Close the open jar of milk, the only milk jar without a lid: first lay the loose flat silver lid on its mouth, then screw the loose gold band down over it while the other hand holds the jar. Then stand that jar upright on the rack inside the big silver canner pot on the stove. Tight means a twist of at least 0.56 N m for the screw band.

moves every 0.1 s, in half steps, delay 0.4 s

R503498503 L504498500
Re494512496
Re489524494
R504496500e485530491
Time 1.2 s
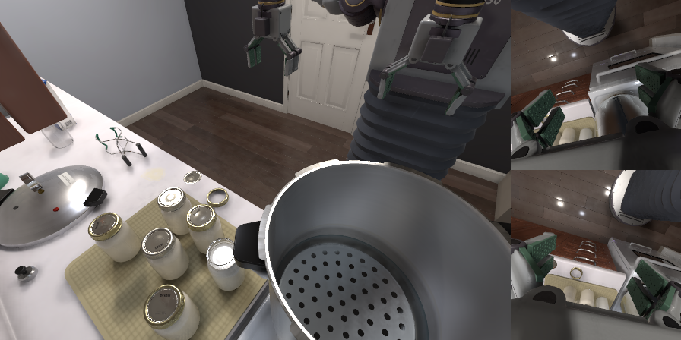C544 R509563416501600500578499438112e512515515 L580563359501600500579499438112e656520296

Re485530491
R503498501500500500484e486534493
R503516488499514498500e474552481
R501544469499532494500e459580461
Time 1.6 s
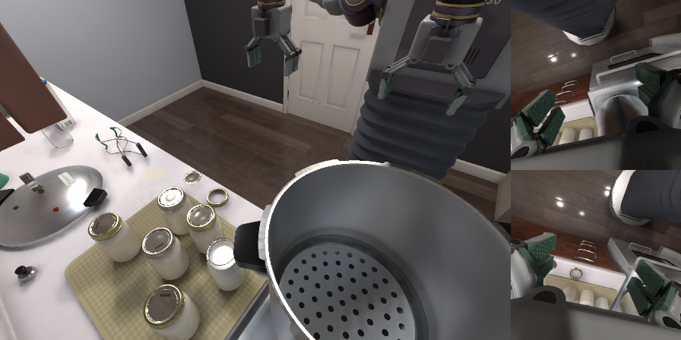C544 R509563416501600500578499438112e511518515 L580563359501600500579499438112e656520296

R500566450497546488500
R497580440498554486500e460606443
R499586433498558486500e469600444
R500592426496564486500e478592446
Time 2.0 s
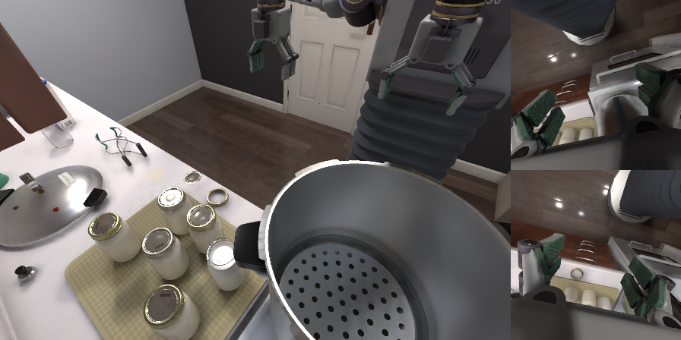C544 R509567412503600500572497430096e507527512 L580563359501600500579499438112e656520296

R501596423496568486500
R500598421495570485500
R493592416495570485500
R483578407495570485500 L503498501
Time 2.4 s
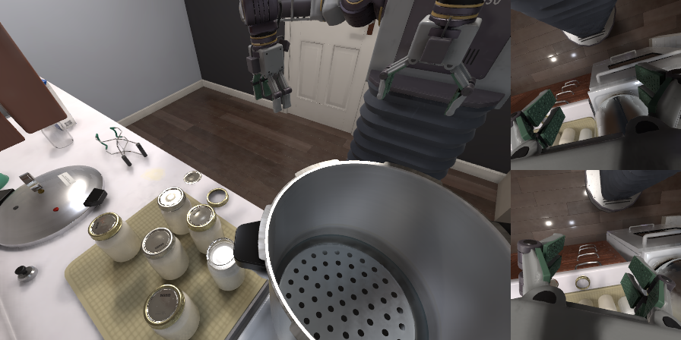C544 R507585398513599495536491407096e500547500 L580564359501600500579499438112e656520296

R472554397494566487500
R460526389495560489500
R453506383495556489500
R449498380495554489500
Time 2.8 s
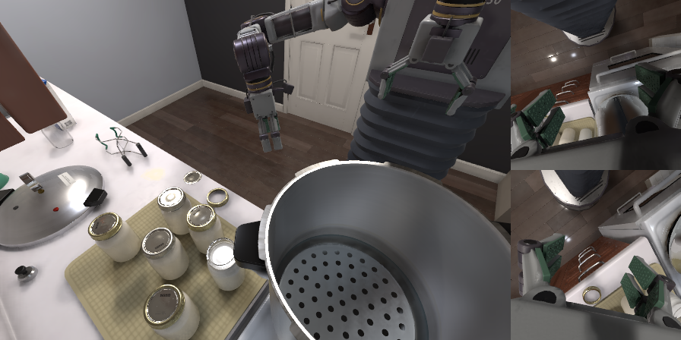C544 R505605380520597485486488402096e500564488 L580563359501600500579499438112e656520296

R449496380495552489500
R449496380496552491500
R450496382496554491500
R450496382496554491500
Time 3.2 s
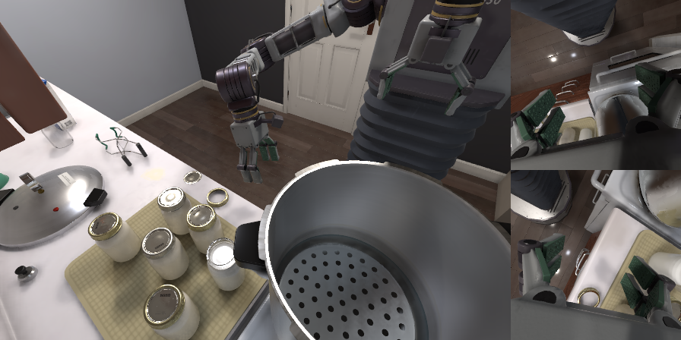C544 R497609359521595476451490414096e500574474 L580563359501600500579499438112e656520296

R450494387496552491500
R454494396497546493500e524488395
R461494412496540495500
R473494433496532495500
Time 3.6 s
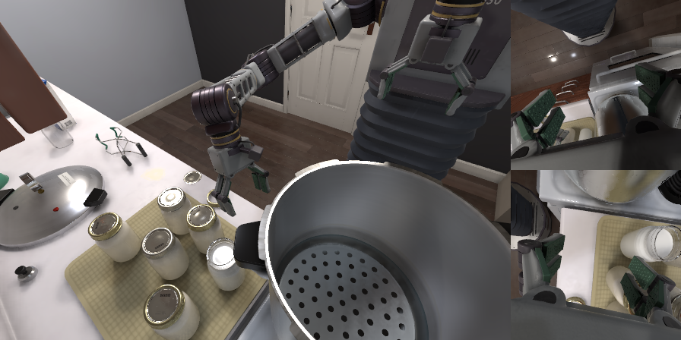C544 R485609331519592467419495442096e502578446 L580563359501600500579499438112e656520296

R481494458497520497500
R490494483498510501500
hold
hold
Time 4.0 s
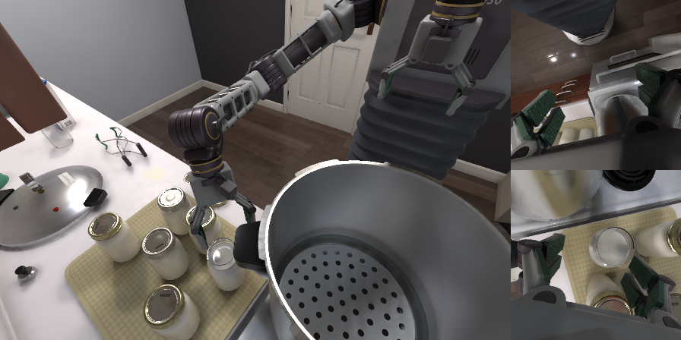C544 R477609313515591462406500465096e505576431 L580563359501600500579499438112e656520296

hold
R501496502498500501500
R502498499
R502518495503500503500
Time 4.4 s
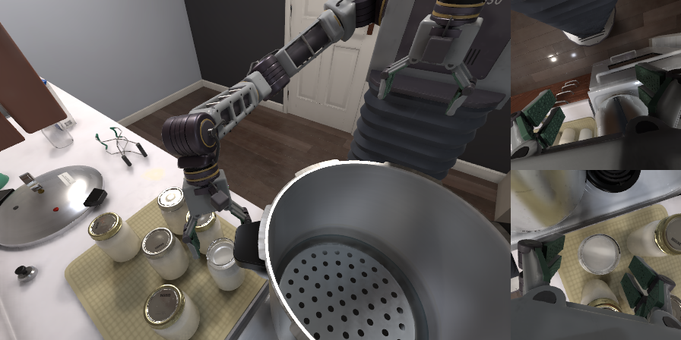C544 R475609310513591460404501471096e506574426 L580563359501600500579499438112e656520296

R501544488509500505500
R502560486511500504500
R504562485510500502500
R504550489
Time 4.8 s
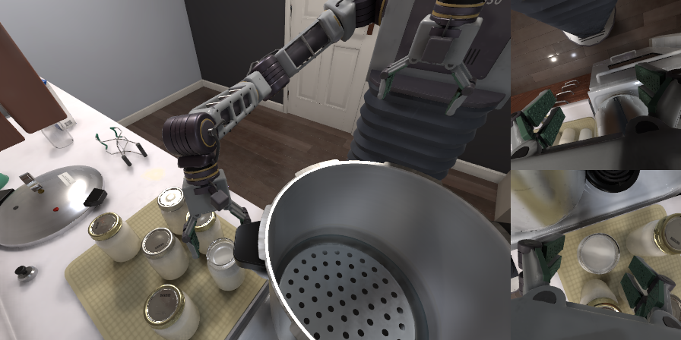C544 R475610309512591461404500471096e507574425 L580563359501600500579499438112e656520296

R506534493502500504500
R504516500
hold
hold
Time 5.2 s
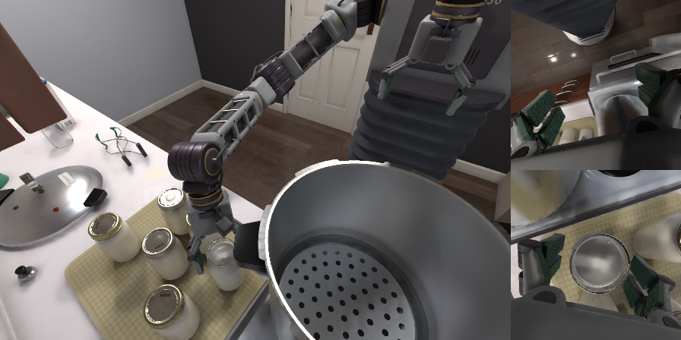C544 R475623306511594467404501471096e510574418 L580564358501600500579499438112e656520296

R503496501500500500460
R503498501500500500460
R503496501500500500460
R503496501500500500460
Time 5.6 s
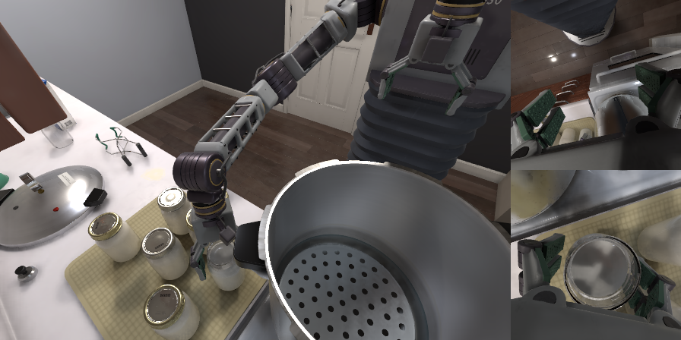C544 R475625305509594467404499471096e511574418 L580563359501600500579499438112e656520296

R503496503500500500490
R503496503500500500490
R503496503500500500490
hold
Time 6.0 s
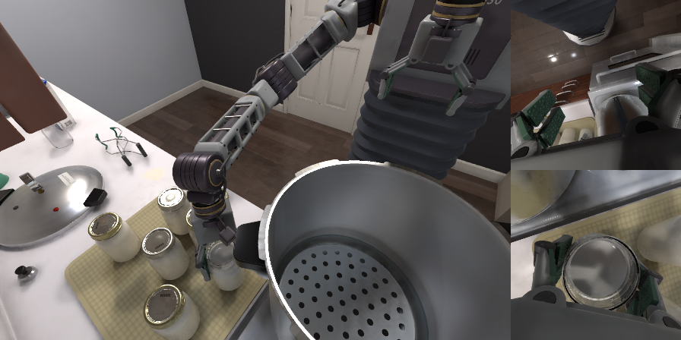C544 R475626305510594467404500471078e511574418 L580563359501600500579499438112e656520296

hold
hold
hold
R505494502
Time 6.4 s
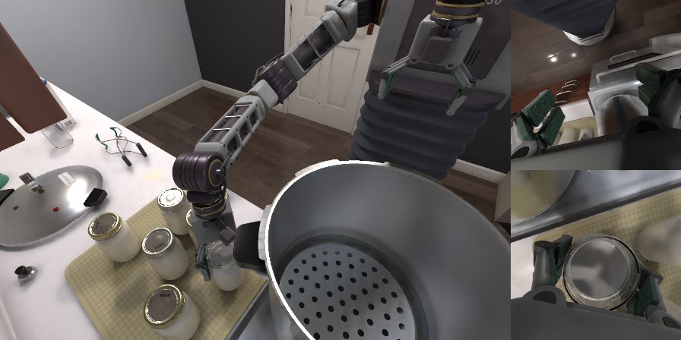C544 R475626305510594467404500471078e511574418 L580563359501600500579499438112e656520296

R506492504
hold
hold
R503492503
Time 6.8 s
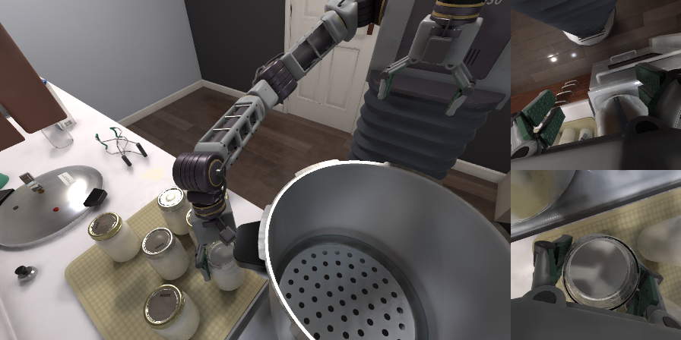C544 R475626305509594467404500471078e511574418 L580563359501600500579499438112e656520296

hold
R503486503 L498504501500496504500
R503470503 L483526497503484516500
R503448501 L471546493507474525500
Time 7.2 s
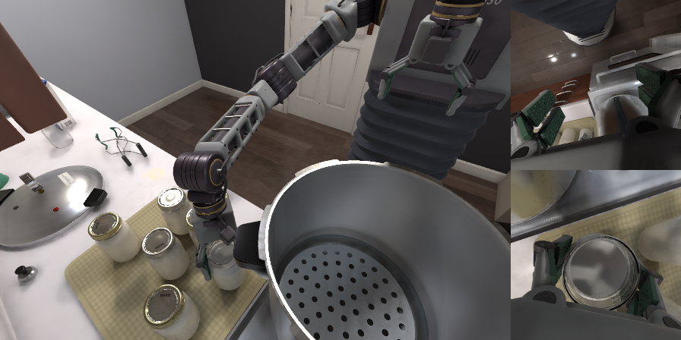C544 R475626306510594467404500471078e511575418 L580563359501600500579499438112e656520296

R502428499 L463560490507466532500
R502412499 L458564488507464536500
R503400501e495470485 L455566487508462538500
R504390505 L456566489508462538500
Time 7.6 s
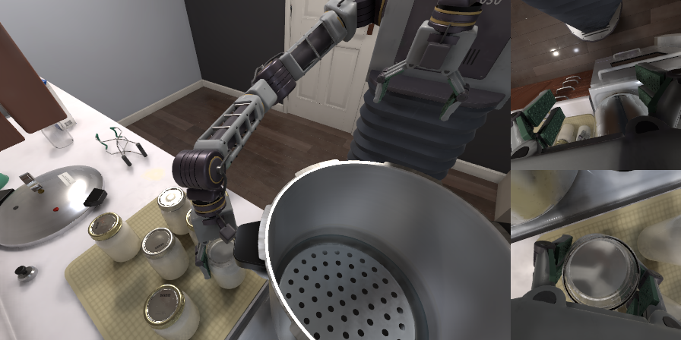C544 R475622306510594467404500471078e510573419 L576569358492600501584508447112e658523295

R510384513500502500500 L457568491507462536500
R518392527498506501500 L458564490507464536500
R534424546497508499500 L464556492507468532500
R545458563499512498500 L468548492507472530500
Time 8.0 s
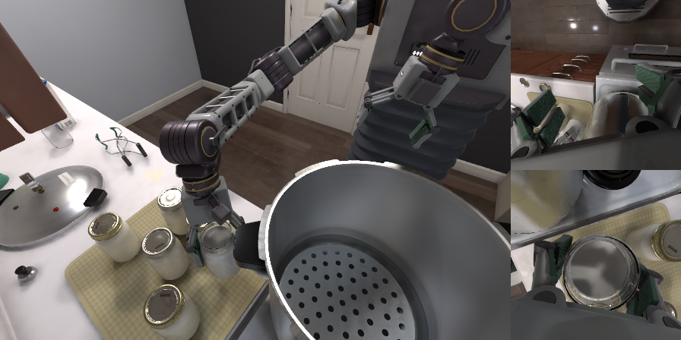C544 R476603306510594467404500471078e508568418 L566583355467594501590532472112e664533293

R552476573501514497500 L468548492506472528500
R556488578502514499500 L466552493508472529500
R558498582500516500500e495538572 L465554496513472529500e505564511
R559516588499522498500 L469554499526474528500e515566513
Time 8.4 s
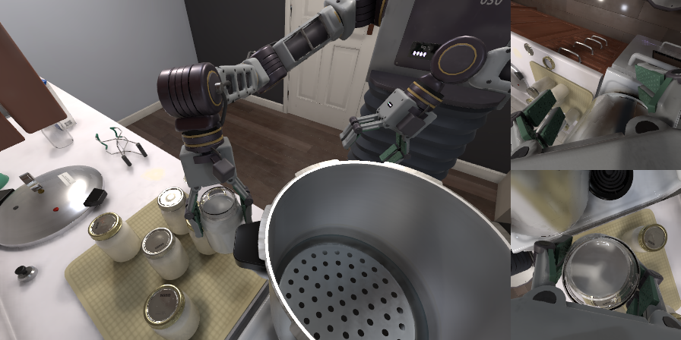C544 R480589312508594466403499476078e504567423 L558594353449586496586550493112e666541293

R558532592501526497500 L471548504535478526500
R555552594502530499500 L477540508543484523500
R550562589502532499500 L483532512547492518500
R548568588502534499500 L486528513549496518500
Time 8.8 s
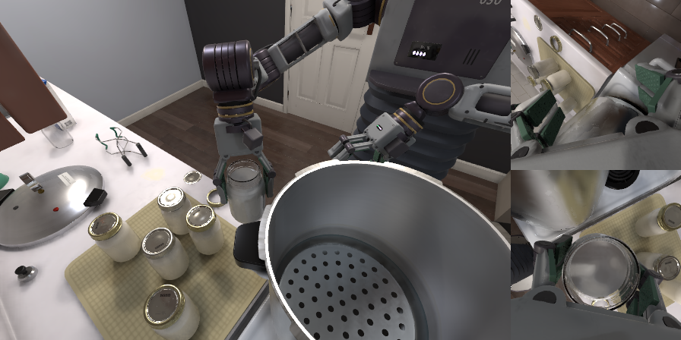C544 R493589331503594465401499490078e501576444 L550607351433574491572567517112e667556295

R546566585502532499500 L487526515551496517500
R542562580500530500500 L488524516551498517500
R539558573500528500500 L489526514551498517500
R535548563500524500500 L488526512551496517500
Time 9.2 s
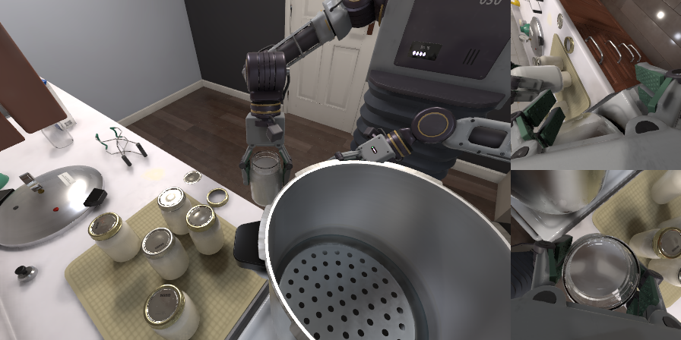C544 R503603350495594466401500513078e503582465 L545615353424564507560566545112e675568298

R530538552502520499500 L487526515551496517500
R523528542502516499500 L487524515552498519500
R518520531500512500500 L487524515551498517500
R512508517 L488526512551496517500
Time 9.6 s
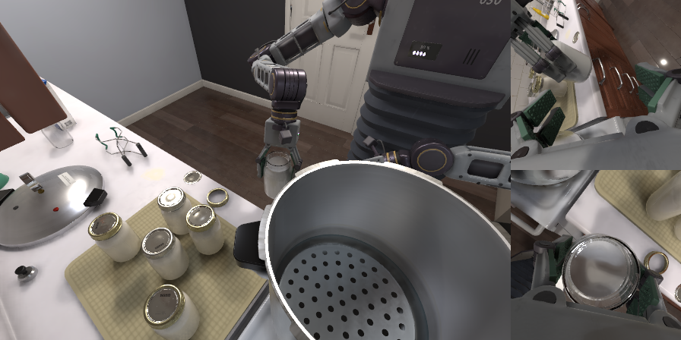C544 R511616364488594467406500533078e506582482 L542621356417549526552552568112e681577302

L488526512550496515500
R503492501 L489524514549498516500e465514509
L490518511544498516500e465520515
R503492503500500500500 L494518511536498512500
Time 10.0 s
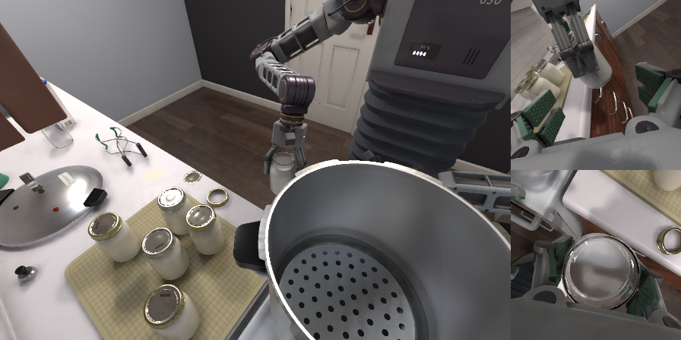C544 R514622371485594468409500541078e508581488 L538627359412527538545529584112e679582305

L495510509526498508500
L500506504515498504500
L503498501505500502500
hold
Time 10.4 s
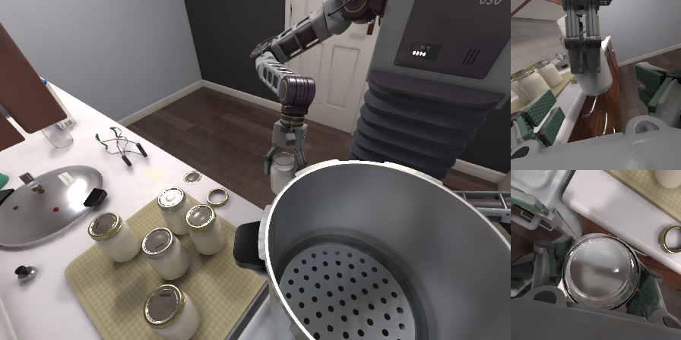C544 R514622371486594469409500541078e508581488 L535632361409505542542505591112e673586308

L503496501
hold
hold
R502494499 L504494500
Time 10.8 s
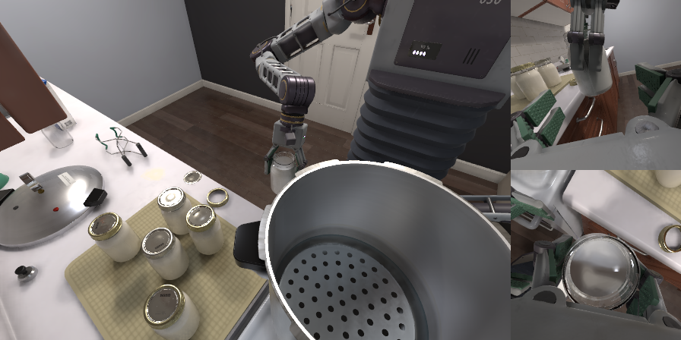C544 R514622371486594469409500541078e508581489 L535632362409500542542500591112e672587309

L505494502
hold
hold
hold
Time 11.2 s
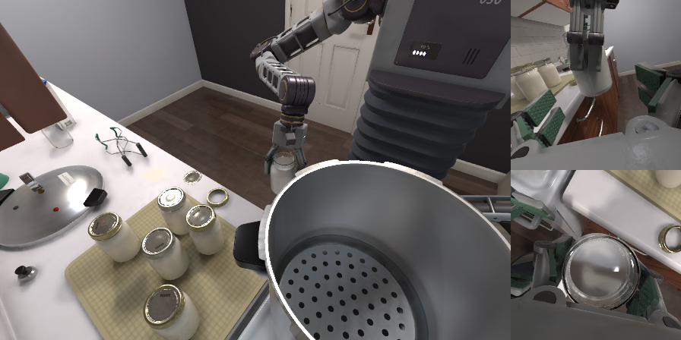C544 R514622371486594469409500541078e508581489 L535633362409500542542500591112e672587309

L470492511
L436490519
L414488529
L415492531500498500500
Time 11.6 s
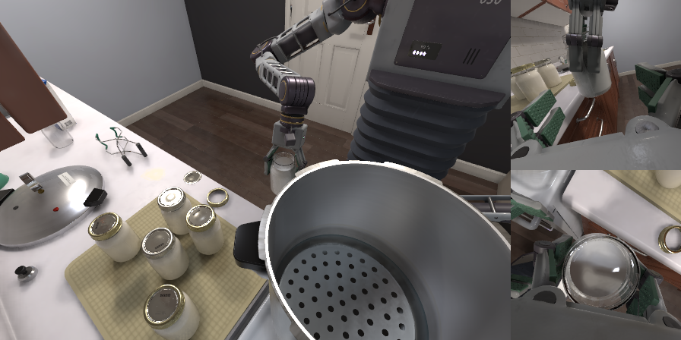C544 R514622371486594469409500541078e508581488 L535632362409500542542500591112e672587309

L432494530
L456496524
L481496513
L497496503
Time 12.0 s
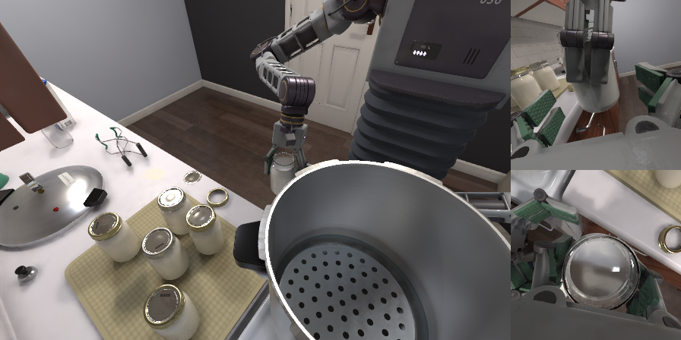C544 R514622371486594469409500541078e508581488 L519631367409500542542500591112e658590314

hold
L503498501500500500460
L503498501500500500460
L503496501500500500460
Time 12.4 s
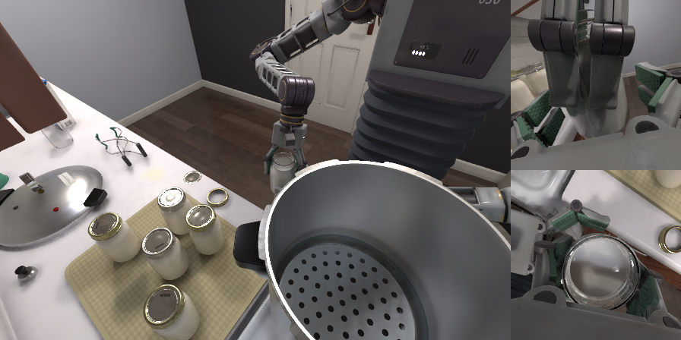C544 R514622371486594469409500541078e508581488 L512631370409500541541500591112e652591317

L503496501500500500460
L504496500498500501460
L505496502498500501490
L503496503500500500490
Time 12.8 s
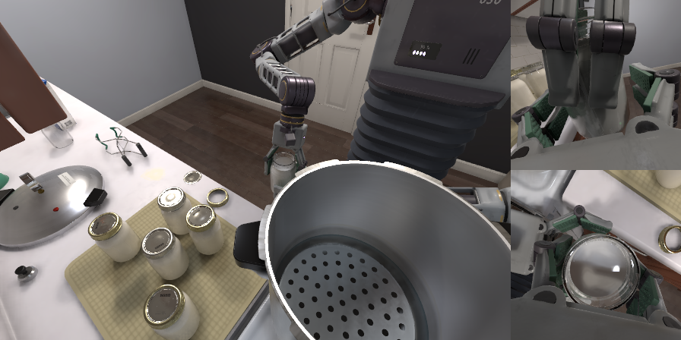C544 R514622371486594469409500541078e508581488 L512631370409500541541500591082e652591317

L503496503500500500490
L503496501
hold
hold
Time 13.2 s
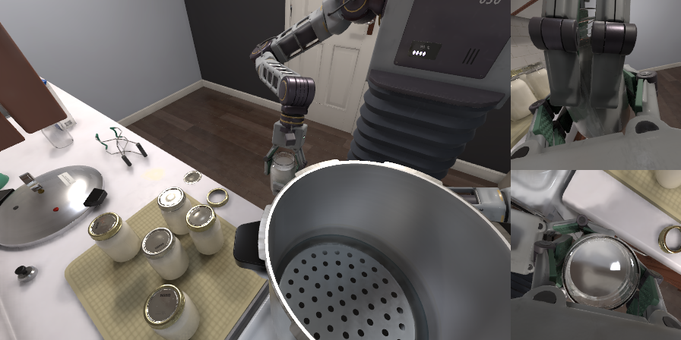C544 R514622371486594469409500541078e508581488 L512631370409500541541500591078e652591317

hold
hold
R504496500500500500521
hold
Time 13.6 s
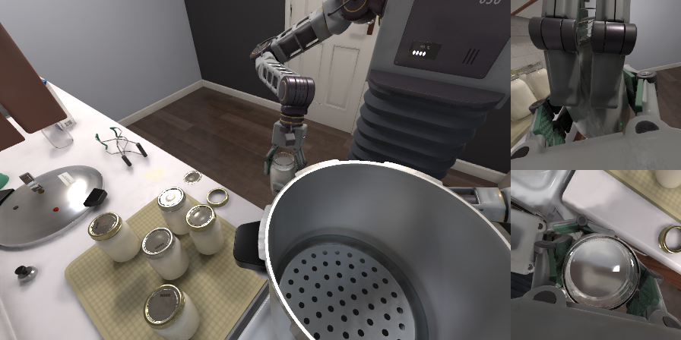C544 R514622371486594469409500541078e508581488 L512631370409500541541500591078e652591317

hold
hold
hold
hold
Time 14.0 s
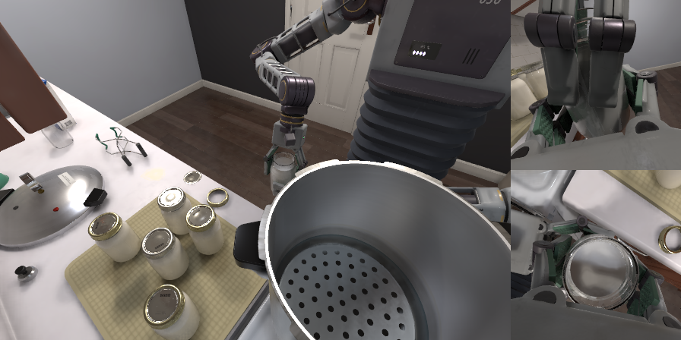C544 R514622371486594468409500541085e508581488 L513632370409501541541500591078e652591317

R503482501
R503452501
R502418499e489496481
R504396498
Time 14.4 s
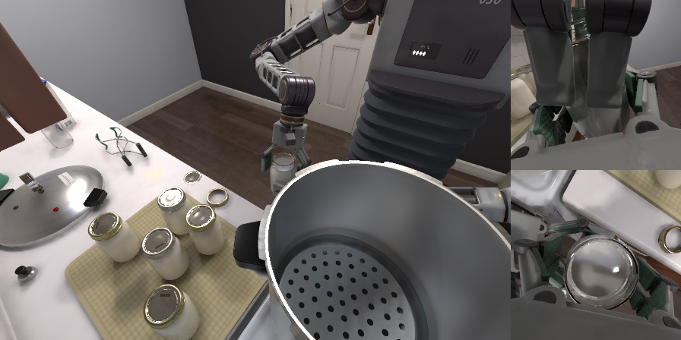C544 R514622371486594469409500541099e508581488 L512632370409500541541500591078e652591317

R490398507498504501500
R460414522497508503500
R432446539495514504500
R414476549492518506500
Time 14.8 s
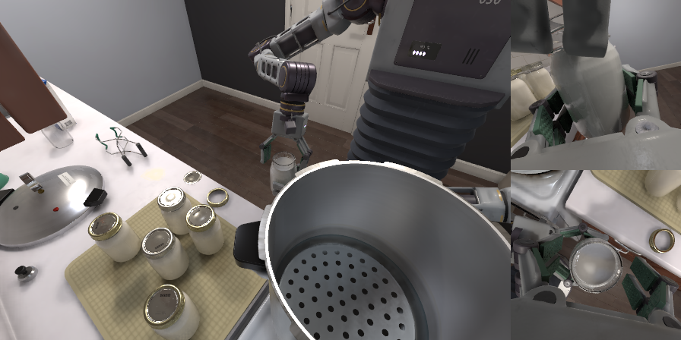C544 R514608371486594468409500541099e506579485 L512631370409500541541500591078e652591317

R413496550492518508500
R430502540494514507500
R446504531495510504500
R451504528495510504500
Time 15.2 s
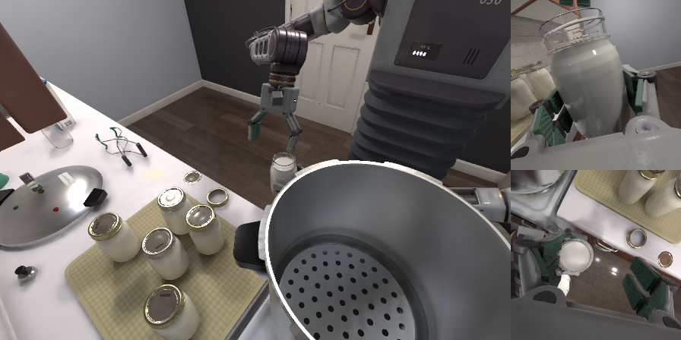C544 R501596377480592466413500549099e504568494 L512631370409500541541500591078e652591317

R453506527495510504460
R463512525495508504460e505452522
R472518521497506503460e507484516
R476522519497506503460e513522514
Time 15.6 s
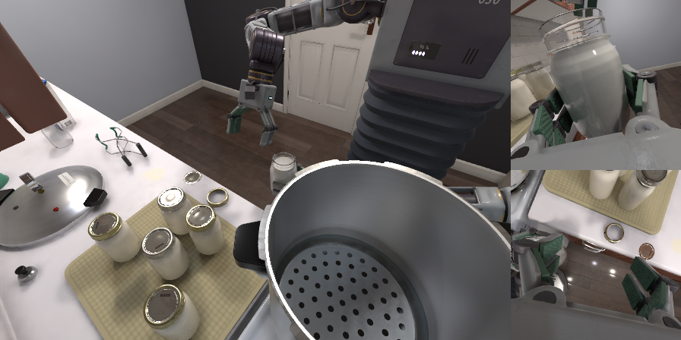C544 R488598385474590465418499557099e505554505 L512631370409500541541500591078e652591317

R476520519497506503463e516540512
R475522522499506503500
R467530523497508503500
R447550534496512506500
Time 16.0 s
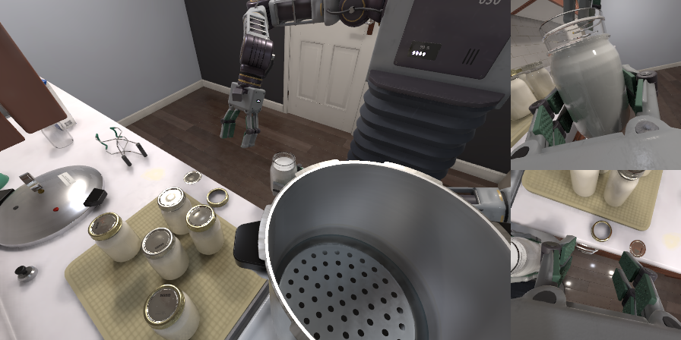C544 R480602388471588464421499561049e506549510 L512631370409500541541500591078e652591317

R430568544494514507500
R423576549492516508500e525526517
R426574546492516508500e516514511
R435564540494514507500e511514504
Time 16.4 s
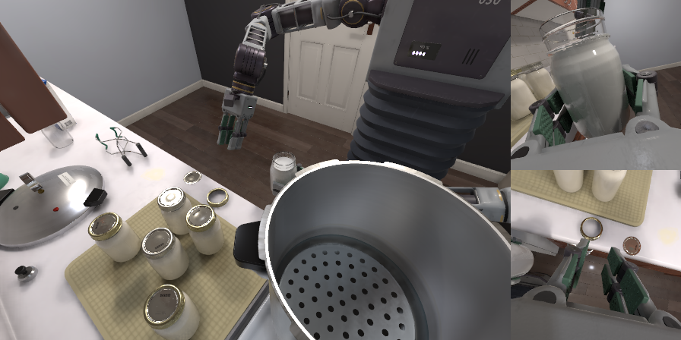C544 R471610393467587464425499566032e511559513 L512631370409500541541500591078e652591317

R446554535495512504500e508520499
R459540527495510504500e505516498
R473526518497506503500e503512497
R489508509
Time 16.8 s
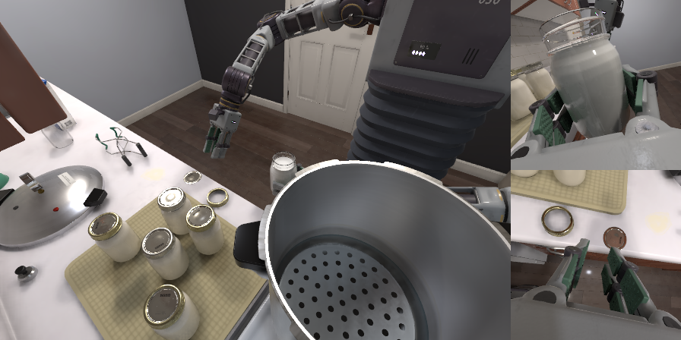C544 R455626402459584463433499574032e516564516 L512631370409500541541500591078e652591317

hold
hold
hold
hold
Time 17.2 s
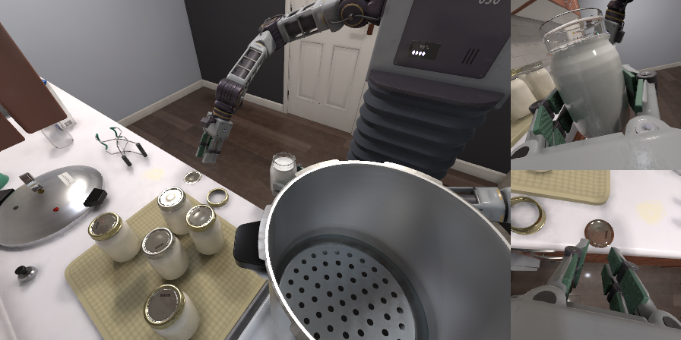C544 R448633405456582464436500577032e518567516 L512631370409500541541500591078e652591317

R490498487e477486482
R476502476e467490469
R466502472e479524463
R465504470498502501500e497558458
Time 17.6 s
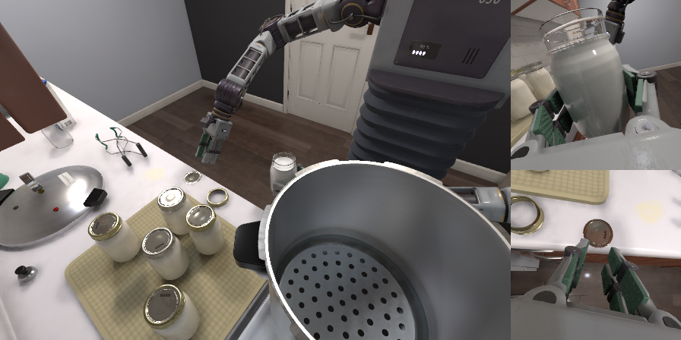C544 R448632405456582464436500577032e518567516 L512631370409500541541500591078e652591317

R463504466e498562451
R460504465
R457506462
R452508456
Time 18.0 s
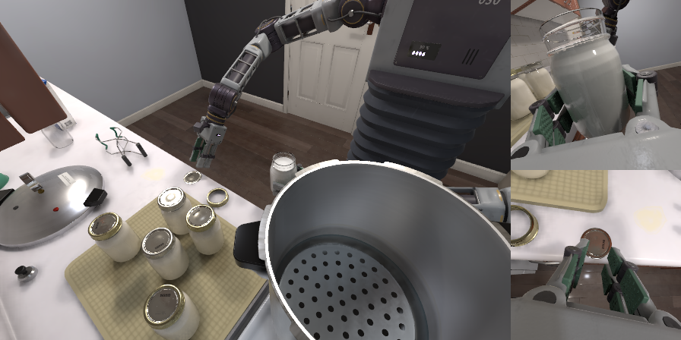C544 R443634401456582464436500577032e514567512 L512632370409500541541500591078e652591317

R455510457
R465514465
R480512478
R493504490
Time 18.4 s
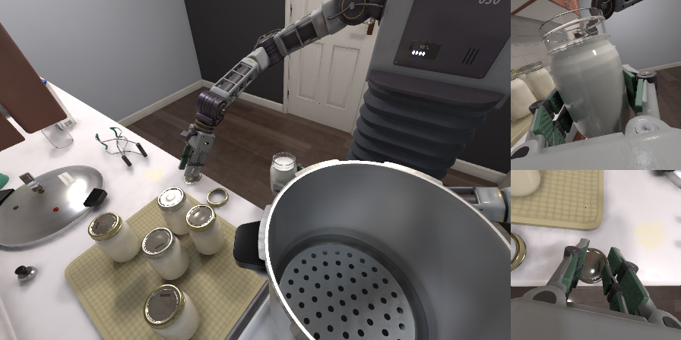C544 R431636391456582464437500577032e512580498 L512631370409500541541500591078e652591317

hold
hold
R503496503500500500500
hold
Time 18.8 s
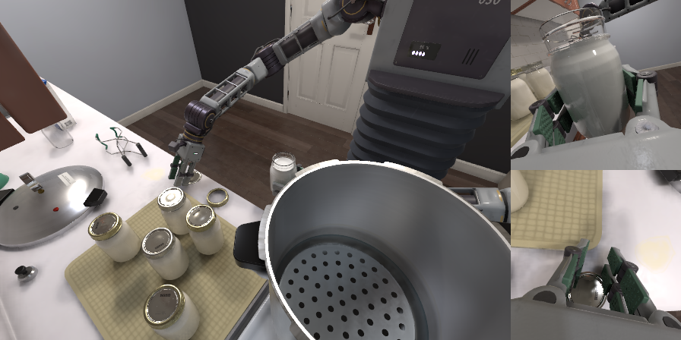C544 R425639385455582463437500577032e510584490 L512632370409500541541500591078e652591317

hold
R503498501
R503502503
R503506503
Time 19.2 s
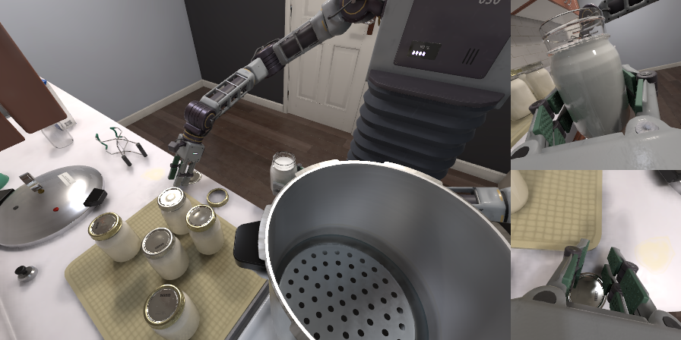C544 R425639386455582463437500577032e510584490 L512631370409500541541500591078e652591317

R504496500 L503496501
hold
R503496501
hold
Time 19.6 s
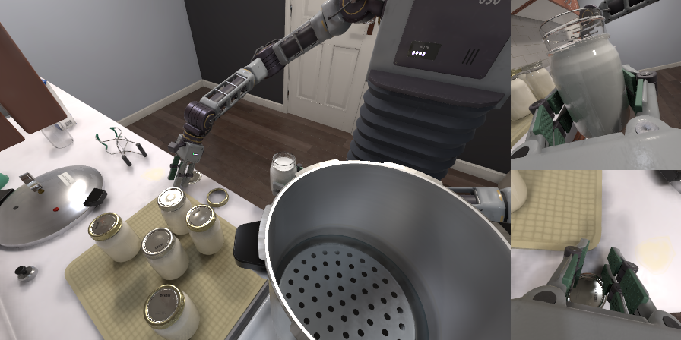C544 R425639386455581463437500577032e511584490 L512631370409500541541500591078e652591317

hold
hold
hold
hold
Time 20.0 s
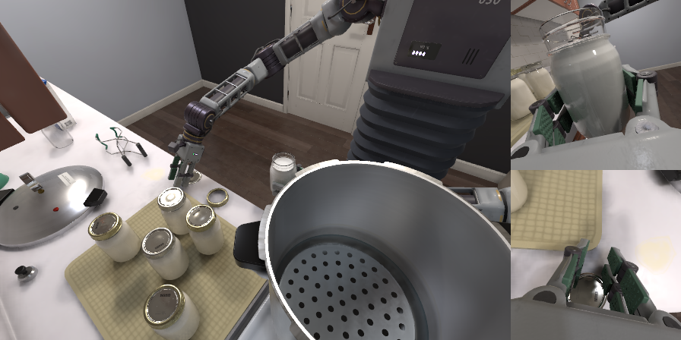C544 R425639386456582463437500577032e510584490 L512632370409500541541500591078e652591317

R504498500
R509500505
R514498511
R520498520
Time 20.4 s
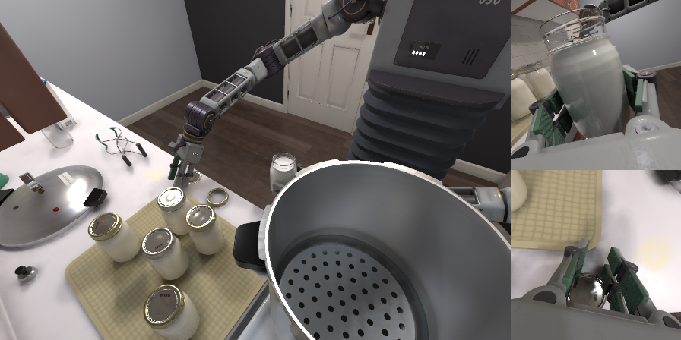C544 R425639386456582463437500577032e510584490 L512632370409500541541500591078e652591317

R521498523
R520498522
R521498519
R518498516502500499500
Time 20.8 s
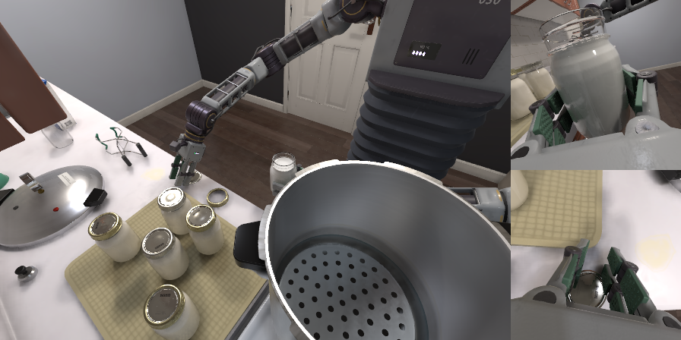C544 R427639387455582463437500577032e511583492 L512632370409500541541500591078e652591317

R515498513
hold
R506498504
hold
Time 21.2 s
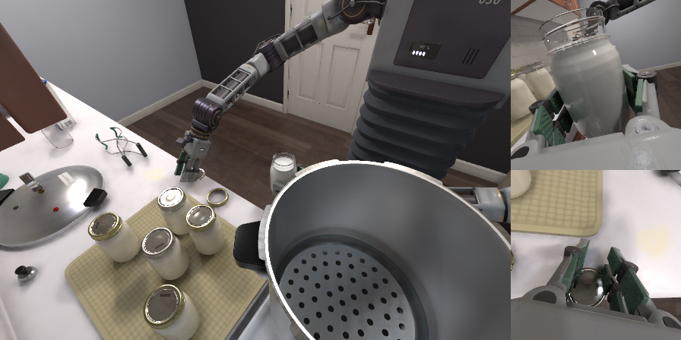C544 R431639391455582463437500577032e512581497 L512632370409500541541500591078e652591317

hold
hold
R506478504497502499504
R510464507492504497500
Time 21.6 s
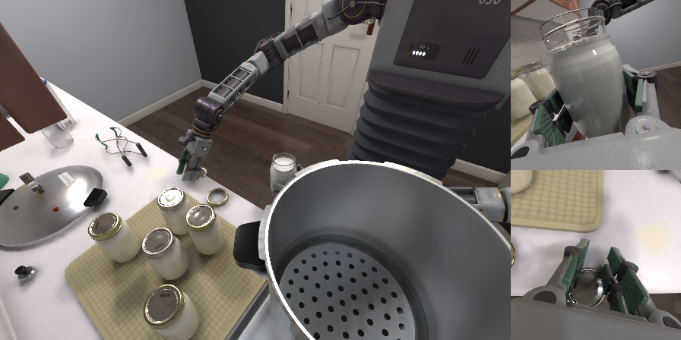C544 R431639392456582464437500577032e512580498 L512632370409500541541500591078e652591317

R512466512481508495500e500472530
R519484518470510491500e510472542
R523494523465512489500
R525496522464514488500e537512538
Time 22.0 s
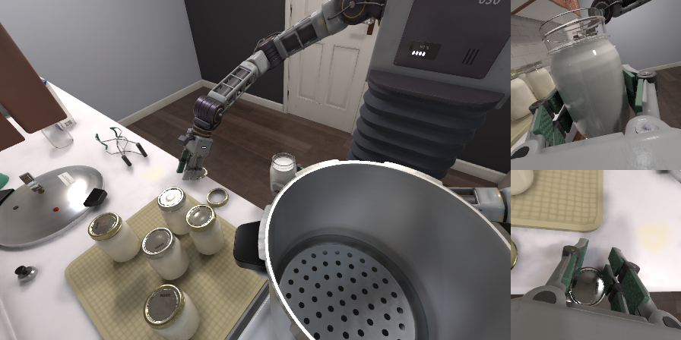C544 R432636393456581462438503578036e512578500 L512632370409500541541500591078e652591317

R525498522464514488500e555544530
R524498524462514488500e572566525
R529498531455518487500e583562529
R532498534447522484500e585550530
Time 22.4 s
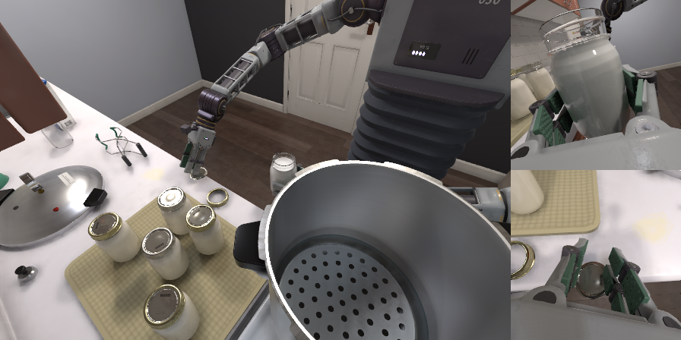C544 R436635397458574448446525580036e517575510 L512632370409500541541500591078e652591317

R533498536444522483500e580540528
R532496532447520484500e574534520
R530498528452518486500e570536510
R527498525456518489500e576546495
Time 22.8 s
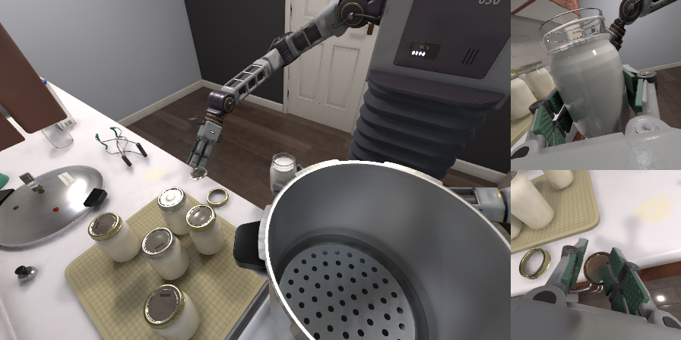C544 R441635402457559432460556573036e533586517 L512632370409500541541500591078e652591317

R527502525458516488500e583558481
R522504521457516486500e584566463 L504494500
R517512514454518485500e582572444
R512516508452518486500e574570430
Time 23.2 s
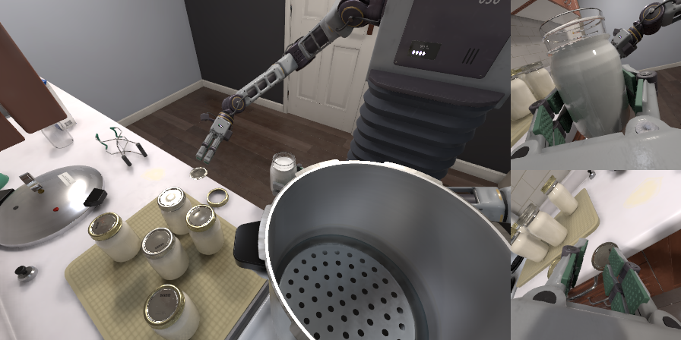C544 R447635409452538421476582553036e550593520 L512632370409500541541500591078e652591317

R508520503452518486500
R506518499459516487500
R505516498467514489500
R504510500477510493500
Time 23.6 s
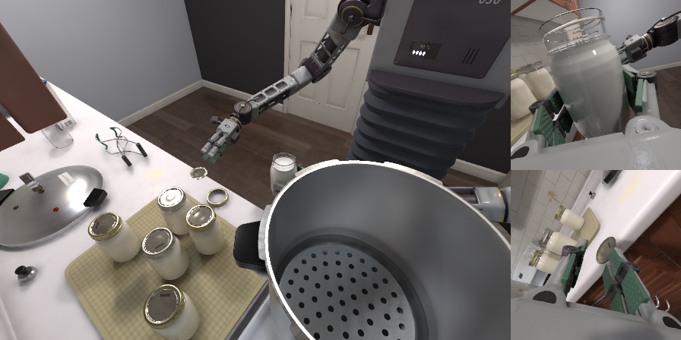C544 R449637412445516418491596525036e567607511 L512632370409500541541500591078e652591317

hold
hold
hold
R489510485500500500488
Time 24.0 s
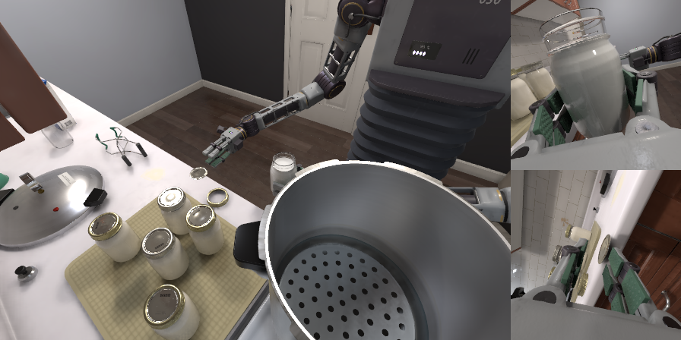C544 R450641412438501422500600501036e577616495 L512632370409500541541500591078e652591317

R477520468
R474516461
R480508469
R491500484
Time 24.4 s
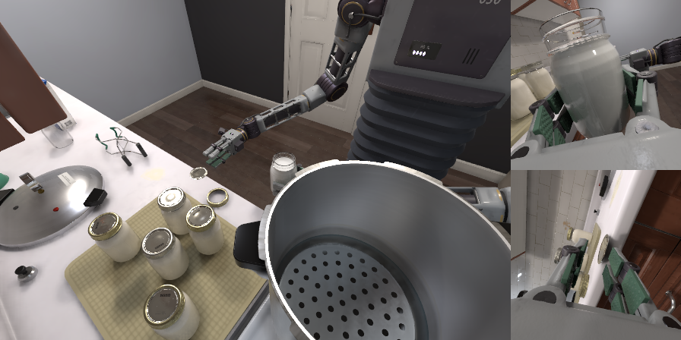C544 R449642411438500422500600500035e577617493 L512632370409500541541500591078e652591317

hold
hold
hold
R502496499501500502476
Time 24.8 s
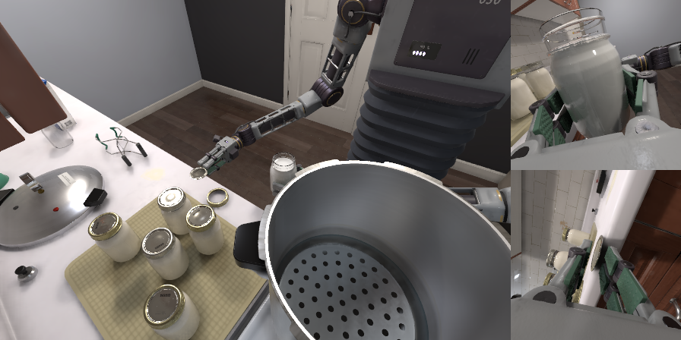C544 R444645405438500422500600500024e571619488 L512632370409500541541500591078e652591317

R502496499
R503496501500500500500
hold
hold
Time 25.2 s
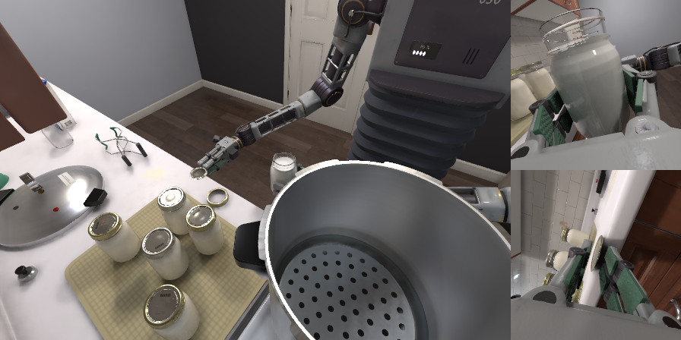C544 R444645405438500422500600500022e571619488 L512632370409500541541500591078e652591317

hold
hold
hold
R509480505
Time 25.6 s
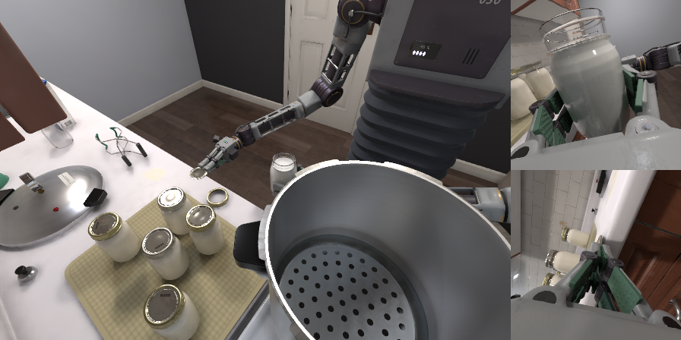C544 R444645405438500422500600500001e571619488 L512632370409500541541500591078e652591317

R516462511500498500500
R532444514500490500500
R549436516498482501500
R568430511498470501500
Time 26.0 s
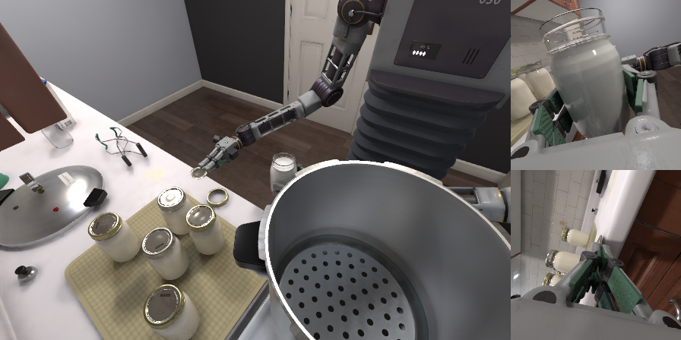C544 R444645405438500422500600500001e571619488 L512632370409500541541500591078e652591317

R584428507498460501500
R592428505498456501500
R596430504498454501500
R595430502498452501500
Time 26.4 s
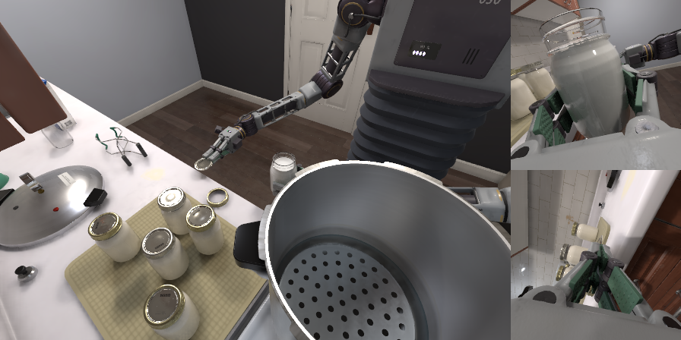C544 R454633408447501415501600500001e574613503 L512632370409500541541500591078e652591317

R595428502498452501500
R596430504500452500500
R597434501500454500500
R602446488497454499500
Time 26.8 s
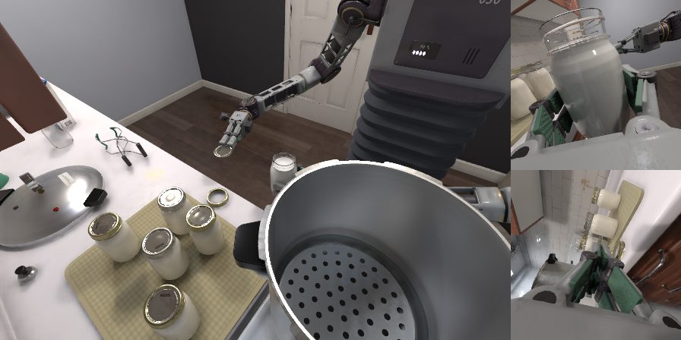C544 R473619409476500403500600500001e573602517 L512632370409500541541500591078e652591317

R604462474497454499500
R598478463498460501500
R586490462498466501500e473502494
R571496467498474501500
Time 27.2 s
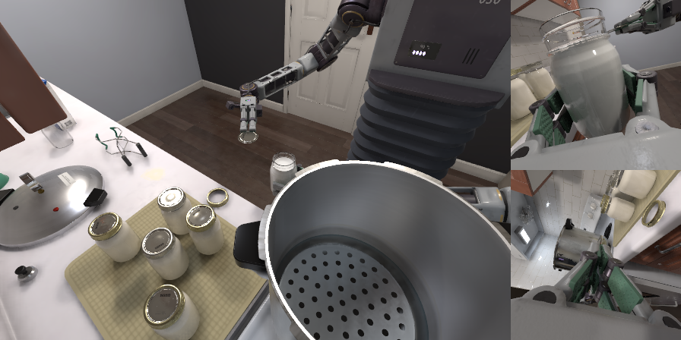C544 R493607409508501400500600501001e570593526 L512632370409500541541500591078e652591317

R550496476500480500500
R529496487
R512496497500496500500
hold
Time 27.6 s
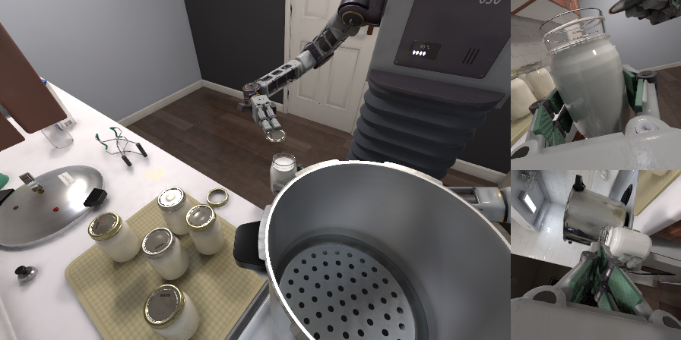C544 R510604402532500405500600500001e566593526 L512632370409500541541500591078e652591317

hold
R487496480
R472496456
R470498441
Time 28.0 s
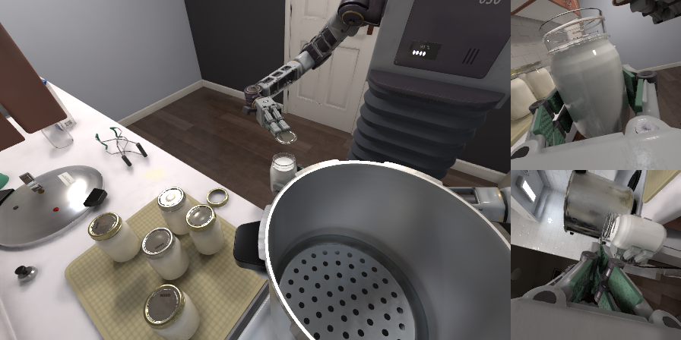C544 R514604400537500407500600500001e564593526 L512632370409500541541500591078e652591317

R478502440
R495504450
R508504464
R512502482
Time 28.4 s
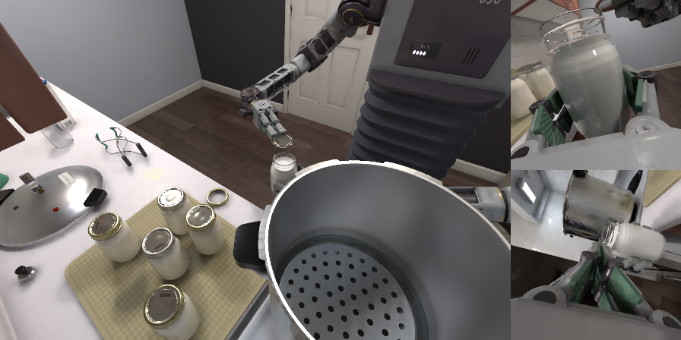C544 R509604392537499407500600500001e556595521 L512632370409500541541500591078e652591317

hold
L503494501
hold
hold
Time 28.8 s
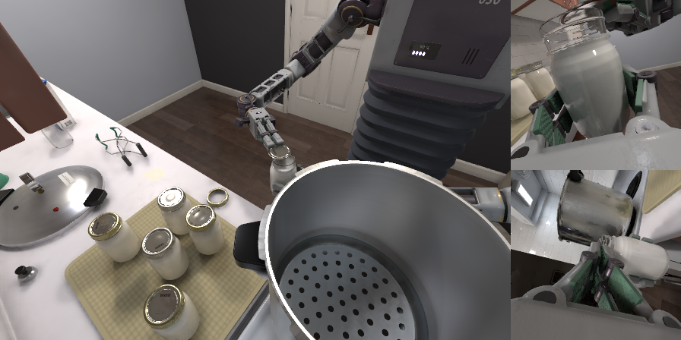C544 R508606384537500407500600500001e551597517 L512632370409500541541500591078e652591317

R505496496
R508496492
R507496490
R508498492
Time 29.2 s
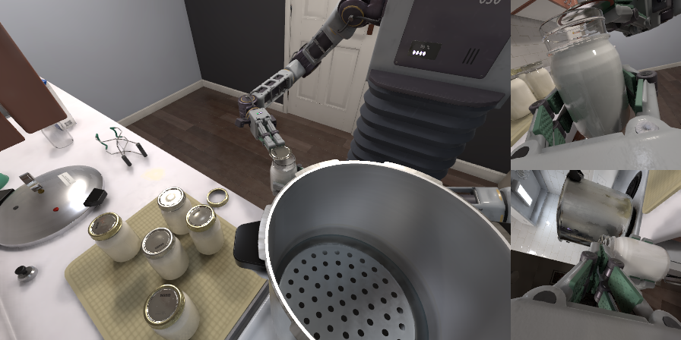C544 R508606384537500407500600500001e551597517 L512632370409500541541500591078e652591317

R508498492
R508496492
R507496490
R507496490
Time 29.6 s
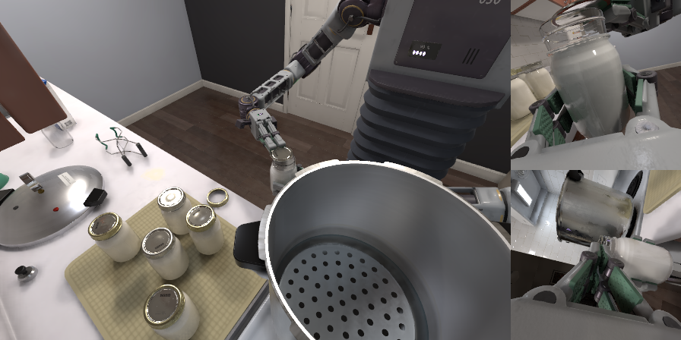C544 R509606382537500407500600500001e551598516 L512632370409500541541500591078e652591317

R503496503 L503496501
hold
hold
hold
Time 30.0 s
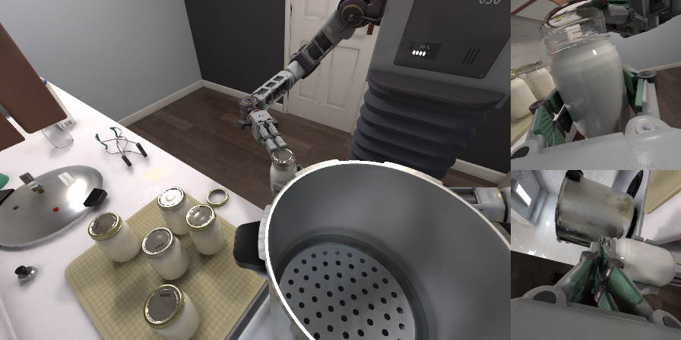C544 R510606381537500407500600500000e550598515 L512632370409500541541499591078e652591317

hold
hold
R503502501
R502506504500500500510
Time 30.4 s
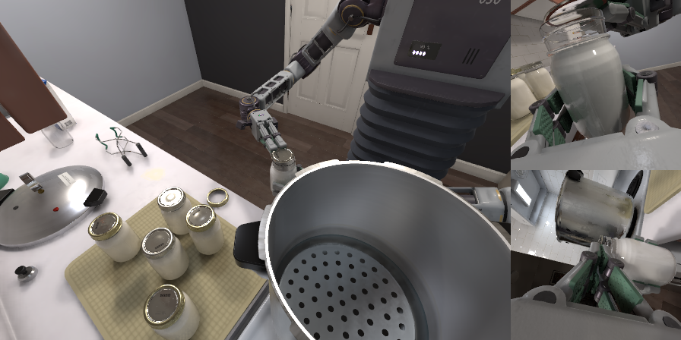C544 R510606381537500407500600500001e550598516 L512632370409500541541500591078e652591317

R502504504500500500508
hold
hold
R503496503
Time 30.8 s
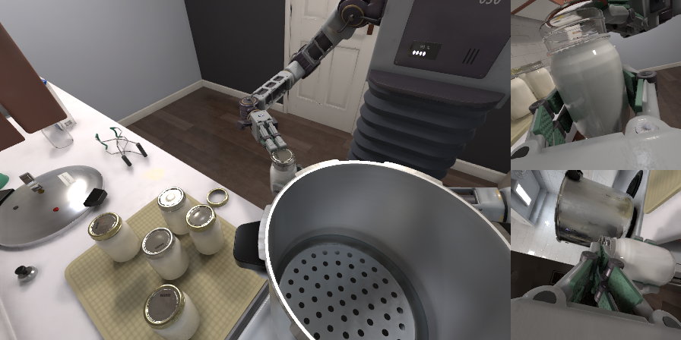C544 R509607381537500407500600500001e551598516 L512632370409500541541500591078e652591317

R499496513
R494494522
R494486522
R498480516
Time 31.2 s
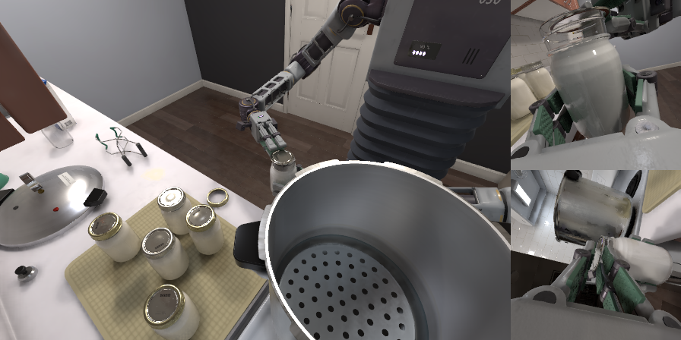C544 R509607382537500407500600500014e551598516 L512632370409500541541500591078e652591317

R503482507
hold
hold
hold
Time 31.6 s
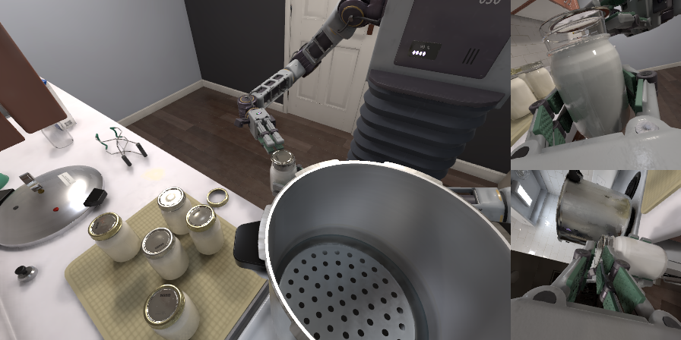C544 R508605386537500407500600500014e552597518 L512632370409500541541500591078e652591317

R504496498
R504496494
R507498490
R509498490
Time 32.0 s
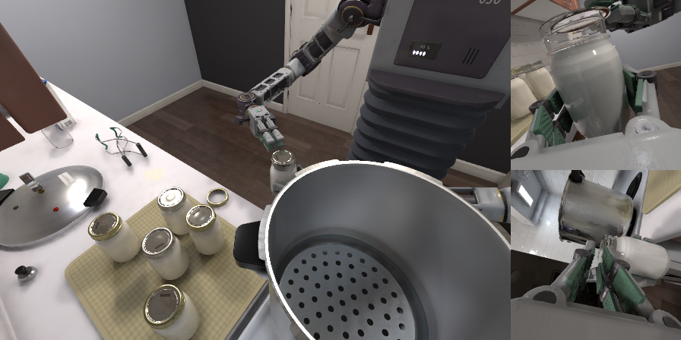C544 R508604386537500407500600500014e552596518 L512632370409500541541500591078e652591317

R509496490
R509496490
R509496490
R507496490
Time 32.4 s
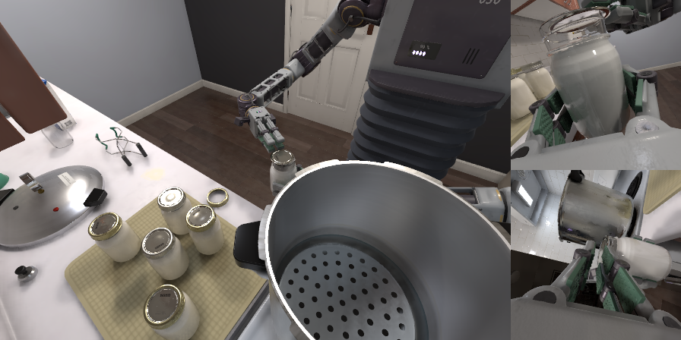C544 R508605384537500407500600500014e551597517 L512632370409500541541500591078e652591317

R507496490
R508496492
R503496501 L503496501
hold
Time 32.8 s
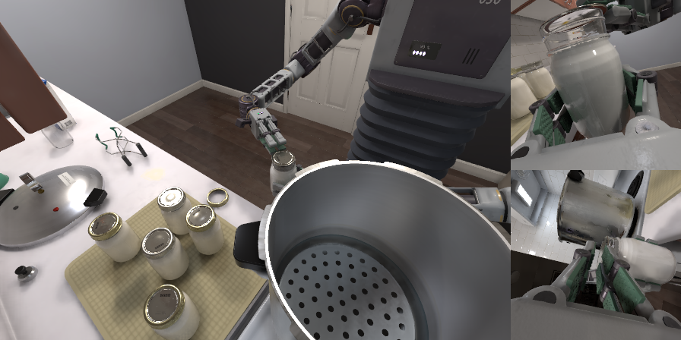C544 R509604382537500407500600500014e550597516 L512632370409500541541500591078e652591317

hold
hold
R504498500
hold
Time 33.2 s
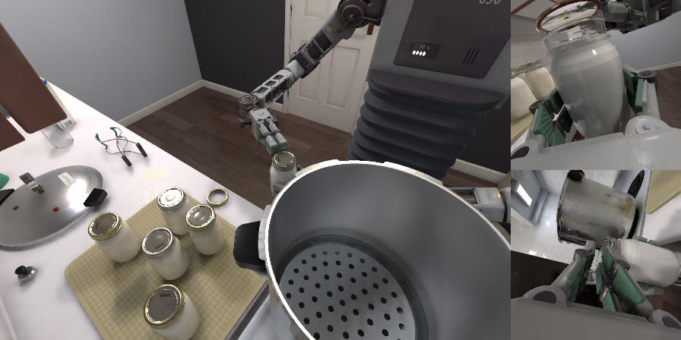C544 R509604381537500407500600500014e550597516 L512632370409501541541500591078e652591317

hold
R503490503
R501480506
R504476498499500503500
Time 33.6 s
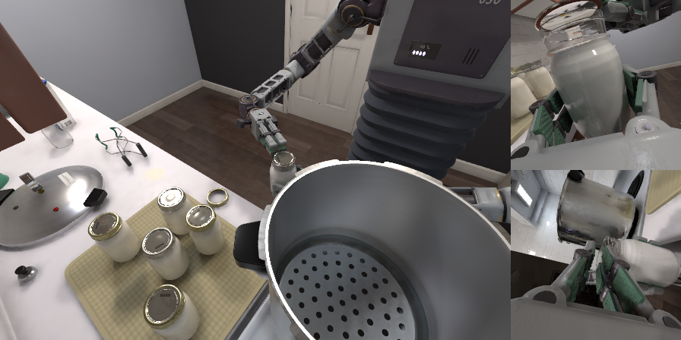C544 R510604381537500407500600500013e550598516 L512633370409501541541500591078e652591317

R509480485
R513488475
R515494469
R514496476
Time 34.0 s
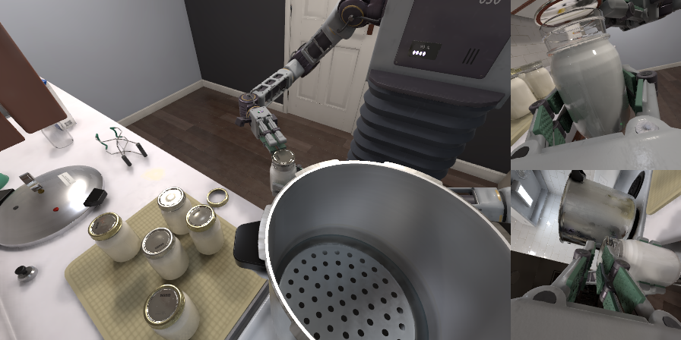C544 R509602382537500407500600500014e550597517 L512632370409500541541500591078e652591317

hold
hold
hold
hold
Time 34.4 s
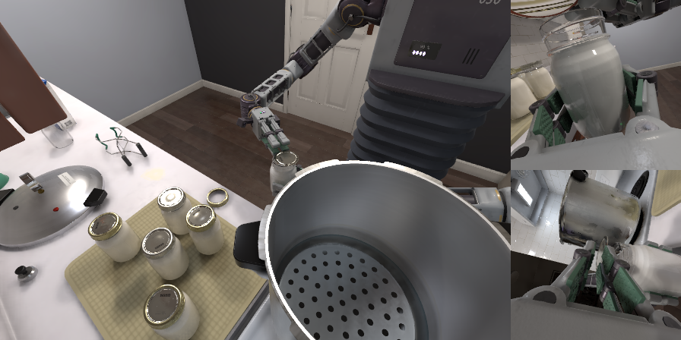C544 R511601376537500407500600500014e547598514 L512632370409500541541500591078e652591317

hold
R504498500
R504502500
R503508501
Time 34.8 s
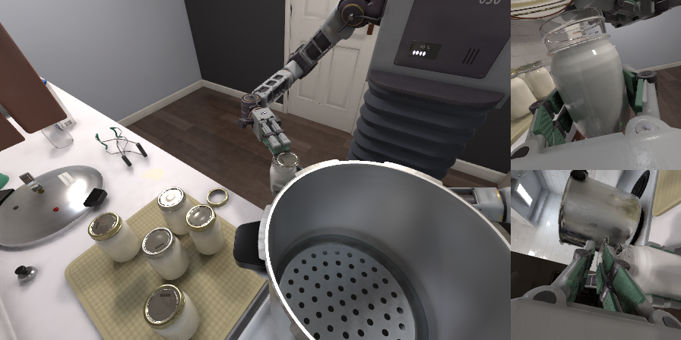C544 R512601376537500407499600500014e547598515 L512632370409500541541500591078e652591317

R503510501
R503508501
R504508500
R504508500
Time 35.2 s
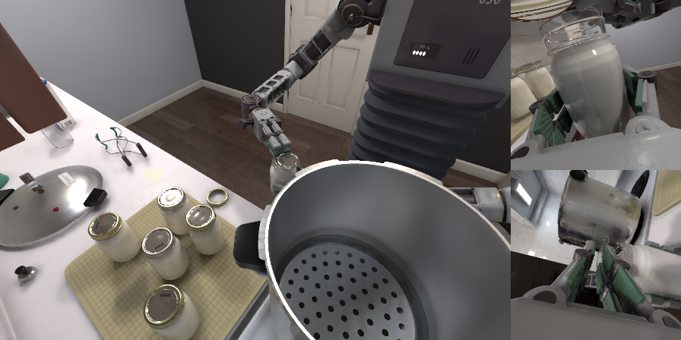C544 R512602376537500407499600500014e547598514 L512632370409500541541500591078e652591317

R504508500
R503494501 L503494501500500500500
hold
hold
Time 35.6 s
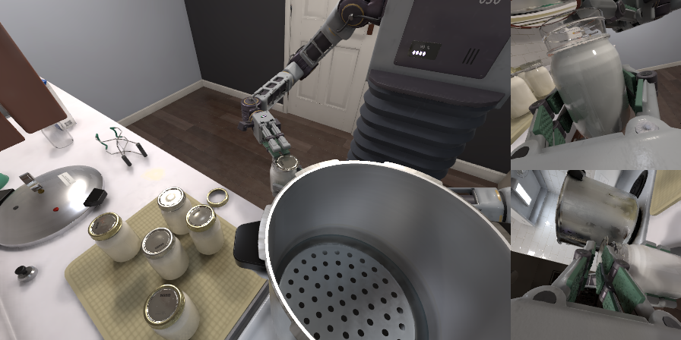C544 R512604376537500407499600499013e548599514 L512633370409501541541500591078e652591317

hold
hold
hold
R502494505
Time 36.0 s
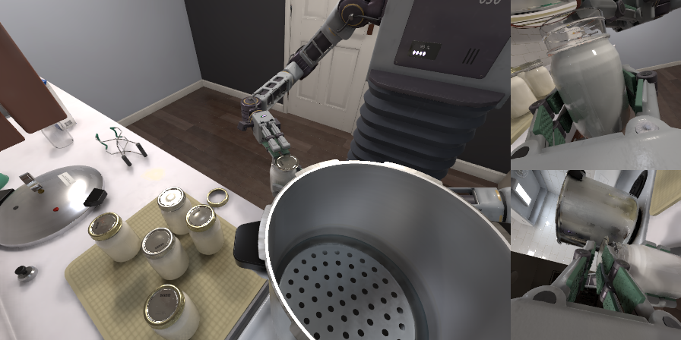C544 R511603376537500407499600500014e548598514 L512633370409501541541500591078e652591317

R501492513
R499492518
R498494521
R498498521
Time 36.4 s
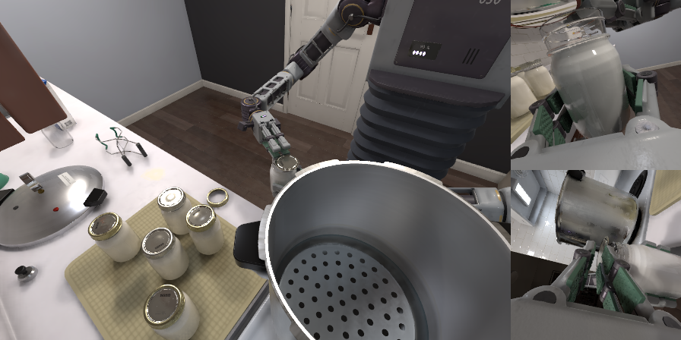C544 R511603376537500407499600500014e548598514 L512633370409501541541500591078e652591317

R498500521
R499504513
R502508505
R504508500
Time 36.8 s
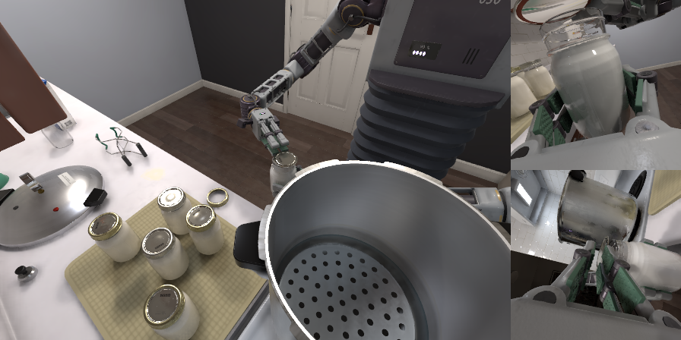C544 R511603380537500407499600500014e549597516 L512633370409501541541500591078e652591317

R504506500
hold
hold
hold
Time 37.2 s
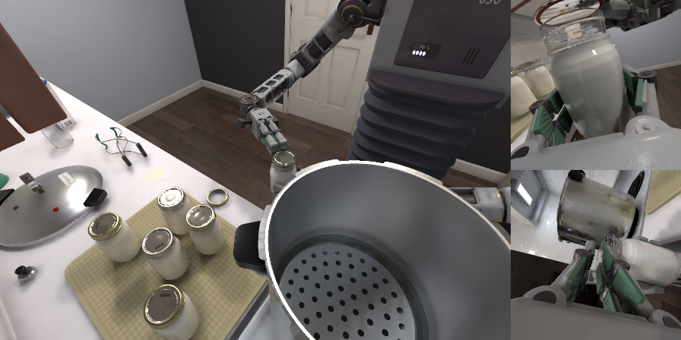C544 R510605382537500407499600500014e550597516 L512633370409501541541500591078e652591317

R503498501
R502498499
R502498499
hold
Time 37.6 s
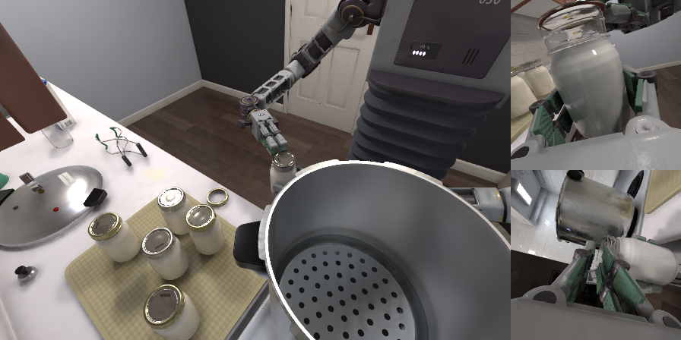C544 R510606382537500407499600500014e551598516 L512633370409501541541500591078e652591317

R503500501
hold
hold
hold
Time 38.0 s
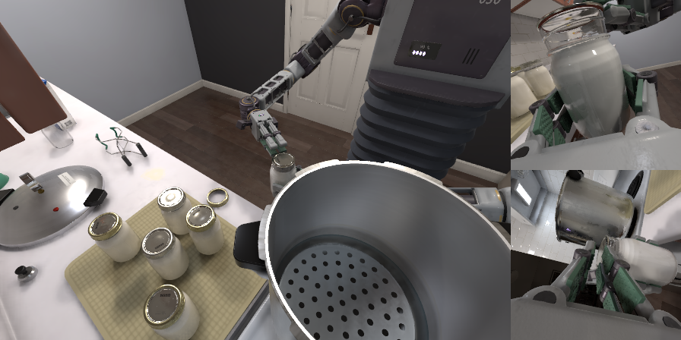C544 R510606382537500407499600500014e550598516 L512633370409501541541500591078e652591317

R505498502
R505500502
hold
R503500503
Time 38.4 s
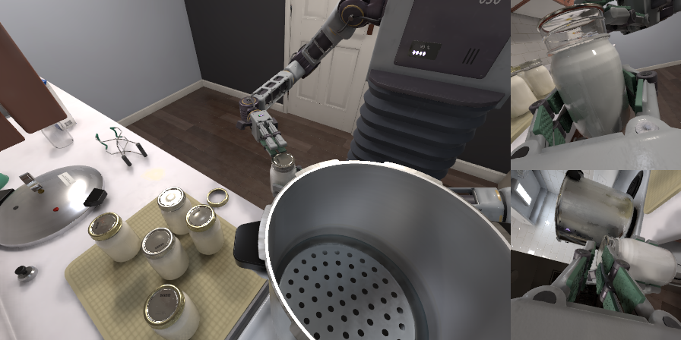C544 R510606382537500407499600500014e550598516 L512633370409502541541500591078e652591317

R502498505
hold
R502498505
R502498505
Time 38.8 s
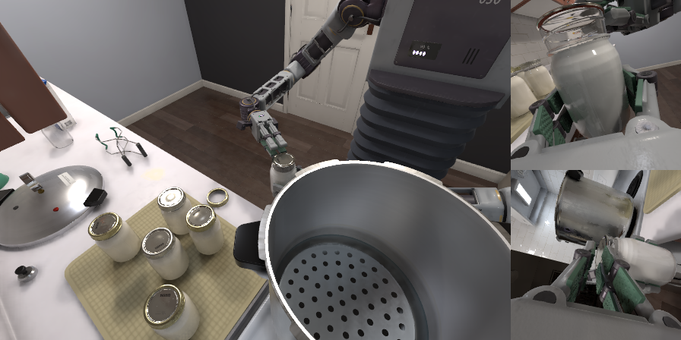C544 R510607382537500407499600499013e551598516 L512633370409502541541500591078e652591317

hold
hold
R502498505
R501498506
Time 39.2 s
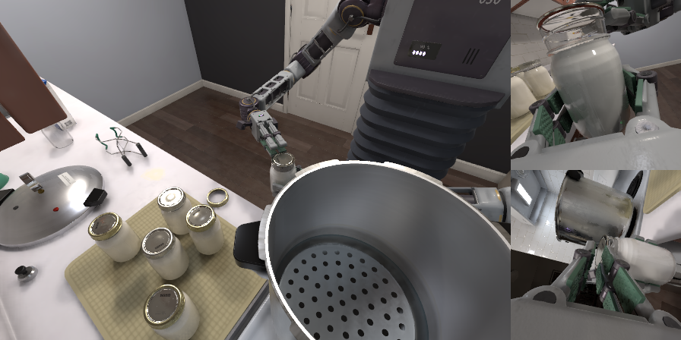C544 R510607382537500407499600499013e551598516 L512633370409502541541501591078e652591317

R501496506
hold
R502494504
R502494504
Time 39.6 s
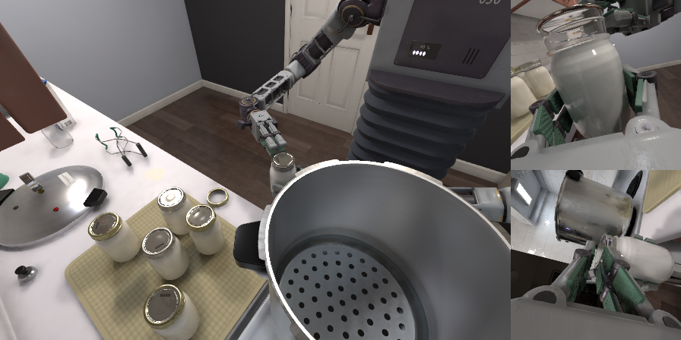C544 R509607383537500407499600500014e551598517 L512633370409501541541500591078e652591317

R503496503
hold
hold
hold
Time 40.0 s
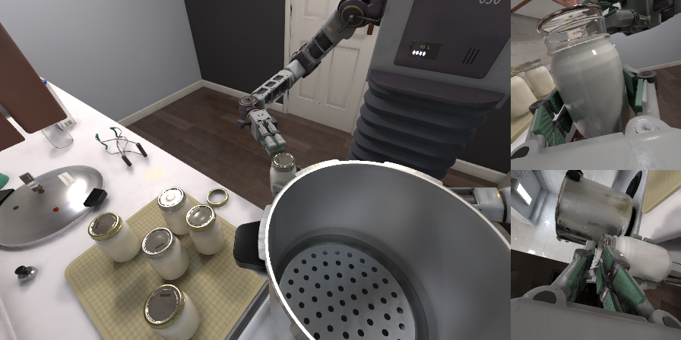C544 R509607384537500407499600500014e551597517 L512633370409501541541500591078e652591317

R499476512
R490456522503498503500
R478448525511490515500
R468454521519478529500
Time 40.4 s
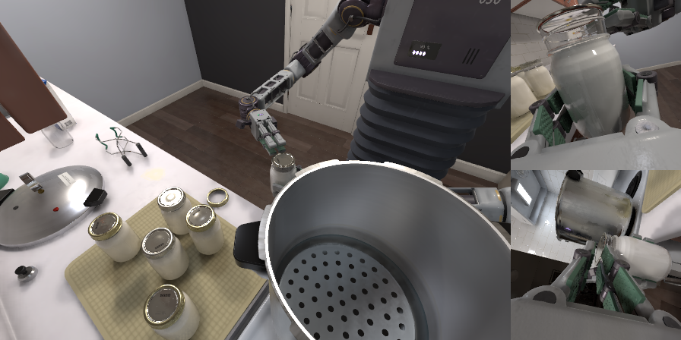C544 R509607384537500407499600500014e551597517 L512633370409501541541500591078e652591317

R460474509526472539500e408460480
R458496499528468544500e404462466
R461506495530468544500
R463506496530470544500
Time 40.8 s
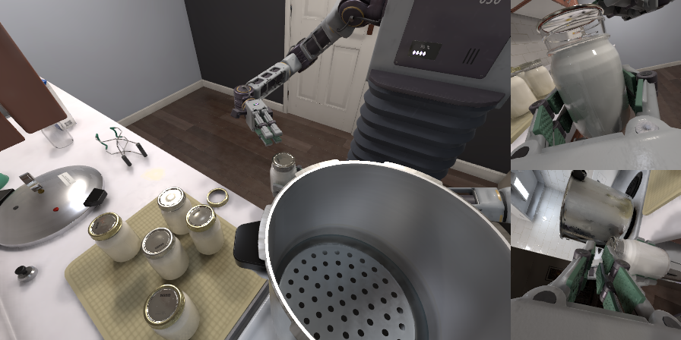C544 R505598388543511410489599507014e543589520 L512633370409501541541500591078e652591317

R466504497528472542500
R469502499526474539540
R473502499521478532540
R478502499518482527540
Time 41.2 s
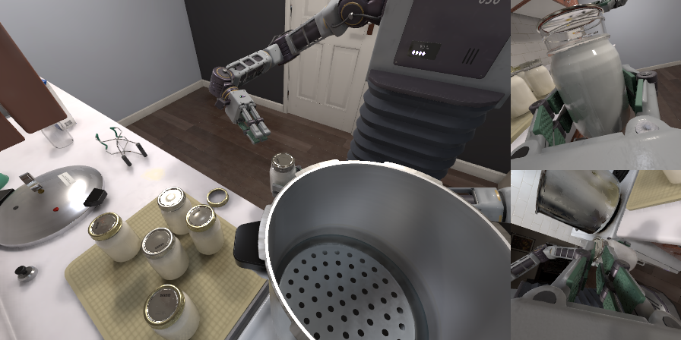C544 R495599388553544427456587520014e523578514 L512633370409501541541500591078e652591317

R480502500516484526540
R480502500516484526540e477502462
R480504500516484526523e484532454
R482506495518482527500e486546443
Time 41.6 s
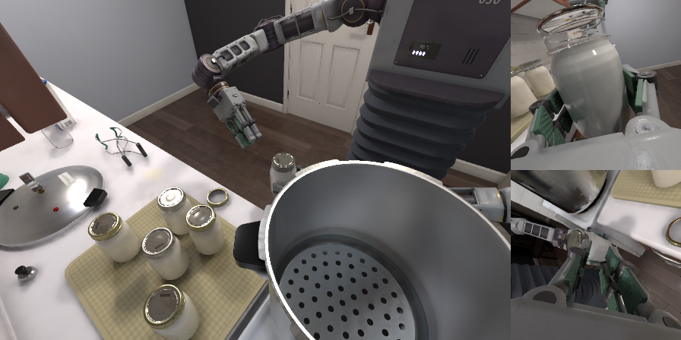C544 R489601387550566444433570524044e510564508 L512633370409501541541500591078e652591317

R482510493522478530500e486548434
R480510489523478533500e483536433
R479512487523476538500e481518436
R476516486527472541500e479510433
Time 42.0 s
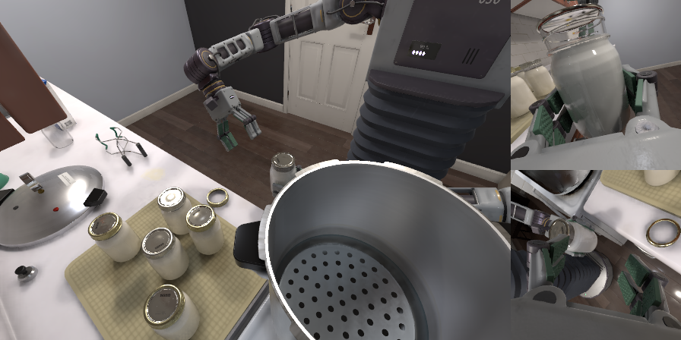C544 R484603387542581459418553522086e506567500 L512633370409501541541500591078e652591317

R474516485529468546500e480508430
R473518483526458543500
R474522481521442537500
R478522479511426526500e483486457
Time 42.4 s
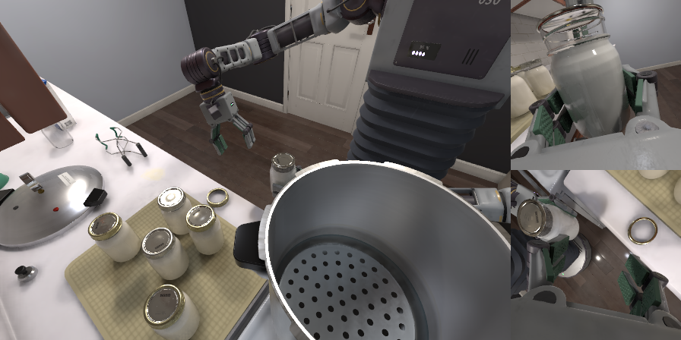C544 R478607385524595481405527513086e502571488 L512633370409501541541500591078e652591317

R484522479504416514500e479462477
R486520482500412504500e475446483
R486518482500412500500e477444484
R486518484499416498500e484462479
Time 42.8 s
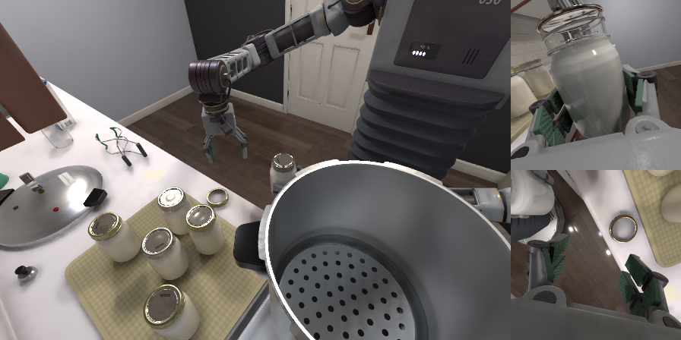C544 R472612380502600500403502475086e499571477 L512633370409501541541500591078e652591317

R488516483499420498500e492486477
R490518483498422501500
R491518484498420501500
R492518486500420500500
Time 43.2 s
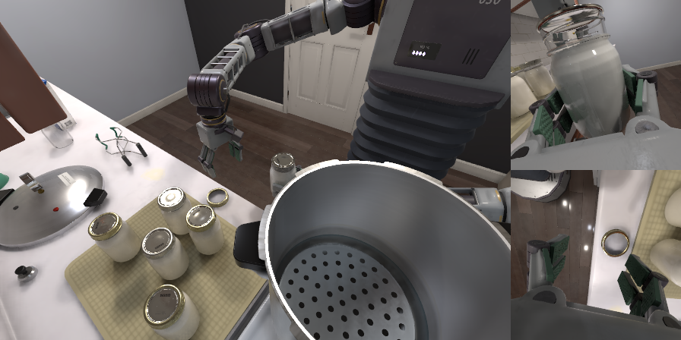C544 R468616377500600501436501423086e494560474 L512633370409501541541500591078e652591317

R492518486500420500500
R492520486500418500500
R494520485500418500500e496492476
R494518487500420500500e493482475
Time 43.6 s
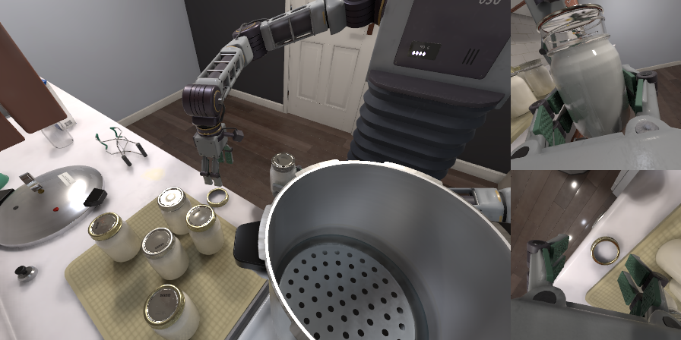C544 R465621373500600500488500401086e494561470 L512633370409501541541500591078e652591317

R493516490499426503500e494488476
R496514491498434501500
R497512493500448500500
R499506494500462500500
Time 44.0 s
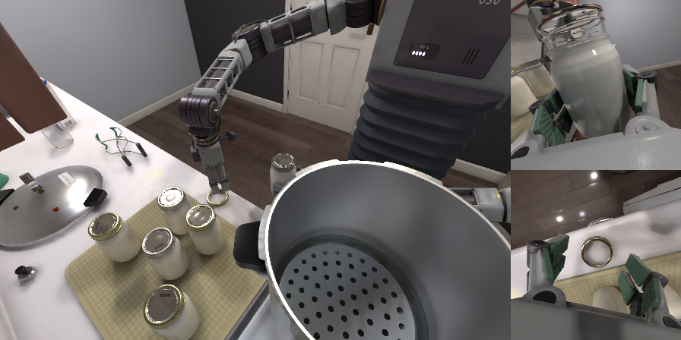C544 R462626370501600500545500411086e493559466 L512633370409501541541500591078e652591317

R501502497501480502500
hold
hold
hold
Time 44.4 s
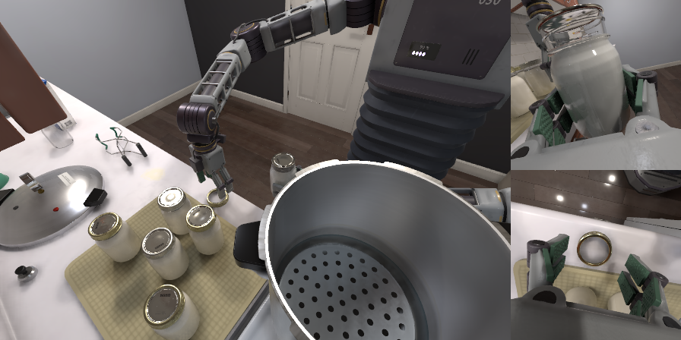C544 R461629368501600500576500435086e493559464 L512633370409501541541500591078e652591317

R501524502498500501497
R499550503
R502560504
R503544501
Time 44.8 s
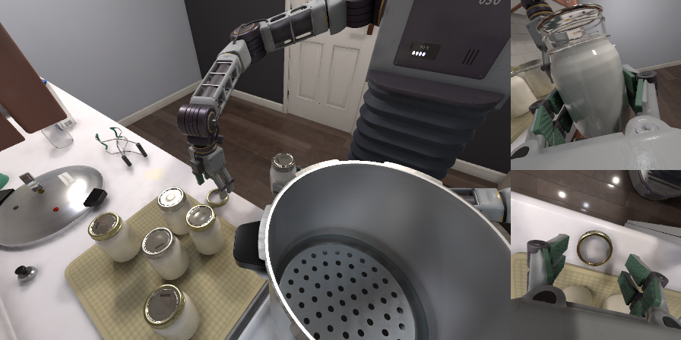C544 R461630368500600500578500437086e493559464 L512633370409501541541500591078e652591317

R505522502
R503504501
hold
R503496501500498500500
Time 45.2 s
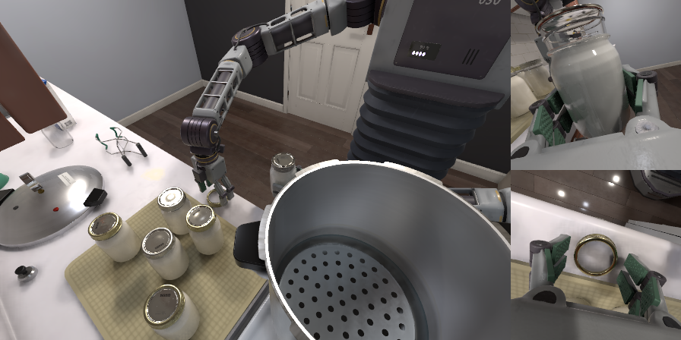C544 R460641368500600500578500438083e494563462 L512633370409501541541500591078e652591317

hold
R504496500500500500500
hold
hold
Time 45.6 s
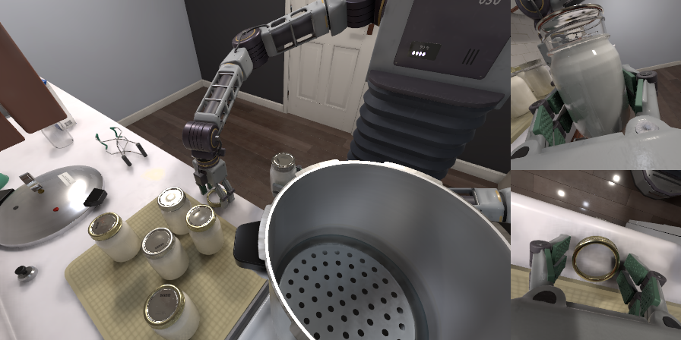C544 R460642368500600500578500438083e494563462 L512633370409501541541500591078e652591317

hold
R503500501
R503504501
R503508501
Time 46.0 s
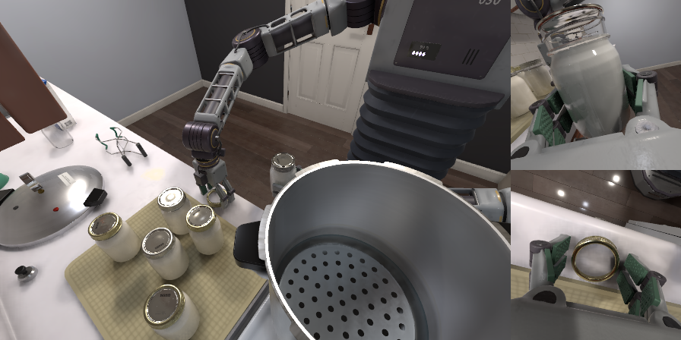C544 R460642368500600500578500438083e494563462 L512633370409501541541500591078e652591317

R503508501
R505508502
R503496501 L503496501
hold
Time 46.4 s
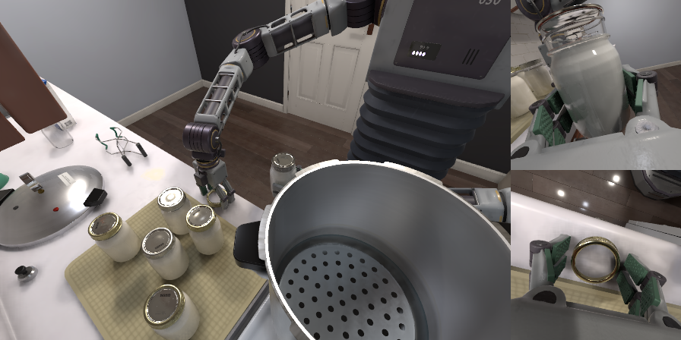C544 R460643368500600500578500438083e494564462 L512633370409501541541500591078e652591317

R504496500
L504494500
hold
hold
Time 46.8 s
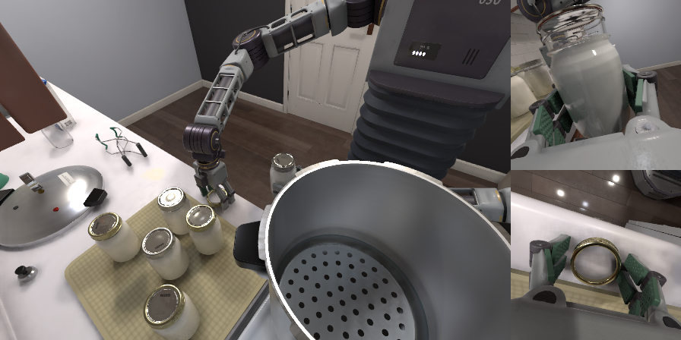C544 R460644368500600500578500438083e494564462 L512633370409501541541500591078e652591317

R503492501
R503490501500500500460
R503490501500500500460
R503494501500500500460
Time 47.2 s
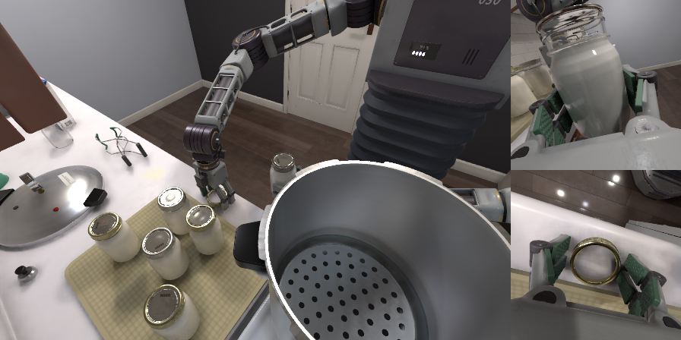C544 R460644368500600500578500438083e494564462 L512633370409501541541500591078e652591317

hold
hold
R504496500500500500460
R503496501500500500490
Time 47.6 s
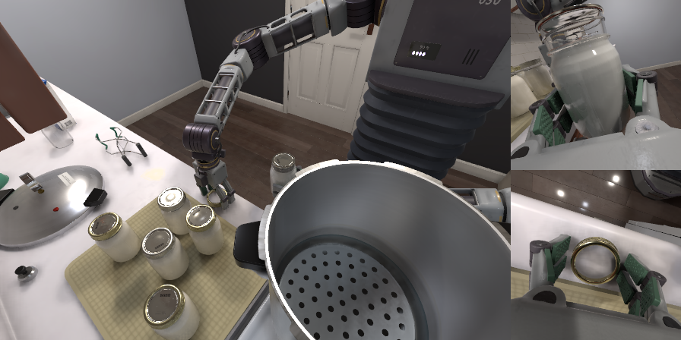C544 R460643369500600500578500438083e494564462 L512633370409501541541500591078e652591317

R504496500500500500490
R504496500501500502490
hold
hold
hold
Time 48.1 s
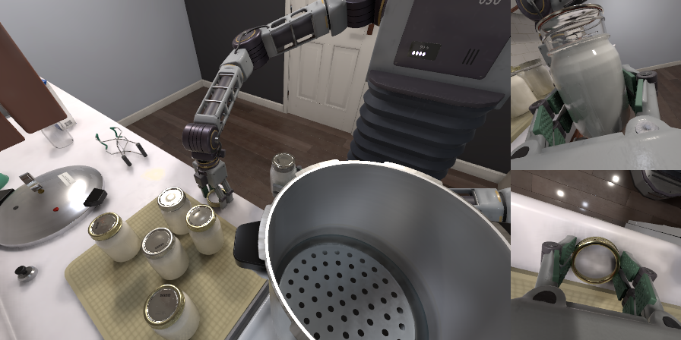C544 R460643368501600500578499438068e494564462 L512633370409501541541500591078e652591317

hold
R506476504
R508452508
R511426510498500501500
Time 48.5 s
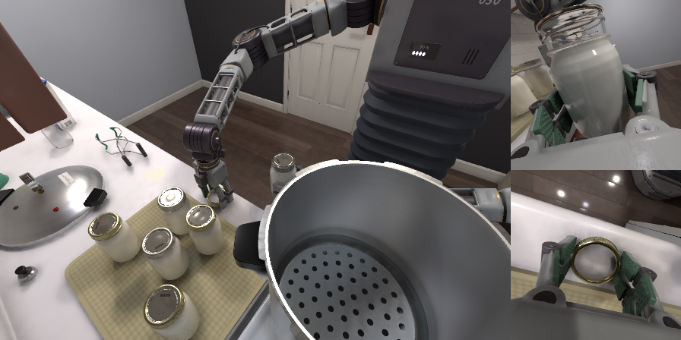C544 R460643368500600500578500438068e494564462 L512633370409501541541500591078e652591317

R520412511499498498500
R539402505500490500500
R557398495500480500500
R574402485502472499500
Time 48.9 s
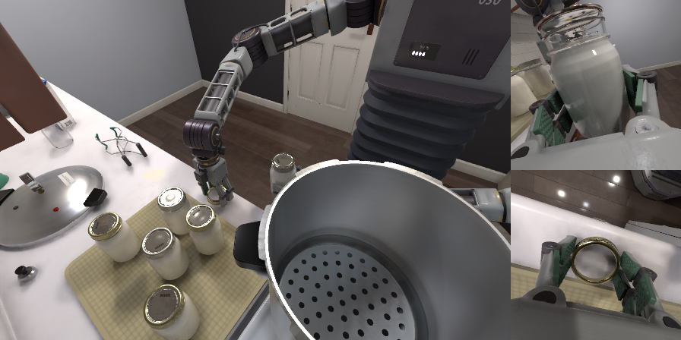C544 R461639369500600500578500438069e494562463 L512634370409501541541500591078e652591317

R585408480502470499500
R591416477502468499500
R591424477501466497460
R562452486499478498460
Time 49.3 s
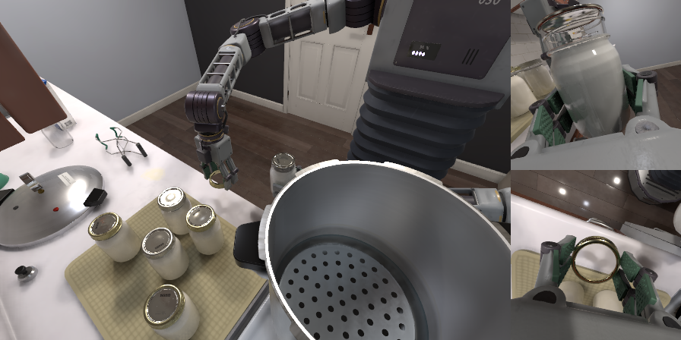C544 R470618370499600499584500446069e492555469 L512633370409501541541500591078e652591317

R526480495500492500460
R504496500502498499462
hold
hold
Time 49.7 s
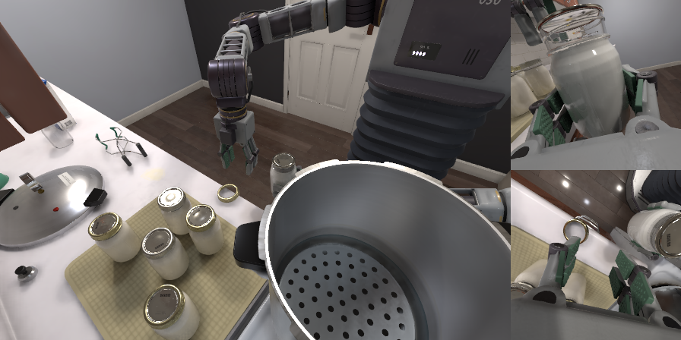C544 R487602365500600499594500467047e492552467 L512633370409501541541500591078e652591317

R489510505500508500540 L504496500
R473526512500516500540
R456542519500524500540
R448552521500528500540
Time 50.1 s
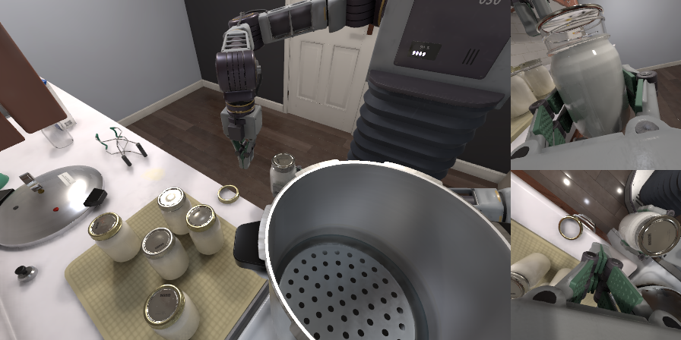C544 R488601365500600500595500468000e491552466 L512634370409501541541500591078e652591317

R450562520501526502540
R457568517499522503533
R471570513498518501500
R479568512500514500500
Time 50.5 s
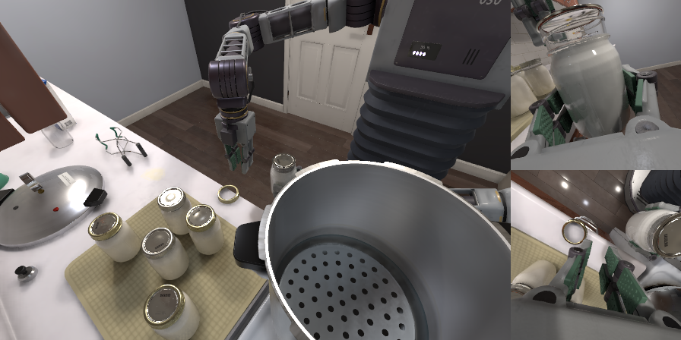C544 R481608368500600500590500456044e492554468 L512634370409501541541500591078e652591317

R486556508501510502500
R490542507499508503500
R496520502
hold
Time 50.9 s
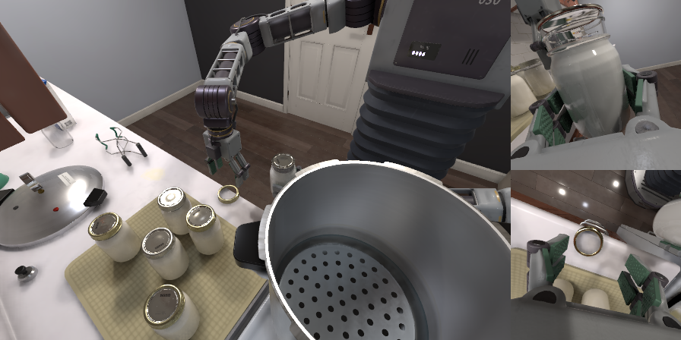C544 R472623371501600500582499443086e493558469 L512634370409501541541500591078e652591317

hold
hold
hold
R502512504500500500497
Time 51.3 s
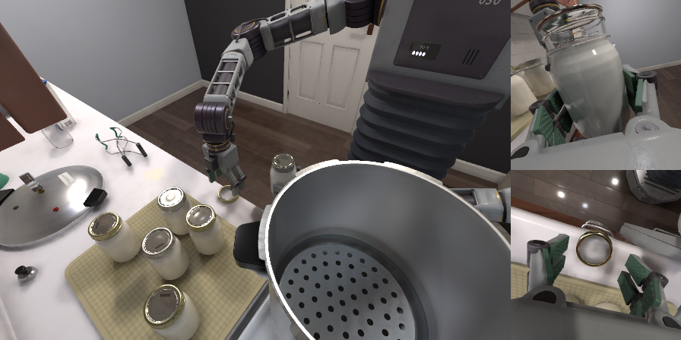C544 R470631371500600500579500439086e493559469 L512634370409501541541500591078e652591317

R500530504
R502542504502500499500
R503540501
R503534503
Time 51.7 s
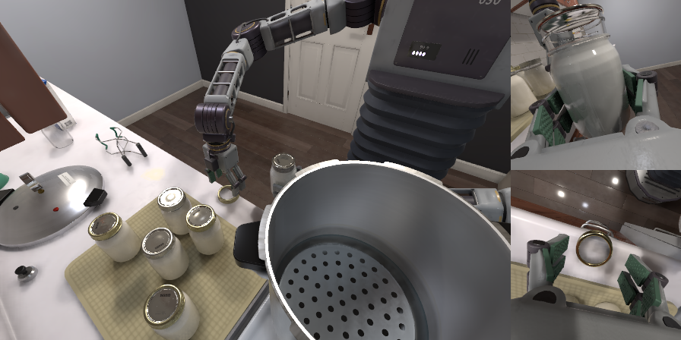C544 R470631371500600500579500439086e494560469 L512634370409501541541500591078e652591317

R503522503
R503508501
hold
hold
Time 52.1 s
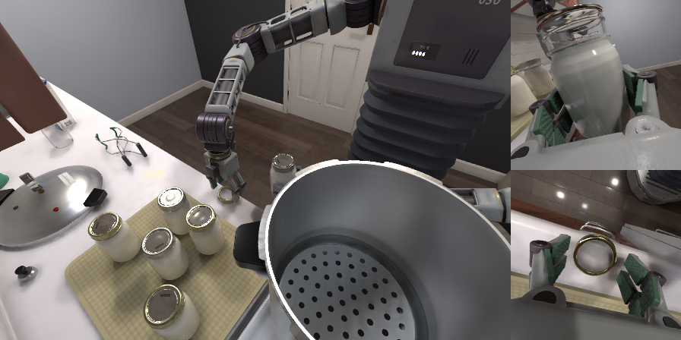C544 R469640372501600501579500439083e494563468 L512634370409501541541500591078e652591317

R504496500500500500460
R504496500500500500460
R503496501500500500460
R503496501500500500460
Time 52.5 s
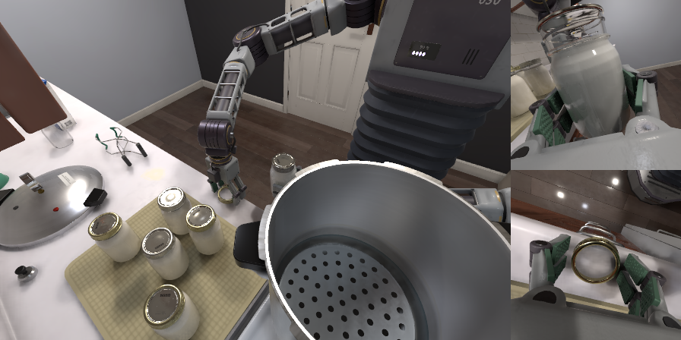C544 R469643372500600500579500439083e494563467 L512634370409501541541500591078e652591317

R503496501500500500490
R504496500500500500490
R504496500500500500490
hold
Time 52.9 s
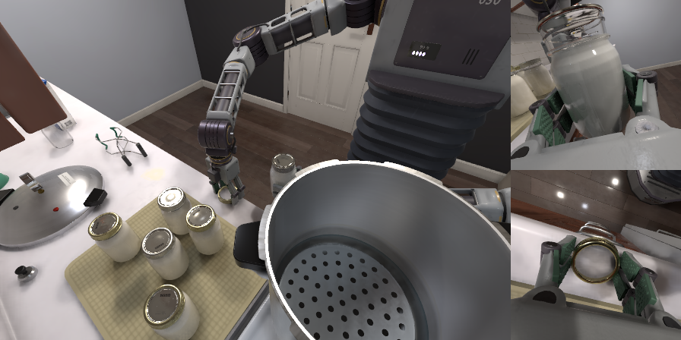C544 R469643372500600500579500439069e494563467 L512634370409501541541500591078e652591317

R503496501
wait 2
R504484498
R507472495499500503500
R507458490
R508454488
R508454488
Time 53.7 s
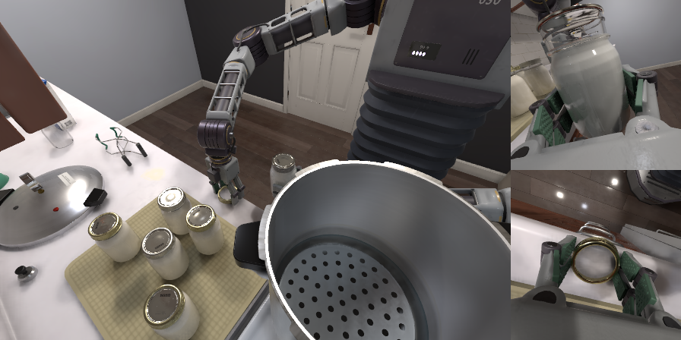C544 R469643372501600500579500439068e494563467 L512634370409501541541500591078e652591317

R507464490
R505478496
R504490498
hold
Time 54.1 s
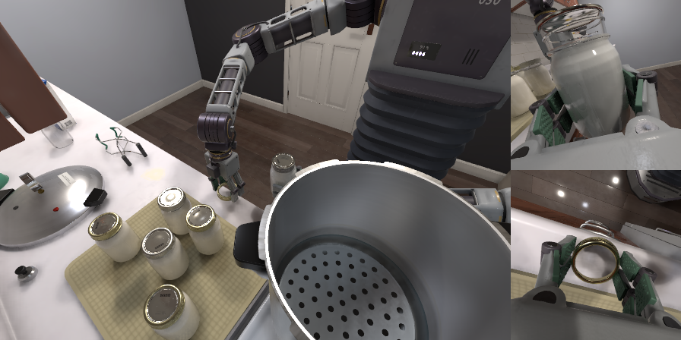C544 R470635370500600500579500439068e494561467 L512634370409501541541500591078e652591317

hold
R513478494500494500500
R522460486500490500500
R531440475498484501500
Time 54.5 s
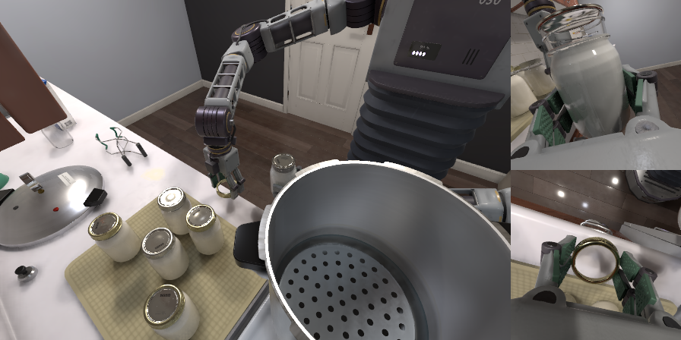C544 R470632369500600500579500439068e494560467 L512634370409501541541500591078e652591317

R537432470500482500500
R546422465500478500500
R550422465500476500500
R559426465500472500500
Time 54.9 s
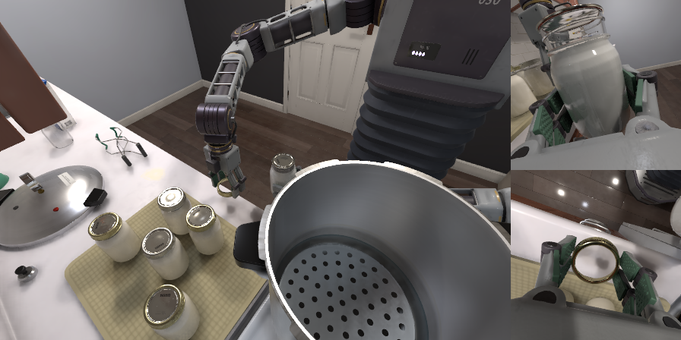C544 R473627367500600500582500443068e493559466 L512634370409501541541500591078e652591317

R570434469500468500500
R579444480500468500500
R583454496500468500500
R580472513500470500500
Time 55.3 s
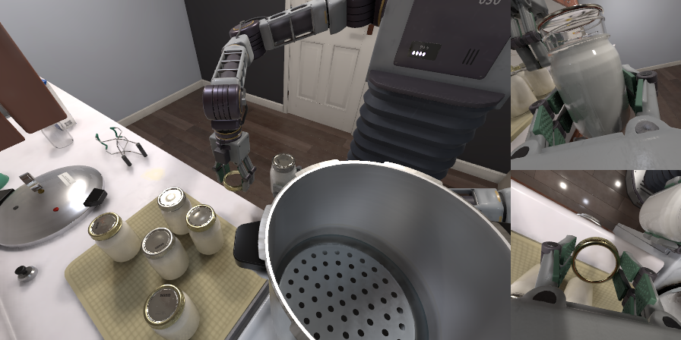C544 R482612360499600499591500458068e492556460 L512634370409501541541500591078e652591317

R571486528502476499500
R558496531501482497500
R542498525501488497500
R524498514500494500500
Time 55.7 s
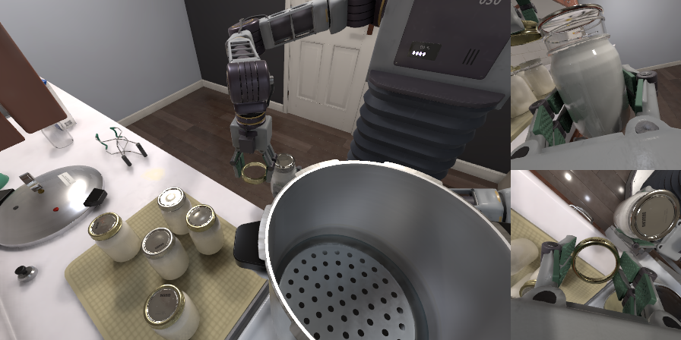C544 R498602357499600499598501480068e492554458 L512634370409501541541500591078e652591317

R511498504500498500500
hold
hold
R512498517500494500500
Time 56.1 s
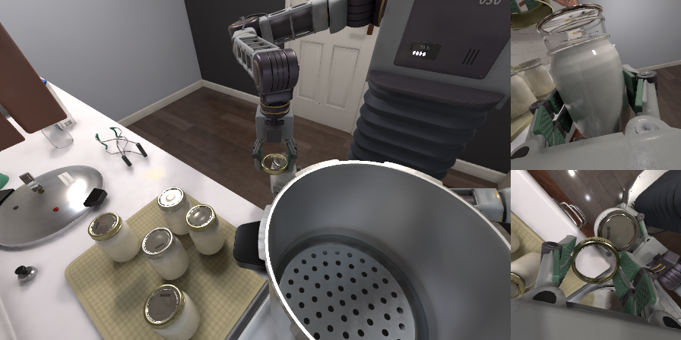C544 R508601362500600499600500492068e492554462 L512634370409501541541500591078e652591317

R520500531500490500500
R524502540500486500500
R524504540502486499500
R518510531502492499500
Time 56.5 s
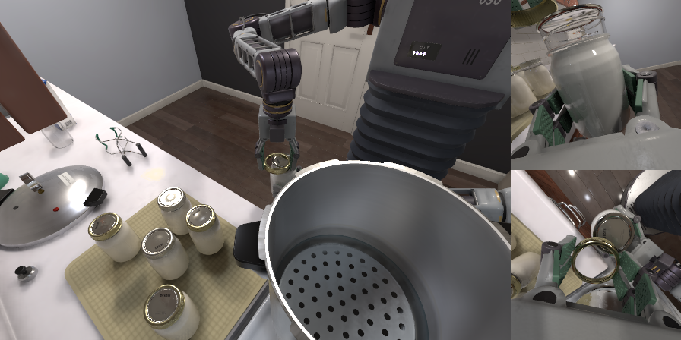C544 R508601362500600499600500493068e492554463 L512634370409501541541500591078e652591317

R513512520
R509508509
hold
hold
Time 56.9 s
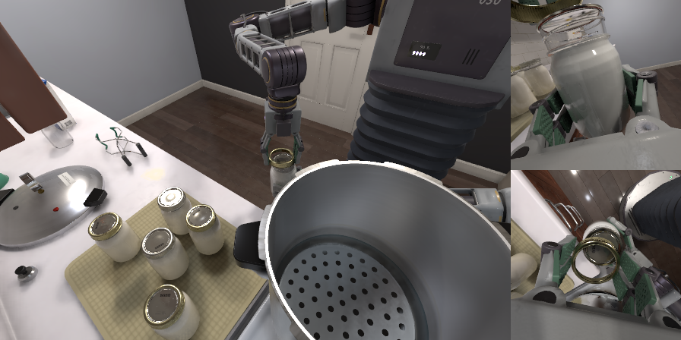C544 R513603370500600500600500502068e492554469 L512634370409501541541500591078e652591317

hold
hold
R503500501
R503504501
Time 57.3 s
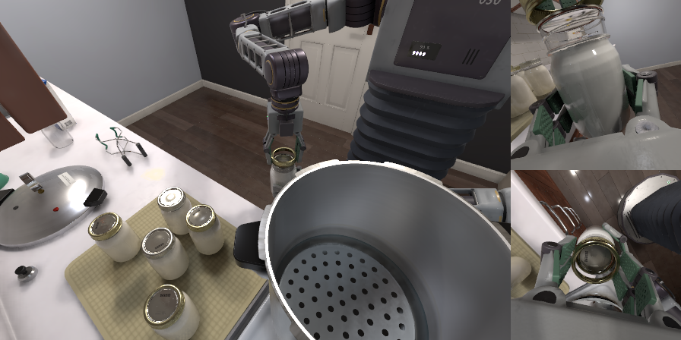C544 R513605372501600500600499502068e492554470 L512634370409501541541500591078e652591317

R503506501
R504504500
R504504500
R504504500
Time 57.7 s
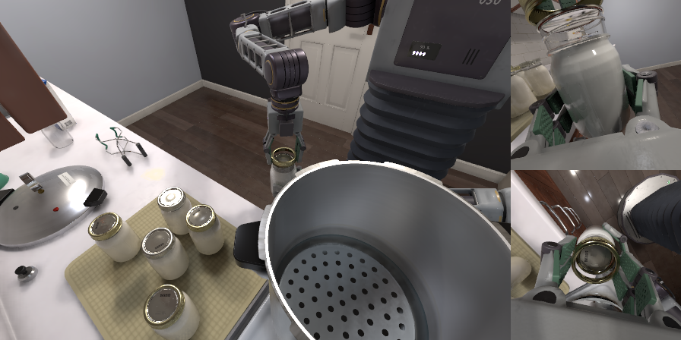C544 R513605372501600500600499502068e492554470 L512634370409501541541500591078e652591317

R503506501
R503506501
R503506501
R504508500
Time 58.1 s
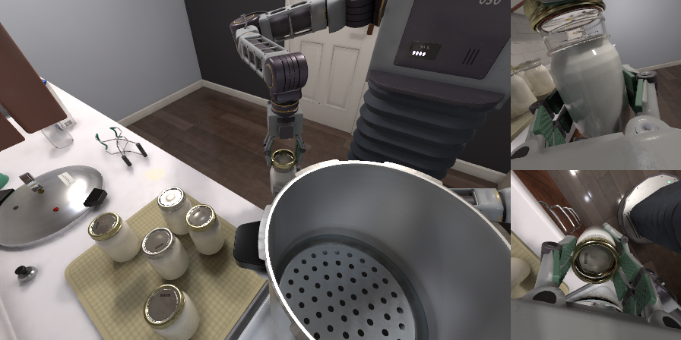C544 R513607372500600500600500502068e492555470 L512634370409502541541500591078e652591317

R504496500 L503496501500500500500
hold
hold
R503496503
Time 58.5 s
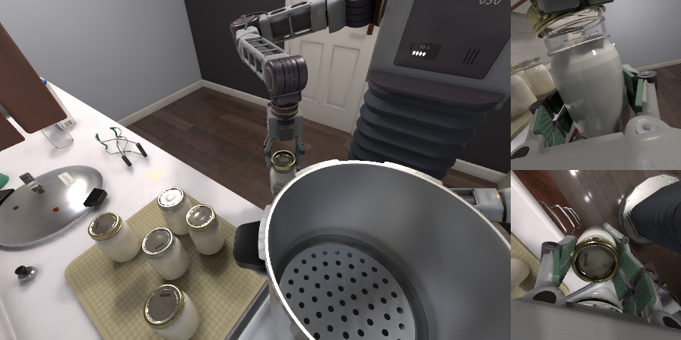C544 R513608372500600500600500502068e492555470 L512634370409502541541500591078e652591317

hold
hold
L504494500
R505496502
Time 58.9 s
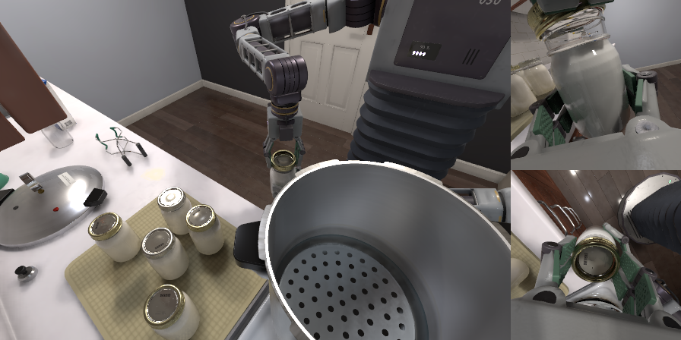C544 R513608372500600500600500502068e492555471 L512634370409502541541500591078e652591317

R503496503
R503498503
R503500503
R503502503
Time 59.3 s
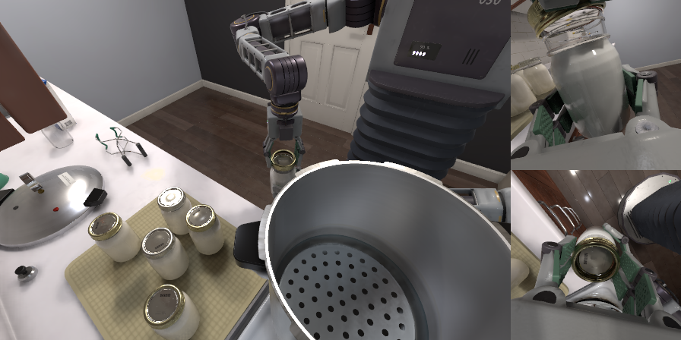C544 R513608372501600500600499502068e492555471 L512634370409503541541500591078e652591317

R503504501
R503504501
R504504500
R505506502
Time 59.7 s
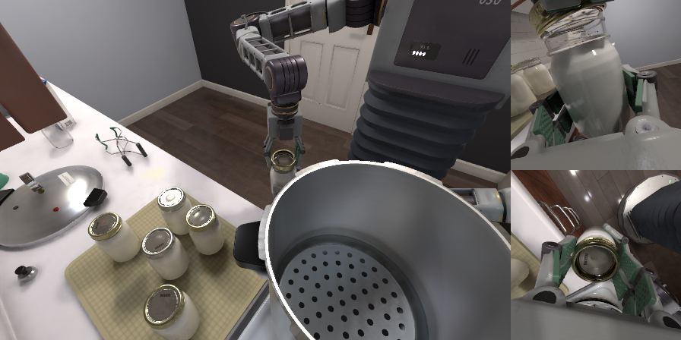C544 R513608372500600500600500502068e493555471 L512634370409503541541501591078e652591317

R503506503
hold
hold
hold
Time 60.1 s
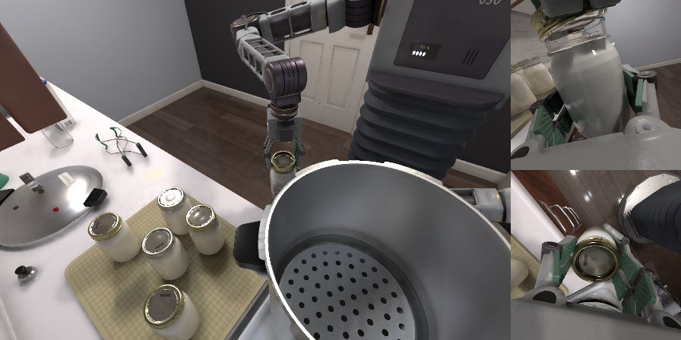C544 R513609372501600499600500502068e493555471 L512635370409503541541500591078e652591317

R504500500
hold
hold
hold
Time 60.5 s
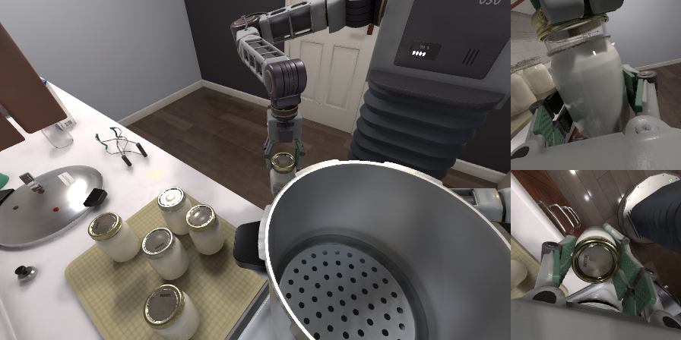C544 R513610372501600499600499502068e493555471 L512635370409503541541501591078e652591317

hold
R504500500500512500500
R504500500500534500500
R504500500500552500500
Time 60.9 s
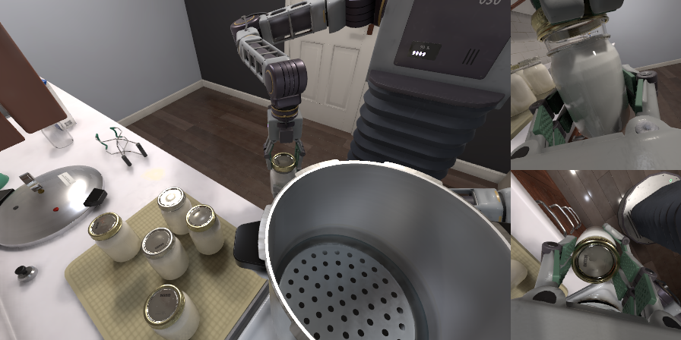C544 R513610372501600500600499502068e493555471 L512635370409503541541500591078e652591317

R504500500500558500500
R503500501500560500500
R503500501500560500500
R503500501501560502500
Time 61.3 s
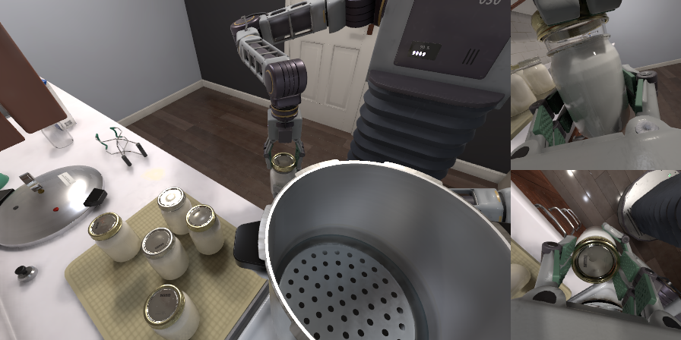C544 R514610372501600500599499487068e493556471 L512635370409502541541501591078e652591317

R503500501501560502500
R503500501501558502500
R503500501501558502500
R503500501501560502500
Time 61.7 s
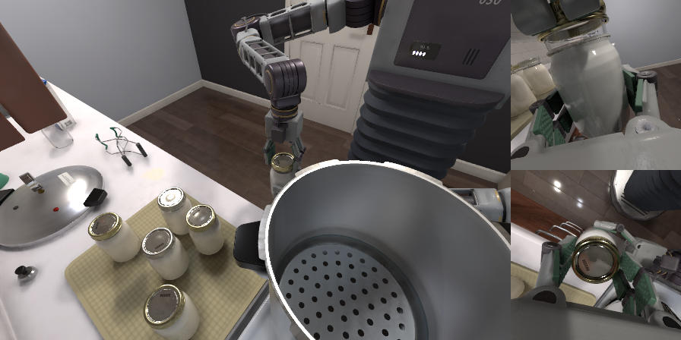C544 R514610372501600500585499447068e493557471 L512635370409502541541501591078e652591317

R503498501503560501500
R503498501503560501500
R503500503503560501500
R503500503501560502500
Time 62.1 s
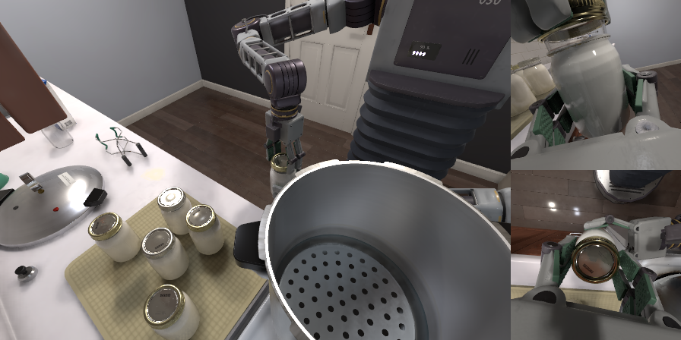C544 R514610372501600499556499417068e493558471 L512635370409502541541500591078e651591317

R502500504503556501500
R501500502503536501500
hold
hold
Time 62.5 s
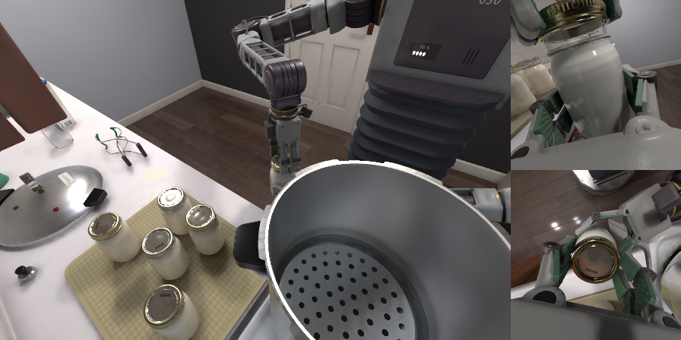C544 R514610372502600499522499403068e493558471 L512634370409502541541500591078e651591317

R503498503
R503498503503506501500
R503500503503526501500
R502500504503546501500
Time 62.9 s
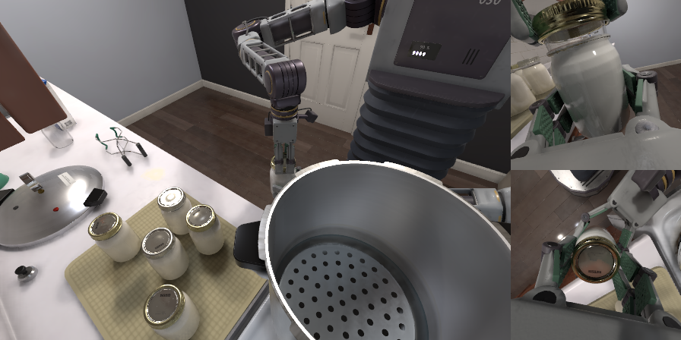C544 R514610372501600499496499400068e494559471 L512635370409503541541500591078e651591317

R502500504504556498500
R502500504504560498500
R503500503504560500500
R503500503504558500500
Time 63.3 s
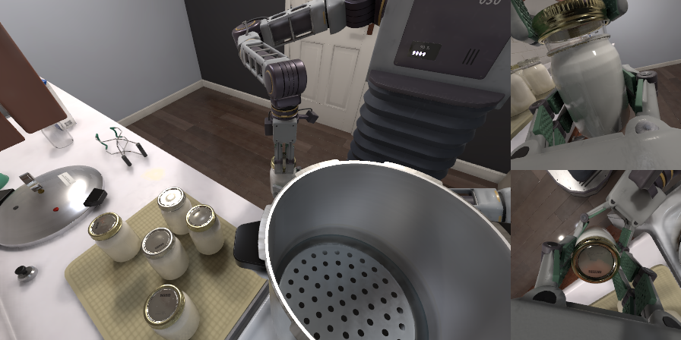C544 R514610372501600499485499401068e494559471 L512635370409503541541500591078e652591317

R503500503504558498500
R503500503504560498500
R503500503504560498500
R503500503504558498500
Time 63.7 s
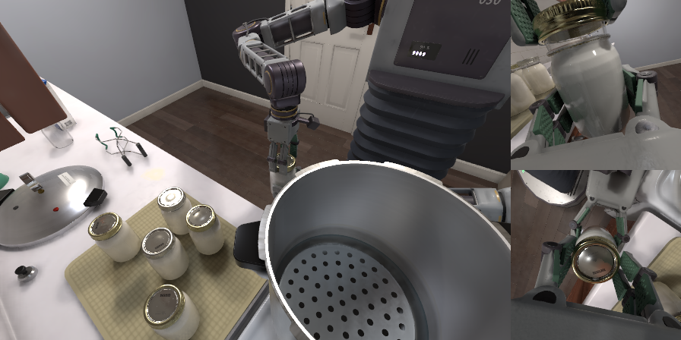C544 R514610372501600499446500416068e494561471 L512635370409503541541500591078e652591317

R503500503504558498500
R503500503502560499500
R504500505502560499500
R504500505502558499500
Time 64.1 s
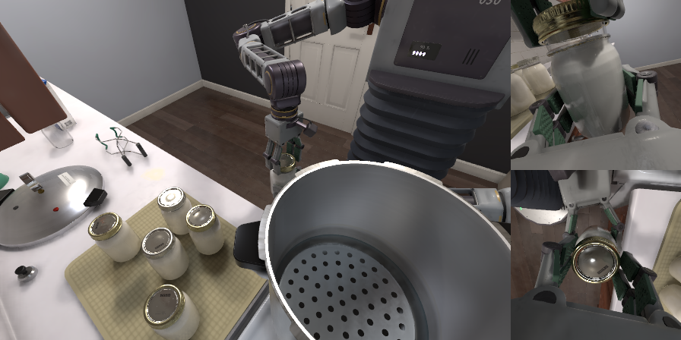C544 R514610372502600499416501445068e494562471 L512635370409503541541500591078e652591317

R503500503504558498500
R503500503504558498500
R503500503502560499500
R505502502502560499500
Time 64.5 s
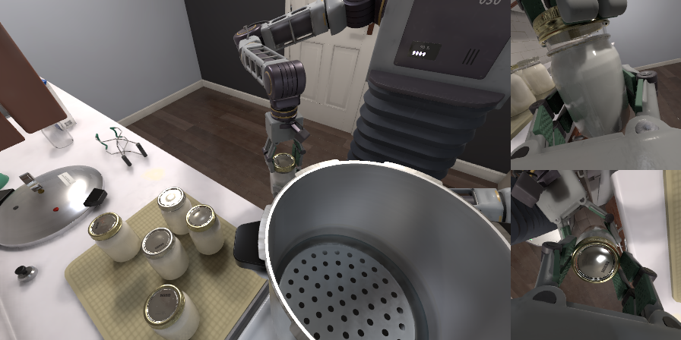C544 R514611372502600499401501484068e495563471 L512635370409503541541501591078e652591317

R505500502502558499500
R503500503502558499500
R503500503502558499500
R504500505502560499500
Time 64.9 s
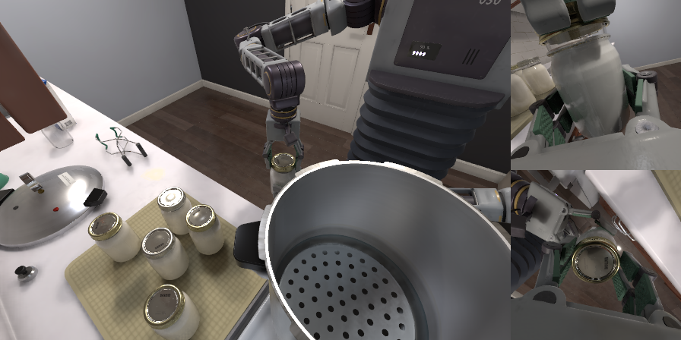C544 R513611372502600499403502526068e495564471 L512635370409503541541501591078e652591317

R504500505502560499500
R503500503502558499500
R505500502502558499500
R505500502502558499500
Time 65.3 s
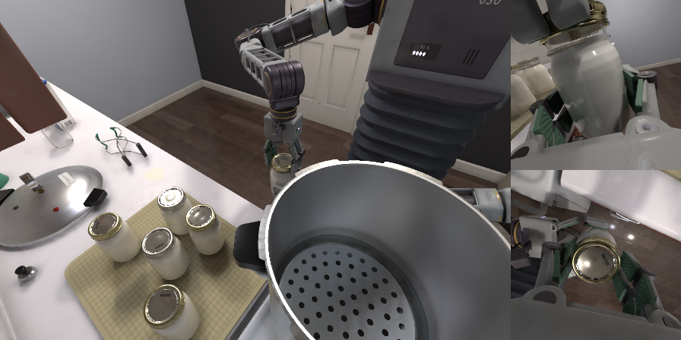C544 R513611372503600499422503562068e496565471 L513635370409503541541501591078e652591317

R505500502502558499500
R503500503502560499500
R503500503503560501500
R504500505503558501500
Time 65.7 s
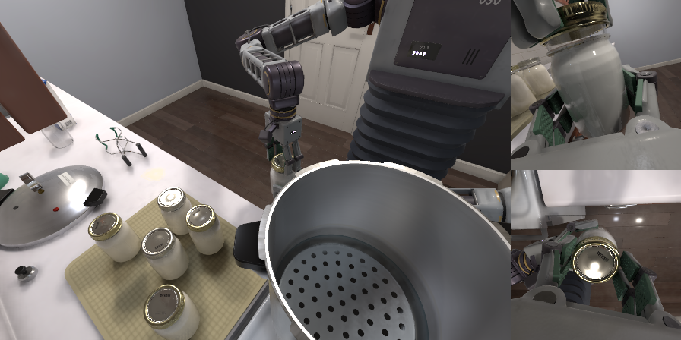C544 R513611372503600498454503589068e496566472 L513635370409502541541501591078e652591317

R506502504502558499500
R505500502502560499500
R505500502502560499500
R503500503504558498500
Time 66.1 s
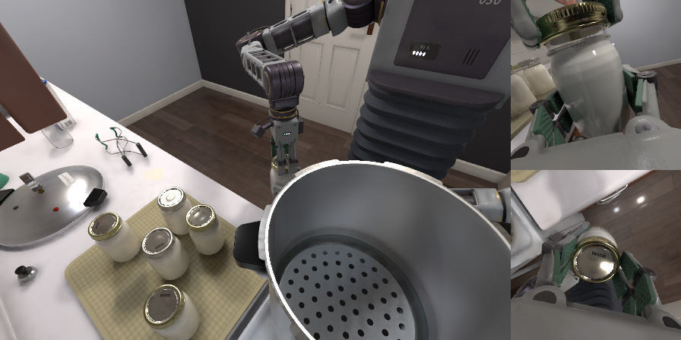C544 R513611372502600498494503600068e497568472 L512635370409502541541501591078e652591317

R503502503504556498500
R503500503504552500500
R505500502503546501500
R503500503502536499500
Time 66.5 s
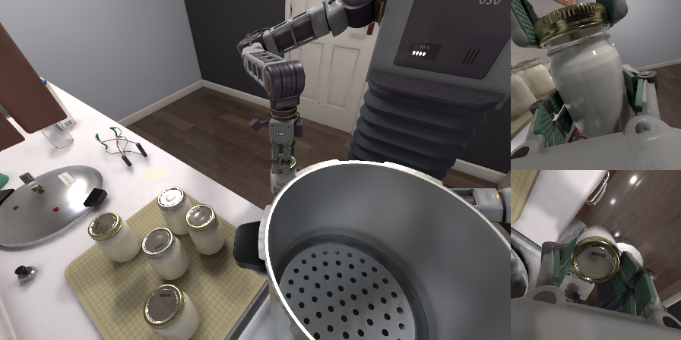C544 R514611372502600497535502593068e497569472 L513635370409502541541501591078e652591317

R503500503502528499500
R503500503502518499500
hold
hold
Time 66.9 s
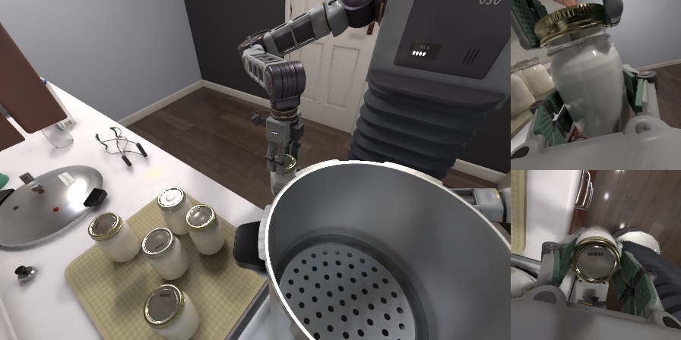C544 R514611372501600497564502577068e498571472 L513635370410502543543500590078e651590316

L502492499501494502534
hold
hold
hold
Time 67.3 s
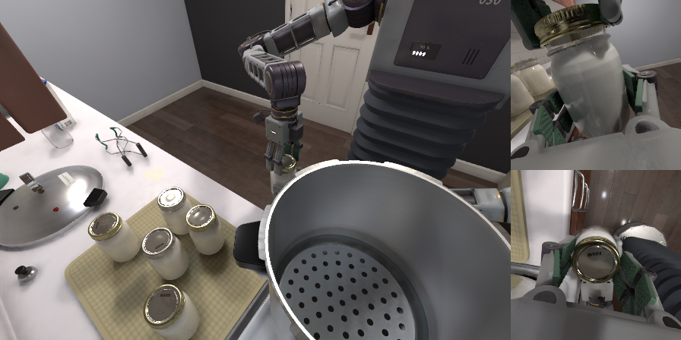C544 R514611372501600497569501572068e498571472 L513635370410503543543500590078e650589316

hold
hold
hold
hold
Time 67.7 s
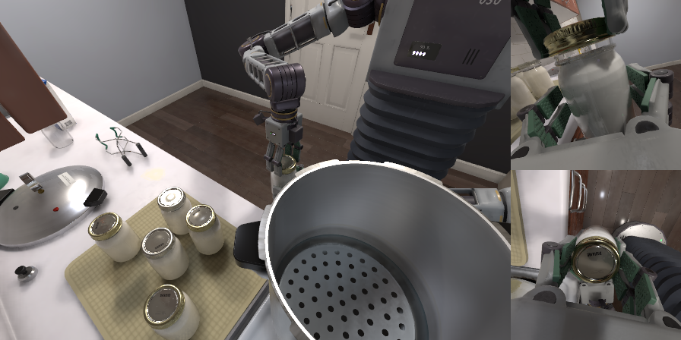C544 R514612372501600498571500570068e498571472 L512634370409502542542500591110e651591317

hold
hold
hold
hold
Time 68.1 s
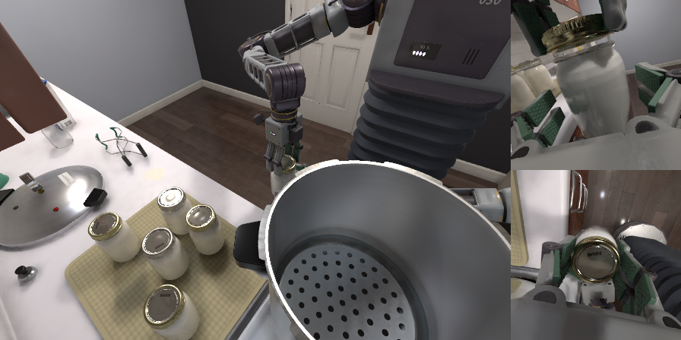C544 R514612372501600498571500571068e498571472 L512634370409502541541500591112e652591317

L504496500
hold
hold
hold
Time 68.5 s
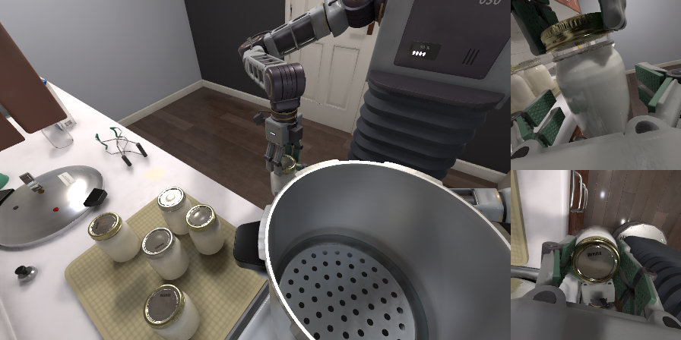C544 R514612372501600498571500571068e498571472 L512634370409502541541500591112e652591317

R503476501
R503454501
R502430499501500502500
R504418498
R505398498503498501500
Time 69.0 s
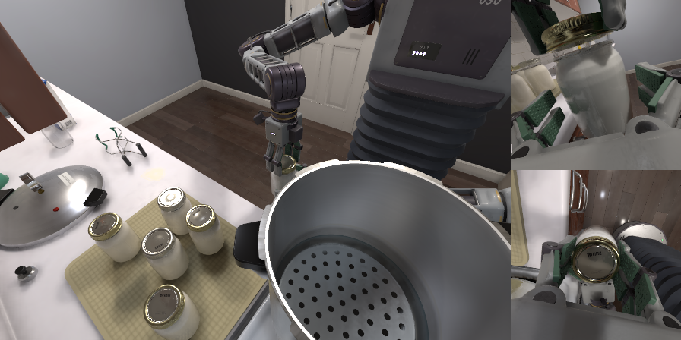C544 R514612372501600498571500571068e498571472 L513634370409502541541500591112e652591317

R507388495503496501500
R507394490501492502500
R509406485500486500500e489472455
R510412483500482500500e485452456
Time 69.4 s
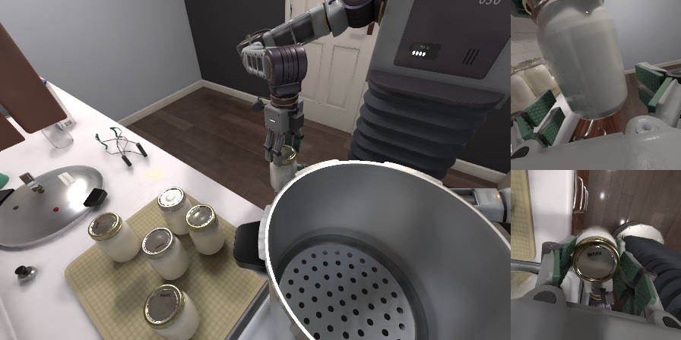C544 R513599372501600499571500571068e496568467 L513634370409502541541500591112e652591317

R512412477500478500500e481434462
R512414477498476501500e485430465
R513412475498474501500e488426464
R514410472498472501500e492422462
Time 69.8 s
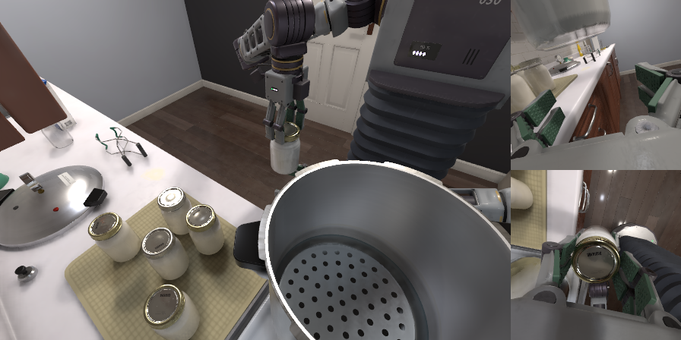C544 R514579370500600500565500576068e493561459 L513634370409502541541500591112e652591317

R515408469498470501500e497420458
R518410461498468501500e501424452
R519416454498464501500e509428446
R523422448498462501500e514432442
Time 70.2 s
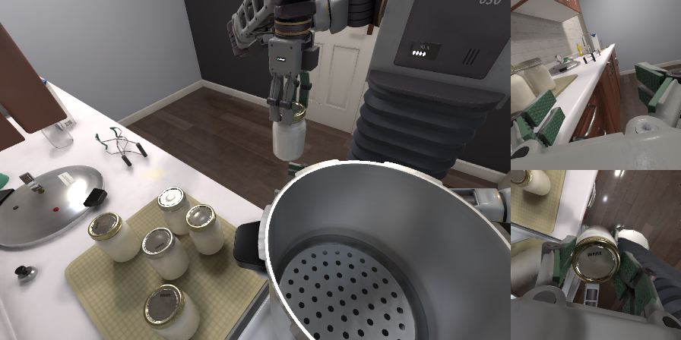C544 R516562365500600500550500586068e491545451 L513634370409502541541500591112e652591317

R522428446498460501500e518440442
R524430446498460501500e522440442
R525434443498462501500e527442442
R532444429498464501500e536430438
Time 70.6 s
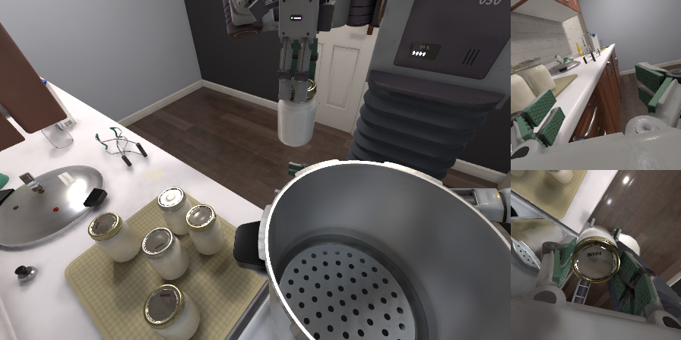C544 R519545356500600500528500596068e492530441 L513634370409502541541500591112e652591317

R540458412498464501500e547422433
R545476399498468501500e559424426
R545484395498474501500e569428424
R544492393498476501500e578438420
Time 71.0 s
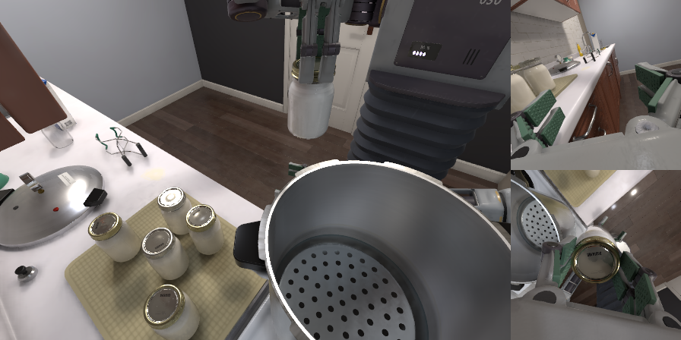C544 R523532344500600500500500600068e498517429 L512634370409502541541500591112e652591317

R544492393496476502500e584462413 L503496501
R543496400496478502500e584490408
R541500410498480501500e586508412
R533522426498484501500e571520427
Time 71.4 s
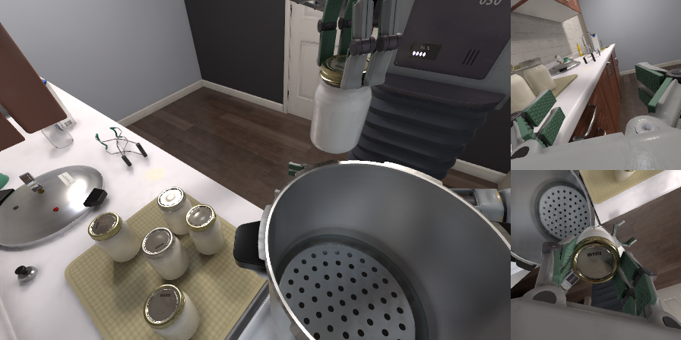C544 R531528323501600501478499597068e511502413 L513634370409502541541500591112e652591317

R525560447498488501500e539534450
R513594470498492501500e506546473
R505608491
R500614504
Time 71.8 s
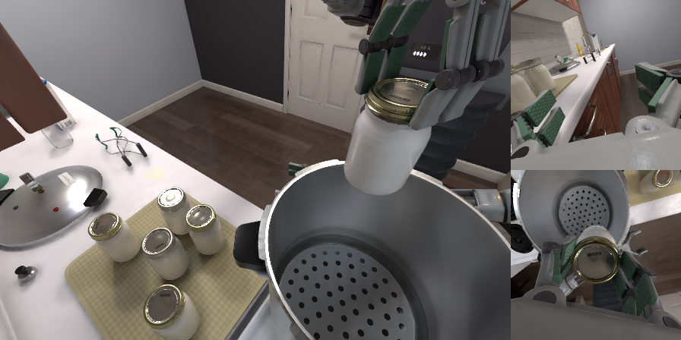C544 R539528302501600501462500593068e527501397 L513634369409502541541500591112e652591317

R499612507
R502610505
R504610505
R504608505
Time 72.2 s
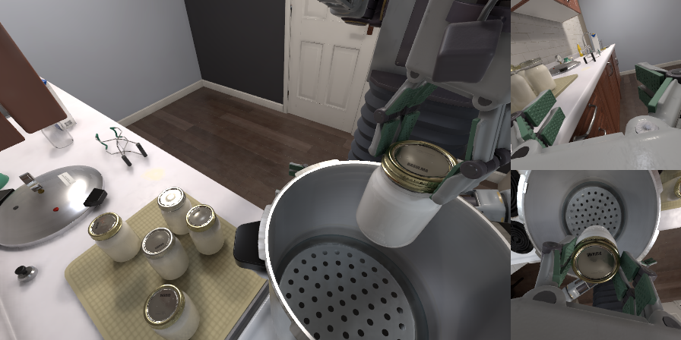C544 R542546295500600500458500591068e526507394 L513634369409502541541500591112e652591317

R502600505
R502588505e497556493
R502574505e499552494
R502558504e505534491
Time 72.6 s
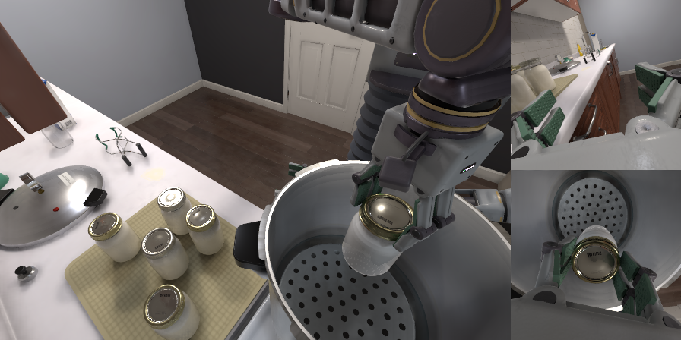C544 R542573296500600500458500591068e520521395 L513634369409502541541500591112e652591317

R502542504
R503522503
R503506503
hold
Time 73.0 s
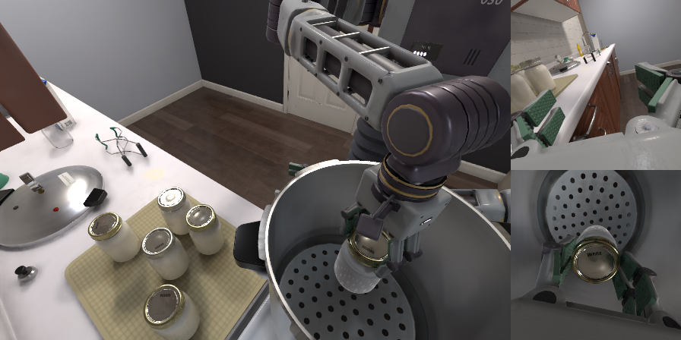C544 R541593296500600500458500591068e519530394 L513634369409502541541500591112e652591317

R502492504
hold
hold
hold
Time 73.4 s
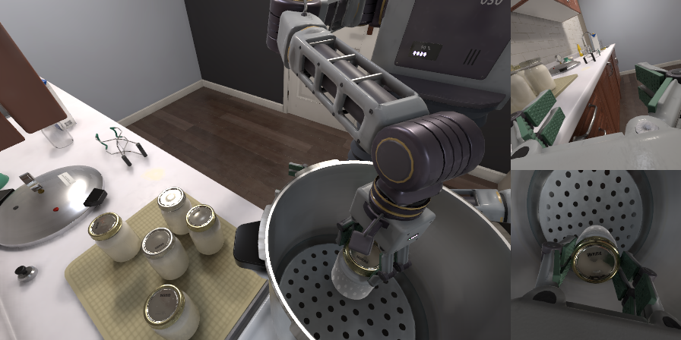C544 R542598296500600500458500591068e519531394 L513634369409502541541500591112e652591317

hold
R502492504
hold
hold
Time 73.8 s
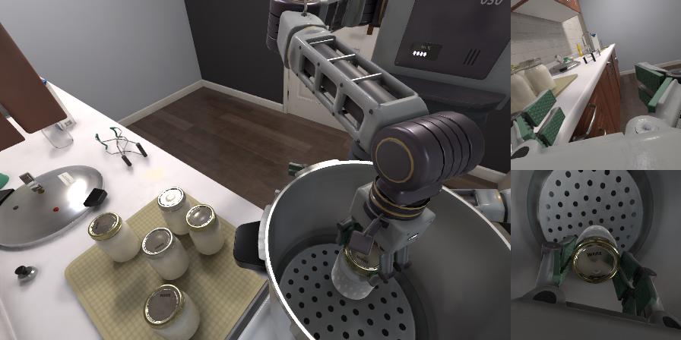C544 R541598296500600500458500591068e519531394 L513634369409502541541500591112e652591317

hold
R502498504
R502502504
R502504504
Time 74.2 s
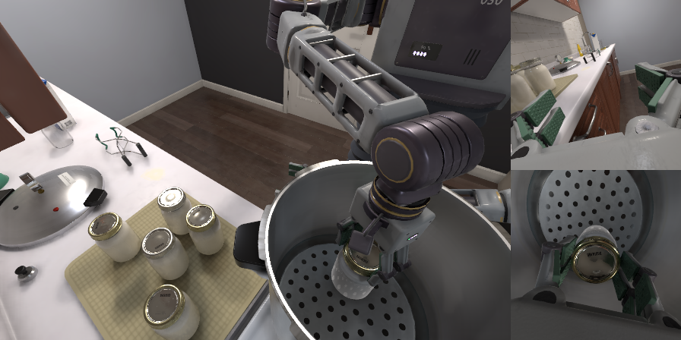C544 R541598296500600500458500591068e519531394 L513634369409502541541500591112e652591317

R502504504
R502506504
R502506504
R501504502
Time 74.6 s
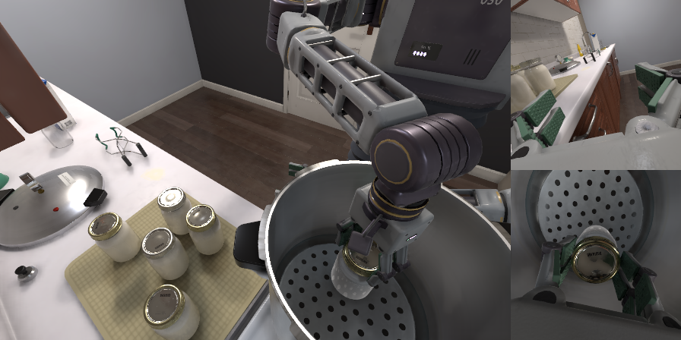C544 R541600296500600500458500591068e519532394 L513634369409502541541500591112e652591317

R502504504
R502506504
R502506504
R502492504
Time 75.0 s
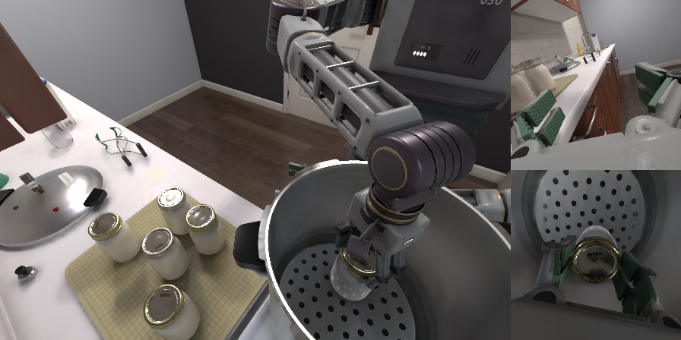C544 R541602296500600500458500591068e519533394 L513634369409502541541500591112e652591317

hold
hold
hold
hold
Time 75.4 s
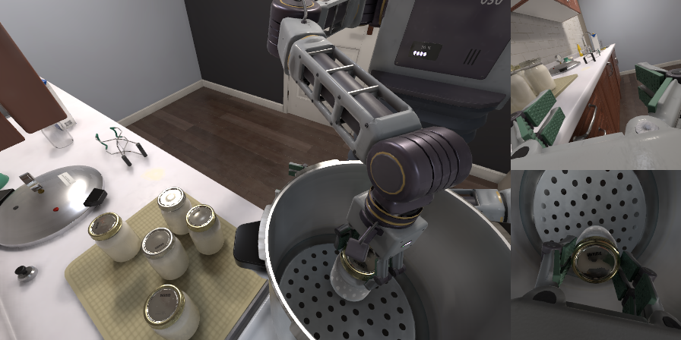C544 R541603296500600500458500591068e519534394 L513634370409502541541500591112e652591317

hold
hold
R501494502
R501500502500500500524
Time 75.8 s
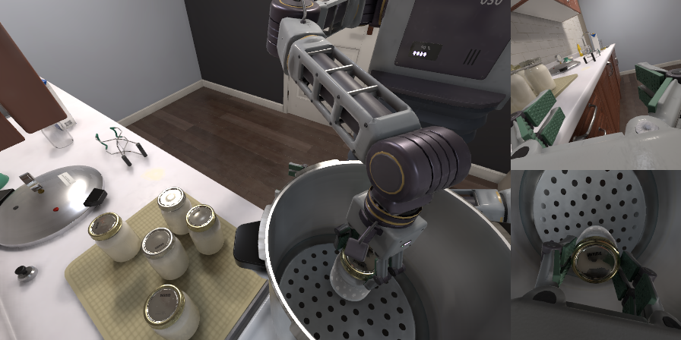C544 R541603296500600500458500591068e519534394 L513634369409502541541500591112e652591317

hold
hold
hold
hold
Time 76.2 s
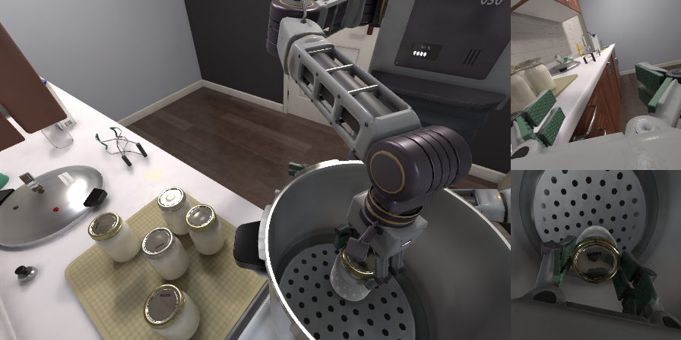C544 R541603296500600500458500591068e519534394 L513634369409502541541500591112e652591317

hold
R502494504
R502478504
R503454501
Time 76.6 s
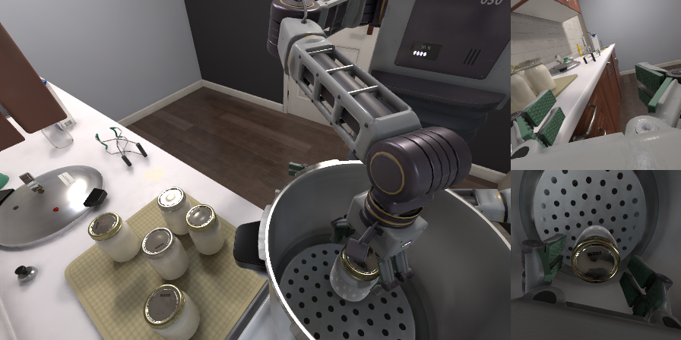C544 R541603296500600500458500591092e519534394 L513634369409502541541500591112e652591317

R501426502
R501406502
R502392504
R502388505
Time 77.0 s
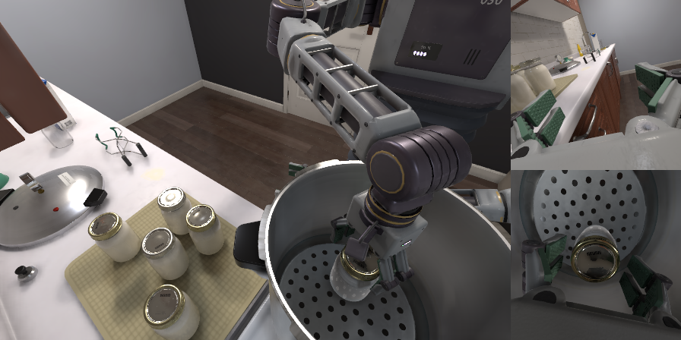C544 R541601296500600500458500591092e519532394 L513634369409502541541500591112e652591317

R501386513
R502390519
R502394523
R502402525
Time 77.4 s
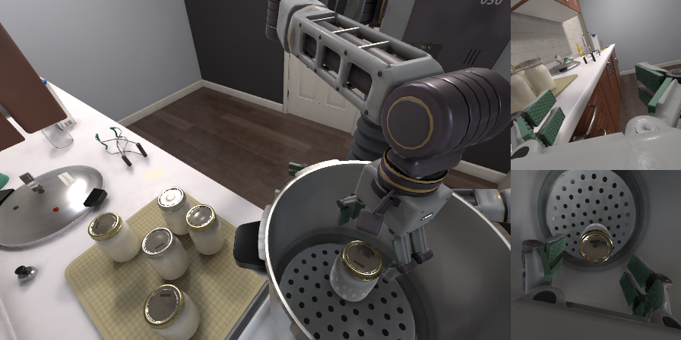C544 R541582296500600500458500591092e519523395 L513634370409502541541500591112e652591317

R503420523
R505442515
R504468509
R502488504
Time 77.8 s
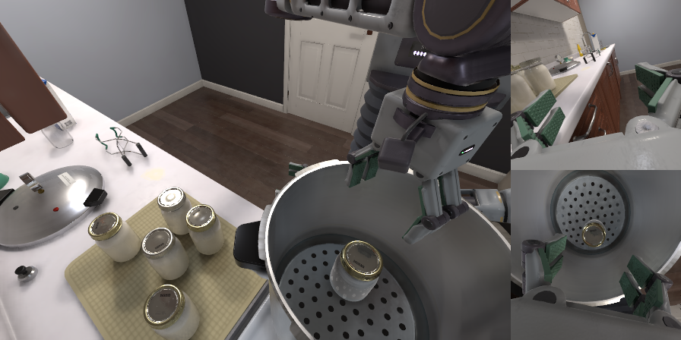C544 R542559300500600500458501591092e519513398 L513634369409502541541500591112e652591317

hold
hold
hold
hold
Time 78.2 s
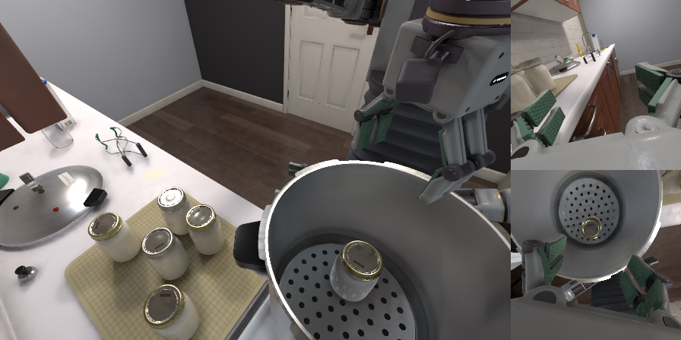C544 R542549303500600500458500591092e519510399 L513634370409502541541500591112e652591317

hold
hold
hold
hold
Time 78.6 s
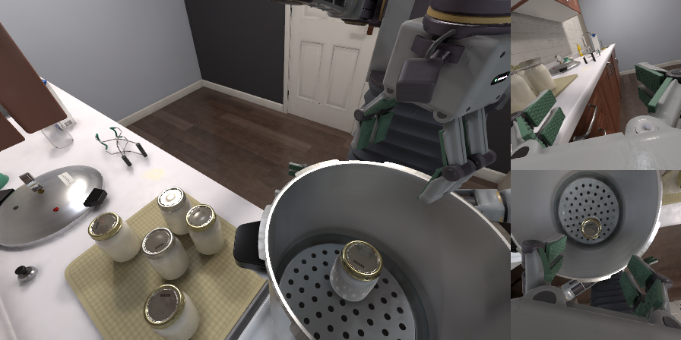C544 R542549303500600500458500591092e519510399 L513634369409502541541500591112e652591317

hold
hold
hold
hold
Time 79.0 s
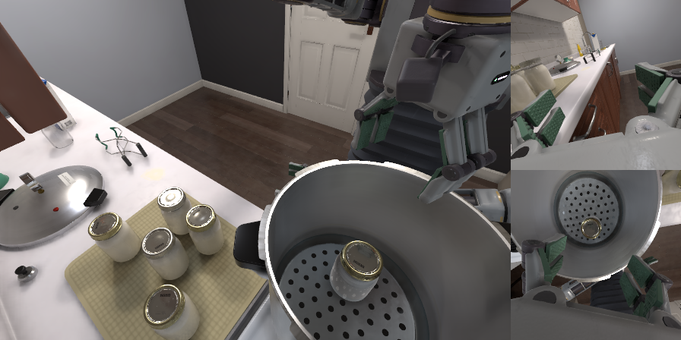C544 R542549303500600500458500591092e519510399 L513634370409502541541500591112e652591317

hold
hold
hold
hold
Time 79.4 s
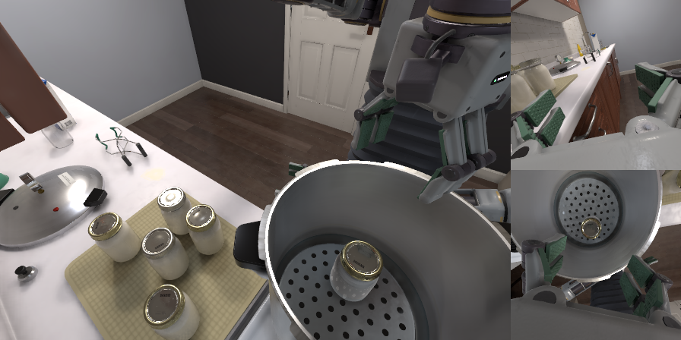C544 R542549303500600500458500591092e519510399 L513634369409502541541500591112e652591317

hold
hold
hold
hold
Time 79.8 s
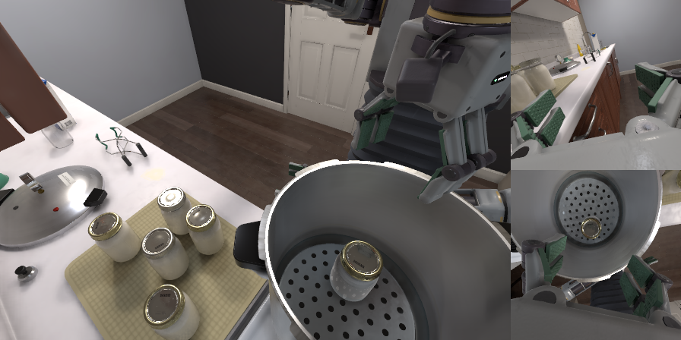C544 R542549303500600500458500591092e519510399 L513634369409502541541500591112e652591317

done
